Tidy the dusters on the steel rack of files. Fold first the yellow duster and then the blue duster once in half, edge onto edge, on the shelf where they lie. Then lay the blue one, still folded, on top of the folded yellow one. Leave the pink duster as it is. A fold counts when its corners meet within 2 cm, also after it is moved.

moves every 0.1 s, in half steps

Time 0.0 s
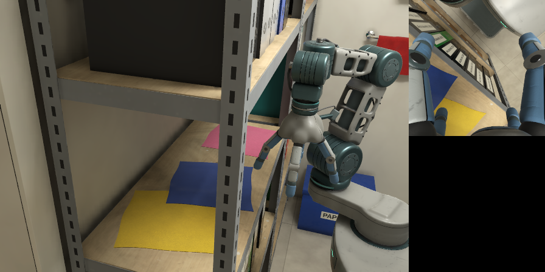C525 R559619458500600500468500405161t500407658i593500658m500593658r407500658e613563500

hold
R500506500
R500518500e500518500
R500534500e498534501
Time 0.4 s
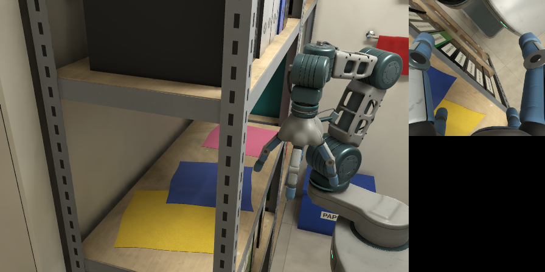C525 R559621458500600500468500405161t500407658i593500658m500593658r407500658e614565500

R501550502e503550498
R500556500e510558490
R499552498e507552492
R500544500e502544499
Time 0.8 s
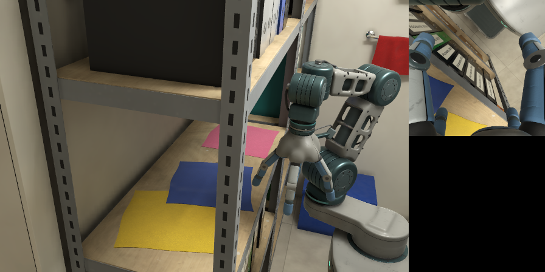C525 R559633458500600500468500405161t500407658i593500658m500593658r407500658e615576499

R500540500e498540501
R500532500e492534506
R500518500e488518511
hold
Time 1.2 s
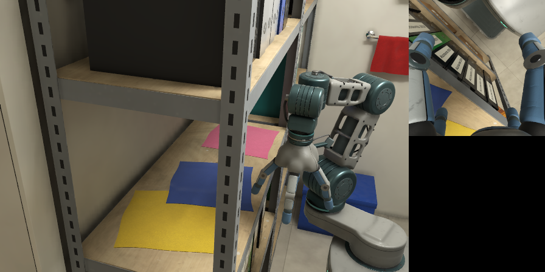C525 R559638459500600500468500405161t500407658i593500658m500593658r407500658e614582500

hold
hold
R500500500
hold
R495502504500502500500t500509500i491500500m500491500r509500500
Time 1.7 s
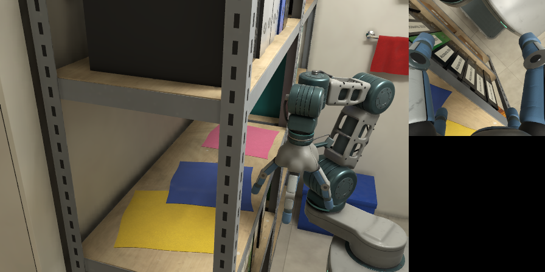C525 R559638458500600500468500405161t500407658i593500658m500593658r407500658e613582500

R486506515500506500500t500512500i488500500m500488500r512500500
R473512530500510500500t500511500i489500500m500489500r511500500
R459516545500516500500t500511499i490500499m500490499r510500499
R449514555500520500500t500511500i489500500m500489500r511500500
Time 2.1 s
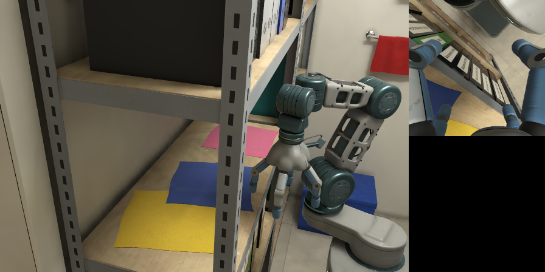C525 R553641464500600499461500408140t500421658i580500658m500580658r420500658e616584493

R443510565501522502500t500501500i497500500m500497500r503500500e505514396
R441504569501524502500t500501500i499500500m500499500r501500500e487506402
R444500569503526500500t500504500i494500500m500494500r506500500e465492436
R442494573503526500500t500517501i477500501m500477501r523500501
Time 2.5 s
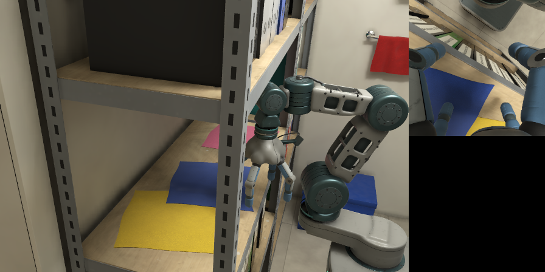C525 R541644478501600499447500416129t500426658i575500658m500575658r425500658e612583477

R438498574502526503500t500501500i500500499m500500499r500500499
R435506573502528503500t500498499i503500499m500503499r497500499
R435508573501528502500t500494499i508500499m500508499r492500499
R434508572501526502500
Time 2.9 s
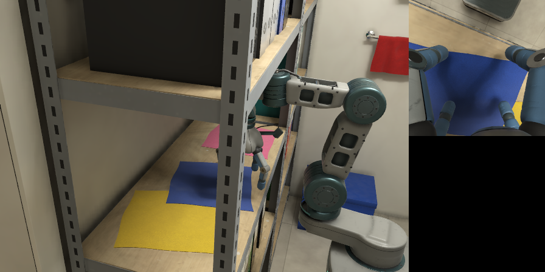C525 R528644493501600499431500427122t500430657i570500658m500570658r430500658e598579478

R437508569501524502500
R447510559501522502500
R459516543501516502500
R475524526502510503500
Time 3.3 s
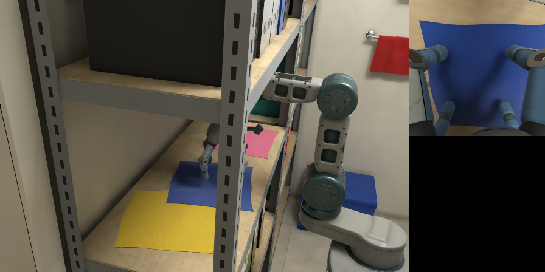C525 R517646506501600499421500439123t500429657i571500658m500571658r429500658e584578483

R490528513
R498524504
R500514500
hold
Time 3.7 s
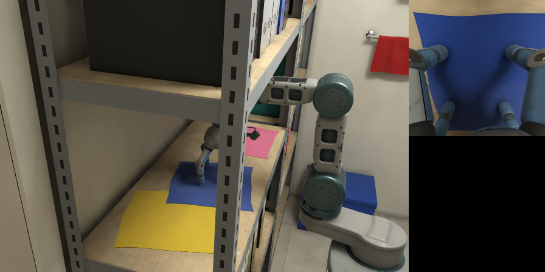C525 R515651507500600500420500440123t500429657i571500658m500571658r429500658e583578484

hold
hold
R500502500
R500506500
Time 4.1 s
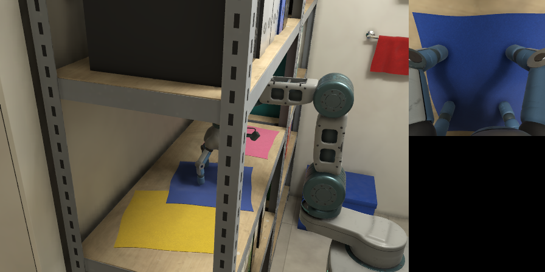C525 R515652507500600500420500440123t500429657i571500658m500571658r429500658e583578484

R500508500
R500506500
R509506506500504500500
R522506513500508500500
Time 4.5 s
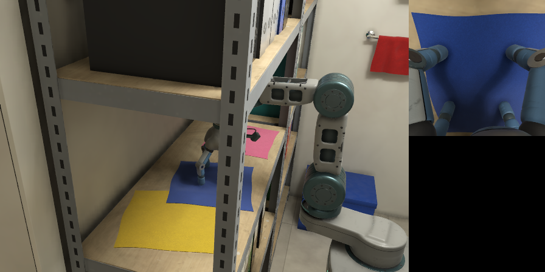C525 R516652508500600500419500441123t500429657i571500657m500571658r429500658e584578484

R538504521500512500500
R548504527500514500500t500499500
R552504529500516500500
R553506531500516500500
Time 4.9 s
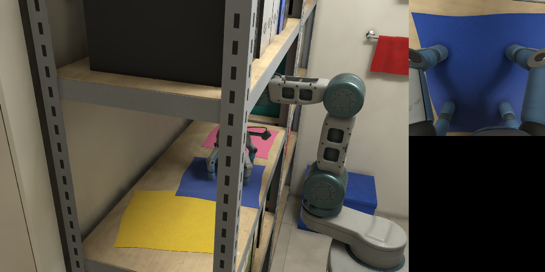C525 R526652513500600500414500450123t500429657i571500657m500571658r429500658e590578484

R554504532500512500500r499500500
R552504533500508500500
R544506529500506500500
R534506522500504500500
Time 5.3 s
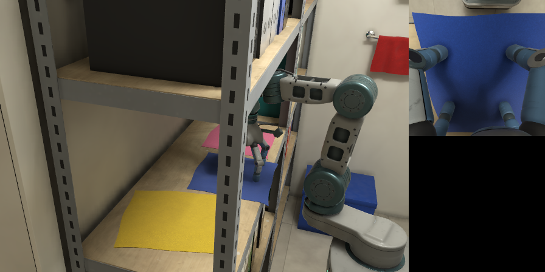C525 R535652519500600500411500455123t500429657i571500657m500571658r429500658e597578483

R521504512
R509504506500502500500
hold
Rt500498500
R501504502500500500500
Rr499500499
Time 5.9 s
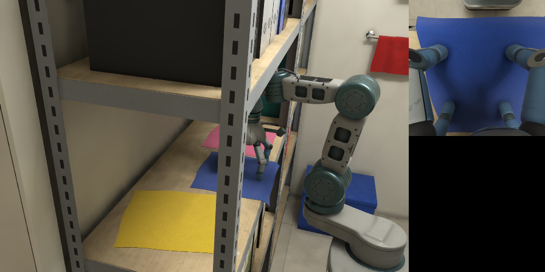C525 R537652520500600500410500456123t500429657i571500657m500571658r429500657e598579483

hold
R501500502t500508500i492500500m500492500r507500500
R501484502t500512500i488500500m500488500r513500500
R496468495t500512500i488500500m500488500r513500500
R483464478500498500500t500506500i494500500m500494500r507500500
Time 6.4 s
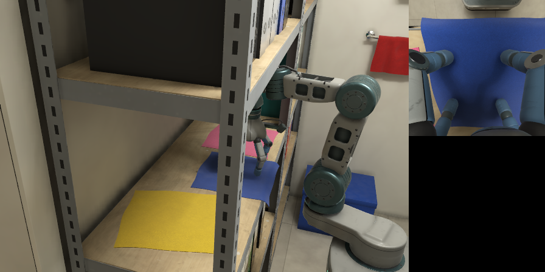C525 R537648520500600500410500456101t500440657i560500658m500560658r440500657e599579483

R466472458500494500500t500512499i481500498m500481498r519500498
R447486439500492500500t500505500i495500500m500495500r505500500
R439496428500492500500t500507499i491500499m500491499r510500499
R435502423500492500500t500498501i504500501m500504501r496500501
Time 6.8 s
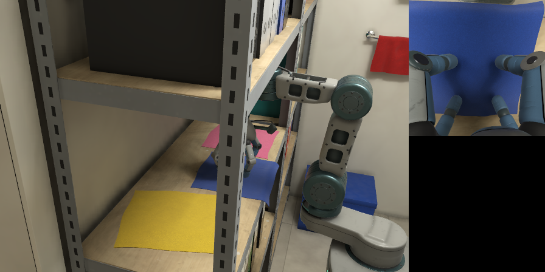C525 R526645507500600500413500451084t500448657i550500657m500551657r450500657e594578481

R435502423500490500500r496500501
R435500423500490500500
R434500422498490501500t500499500i502500500m500502500
R436500421498490501500
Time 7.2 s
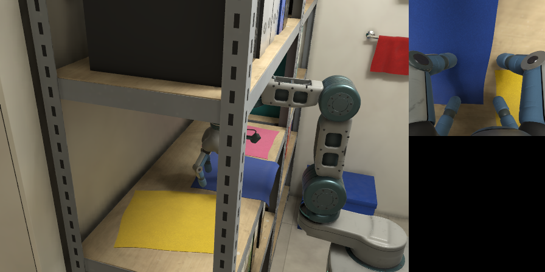C525 R512645490500600500417500445090t500446658i554500658m500554658r446500658e584578478

R437500422498490501500
R435500423500492500500
R435502423501492502500
R435502423500490503500
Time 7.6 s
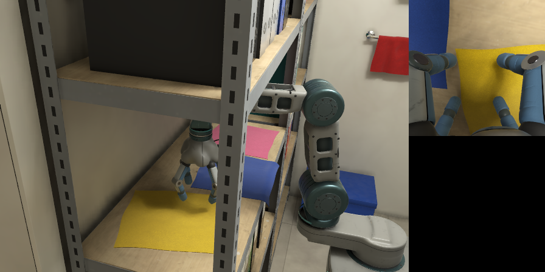C525 R498645474500600500420501440090t500445658i554500658m500554658r446500658e572579473

R437500425498490501500
R439500428498492501500
R445504433500492500500
R460512450501494502500
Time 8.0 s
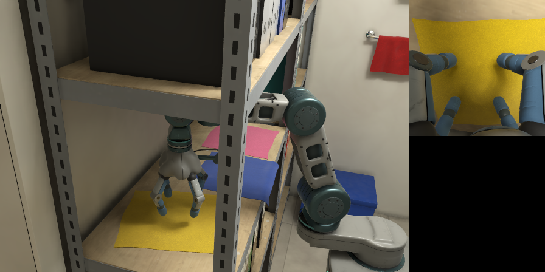C525 R486646459501600500424501435090t500445658i554500658m500554658r446500658e559583466

R473520470500496503500
R488526487
R498526497
R500516500
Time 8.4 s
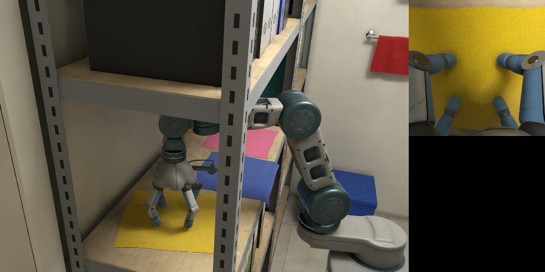C525 R484651456500600500425500434090t500445658i554500658m500554658r446500658e556584464

hold
hold
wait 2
R500502500
R500506500
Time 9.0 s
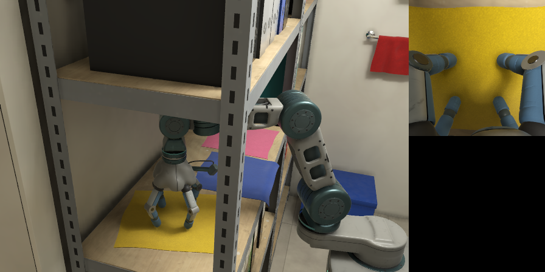C525 R484651456500600500425500434090t500445658i554500658m500554658r446500658e556584464

R500508500
R503506500
R513508498500504500500
R527506492500510500500
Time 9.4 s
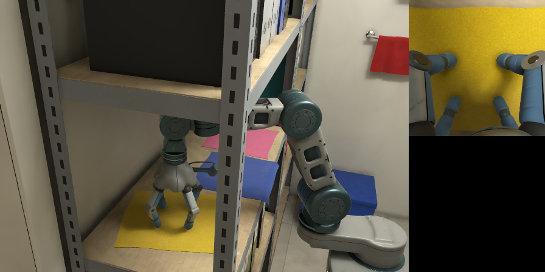C525 R485652456500600500424500435090t500446657i554500657m500554658r445500658e557583464

R543506488500516500500i501500500
R551506485500520500500
R560506483499520498500i502500500
R564504482499520498500
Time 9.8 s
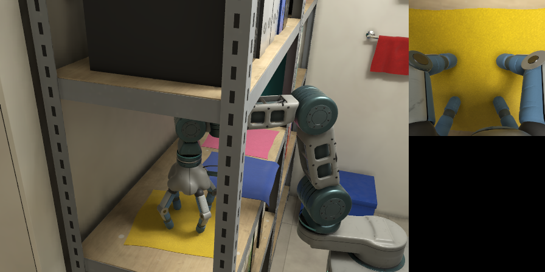C525 R495652453500600500416500445090t500446657i553500657m500554658r445500658e566580464

R566504481500518500500t500499500
R567504483500514500500i502500501
R558504484499508498500
R546506488499506498500t500499500
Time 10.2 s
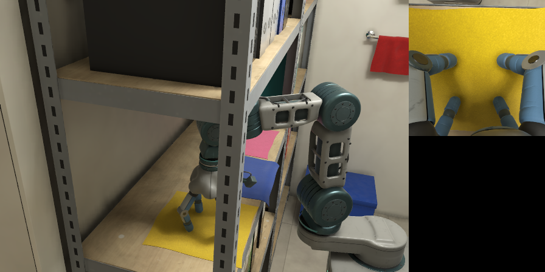C525 R506652450500600500411500453090t500446657i554500657m500554658r445500658e578578464

R528506491
hold
hold
hold
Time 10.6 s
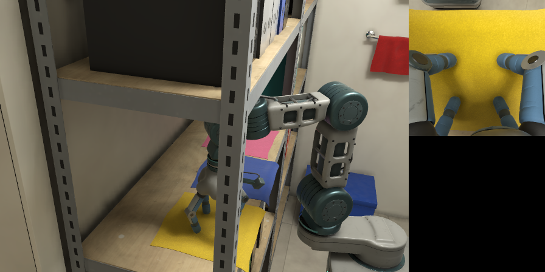C525 R511652449500600500411500455091t500445657i554500658m500554658r445500657e581578465

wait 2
Ri502500500r501500500
R503500500
R503484500500500500500
R503472500
R502478499i499500500e500500517
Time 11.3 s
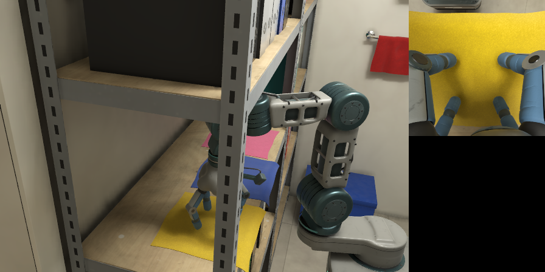C525 R512649449500600500411500455091t500445657i556500658m500554658r446500657e582578465

R500492500e494500532
R500500503500500500500e491500534
Re489500533
Re489500533
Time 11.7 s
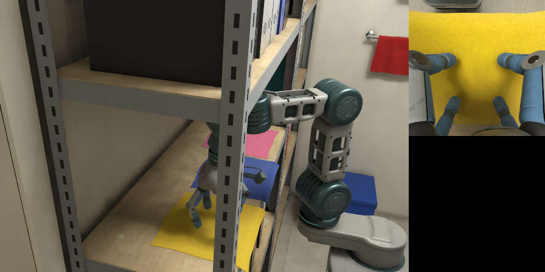C525 R511648449499600500411500455091t500445657i555500658m500554658r446500657e580578471

Re490502530
Re490504527
Re491504524
Re491504522
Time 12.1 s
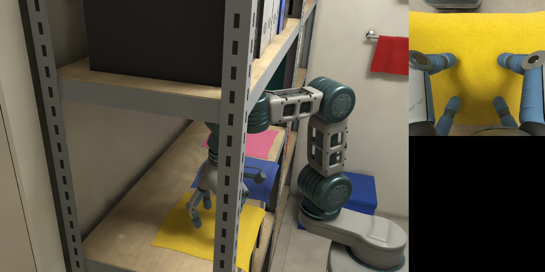C525 R511648449500600500411500455091t500445657i555500658m500554658r446500657e578579477

Re492506519
Re493508518
Re494510515
R509496496502500506500t500512500i488500500m500488500r512500500
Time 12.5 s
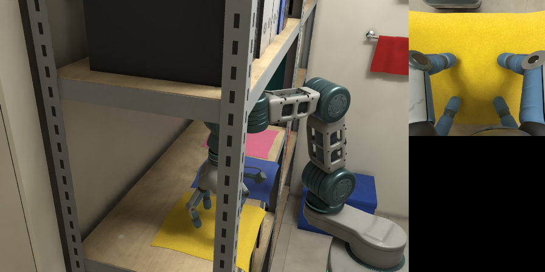C525 R512648449499600500411499455090t500445657i555500658m500554658r446500658e577580480

R529488488505500516500
R547484483509500526500t500501500i498500500m500498500r502500500
R555486484510500530500t500507498i487500497m500487497r513500497
R555492484511500532500t500501500i498500500m500498500r502500500
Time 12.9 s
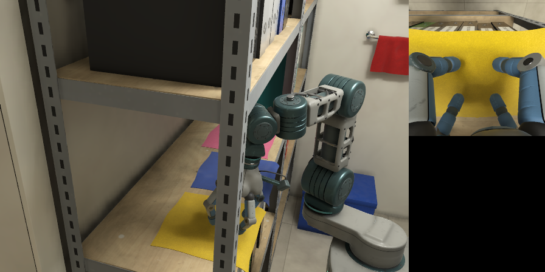C525 R520645446481598506412485455068t500456657i543500657m500542657r458500657e587578483

R555494484512500533500t500510498i487500497m500486497r513500497
R557494483514500532500t500501501i501500501m500502501r498500501
R557494483513500530500t500500501i502500501e496500511
R552498483513500530500
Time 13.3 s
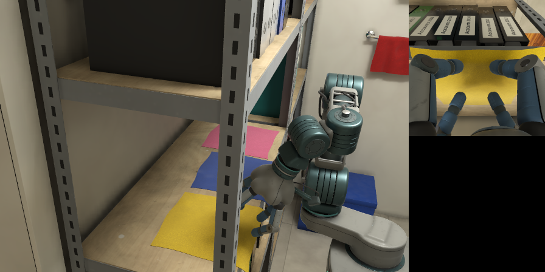C525 R532644443458590513418469453064t500458657i541500657m500541657r459500657e591578489

R548506487512502529500
R535518487509500526500
R523532490507500522500
R515546496507500520500
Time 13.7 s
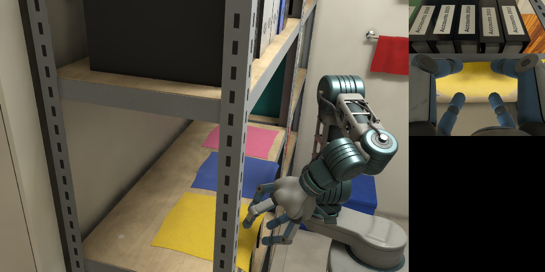C525 R538648441442579518425456451066t500458658i542500658m500542658r458500657e588578486

R506556498509500518500
R496548501506500515500
R482530506503500510500
R473516510
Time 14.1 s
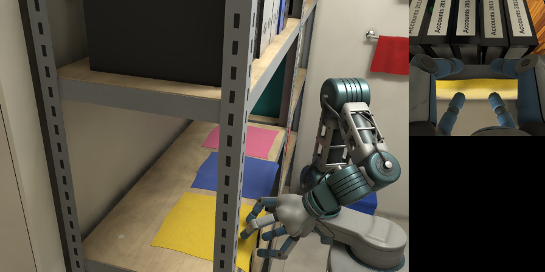C525 R535656441434572522430451449066t500458658i542500658m500542658r458500657e589578480

R471506512
R479500508
R491498504
hold
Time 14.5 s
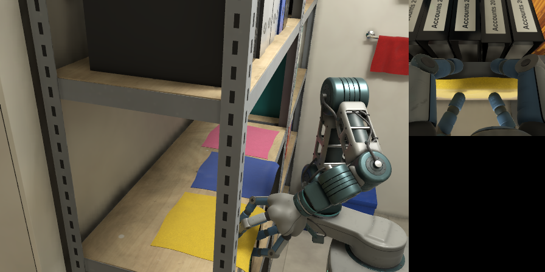C525 R532657443434572522430451449066t500458658i542500658m500542658r458500657e589578481

R500500500
hold
Rt500505500i495500500m500495500r505500500
R500498497
R500494497t500505500i495500500m500495500r505500500
R503494498t500505500i495500500m500495500r505500500
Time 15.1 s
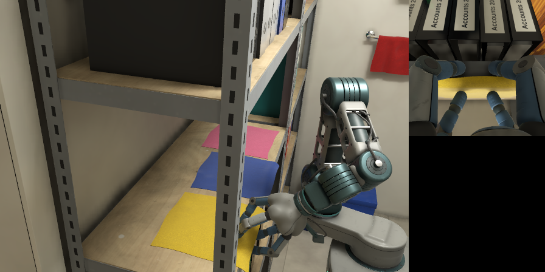C525 R532656442434572521430451449056t500463658i537500658m500537658r463500657e589578481

R504494499t500505500i495500500m500495500r505500500
Rt500505500i495500500m500495500r505500500
R502496499t500505500i495500500m500495500r505500500
R502496499t500505500i495500500m500495500r505500500
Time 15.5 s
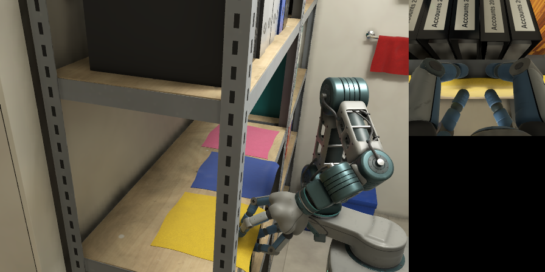C525 R533655442434572521430451449043t500469658i531500658m500532658r469500657e589578481

R504494499t500505500i495500500m500495500r505500500
R504494499t500505500i495500500m500495500r505500500
R503494498t500505500i495500500m500495500r505500500
R502496499t500505500i495500500m500495500r505500500
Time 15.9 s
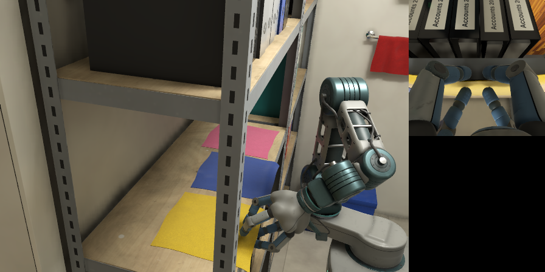C525 R533654442434572521430451449031t500476658i526500658m500526658r475500657e589578482

R502496499t500505500i495500500m500495500r505500500
R503494500t500505500i495500500m500495500r505500500
R504494499t500506500i495500500m500495500r505500500
R503494500t500506500i495500500m500495500r505500500
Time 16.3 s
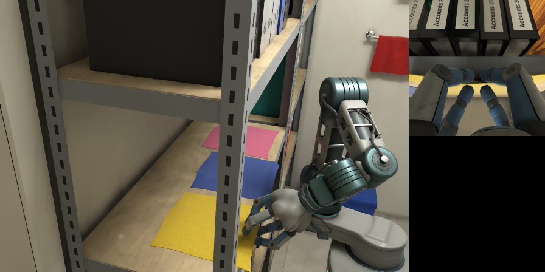C525 R534653442434572521430451449019t500482658i520500658m500520658r480500657e589578482

R500494500t500506500i495500500m500495500r505500500
R502494499t500506500i495500500m500495500r505500500
R502494499t500501499i495500500m500495500r505500500
R498494501i494500500m500495500r505500500
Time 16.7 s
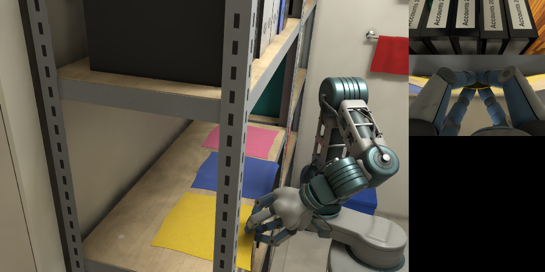C525 R534652442434572521430451449009t500487658i514500658m500514658r485500658e588578482

R497494500500500497500i494500500m500495500r505500500
R496494501499500496500i494500500m500494500r506500500
R496496501498500494500i492500499m500493499r506500499
Ri497500498m500491498r507500499
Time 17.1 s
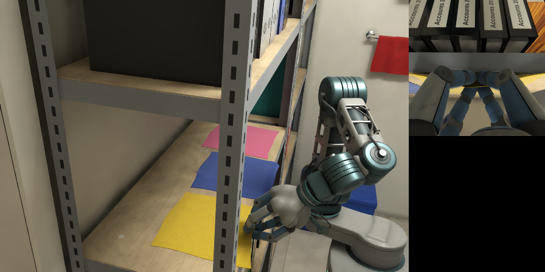C525 R533651442436574521428453449010t500485657i513500660m500513660r489500659e588578483

Rm500490498r508500499
Rm500494497r508500498
Ri493500497m500492496r505500497
Rt500505498i487500495m500487493r510500494
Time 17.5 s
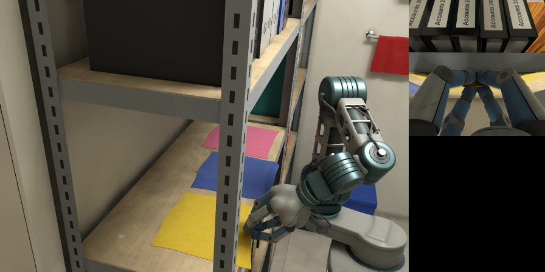C525 R533651442437574521428453449009t500484657i514500659m500512660r490500660e588578483

Rt500508496i483500492m500483491r515500491
Rt500508496i482500491m500481490r517500491
Rt500508496
Rr516500491
hold
R498496501499500498500
R492488503497500492500
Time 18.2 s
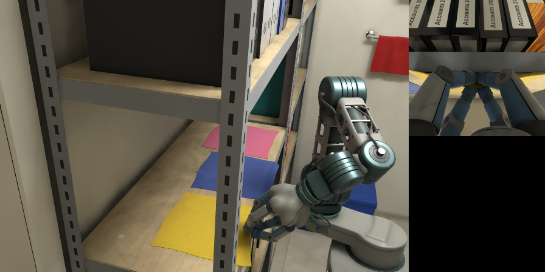C525 R533650442437575520428453449007t500486657i512500659m500512660r491500659e588578484

R486480505495500486500
R482474506495500484500
R478470507494500482500
R473468508494500482500
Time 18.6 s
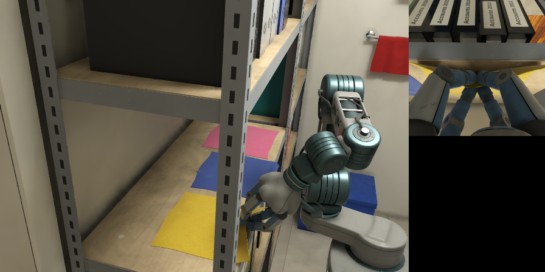C525 R529645443447583517422461451007t500486657i512500659m500512660r491500659e589578487

R466466511494500482500
R458466511494500485500
R452468513495500486500
R448472514497500490500
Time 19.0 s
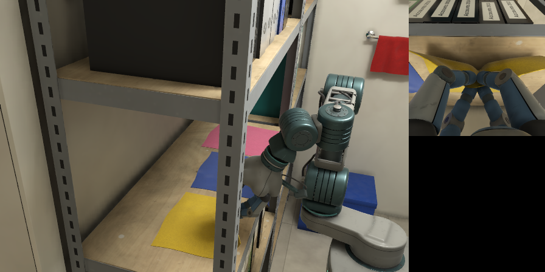C525 R521638445458589514418469453007t500486657i512500659m500512660r491500659e590578486

R444478515498500494500
R443486517
R443496517499500498500
R445504516498500497500
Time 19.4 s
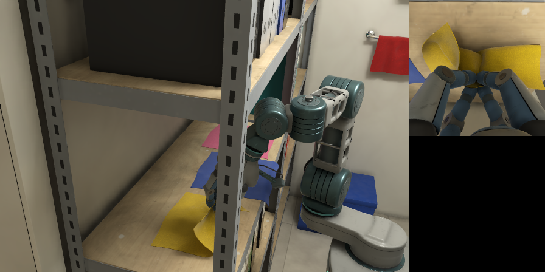C525 R509636449461591513417471453007t500486657i512500659m500512660r491500659e587578481

R448514514498500494500
R454520515497500492500
R457526512496500491500
R458528514494500489500
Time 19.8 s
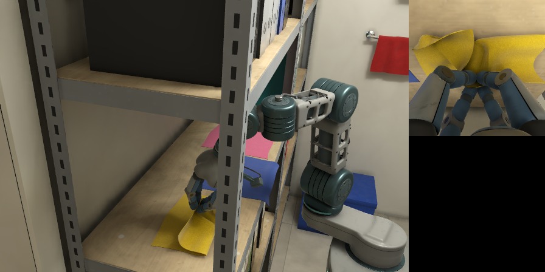C525 R499641451467594511415476454007t500486657i512500659m500512660r491500659e581579477

R460528513494500489500
R460528513494500489500
R462526513497500490500
R468522511497500492500
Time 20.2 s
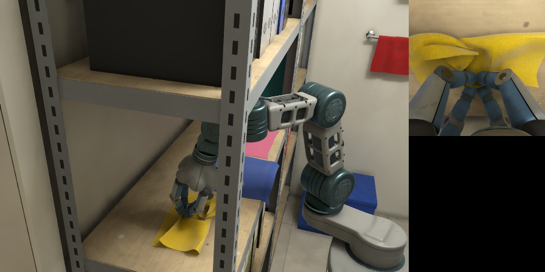C525 R491647454475596509413482454007t500486657i512500659m500512660r491500659e573582475

R479514506496500495500
R492506503
hold
hold
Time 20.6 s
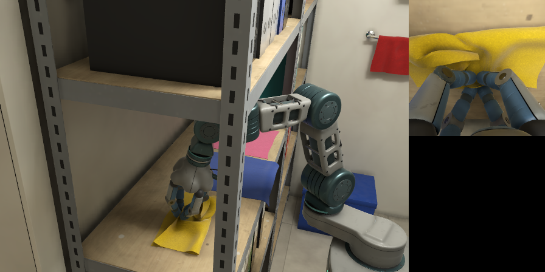C525 R489648454477597507413483455007t500486657i512500659m500512660r491500659e570583475

hold
R508498501
R516498501
R520496503
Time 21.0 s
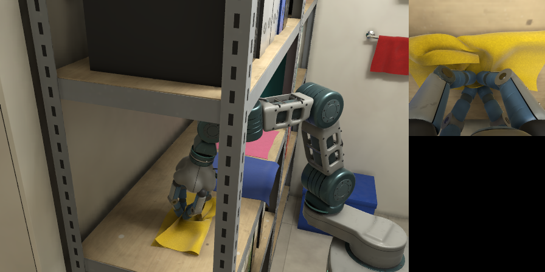C525 R491648455476597507413482455007t500486657i512500659m500512660r491500659e571582476

R518498501
hold
hold
R500500500500500497500
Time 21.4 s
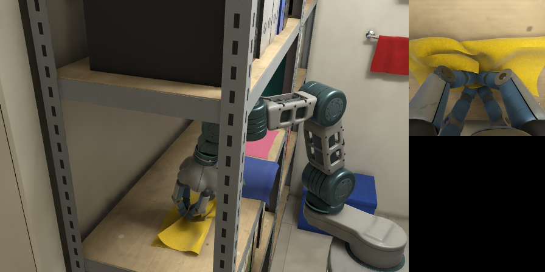C525 R493647455477597507413482455007t500486657i512500659m500512660r491500659e573582477

hold
hold
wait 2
R498500501504500502500t500507497i485500492m500483491r514500492
R497502502507500502500t500503499i493500495m500492494r506500495
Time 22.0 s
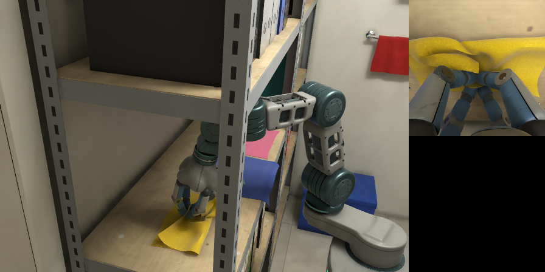C525 R493647455477597508412483455007t500486657i512500659m500512660r491500659e573582476

R495504504508500501500t500496500i504500498m500505497r493500498
R495504504507500500500t500498500i504500498r493500498
R497504502506500501500t500491501i511500499m500512498r486500499
R497502502504500502500t500495501i508500500m500508500r491500500
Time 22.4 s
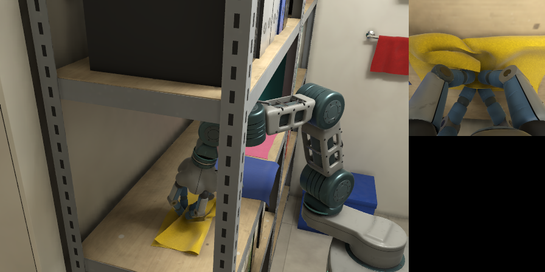C525 R492648456476596513413485454017t500482657i517500657m500517657r483500657e571582474

R497502502506500501500t500492500i509500500m500509500r491500500
R495504504510498500500r495500500
R495504504512498499500t500494500i506500500m500506500r494500500
R496502505509500498500t500495500i505500500m500505500r494500500
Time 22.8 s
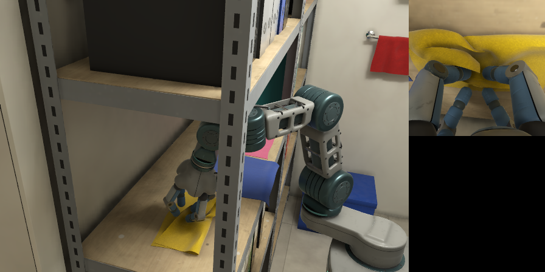C525 R491649456476595517413487452032t500474657i525500657m500525657r475500657e569582471

R496502505507500500500t500495500i506500500m500506500r494500500
R496504505507500500500t500495500i505500500m500505500r495500500
R496502505504498499500t500495500i505500500m500505500r495500500
R495500504500496500500t500495500i506500500m500506500r495500500
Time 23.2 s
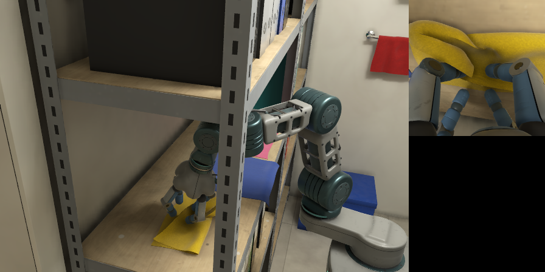C525 R490649458476595522413490451046t500467657i532500657m500532657r468500657e568583468

R496498505498496501500t500496500i506500500r496500500
R496498505t500495500i508500500m500505500r495500500
R496498505500496503500t500495500i507500500m500504500r496500500
R496498505t500493500i509500500m500505500r494500500
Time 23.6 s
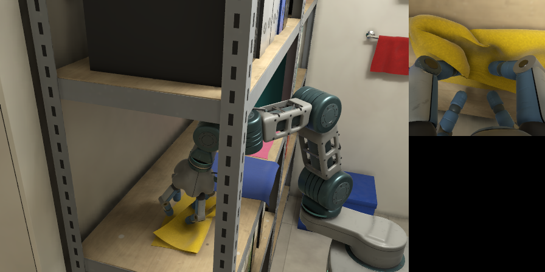C525 R489649459475595521415489449057t500462657i538500657m500538658r462500657e568583470

R498498507498496501500t500494500i508500501
R496500505t500493500i509500501m500505500r495500500
R496498505500498500500
R496498505500498500500t500496500i509500500m500505500r495500500
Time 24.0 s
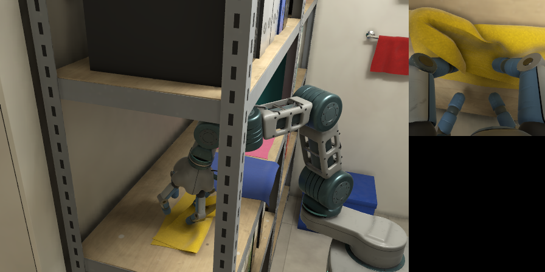C525 R489648460474595520416488447070t500454657i546500657m500543658r457500658e569582471

R496500505498496501500t500499500i508500500m500504500
R496500505t500497500i509500500m500506500r494500500
R498500504i508500500m500504500r496500500
R496500505500498500500t500495500i509500500m500505500r495500500
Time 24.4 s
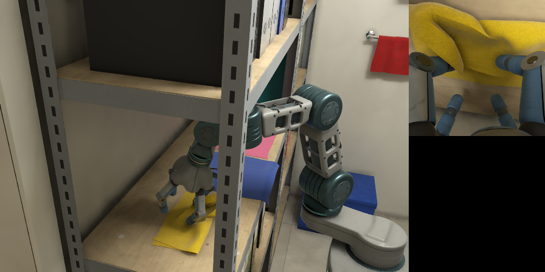C525 R488648461473595518417487446079t500451657i552500657m500549658r451500658e569582472

R496498505m500504500r496500500
R496498505501498502500t500495500i509500500m500506500r494500500
R495500504501496502500
R496500505498496501500t500495500i508500500m500506500r494500500
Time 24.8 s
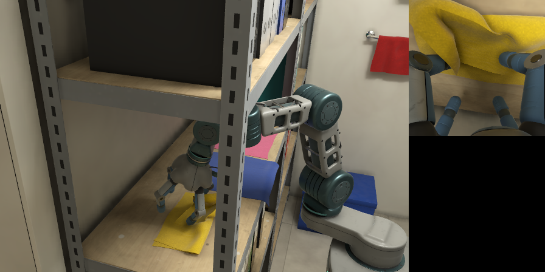C525 R487648462473594518418487444089t500446657i558500657m500554658r446500658e569582473

R495500506498496501500t500496500
R496500505500496500500t500494500i508500500m500506500r494500500
R495500504500496500500t500496500m500504500r496500500
R494500505500496500500t500495500i509500500m500506500r494500500
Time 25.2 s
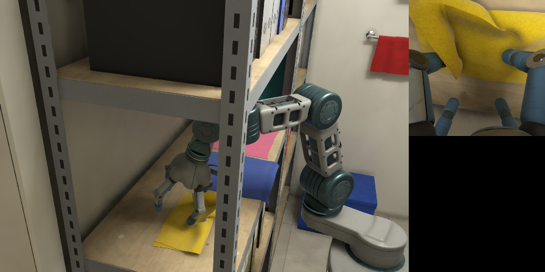C525 R486647463472595516420486442101t500440657i563500657m500560658r440500658e570582474

R495498506498496501500t500496500m500504500r496500500
R494498505t500494500i509500501m500506500r494500500
R496500505501496502500t500496500r496500500
R495500504t500495500i507500500m500506500r494500500
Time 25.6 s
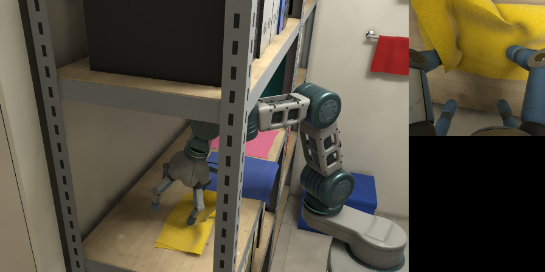C525 R485647464471595515421485440112t500434657i571500657m500565658r435500658e570582475

R495500504500496500500i505500500
R494502505t500495500i506500500m500505500r495500500
R495502506498496501500
R495502506494496502500t500495500i505500499m500505500r495500500
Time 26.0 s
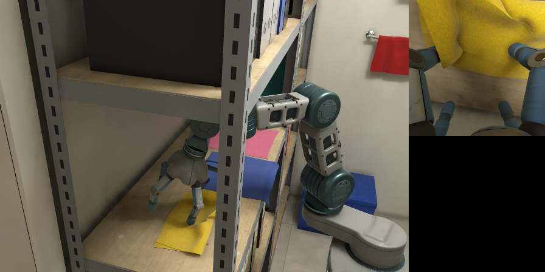C525 R484647464471595513423485438122t500429658i576500658m500570658r430500658e570582476

R495504506494494502500t500497500
R494502505494494502500t500496500i505500499m500505500r495500500
R495502504494494502500t500497500
R495502506493496500500t500495500i505500500m500505500r495500500
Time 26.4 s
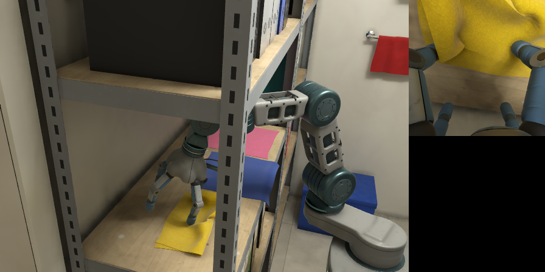C525 R483647465470595507426481436132t500425658i580500657m500575658r425500658e571582480

R495500506493496500500
R494500505494496502500
R497500502i498500501
R500500500498498501500i496500501
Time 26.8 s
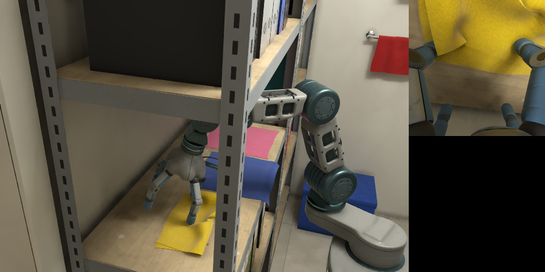C525 R482647466469595503427478435138t500421658i583500657m500578658r422500658e571583482

hold
Ri497500500
hold
hold
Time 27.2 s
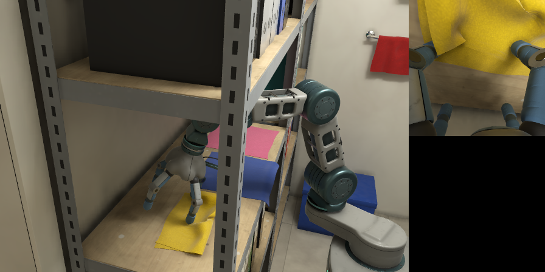C525 R482647466469595503428478434139t500421658i579500657m500578658r422500658e571583482

R504496505493500500500t500501500i498500500m500499500r502500500
R509492508486500501500t500505501i492500502m500493501r507500501
R514490512483498500500t500509501i487500502m500487501r513500501
R516490508483498500500t500506501i491500501m500491501r509500501
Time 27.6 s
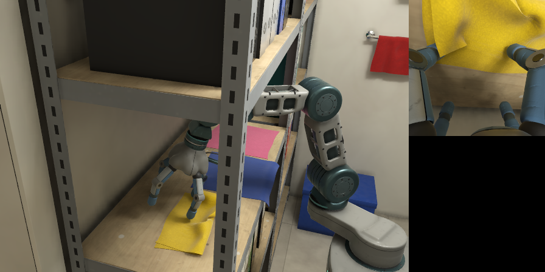C525 R484646467469595494428472436124t500428658i570500659m500570659r430500659e574582487

R516492505484498502500t500502499i499500499m500499499r502500499
R519494506486498501500t500501499i500500499m500500499r501500499
R518496504487496500500t500502499i499500499m500499499
R518496504487498500500t500504499m500497499r503500499
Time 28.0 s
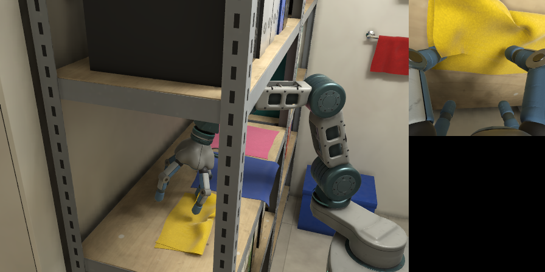C525 R487645468468593484429466438120t500430658i569500658m500569658r432500658e578582491

R514498505490498500500t500505500i497500500m500497500r503500500
R511500504493498500500t500505500i497500500m500496500r504500500
R507502502494498499500t500505501i496500500m500495500r504500500
R508500504t500505500r504500500
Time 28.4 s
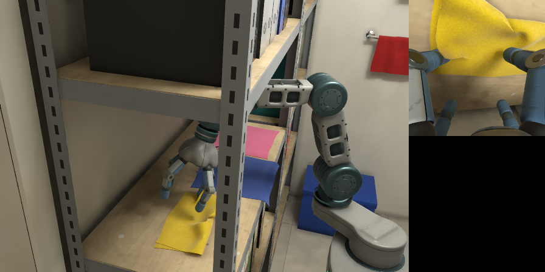C525 R490645469468593479430462439109t500436658i565500658m500564658r436500658e580581494

R508500504496500498500t500505500i496500500m500496500r504500500
R507500502494498499500t500504500i496500500m500495500r505500500
R505502504494498499500t500505500i496500500m500495500r505500500
R506502505493498498500t500505500i496500500m500495500r505500500
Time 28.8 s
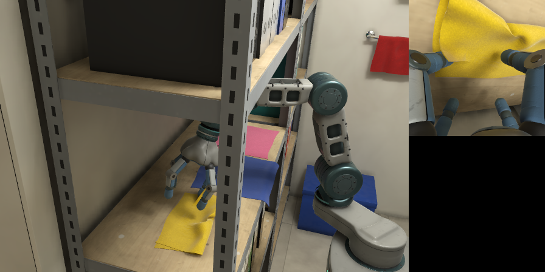C525 R491645469469592476430461440098t500442658i561500658m500559658r441500658e581581495

R508500504493500498500t500505500i496500500m500495500r505500500
R508500504494500499500t500505500i490500500m500495500r505500500
R508500504494498499500t500505500i496500500m500495500r505500500
R506500505494498499500t500505500i495500500m500495500r505500500
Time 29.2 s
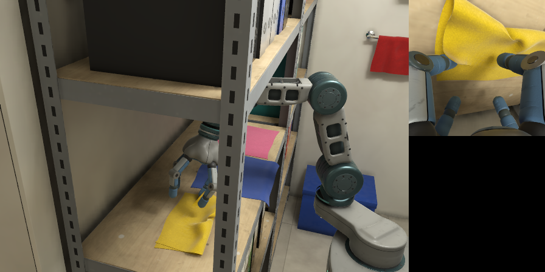C525 R493645470470591472430459441087t500448658i555500658m500554658r447500658e582581497

R506502505492498499500t500504500i495500500m500495500r505500500
R508502504492498499500t500505500m500495500r505500500
R507500502492498499500i494500500m500495500r505500500
R507500502492498499500t500505500i494500500m500495500r506500500
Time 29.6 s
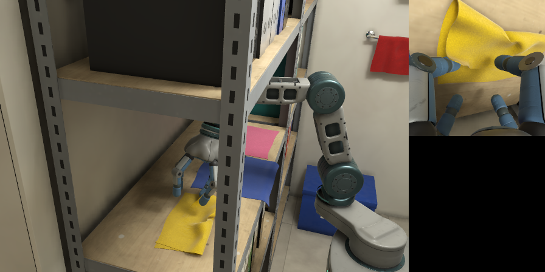C525 R494645470471590466431456443076t500453658i549500658m500548658r452500658e582582499

R505502504t500504500i494500500m500494500r506500500
R505502504497500500500t500506500i494500500m500494500r506500500
R505502504497500500500i494500500m500494500r505500500
R505502504t500504499i493500498m500494498r506500498
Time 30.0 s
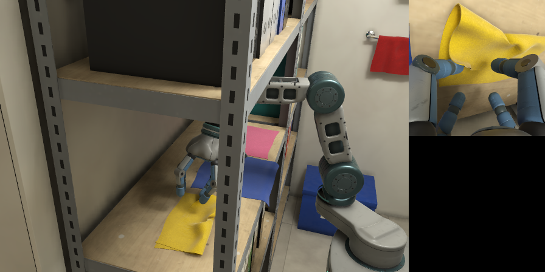C525 R495645471472589464431455444063t500460658i542500658m500541658r459500658e582582500

R505504504499500498500t500504500i494500500m500495500r504500500
R506502501499498498500t500503499i495500499m500496499r505500499
R505502504497498500500t500504500i496500500m500497500r503500500
R505502504497500500500t500501500
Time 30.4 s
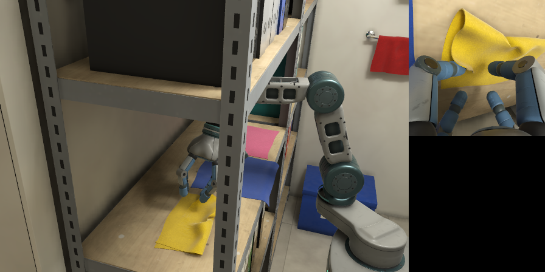C525 R497646472472588462431454444054t500464657i536500657m500537657r464500657e582582501

R505502504497500500500t500504499i494500498m500494498r505500498
R505500504497500500500t500504500i496500500m500496500r504500500
R506502505496500498500i496500501m500497501r503500501
R505502504t500503501i498500501m500498501
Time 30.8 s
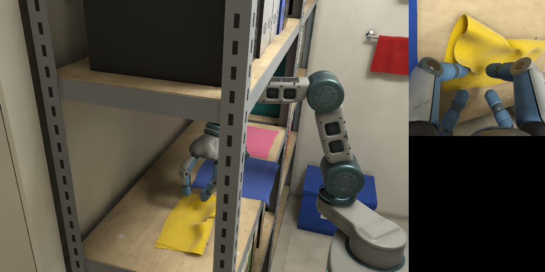C525 R498646473473588460430454445046t500468657i532500657m500533657r467500657e583582501

Rt500504501i497500501m500497501r503500501
Rt500501500i499500500m500499500r501500500
Rt500504498i493500498m500494498r507500498
Rt500501500i499500500m500498500r502500500
R502500499t500503500i496500499m500496499r504500499
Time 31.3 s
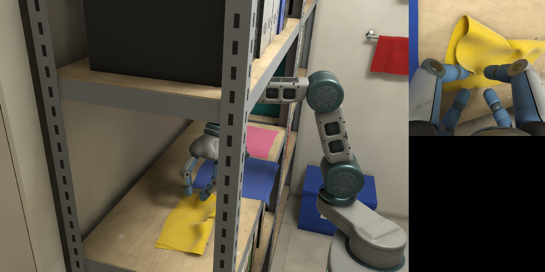C525 R498646473473588460430454445038t500472657i527500657m500528656r472500657e582582502

Rt500505499i493500498m500493498r507500498
Rt500499501i501500501m500500501r499500501
Ri503500501
Rt500497501m500504502
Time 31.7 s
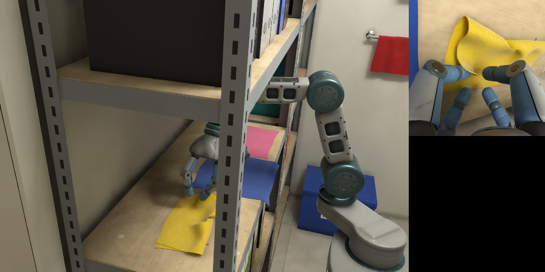C525 R498646473473588460430454445036t500472658i526500657m500527657r473500657e583582502

hold
hold
R503500500501490502500t500501500i499500500m500499500r501500500
R504502499502478503500i499500500
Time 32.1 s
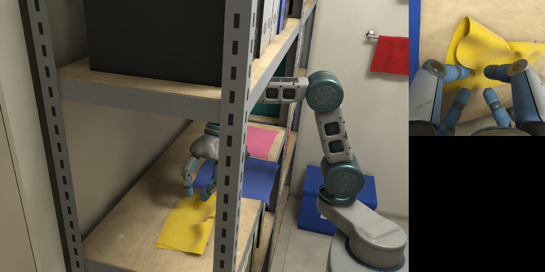C525 R499646472475588459433454441037t500472658i528500657m500528658r472500658e582582502

R504502499505474504500t500504499i494500498m500494498r506500498e483510510
R503502498505472504500t500501500i499500500m500499500r501500500
R505500496506472505500t500503498i496500498m500495498r505500498
R502502496506472505500t500500501i501500501m500501501r499500501
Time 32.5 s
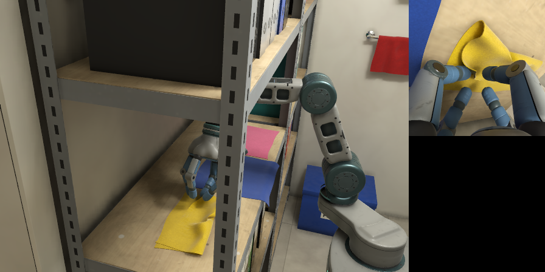C525 R499646472480589459448455427031t500475656i525500656m500524656r475500657e579584503

R503502498506470505500t500500501
R504502499506470505500t500499501
R504500499508472507500
R503500498508474507500t500506500i495500500m500495500r505500500
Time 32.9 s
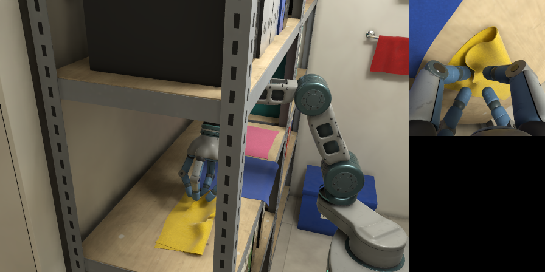C525 R500647472484590460467457416033t500474658i526500657m500526658r474500658e575585503

R503502500505482506500
R502504503504492505500t500506500i495500500m500495500r506500500
R504502505505498504500t500506500i495500500m500495500r505500500
R504502505505498504500t500506500i495500500m500495500r505500500
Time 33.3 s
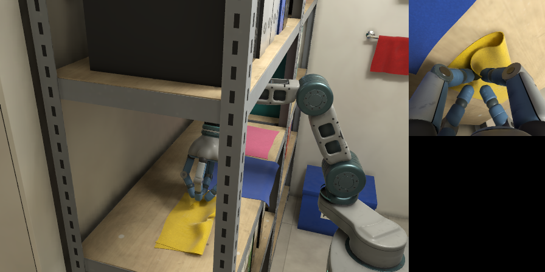C525 R501647472484591462474459413018t500483658i520500657m500519658r481500658e576585503

R504502505505498504500t500506500i495500500m500495500r506500500
R502502506505498504500t500506500i495500500m500495500r506500500
R502502503505496504500t500506500i495500500m500495500r506500500
R502504503506496505500t500506500i495500500m500495500r506500500
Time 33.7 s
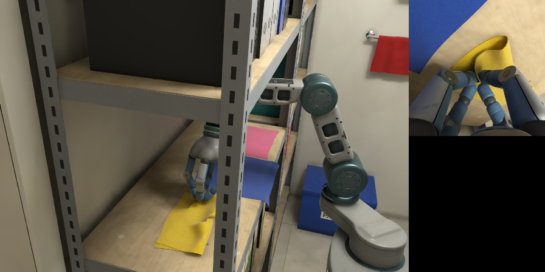C525 R501648473482592465477461411007t500488659i515500658m500514658r487500658e579585503

R502502503508494507500t500507499i494500500m500495500r506500500
R502500503510494507500t500503498i493500499m500494500r507500499
R502502503i492500499m500494500r508500499
Ri496500498m500493499r509500498
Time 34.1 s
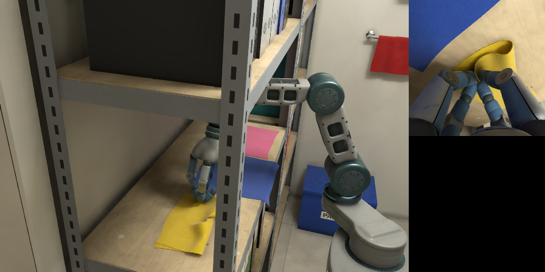C525 R502649474480593469481465408004t500488659i514500660m500511660r489500660e583584502

Rm500491498r510500497
Rt500505498i491500496m500493497r508500496
Rt500508496i486500494m500489493r513500493
Rt500511494i482500491m500484490r517500490
Rt500512494i481500490m500483490r518500489
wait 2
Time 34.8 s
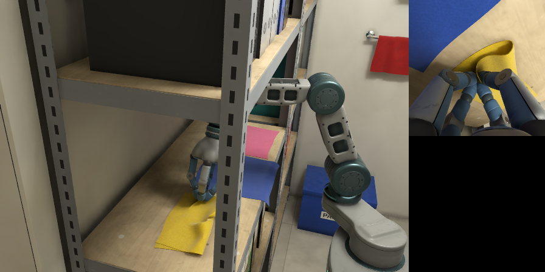C525 R502648474480593469481465408002t500489658i512500659m500509659r490500660e583584502

R498486501496502501500
R496474505492504499500
R495466506488506497500
R494464505485508496500
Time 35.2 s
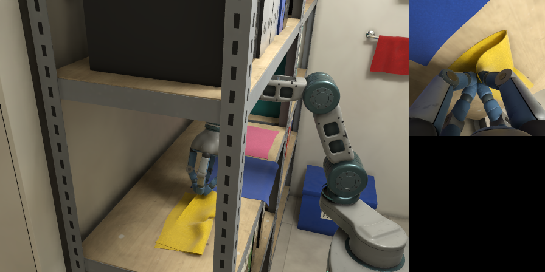C525 R501643475480591464478460411002t500489658i512500659m500509659r490500660e581584503

R492464506485508496500
R489468508486508495500
R477488512490508493500
R469508516494506489500
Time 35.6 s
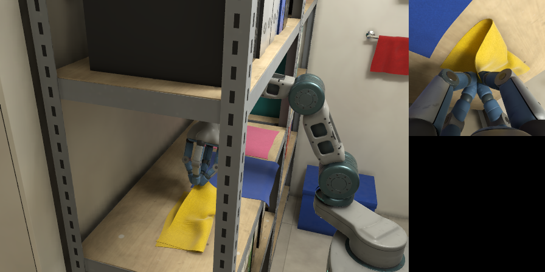C525 R498638477481588457471453417002t500489659i512500659m500509659r490500660e572586505

R468528514496504488500
R473536510499500488500e447518492
R482536506500500493500e468508491
R487532502501500494500e486504495
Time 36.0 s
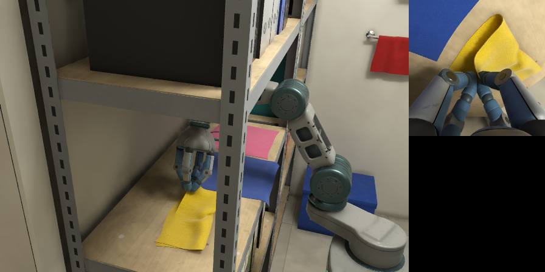C525 R493644479486589457467454417002t500489659i512500659m500509659r490500660e561589504

R491526504
R494520505
R496512501
hold
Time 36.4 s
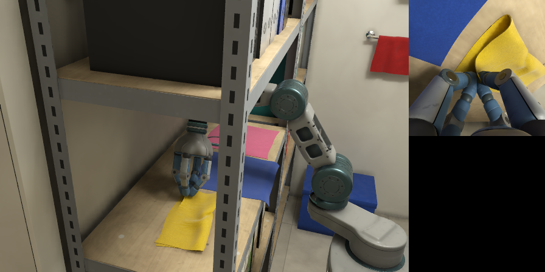C525 R492649479487589457466455417002t500489659i512500659m500509659r490500660e561590505

R500500500
hold
hold
hold
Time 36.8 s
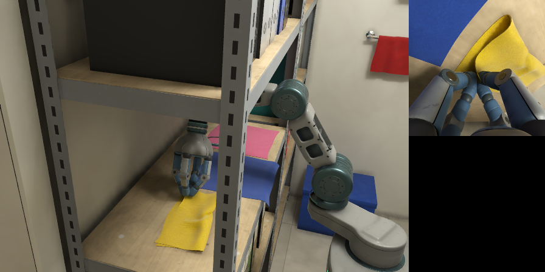C525 R492649479487589457466455417002t500489659i512500659m500509659r490500660e561590505

R498500501508500504500t500510495i484500492m500486492r516500491
R498498501513500508500t500505497i491500495m500493495r508500495
R500496500516500508500t500497498i502500497m500504497r496500497
R497498502515500506500t500498499i501500498m500504499r496500498
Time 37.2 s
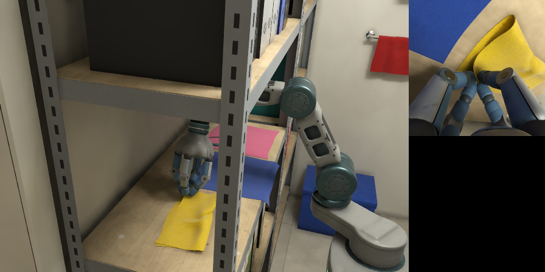C525 R491649480483592465468461413006t500487658i514500658m500512658r488500658e566587503

R496500501512500506500t500491499i507500498m500509499r491500498
R497498502509500506500t500493500m500506500r494500500
R497498502509500506500t500491500i508500499m500508500r492500500
R497498502508500504500i506500500m500506500r494500500
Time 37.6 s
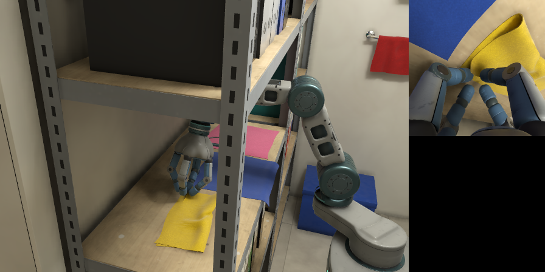C525 R490649480480594471470466411023t500478657i521500657m500520657r480500657e570586501

R497498502507502502500t500495500i505500500m500507500r494500500
R495500504505502504500t500495500i506500501m500507500r493500500
R494500502509502506500
R492498503513502508500t500495500i506500500m500506500r494500500
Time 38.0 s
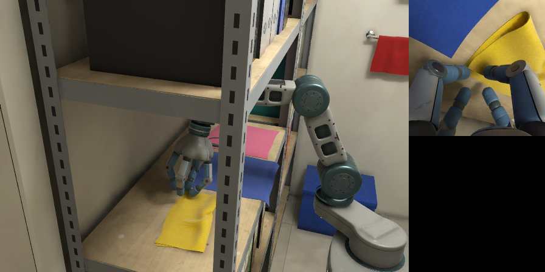C525 R489649481477594477470470409036t500473657i527500658m500527657r473500657e573585500

R492498503515502506500
R494498505515502506500t500495500i505500500m500506500r494500500
R494498505513502508500t500496500i504500500
R494498505512504506500t500495500i506500500m500506500r494500500
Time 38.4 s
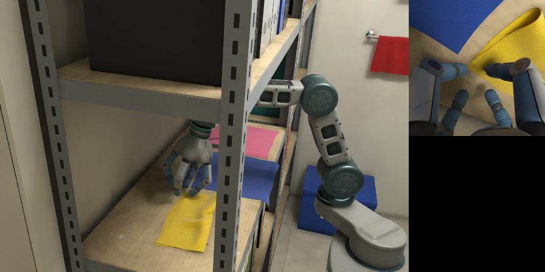C525 R488648482473595485470477408046t500468657i532500658m500532657r468500658e576584497

R492498506511502504500t500496500
R491500504511502504500t500495500i506500500m500505500r495500500
R494500502512504506500t500496500m500504500r496500500
R495498504515508506500t500495500i505500500m500505500r495500500
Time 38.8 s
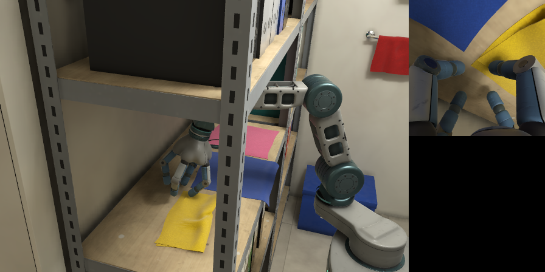C525 R486648484468595494468484407058t500461657i539500658m500538658r462500658e578583495

R495498504515508506500t500496500i504500500m500504500r496500500
R497498502515506506500m500503500r497500500
R497498502511504504500
R500500500
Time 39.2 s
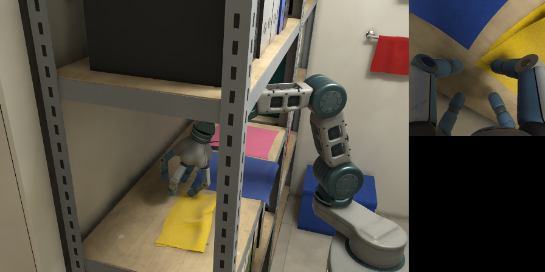C525 R485648484465594504465491407065t500458657i542500658m500542658r458500658e579582492

hold
R500500500
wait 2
R499484498500502500500t500497500i504500500m500503500r497500500
R501472494499506498500
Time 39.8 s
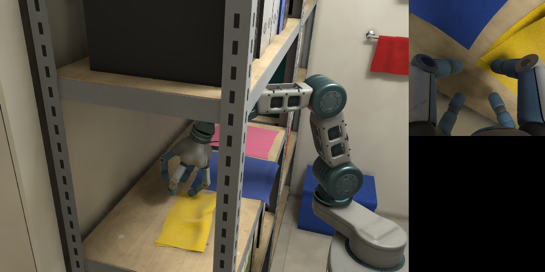C525 R485647484465594504464491407066t500457657i542500657m500542658r458500658e579582491

R503474488496514498500t500498500i503500500m500502500r498500500
R506486481493522498500
R508494477493528498500i499500500
R506498475493532498500
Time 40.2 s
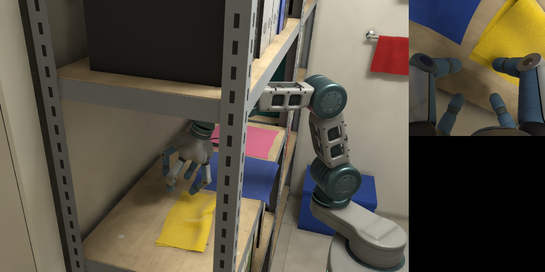C525 R486643481467594505451488414070t500455657i545500658m500544658r456500658e578581489

R506498475492532496500
R506498475492532496500
R506498475492532496500
R507498472492532496500
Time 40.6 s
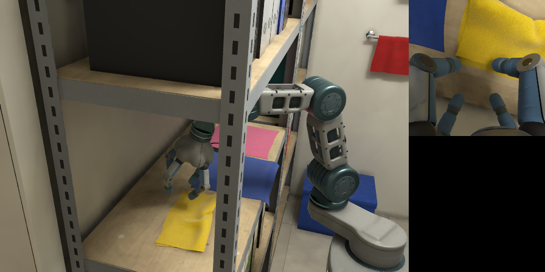C525 R488643476471595507432485428070t500455657i544500658m500544658r456500658e576582486

R508498474492532496500
R508500474493532498500
R507500472492532496500
R507500470492532496500
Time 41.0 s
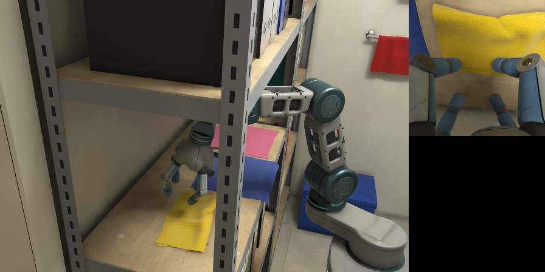C525 R489642470475597508417483448070t500455657i544500658m500544658r456500658e574582482

R509500468491532494500
R511502464491530492500
R511504462490530490500
R510506460492530489500
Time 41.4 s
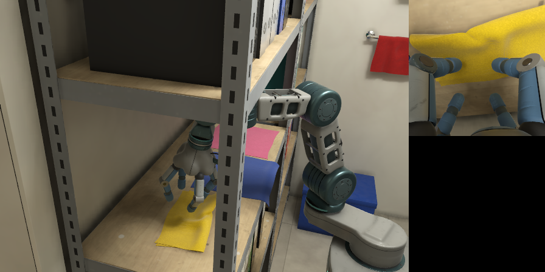C525 R492643463482598506406485469070t500455657i544500658m500544658r456500658e570583478

R509506466492530489500
R505506474493530490500e478516487
R504504485493530490500
R503504490494530492500
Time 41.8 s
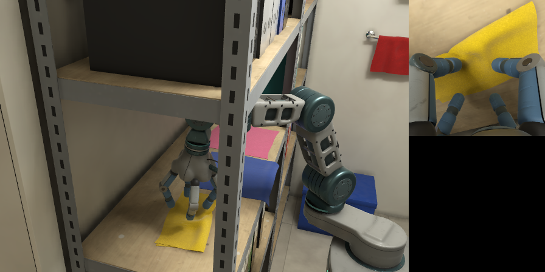C525 R493644457491599504401491492070t500455657i544500658m500544658r456500658e566585475

R500504497494532492500
R500502500494532492500
R498502501495532494500
R497502500496532495500
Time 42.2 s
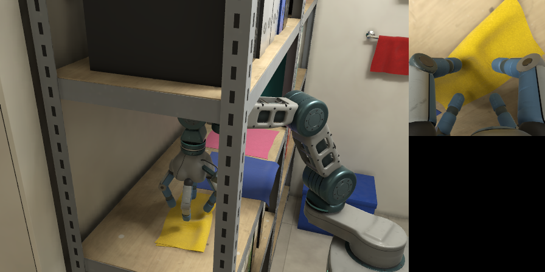C525 R494645456497600502401497516070t500455657i544500658m500544658r456500658e562588474

R500502500496532495500
R501502502496532495500
R500502500499532498500
R500500500499532498500
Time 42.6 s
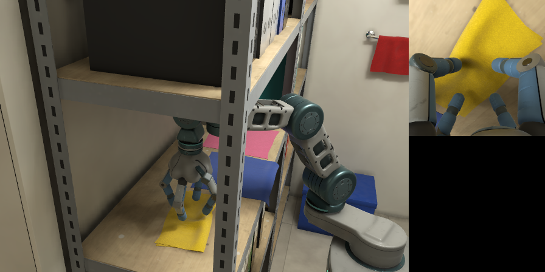C525 R494645456499600500408500539070t500455657i544500658m500544658r456500658e559589473

R500500500500532500500
R498500501500534500500
R500500500502534499500
R500500500502532499500
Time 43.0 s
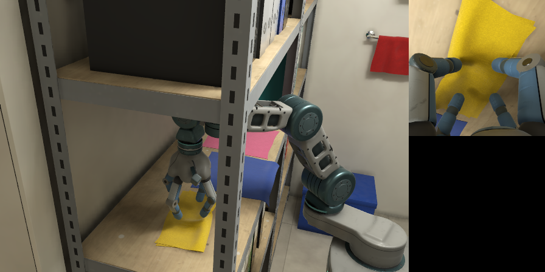C525 R493645456500600500420500560070t500455657i544500658m500544658r456500658e558589471

R500500500500532500500
R500500500500532500500
R500502500500532500500
R502502499500530500500
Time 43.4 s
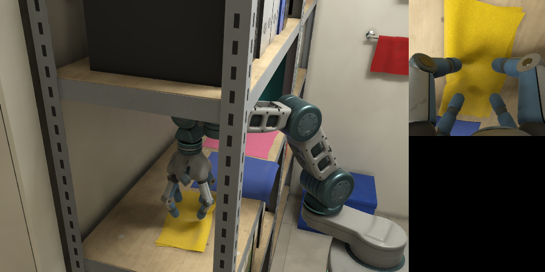C525 R493645456500600500436500577070t500455657i544500658m500544658r456500658e557589470

R501506502500524500500
R500512500500518500500
R500522500500510500500
R500524500
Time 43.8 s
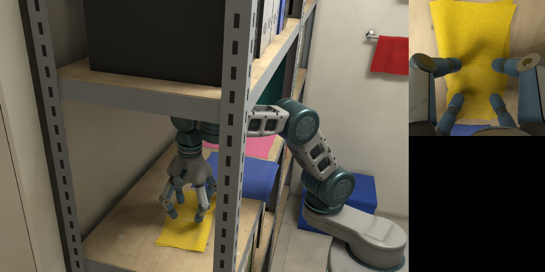C525 R493648456500600500448500585070t500455657i544500658m500544658r456500658e556592470

R501516502
R500506500500500500500
hold
R500500500
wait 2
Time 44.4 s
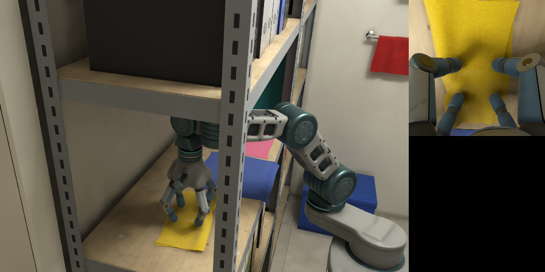C525 R494650456500600500448500585070t500455657i544500658m500544658r456500658e556594470

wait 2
R500504500
R500508500
R500510500
R500508500
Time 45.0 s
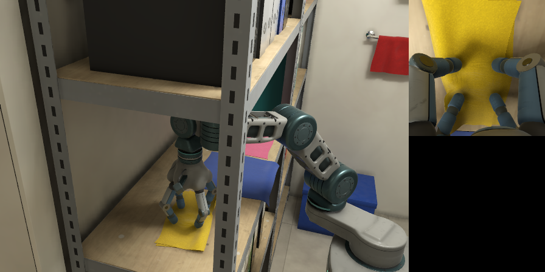C525 R494651456500600500448500585070t500455657i544500658m500544658r456500658e555595470

R500506500500498500500
R499506498500492500500
R499506496500484500500i501500500
R498506494502476499500
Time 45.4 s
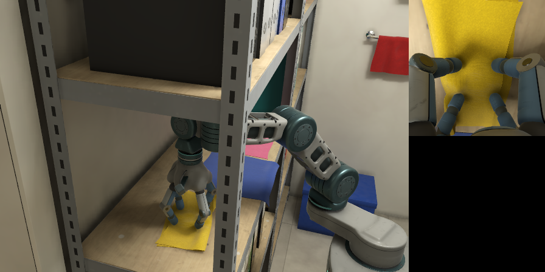C525 R493652456499600499444500583070t500456657i544500657m500544658r456500658e555596470

R497504492502470499500
R496506491502468499500
R497506492500466500500
R498504494500466500500i502500501m500501500
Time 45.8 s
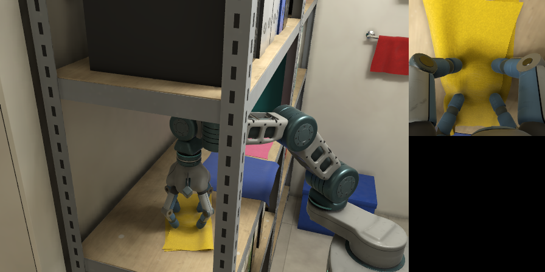C525 R493652454499600500427500568069t500456657i544500657m500544658r456500658e556596470

R499504496502466499500
R499506496502466499500i502500501
R499506498502466499500
R501506502502466499500t500499501
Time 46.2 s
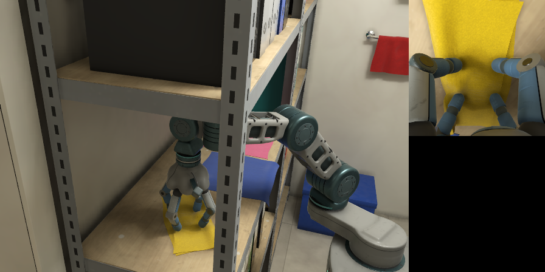C525 R492652454499600500413500549070t500456657i544500657m500545658r456500658e556596471

R502506506502466499500
R503506508500466500500
R503506510500466500500t500499500
R502506513502468499500
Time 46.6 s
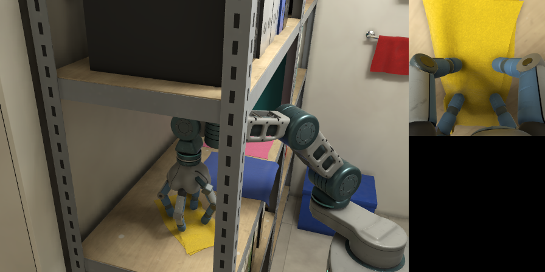C525 R493652455499600499404500527070t500456658i545500658m500545658r456500658e558596473

R502506513502468499500
R502506513502466499500t500499500
R504506515502466499500
R504506515503466500500
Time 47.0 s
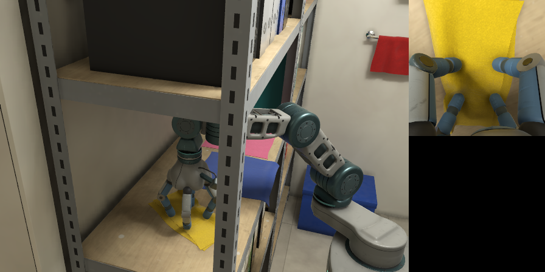C525 R493652457500600499400500503071t500455658i545500658m500545658r456500658e559596476

R504506515501466502500
R505506516500466500500
R505506516502466499500
R505506516502466499500i499500500
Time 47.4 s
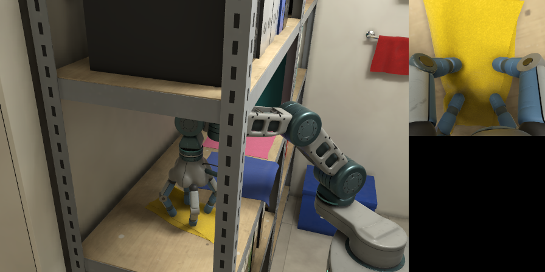C525 R494652460500600499402500480071t500455658i545500658m500545658r456500658e561596479

R505506516502468499500
R504506519501470502500
R504506515501476502500
R503506510502482499500m500499500
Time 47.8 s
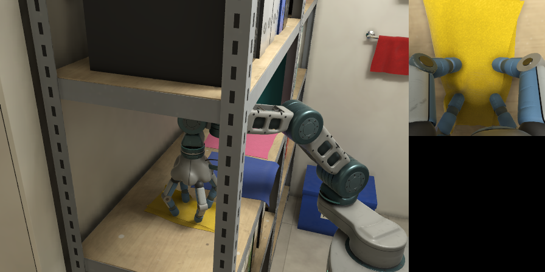C525 R495652463500600499408499460071t500455657i545500658m500545658r456500658e563596482

R500506507502488499500
Rt500501500
Ri499500500
R500506500
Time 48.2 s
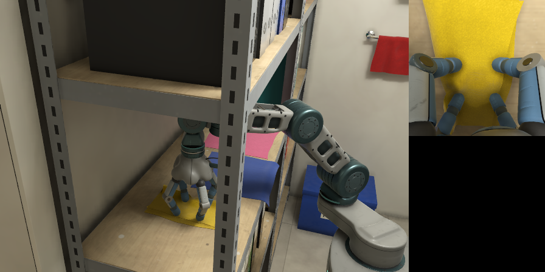C525 R495652464500600500411500455070t500456658i545500657m500544658r456500658e563596482

hold
R500504500
R500488500
R505472504501500502500t500496500i503500500m500504500r496500500
R530468513502500506500
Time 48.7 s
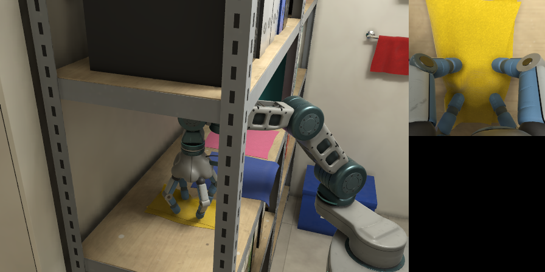C525 R495649464500600500411500455071t500455658i545500657m500545658r455500658e564593482

R560474523503500508500t500497500m500503500
R581480535504500512500
R590486537504500512500i501500500
R595488541504500512500
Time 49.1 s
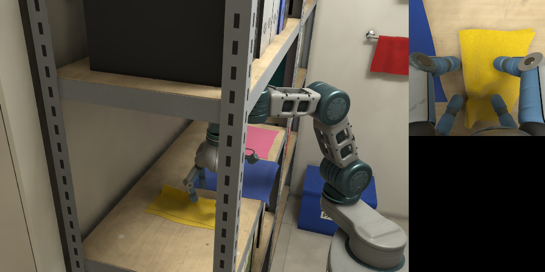C525 R508645470493600502411495455077t500452657i547500657m500548658r452500658e583585489

R595488541504500512500
R594488539504500512500
R593490541505500514500
R589494549508500517500
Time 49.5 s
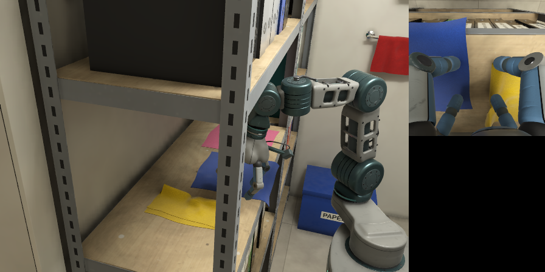C525 R530642479481598506412486455077t500452657i548500657m500548658r452500658e609579498

R586496558508500521500
R579500566509500526500
R575502571510500530500e637508533
R574504572510500530500e639514526
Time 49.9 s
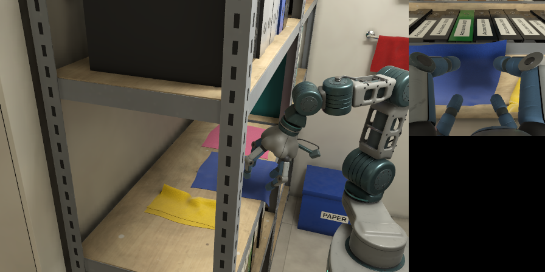C525 R546642493463592512416472453077t500452657i548500657m500548658r452500658e637579506

R573506568510500527500e633520521
R555522554510500523500
R537540537506502515500
R519554518503502508500e535508494
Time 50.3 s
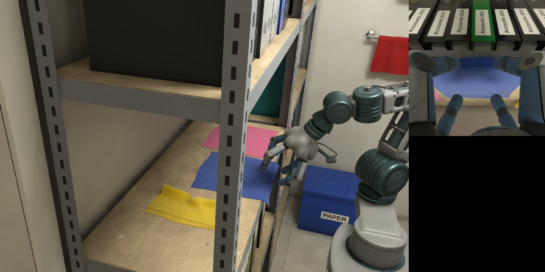C525 R558646505447583518422461451077t500452657i548500657m500548658r452500658e660583510

R505558506501500504500e512496476
R494548502502500506500e501488467
R487534502502500509500e494486469
R482518506503500510500e492490476
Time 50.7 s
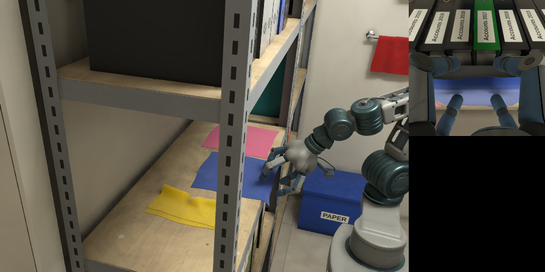C525 R557656506443580519424458451077t500452657i548500657m500548658r452500658e661581504

R479504506504500512500e492494483
R482498506504500512500e495496486
R484498505503500510500e496496488
R491500504e497496492
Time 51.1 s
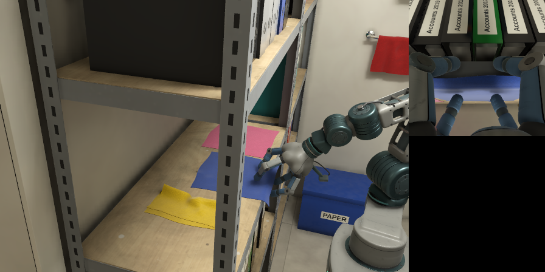C525 R553656507438575521427453450077t500452657i548500657m500548658r452500658e659580501

hold
hold
hold
R500498500t500505500i495500500m500495500r505500500
R502496499
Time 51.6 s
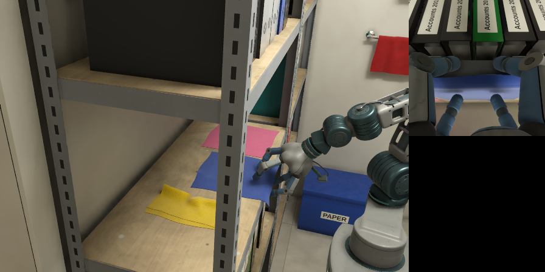C525 R552656508437574521428453450075t500453658i547500657m500547658r453500658e659580501

R502494499t500505500i495500500m500495500r505500500
R502496499500500497500t500505500i495500500m500495500r505500500
R502496499t500505500i495500500m500495500r505500500
R503498498t500505500i495500500m500495500r505500500
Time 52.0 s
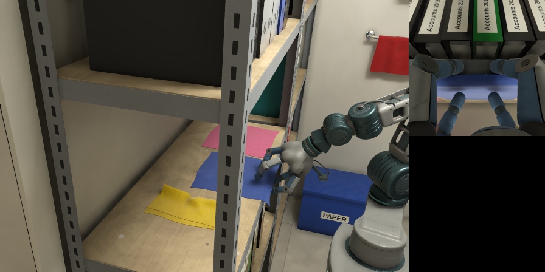C525 R553655507437575521427453450061t500460657i541500657m500540657r459500658e659580501

R504496499t500505500i495500500m500495500r505500500
R504498499499500498500t500505500i495500500m500495500r505500500
R502498499t500505500i495500500m500495500r505500500
R502498499t500505500i495500500m500495500r505500500
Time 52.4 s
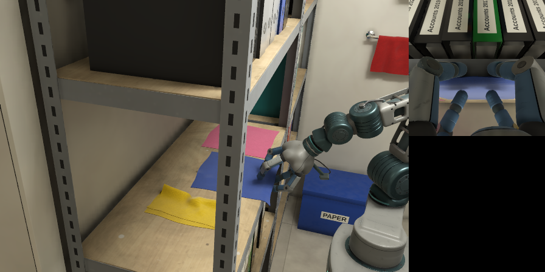C525 R554655507438576521427454450049t500466657i535500657m500535657r465500658e660580501

R503496500t500505500i495500500m500495500r505500500
R504496499t500505500i495500500m500495500r505500500
R503498498499500498500t500505500i495500500m500495500r505500500
R502498499t500505500i495500500m500495500r505500500
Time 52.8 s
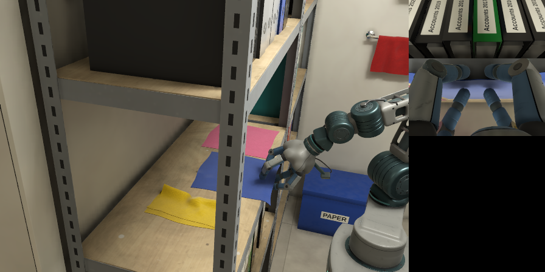C525 R554654507438576520427454450038t500473658i529500657m500529657r471500658e661580501

R502496499t500505500i495500500m500495500r505500500
R504496499t500505500i495500500m500495500r505500500
R504496499t500505500i495500500m500495500r505500500
R502494499t500505500i495500500m500495500r505500500
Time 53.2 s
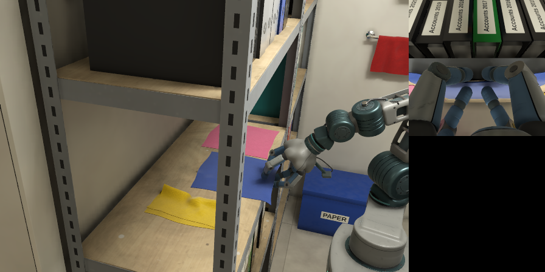C525 R555653507438576520427454450026t500479658i523500657m500523657r476500658e662581501

R500494500t500505500i495500500m500495500r505500500
R500494500500500497500t500505500i495500500m500495500r505500500
R502494499t500501500i495500500m500495500r505500500
R502492499500500500500i495500500m500495500r505500500
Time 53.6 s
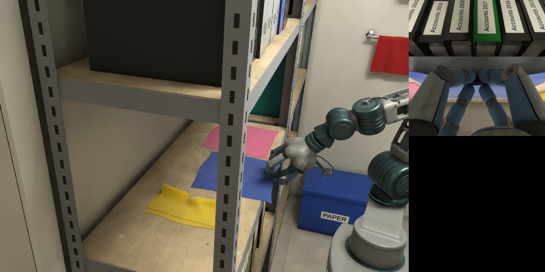C525 R555652507439577520426455450015t500484658i518500657m500517658r482500658e662581501

R500494500i495500500m500495500r505500500
R498496501t500499500i495500500m500495500r505500500
R497496500i495500500m500495500r505500500
R498496501i494500500m500494500r506500500
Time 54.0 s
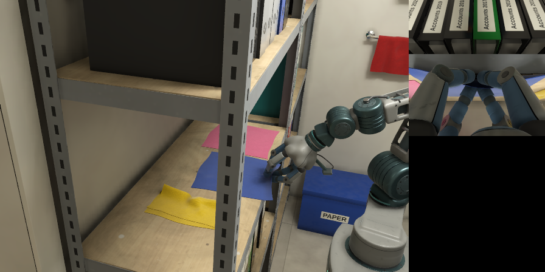C525 R555651507439577520426455450012t500482658i514500658m500514659r488500658e663581501

Ri493500499m500493499r506500500
Ri497500499m500491499r506500500
Ri497500498m500490498r507500499
Rt500501500i494500498m500493497r507500498
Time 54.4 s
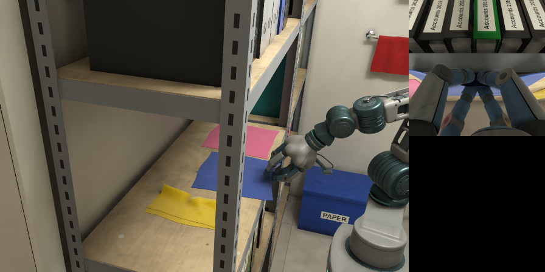C525 R555651507439577520426455450012t500482658i514500660m500512661r491500660e663581501

Rt500505498i488500495m500488493r509500495
Rt500508497i483500493m500483491r514500492
Rt500509496i481500490m500480489r517500490
hold
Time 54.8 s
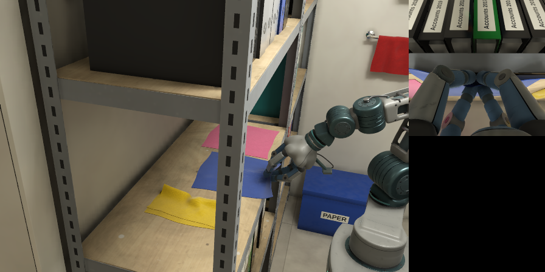C525 R555651507439577520426454450009t500485657i512500660m500512661r491500659e663581501

hold
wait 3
R493490500498500494500
R484478502496500488500
R476470505495500484500
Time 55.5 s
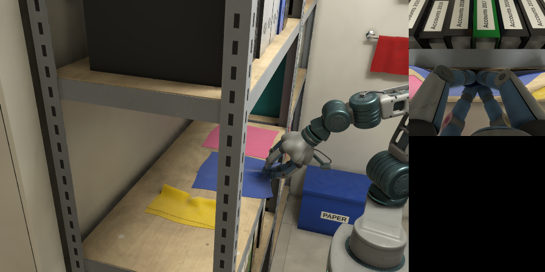C525 R553648507443580519424458451008t500485657i512500660m500512660r491500659e660580501

R472466506494500482500
R463462507494500482500
R456462511494500482500
R451464511495500484500
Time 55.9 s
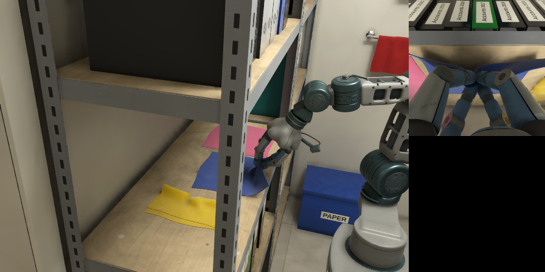C525 R545640509455588515419466452008t500485657i512500659m500512661r491500659e648579501

R448470514496500488500
R444476515497500492500
R442484516499500496500
R439494515500500497500
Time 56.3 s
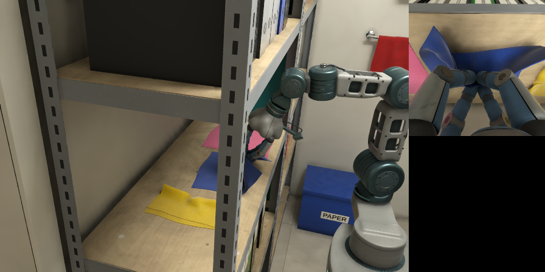C525 R534636512460591513417470453008t500485657i512500659m500512661r491500659e633578501

R439504515500500497500
R445514516498500494500
R451522514497500492500
R456528511497500490500
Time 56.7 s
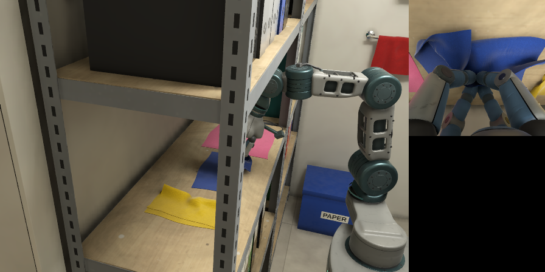C525 R523639515465593511416474453008t500485657i512500659m500512661r491500659e619579502

R457530512496500488500
R457532512495500486500
R460532513496502488500
R464526509497502490500
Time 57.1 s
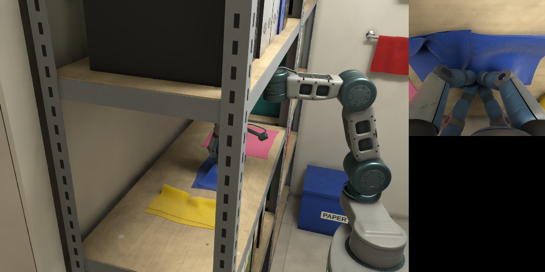C525 R514646517474596509413481454008t500485657i512500659m500512661r491500659e604582504

R473520508497500492500
R485512504
hold
R500498500
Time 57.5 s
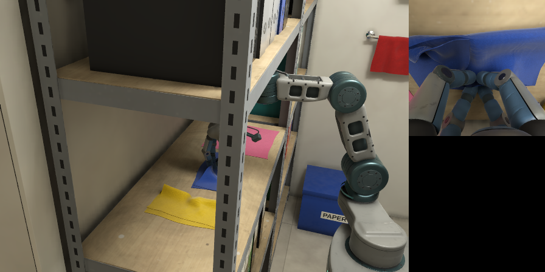C525 R511648518477597507413482454008t500485657i512500659m500512661r491500659e598583505

hold
hold
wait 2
R498502501502502499500i484500491m500483490r514500491
R495502504503502500500t500503499i493500495m500491494r505500495
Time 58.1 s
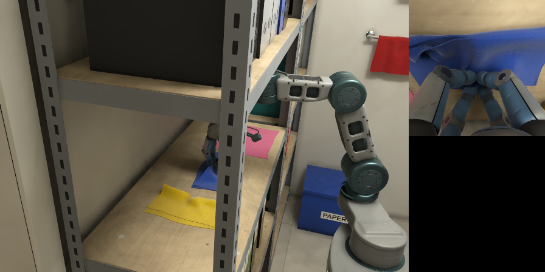C525 R511648518477597508412483455009t500485657i512500659m500512660r491500659e598583504

R495502504504502502500t500497500i505500497m500504496r493500497
R497502502504504502500t500498500i505500498m500505497r492500498
R497500502504504502500t500491500i512500499m500511497r485500499
R495502504504502502500t500495500i508500500m500508499r490500500
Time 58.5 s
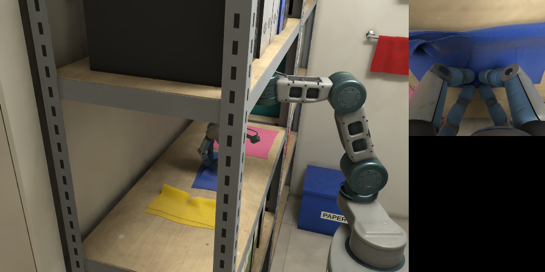C525 R510648519475596511412483456021t500479657i520500657m500519657r480500657e597583504

R495502504507502500500t500493500i509500500m500509500r491500500
R495502504512502499500t500494500i506500500m500507500r494500500
R494504502512502499500t500494500i506500500m500506500r494500500
R497504502510502497500t500494500i506500500m500506500r494500500
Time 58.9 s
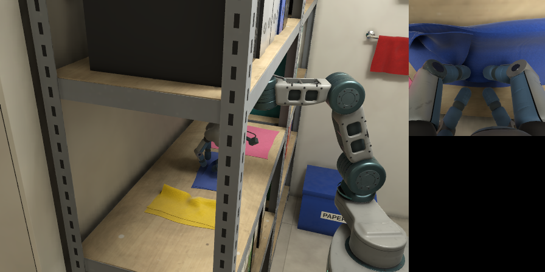C525 R509649520476595518411486456037t500472657i528500657m500528657r472500657e596583502

R498502504510502497500
R495502504509502498500t500494500i506500500m500506500r494500500
R496500505
R498500507t500494500i506500500m500506500r494500500
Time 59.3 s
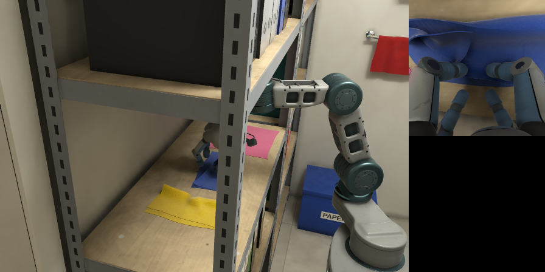C525 R508649521477595523410489457048t500466657i533500657m500533657r466500657e593583501

R498500507500498500500t500495501i505500501
R496500505498496501500t500493501i508500501m500506501r494500501
R498498507t500496500i508500500
R498498507t500495500i510500500m500506500r494500500
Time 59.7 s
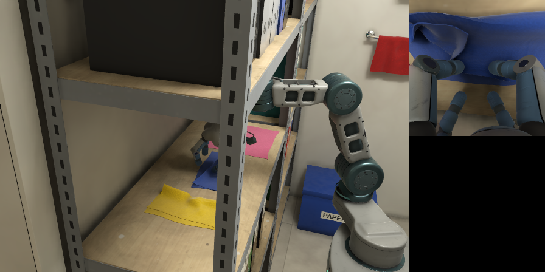C525 R508649522477595522411488455060t500460658i538500657m500539658r461500658e593583501

R496500505501498502500i509500500m500504500r496500500
R496500505t500494500i511500500m500505500r495500500e504506502
R498498507498498501500i510500501m500504500e501508504
R496500505498498501500t500495500i511500501m500506500r494500500
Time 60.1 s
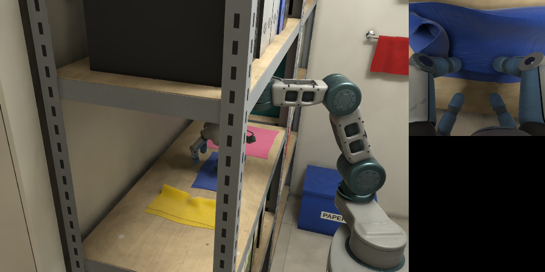C525 R507648523476595521412487454072t500454657i547500657m500545658r456500658e593584502

R496500505i510500501
R496500505t500495500i511500501m500506500r494500500
R496500505500498500500m500504500
R496500505t500495500i512500500m500505500r494500500
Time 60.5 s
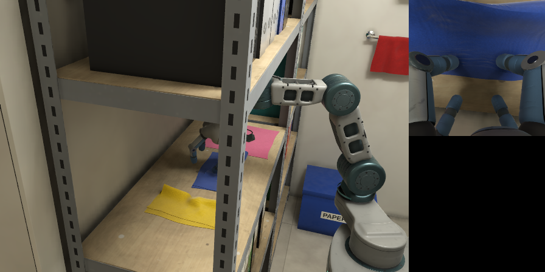C525 R507648525475595520413487453083t500449657i554500657m500550658r450500658e593584502

R496500505501498502500m500504500r496500500
R496500505t500495500i511500500m500506500r494500500
R498502507500498500500i509500500
R496502505500498500500t500494500i510500500m500506500r494500500
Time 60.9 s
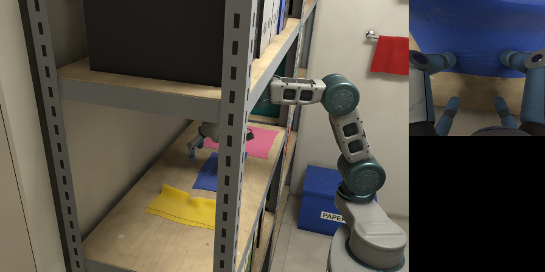C525 R506647526474595520413487452093t500444657i561500657m500556658r444500658e593585503

R496502505t500496500i509500500
R496500505501498502500
Ri506500500
Ri504500501
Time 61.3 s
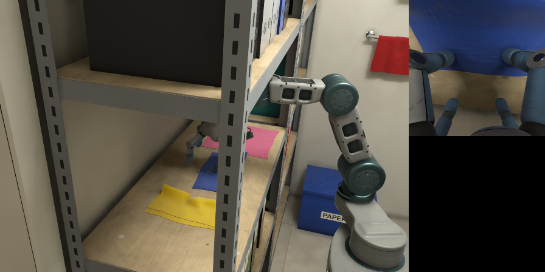C525 R505647526474595519414486451100t500441657i564500657m500559658r441500658e592585503

R500502500500500500500i502500501
Ri501500501
Ri500500501
R503496500498498501500t500512500i490500500m500488500r512500500
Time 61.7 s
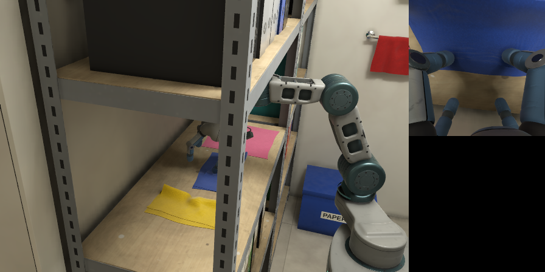C525 R505647526474595519414486451100t500441657i564500658m500559658r441500658e592585504

R508482501495498504500i489500500
R522474503491498504500t500511500i489500500m500488500r512500500
R544476502491500504500i488500500m500495500r505500500
R562484503492504503500t500503499i496500499m500496499r504500499
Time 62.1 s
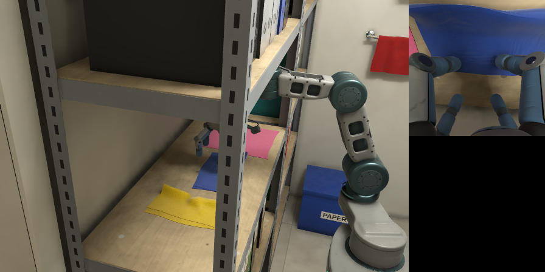C525 R512643527471595513415481452075t500454657i550500658m500547658r453500658e599583505

R578490504494506502500t500507499i492500498m500490498r510500498
R584496505496508501500t500501500i497500500m500499500r501500500
R581500505496508501500t500498500
R566508501496506501500t500497501
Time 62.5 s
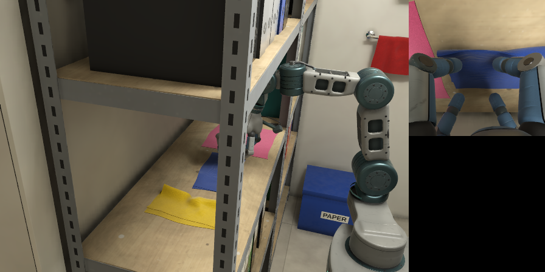C525 R528642528470595512412478457070t500455657i546500658m500544657r456500657e616580504

R548524497
R525532496
R507532500499500498500
R494522502
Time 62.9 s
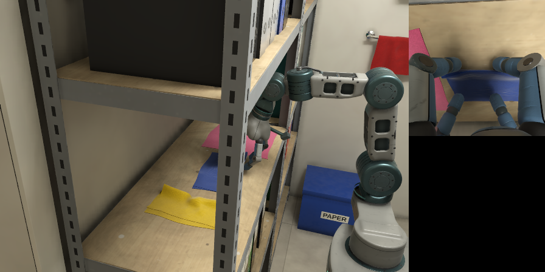C525 R533648527471595511412478458072t500455658i546500658m500545658r455500658e622579504

R491510504
R490500503
R490494503
R490490503
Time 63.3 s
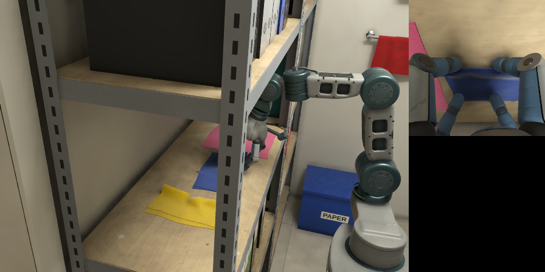C525 R531648528471595511412478458072t500455658i546500658m500545658r455500658e620580504

R489490506
R489492506
R488494504
R485494504
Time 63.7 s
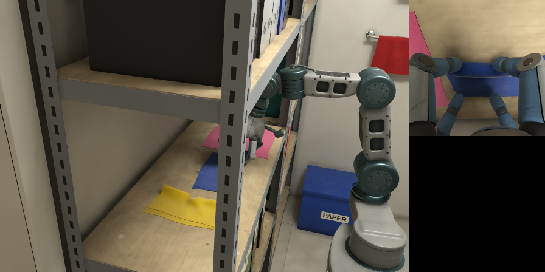C525 R528646529471595511412478458072t500455658i546500658m500545658r455500658e618580505

R485498504
R486502505
R486504505
R486506505
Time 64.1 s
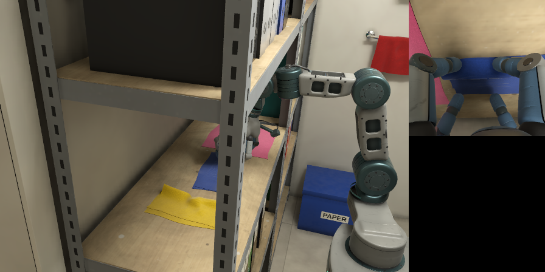C525 R525647530471595511412478458072t500455658i546500658m500545658r455500658e614580505

R488508504
R490506503
R490506503
R492506503
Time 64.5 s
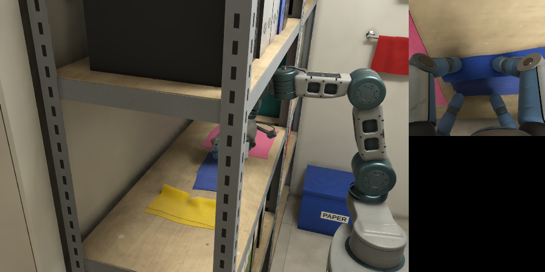C525 R523648531471595511412478458072t500455658i546500658m500545658r455500658e612581506

hold
hold
hold
hold
R497500500495498494500
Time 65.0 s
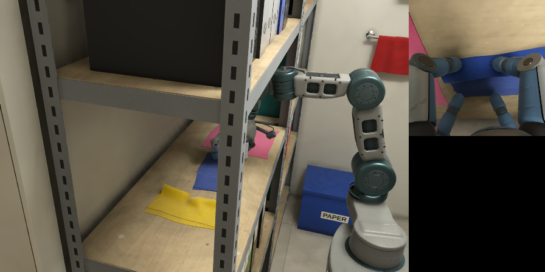C525 R523648531471595511412478458072t500455658i546500658m500545658r455500658e612581506

R497500500490496487500
R493504500489496486500
R496504501489496486500
R496504501489496486500
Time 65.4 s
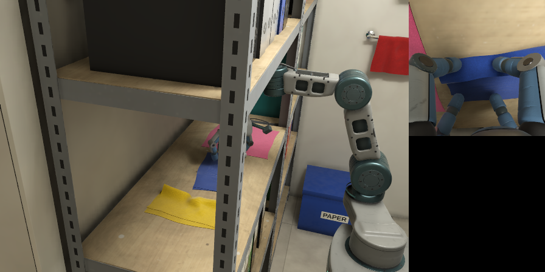C525 R522649530481598503411484457072t500455658i546500658m500545658r455500658e605583509

R496506501489496486500e461520524
R494506499491496484500
R498506501492496486500
R496506501490496487500
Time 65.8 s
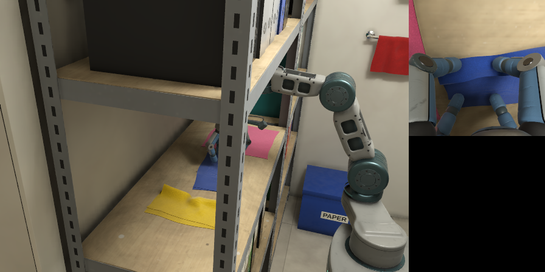C525 R522650530492600496411491455072t500455658i546500658m500545658r455500658e597586513

R498506501492496489500
R498504501494498492500
hold
hold
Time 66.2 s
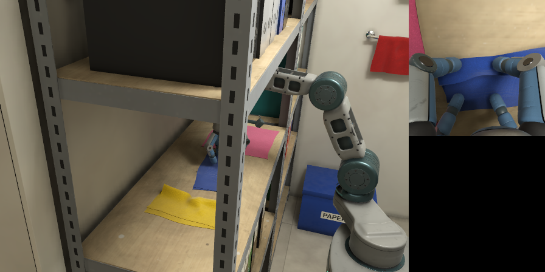C525 R521651530497600492411494454072t500455658i546500658m500545658r455500658e591586516

hold
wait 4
R500502500
R500506500
R501508502
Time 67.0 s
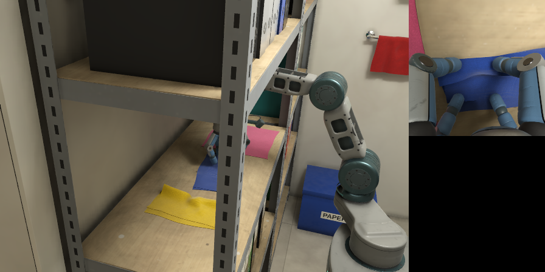C525 R522651530496600493411493454072t500455658i546500658m500545658r455500658e591586516

hold
R500504500500500500500t500499500r499500500
hold
R497502500t500496500i502500500m500503500r496500500
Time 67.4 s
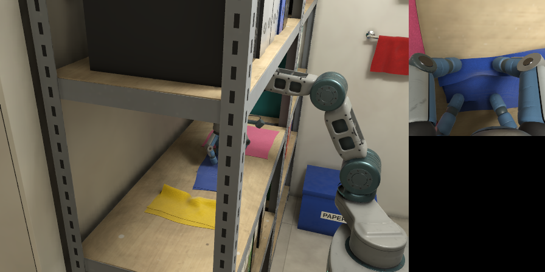C525 R522651530497600493411494454072t500455657i546500658m500545658r455500657e591587516

Rt500495500r496500500
R496504498t500492500i504500500m500505500r493500500
R495502496r493500500
R493502498t500492500i505500500m500505500r491500500
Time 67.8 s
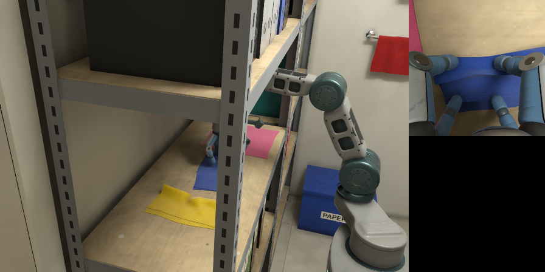C525 R521651530497600493411494454083t500448657i549500658m500550657r449500657e590587516

R493502498t500494500r492500500
R495502496t500493500i505500500m500505500r491500500
R496504498i504500500r492500500
R494502499t500493500i505500500m500505500r491500500
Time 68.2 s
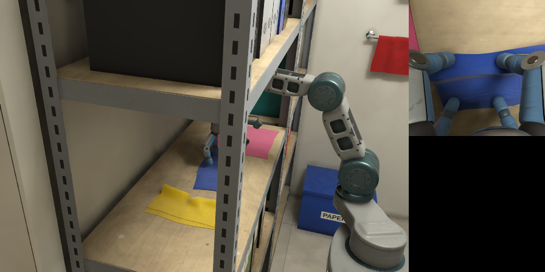C525 R520651529497600493411494454094t500442657i554500658m500554657r441500657e589587515

R494502499i504500500
R493504498t500493500i505500500m500505500r492500500
R495502496m500504500
R495502496t500494500i505500500m500505500r493500500
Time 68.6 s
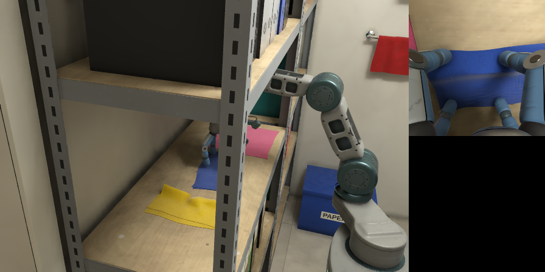C525 R518651529497600493411494454105t500435657i559500658m500559657r435500657e588587515

R496504498m500504500
R496502498t500494500i506500500m500505500r494500500
R496502498i504500500
R496504498r497500501
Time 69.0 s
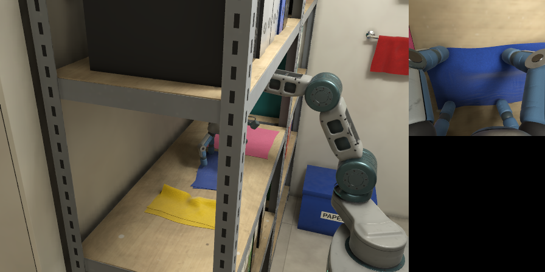C525 R517651528497600493411494454114t500431657i564500658m500564658r430500657e587587515

Rt500499500i499500500m500498500r500500501
Rt500505501i493500500m500492500r508500501
Rt500509500i488500499m500487499r514500500
Rt500511500i487500499m500487499r516500500
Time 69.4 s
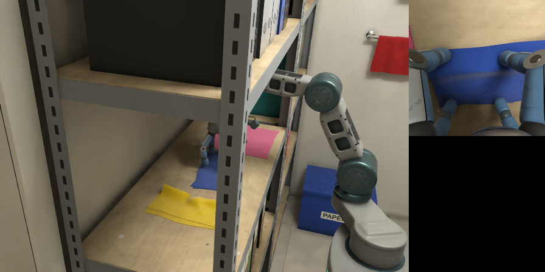C525 R517651529497600493411494454100t500436657i557500657m500555657r438500658e587587515

Rt500509499i490500499m500490499
Rt500508500i493500500m500493500r509500500
Rt500506500r506500499
Rt500505500i497500500
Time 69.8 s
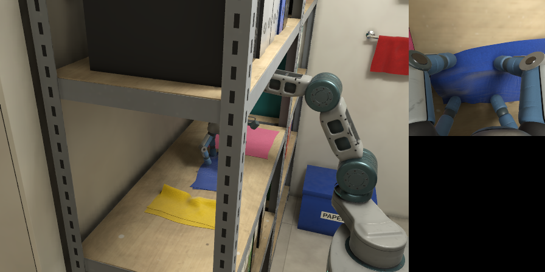C525 R517651529496600493411494454082t500446657i548500657m500547657r448500657e587587515

hold
Rt500503500m500499500r502500500
hold
R500500497499500498500t500498501i503500501m500504501r498500501
R501498494498500497500i505500501m500506501
R502498493498498494500t500486500i519500500m500520500r485500500
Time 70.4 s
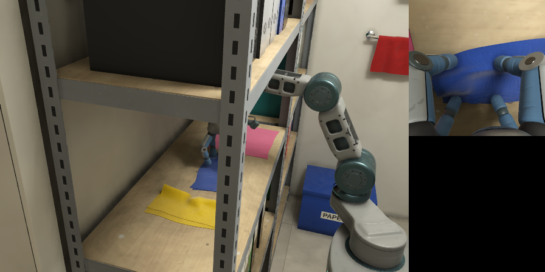C525 R517651528498600493411494454084t500446658i550500658m500549658r447500657e586587515

R502498493498500494500t500497500i507500500m500507500r496500500
R502500493t500489500i515500500m500515500r485500500
Rt500496500i505500500m500506500r491500500
R504500495t500485500i516500500m500516500r479500499
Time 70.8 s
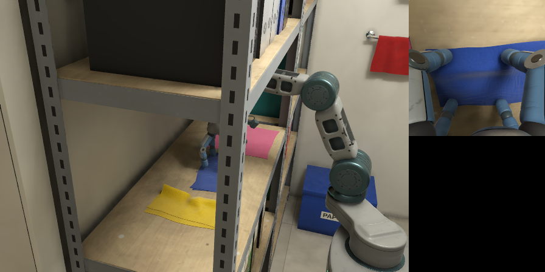C525 R518650527500600492411496454110t500435658i564500658m500564658r435500658e585586514

R504502495t500495500i505500500m500505500r487500499
R504502495t500489500i512500500m500512500r481500498
R504500495t500494500i507500500m500507500
R502500493t500491499i509500499m500509499r486500497
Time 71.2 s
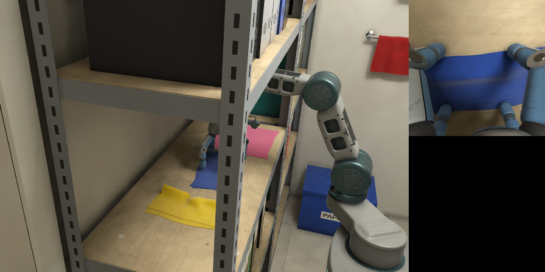C525 R519650526500600492411496454133t500424658i575500658m500575658r416500656e586586514

R502502493t500494499i507500499m500507499r490500498
R504502495t500494500i506500500m500506500r499500501
R504500495t500497500i504500500m500504500r505500502
Rr508500503
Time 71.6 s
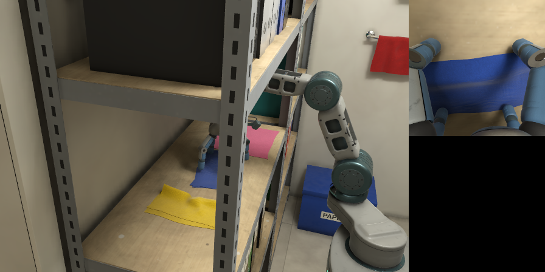C525 R519650524500600492411496454148t500416658i583500658m500583658r410500656e586585513

Rr508500502
Rr507500502
hold
Rr505500501
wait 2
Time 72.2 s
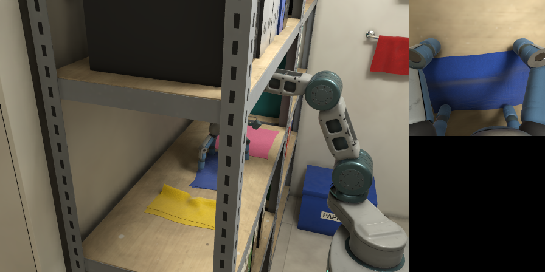C525 R519650524500600492411496454148t500417657i583500658m500583658r418500658e587585513

hold
Rr501500501
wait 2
Rr501500500
R498500501502500499500t500511500i490500500m500489500r509500499
R496492498507500500500t500512500i488500500m500488500r510500499
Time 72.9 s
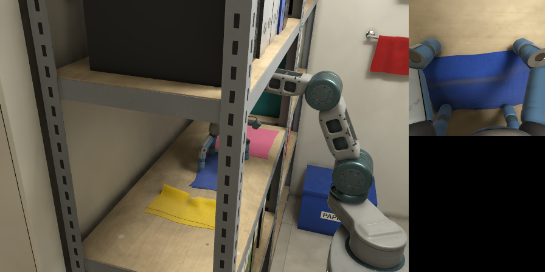C525 R519650524500600492411497454147t500417657i583500658m500583658r418500658e587586513

R497484492510504500500t500512500i489500500m500488500r510500500
R497482490510512500500t500512500i489500500m500489500r511500500
R496486491508520501500t500512500i489500500m500488500r512500500
R494494492506526501500t500512500i489500500m500488500r511500500
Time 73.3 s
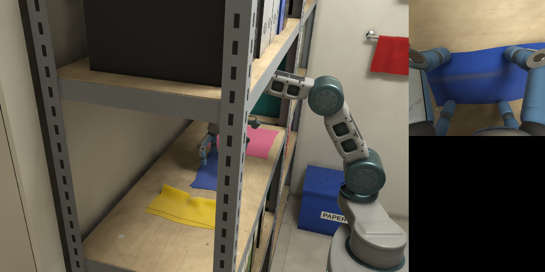C525 R518647523500600499408500461111t500436658i567500658m500566658r434500658e588590512

R495496494500532500500t500512500i489500500m500488500r511500500
R492498493500534500500t500511500i489500500m500488500r512500500
R492498493500534500500t500505500i489500500m500495500r511500500
R497498492500534500500t500504500i495500500m500495500r505500500
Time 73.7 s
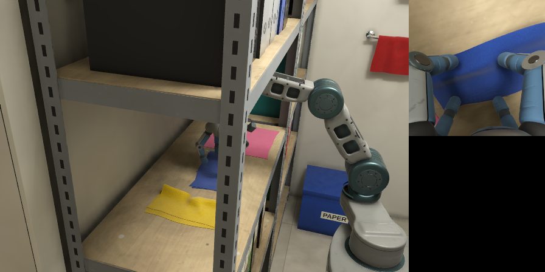C525 R517646522500600500401500484086t500449658i554500658m500553658r447500658e588590510

R494498495500534500500t500501500i499500500m500499500r501500500
R492498493500534500500t500505499i496500499m500493499r505500499
R495496494500534500500t500501500i497500500m500497500r502500500
R495498494500534500500e496506498
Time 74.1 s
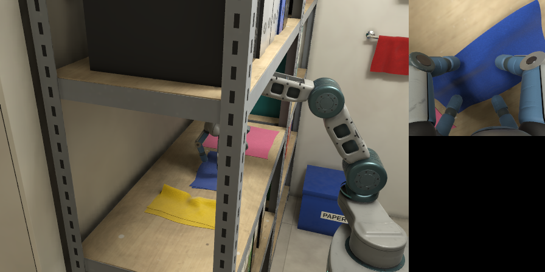C525 R516646520500600500400500510078t500452657i550500657m500549657r451500657e587589509

R495500496500534500500
R496498498500534500500t500499500
R498498497500534500500
R496500495500534500500
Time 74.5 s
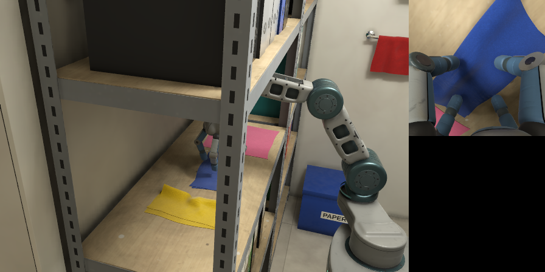C525 R515646519500600500406500534080t500451658i549500658m500549658r451500658e586590508

R498500497500534500500e499504498
R498500497500534500500
R499498498500534500500
R498498497500534500500
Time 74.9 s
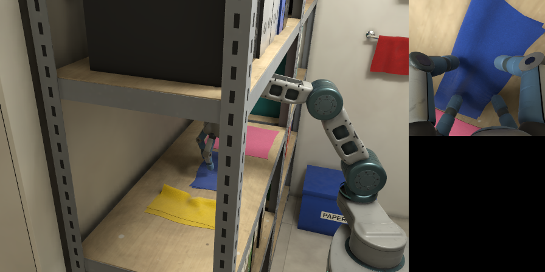C525 R515646519500600500418500557080t500450658i549500658m500549658r451500658e585590508

R498500497500534500500
R499500498500534500500
R499500498500534500500
R498500497500534500500
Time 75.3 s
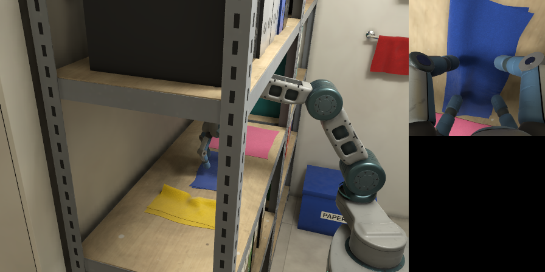C525 R514646518500600500435500576080t500450658i549500658m500549658r451500658e584590507

R498502497500530500500
R498508497500522500500
R499516498501516502500
R500524500
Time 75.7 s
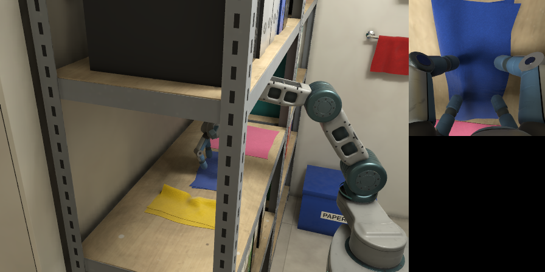C525 R514647518500600500449500586080t500450658i549500658m500549658r451500658e584591506

R500522500500502500500
hold
R500504500
hold
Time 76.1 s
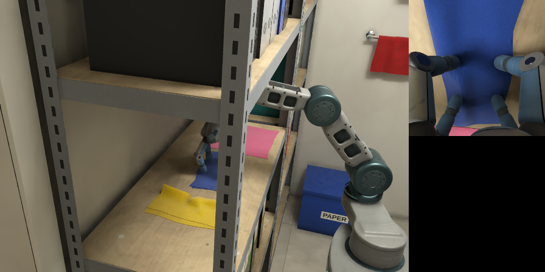C525 R514650518500600500450500587080t500450658i549500658m500549658r451500658e584594506

hold
hold
R500504500
R500506500
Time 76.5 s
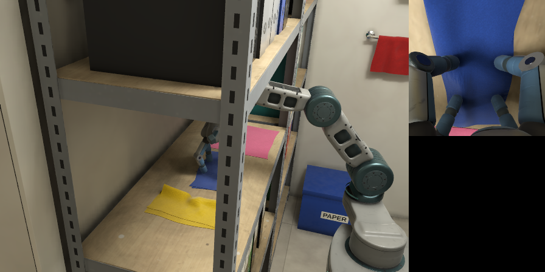C525 R514651518500600500450500587080t500450658i549500658m500549658r451500658e584595506

R500508500
R500506500
R502506499500496500500
R500508497500488500500
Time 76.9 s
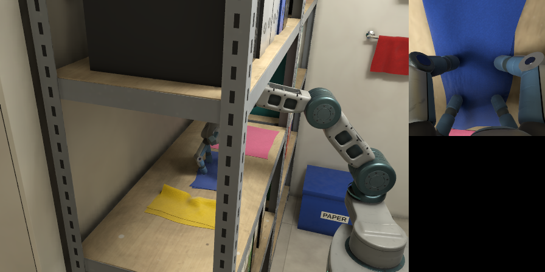C525 R514652518499600500449500586080t500451657i549500658m500549658r451500658e584596506

R502506496500480500500
R502506493502472499500i501500500
R502506493500468497500
R502506493499466498500r499500500
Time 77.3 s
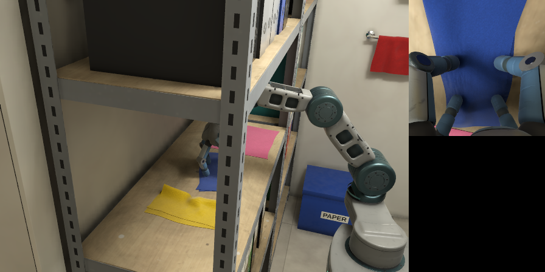C525 R514652517500600500433500574080t500451657i549500657m500549658r451500658e585595506

R505504494500466500500
R507506492500466500500
R505506494499466498500
R508506497499466498500
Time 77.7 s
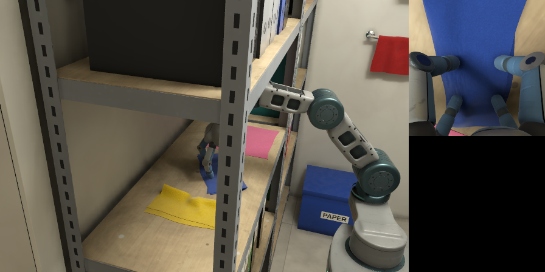C525 R516652515500600500417500556080t500451657i549500657m500549658r450500657e586597506

R510506500500466500500
R513506500500466500500i501500500
R516506501502464499500
R518506504500466497500
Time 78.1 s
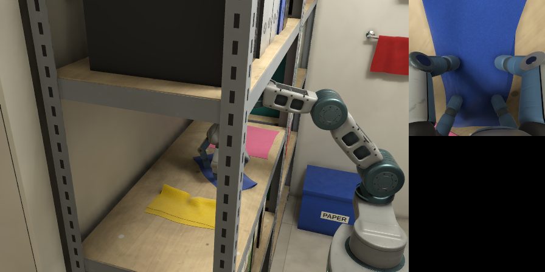C525 R518652515499600500406499534080t500451657i550500657m500549658r451500657e589597506

R519506506499466498500
R519506508500466500500
R520506507500466500500
R520504507499466498500t500499501i500500501
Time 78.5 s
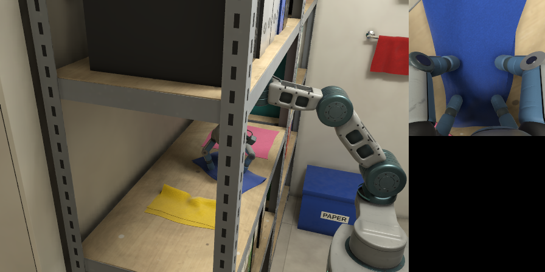C525 R522652516499600500401499511079t500451657i550500657m500549658r451500657e593595507

R522504509500466497500
R520504510500466500500i499500501
R524506509500466500500t500498500
R523504510500466500500t500498500
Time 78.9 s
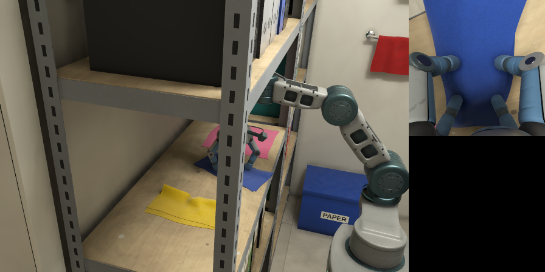C525 R527652518500600500401500487080t500451658i549500658m500549658r450500657e597594508

R523504510502466499500
R523504510502466499500
R523504510500468500500t500499500
R520504510500470500500
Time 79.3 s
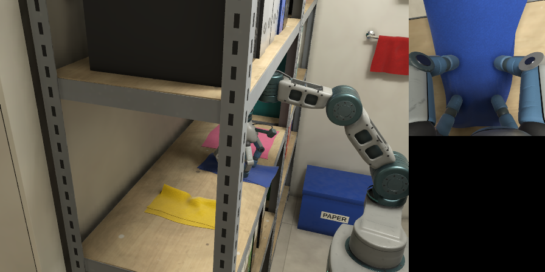C525 R531652520500600499406499465081t500450658i549500658m500549658r450500657e601595509

R516502511502476499500
R512502506502482499500i501500500
hold
hold
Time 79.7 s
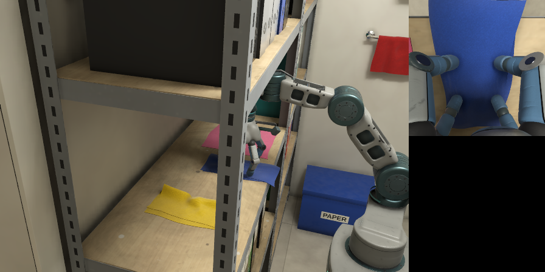C525 R533652521500600500411500455081t500450658i549500657m500549658r450500657e602595509

hold
Rt500500499
hold
Rt500501500i502500500
Re503506490
hold
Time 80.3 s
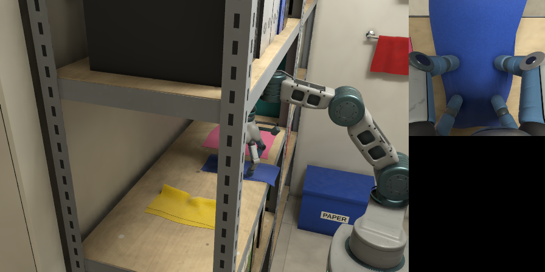C525 R533652521500600500411500455080t500451657i549500657m500549658r450500657e602595509

Re505504484
Rr501500500e502504483
R501490502i501500501e505494486
R503474500501500502500m500500499
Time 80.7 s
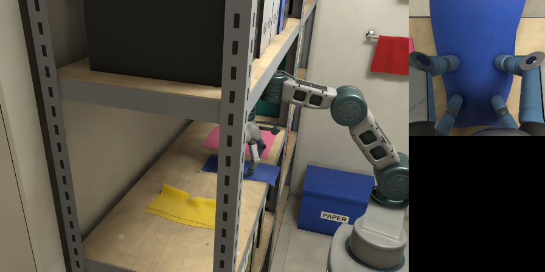C525 R533651521500600500411500455080t500451657i551500658m500549658r451500657e603594507

R514464492503500508500e534464482
R530468490506500518500i499500500r499500500e570452473
R546480488509500526500m500500501
R555488484512500529500m500500501
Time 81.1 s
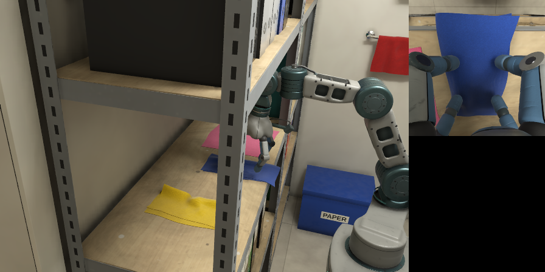C525 R540645519486599505411489455080t500451657i550500658m500549657r450500657e616586502

R556490481511500532500
R554492479511500532500e622466459
R556492481510500530500e618470464
R556494481510498530500e615482467
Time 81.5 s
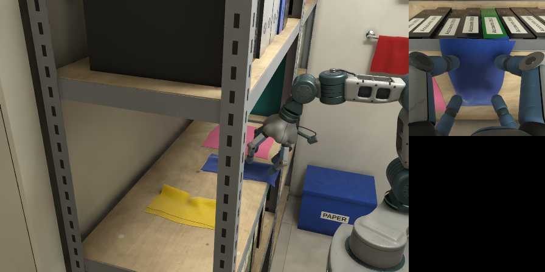C525 R549643516466593512415475454080t500451657i550500658m500549658r450500657e642579493

R554496482509500528500e611492468
R550502483509500528500e601500475
R538518487508500524500e581504485
R527536492506500521500e556506488
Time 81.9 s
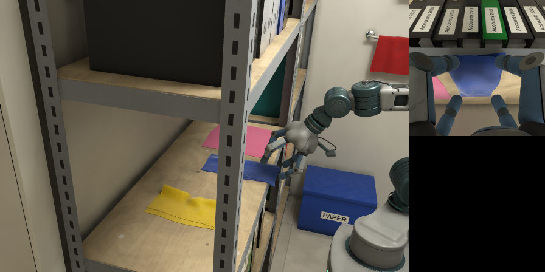C525 R559645512446582518423460451080t500451657i550500658m500549658r450500657e663579487

R513550498505500516500
R504554499505500514500
R496542501504500512500
R490526503504500512500
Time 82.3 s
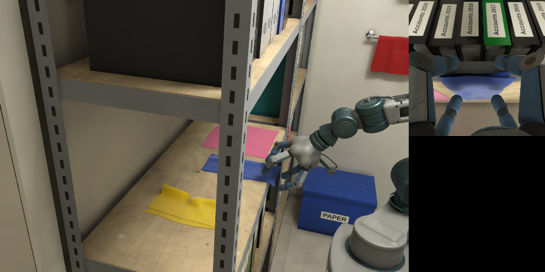C525 R559654512438575521427454450080t500451657i550500658m500549658r450500657e666579486

R485510504504500512500
R482502506504500512500
R482500506503500510500
R485498506502500509500e488498491
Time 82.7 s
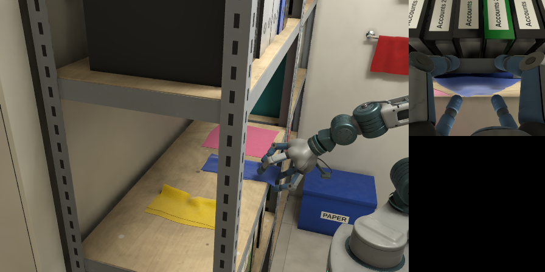C525 R556655514432570522431449448080t500451657i550500658m500549658r450500657e664579487

R490498503502500506500
hold
hold
hold
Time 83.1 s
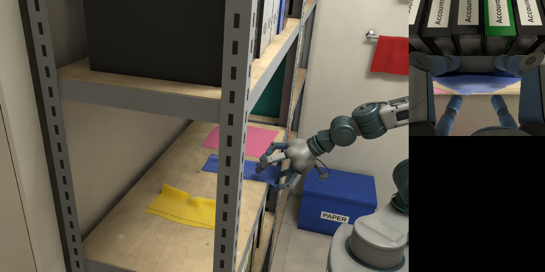C525 R555654514431568523432448448080t500451657i550500658m500549658r450500657e663578485

R500500500
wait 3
Rt500505500i495500500m500494500r505500500
R502500499
R503500498t500505500i494500500r505500500
R503500498499500498500t500505500i494500500m500494500r505500500
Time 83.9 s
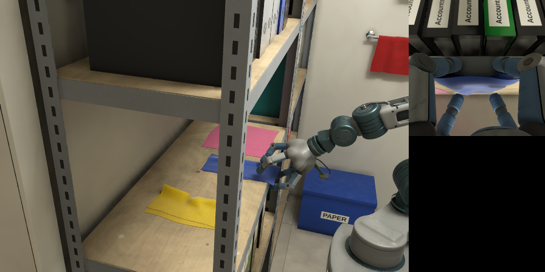C525 R555655514431568523432448448070t500455657i546500658m500544658r454500658e664578485

R503498500t500505500i494500500m500494500r505500500
R503498500t500505500i494500500m500494500r505500500
Rt500505500i494500500m500494500r505500500
R503498498500500497500t500505500i494500500m500494500r505500500
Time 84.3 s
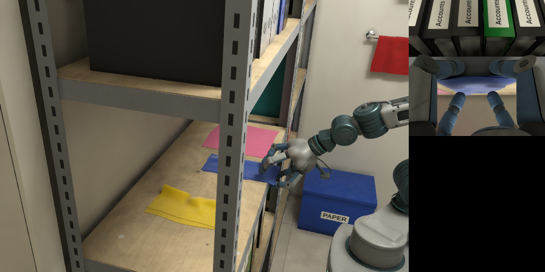C525 R556654514431569523432448448057t500462657i539500658m500538658r460500657e664579485

Rt500505500i494500500m500494500r505500500
R502498499t500505500i494500500m500494500r505500500
R504498499t500505500i494500500m500494500r505500500
R504498499499500498500t500505500i494500500m500494500r505500500
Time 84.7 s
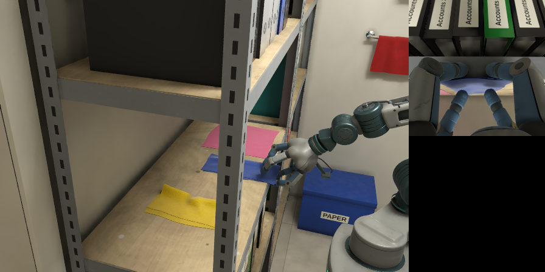C525 R556654513432570523431449448044t500468657i532500658m500531658r466500657e665579485

Rt500505500i494500500m500494500r505500500
R502498499t500505500i494500500m500494500r505500500
Rt500505500i494500500m500494500r505500500
R504498499499500498500t500505500i494500500m500494500r505500500
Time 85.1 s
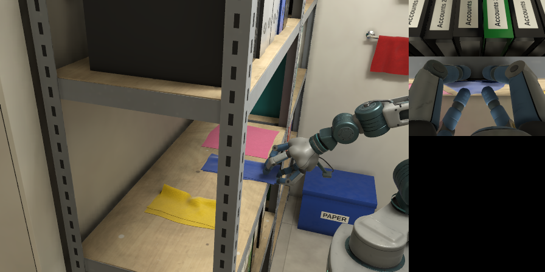C525 R557654513432570522431450449032t500473657i526500658m500525658r471500657e666579485

R503498500t500505500i494500500m500494500r505500500
R502494499t500505500i494500500m500494500r505500500
R502494499t500505500i494500500m500494500r505500500
R502494499t500505500i494500500m500494500r505500500
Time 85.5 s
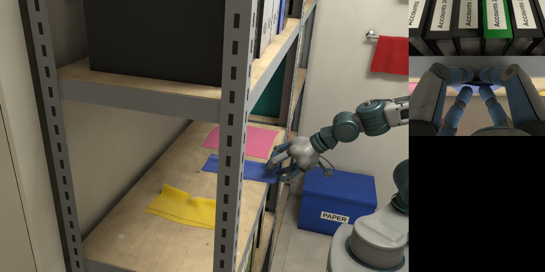C525 R558653513433571522430450449018t500480657i518500658m500517658r477500657e666579485

R501494502t500505500i494500499m500494499r505500500
R500492500t500505500i499500499m500494499r505500500
R498494501500500497500t500505500i500500499m500494500r505500500
R497496500498500494500t500505500m500494500r505500500
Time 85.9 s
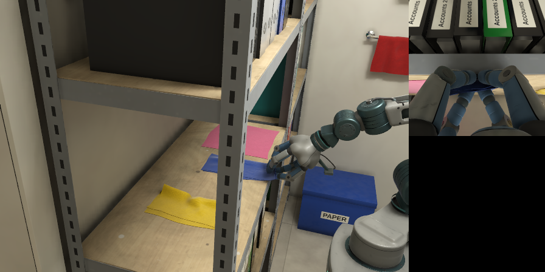C525 R558651513433571522430450449008t500486658i516500658m500512658r483500658e667579485

R496496501498500494500t500506500m500493499r505500500
R496496501498500494500t500506499m500491498r506500499
R498496501499500496500t500504499m500496498r506500500
Rt500503498r507500499
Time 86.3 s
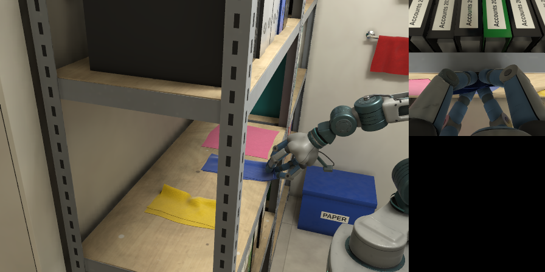C525 R557651513436574521428453449005t500488659i518500658m500511660r485500659e665579485

Rt500505498i497500499m500492497r504500498
Rt500508496i492500497m500487494r509500495
Rt500512494i488500494m500483491r513500492
Rt500513493i486500493m500481489r516500491
hold
Rt500512494
hold
R497490500
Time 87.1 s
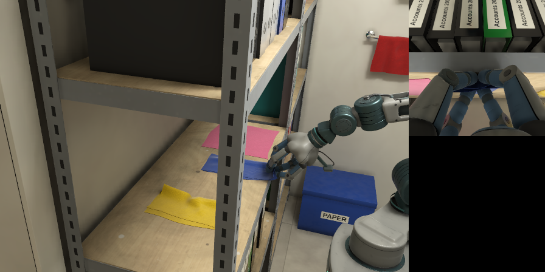C525 R557651513436574521428453449003t500488659i516500658m500510660r486500659e665579485

R494474502501500502500
R491456504501500504500e511504512
R488440504501500504500
R484432505502500506500
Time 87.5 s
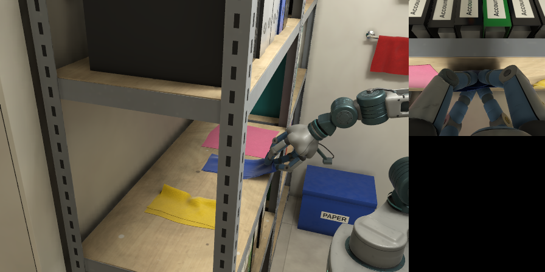C525 R555642514435573521429451449003t500488659i516500658m500510660r486500659e667579487

R479430506503500508500
R472428509504500512500
R462426513506500515500
R455424516506500518500
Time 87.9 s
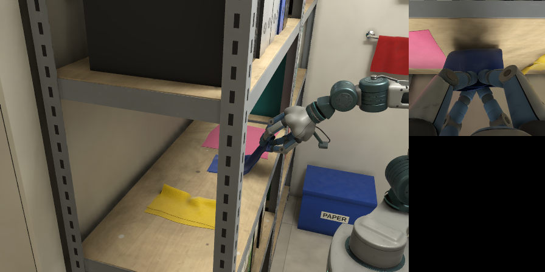C525 R549627516429567523433447447003t500488659i516500658m500510660r486500659e667580489

R450426517506500518500
R445430516507500520500e472496506
R439436515508500524500
R435440516508500524500
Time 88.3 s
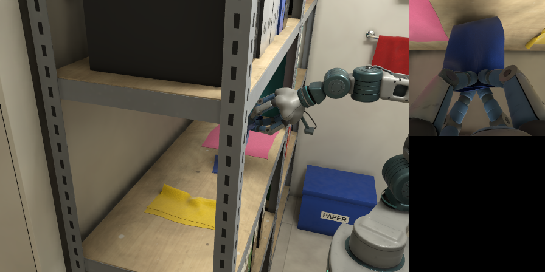C525 R538611519421555526441441445003t500488659i516500658m500510660r486500659e661579491

R430444517509500526500
R426450515509500526500
R426454511509500526500
R421460504508500524500
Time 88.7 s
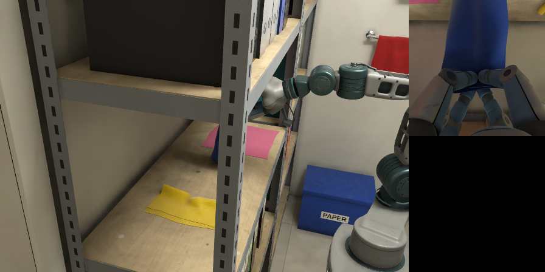C525 R522600522412539529452435441003t500488659i516500658m500510660r486500659e651578495

R416468495506502521500
R414476485505502516500
R414486475505500514500
R413490467504500512500
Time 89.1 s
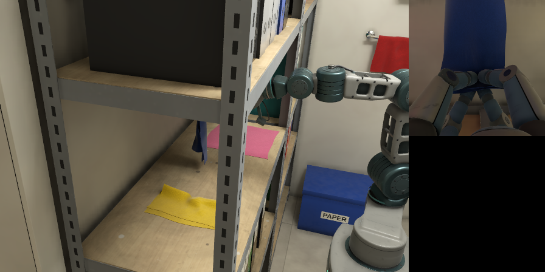C525 R504594520409527530460432439003t500488659i516500658m500510660r486500659e635579498

R415492463503500510500
R421494457504500509500
R429496448503500508500
R441496437
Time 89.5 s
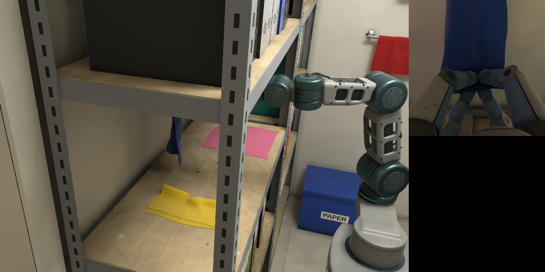C525 R487593511407521531464431437003t500488659i516500658m500510660r486500659e618581497

R451498431
R461500427501500502500
R464500425
R465500423
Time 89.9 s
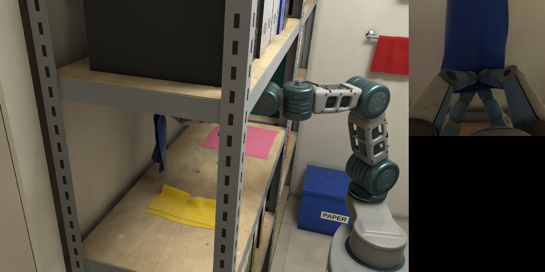C525 R478592496407520530465431437003t500488659i516500658m500510660r486500659e606583492

R465500423
R465500423
R466500428
R471500437
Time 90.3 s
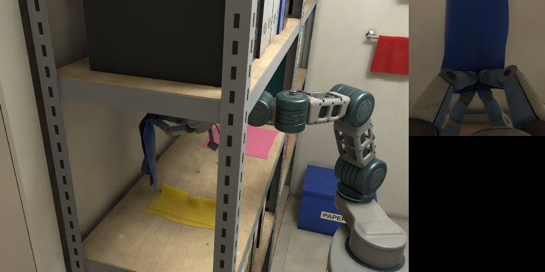C525 R471592480407520530465431437003t500488659i516500658m500510660r486500659e593586484

R478500454
R488500474e479516478
R494500489e492510489
hold
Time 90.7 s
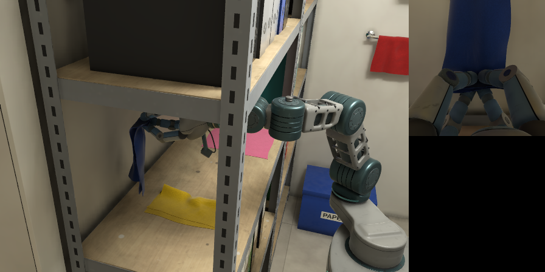C525 R468593473407520531465431437003t500488659i516500658m500510660r486500659e588589480

hold
R500500500
hold
hold
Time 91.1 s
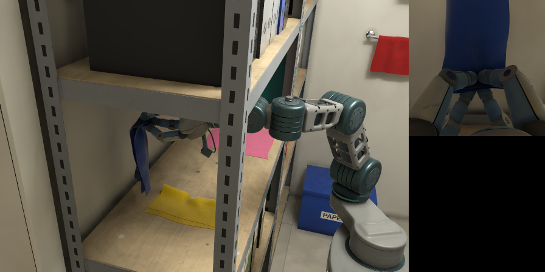C525 R468592473407519531465431437003t500488659i516500658m500510660r486500659e588589480

hold
hold
hold
hold
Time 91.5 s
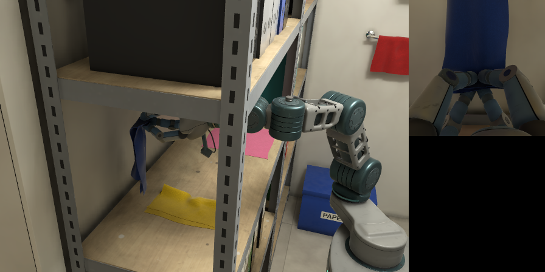C525 R468592473407519531465431437003t500488659i516500658m500510660r486500659e588589480

hold
hold
hold
hold
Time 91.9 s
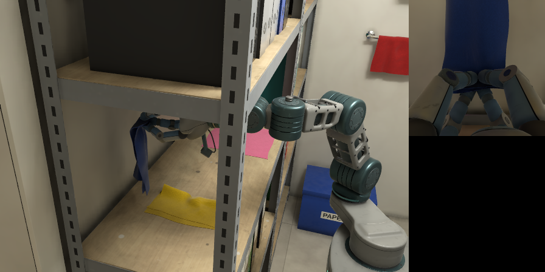C525 R468592473407519531465431437003t500488659i516500658m500510660r486500659e588589480

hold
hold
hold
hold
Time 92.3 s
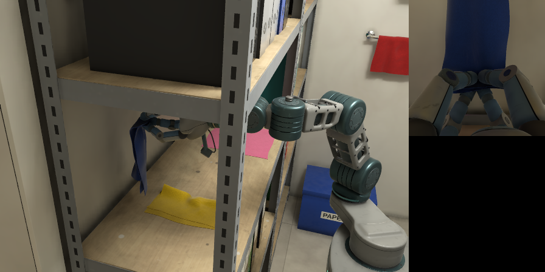C525 R468592473407519531465431437003t500488659i516500658m500510660r486500659e588589480

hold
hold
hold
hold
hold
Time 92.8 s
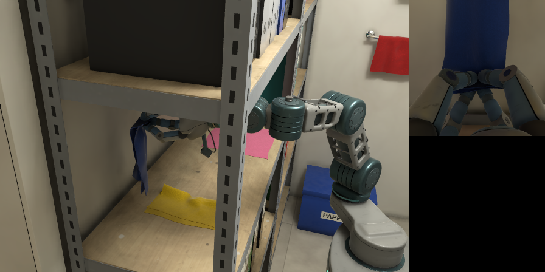C525 R468592473407519531465431437003t500488659i516500658m500510660r486500659e588589480

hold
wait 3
R505514496498500497500
R512532493496500491500
R522542489495500484500
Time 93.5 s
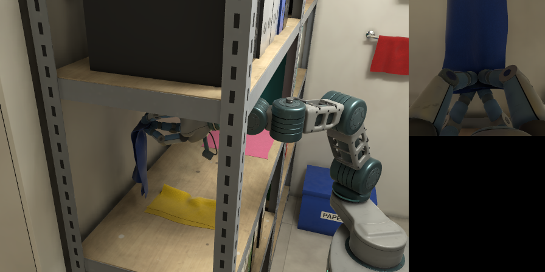C525 R469596472407523530463431438003t500488659i516500658m500510660r486500659e589589480

R529546486493500480500
R538544484493500480500
R545538484494500482500
R550530483494500482500e517478510
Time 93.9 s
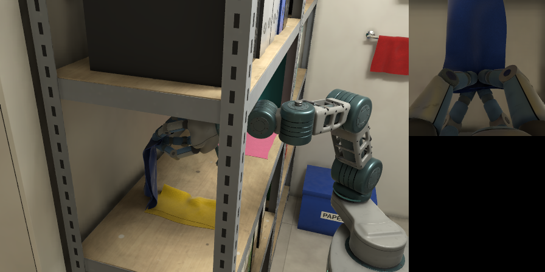C525 R475604469411534529455433440003t500488659i516500658m500510660r486500659e593587480

R551528482494500482500e512474513
R551530485494502482500e511476514
R552530483494502482500e510482513
R551530482494500482500e510488510
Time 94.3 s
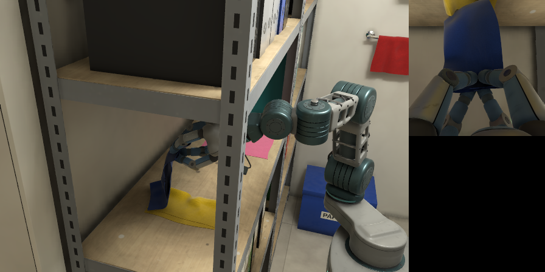C525 R488611465416548527446437444003t500488659i516500658m500510660r486500659e596582483

R550532483496500481500e507490510
R550532483496500481500e506492508
R548534484495500484500e508494507
R546538485495500484500e508496507
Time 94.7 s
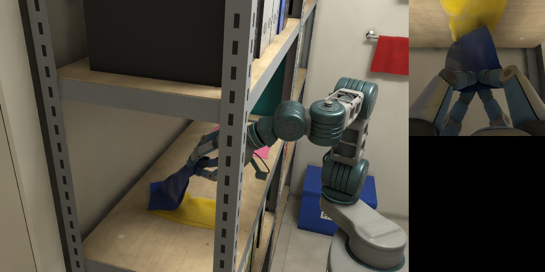C525 R499619462423558525439443446003t500488659i516500658m500510660r486500659e598580485

R545540484495500484500e503494510
R542542486495502484500e501494512
R540544487494502485500e500494513
R540546487494500485500e500496513
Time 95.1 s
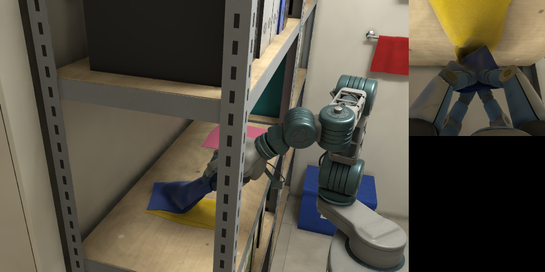C525 R508628459430567523433448448003t500488659i516500658m500510660r486500659e599579488

R538548487495500486500e498496511
R533550488496500488500e497496510
R532550489497500490500e496496511
R530548490498500491500
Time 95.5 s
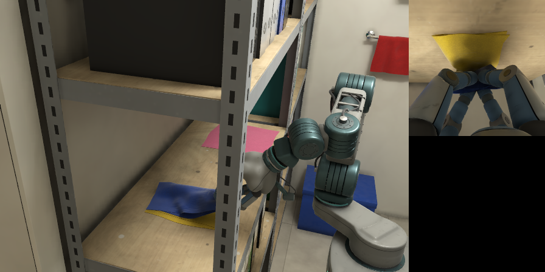C525 R516639456436574521428452449003t500488659i516500658m500510660r486500659e598578490

R527542492497500492500
R522534493498500494500e495500506
R516526495499500496500
R506516495
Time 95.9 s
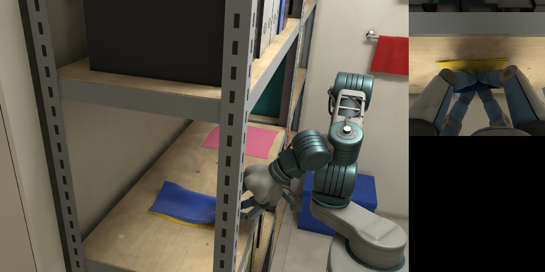C525 R520646455438576520427454450003t500488659i516500658m500510660r486500659e597578491

R504506499
hold
hold
hold
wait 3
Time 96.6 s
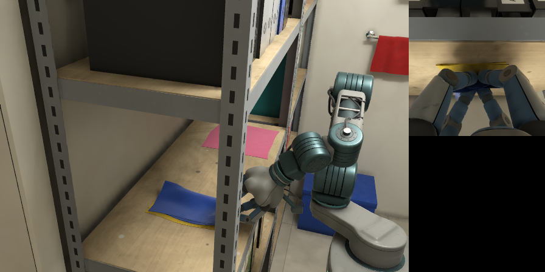C525 R521647455439576520426454450003t500488659i516500658m500510660r486500659e598578491

R497500500499500498500t500511495i488500494m500484491r513500493
R496500501t500505496i492500496m500492494r507500495
R498500501499500498500t500495498i501500499m500506497r497500498
R500500500499500498500t500496499i499500500m500505498r498500499
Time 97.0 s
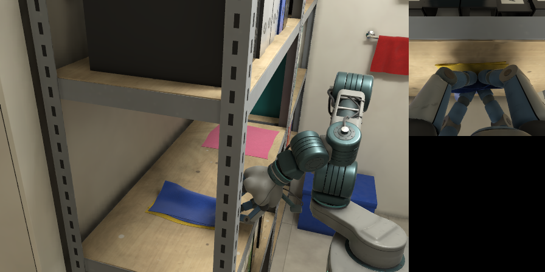C525 R521647455440577520426455450008t500486657i517500657m500513658r485500657e598578491

R502498499500500497500t500489499i507500500m500513498r491500499
R502498499500500497500t500492500i505500500m500510499r493500500
R502498499499500498500t500491500i508500500m500510500r491500500
R504498499499500498500i506500500
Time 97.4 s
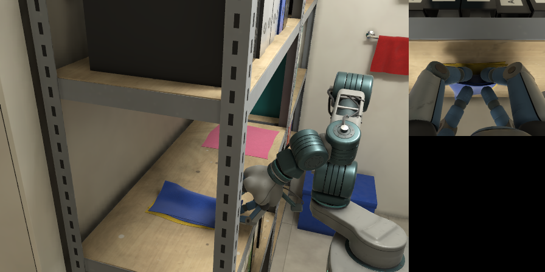C525 R521647454441578520425456450030t500476657i523500657m500524657r476500657e597578491

R509498498498500497500t500495500i507500500m500505500r494500500
R512496496t500495500i507500500m500506500r494500500
R514496495499500496500t500495500r495500500
R514496495t500495500i506500500m500506500r494500500
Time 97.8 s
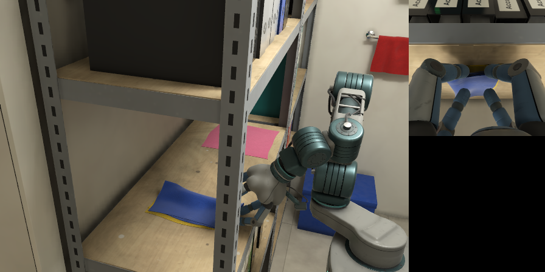C525 R524646454443580519424457451042t500470657i530500658m500530657r470500657e598578492

R514496495500500497500t500496500r495500500
R516496495499500496500t500495500i506500500m500506500r494500500
R520490493t500496500
R526482491498500497500t500494500i506500500m500506500r494500500
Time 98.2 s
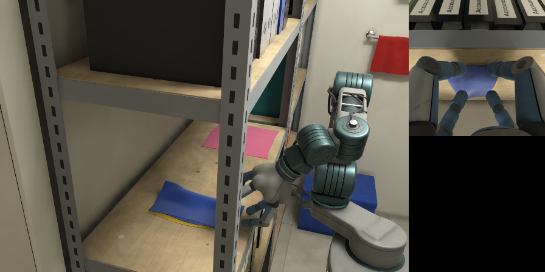C525 R527644452445581518423459451054t500464657i536500658m500536657r464500657e598578493

R528478491499500496500t500496500i504500500r496500500
R530476493498500494500t500495500i505500500m500505500r494500500
R522470496r496500500
R518462504499500496500t500495500i505500500m500505500r495500500
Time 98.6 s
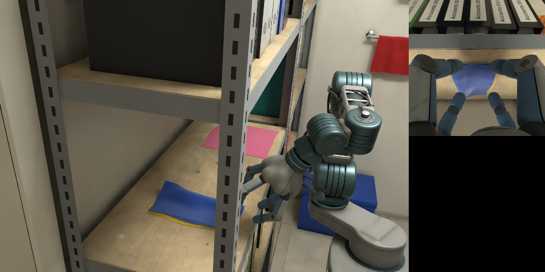C525 R533638451447583517422460451064t500458657i541500658m500541657r458500657e597578494

R515458506499500496500i504500500
R513456508499502496500t500495500i506500500m500506500r495500500e510500487
R510460510500502497500t500496500r496500500e532502479
R506478508e530502483
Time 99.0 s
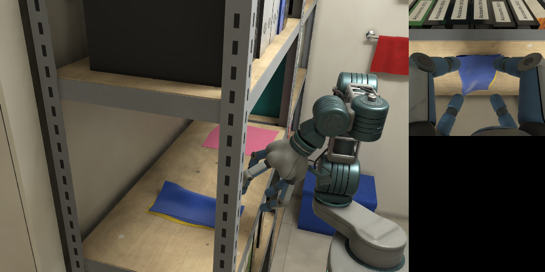C525 R536630453450585516421462452075t500453657i547500658m500547657r453500657e600578492

R501494504500500500500e515502494
R497500500
hold
hold
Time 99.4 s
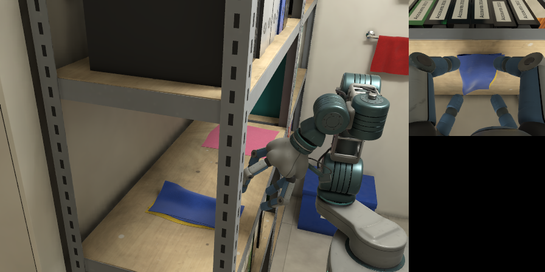C525 R536630453450585516421462452077t500452657i548500658m500548657r453500657e602578491

hold
hold
hold
hold
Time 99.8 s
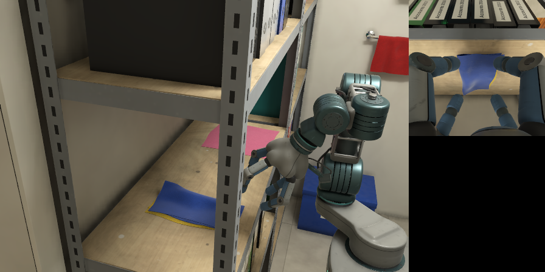C525 R536630453450585516421462452077t500452657i548500658m500548657r453500657e602578491

hold
hold
hold
hold
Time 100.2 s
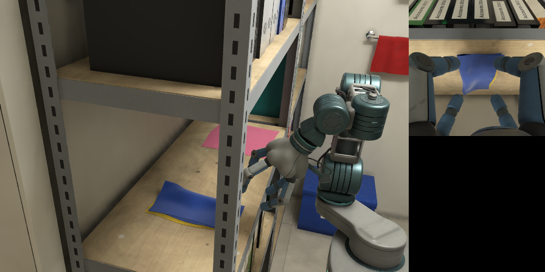C525 R536630453450585516421462452077t500452657i548500658m500548657r453500657e602578491

done
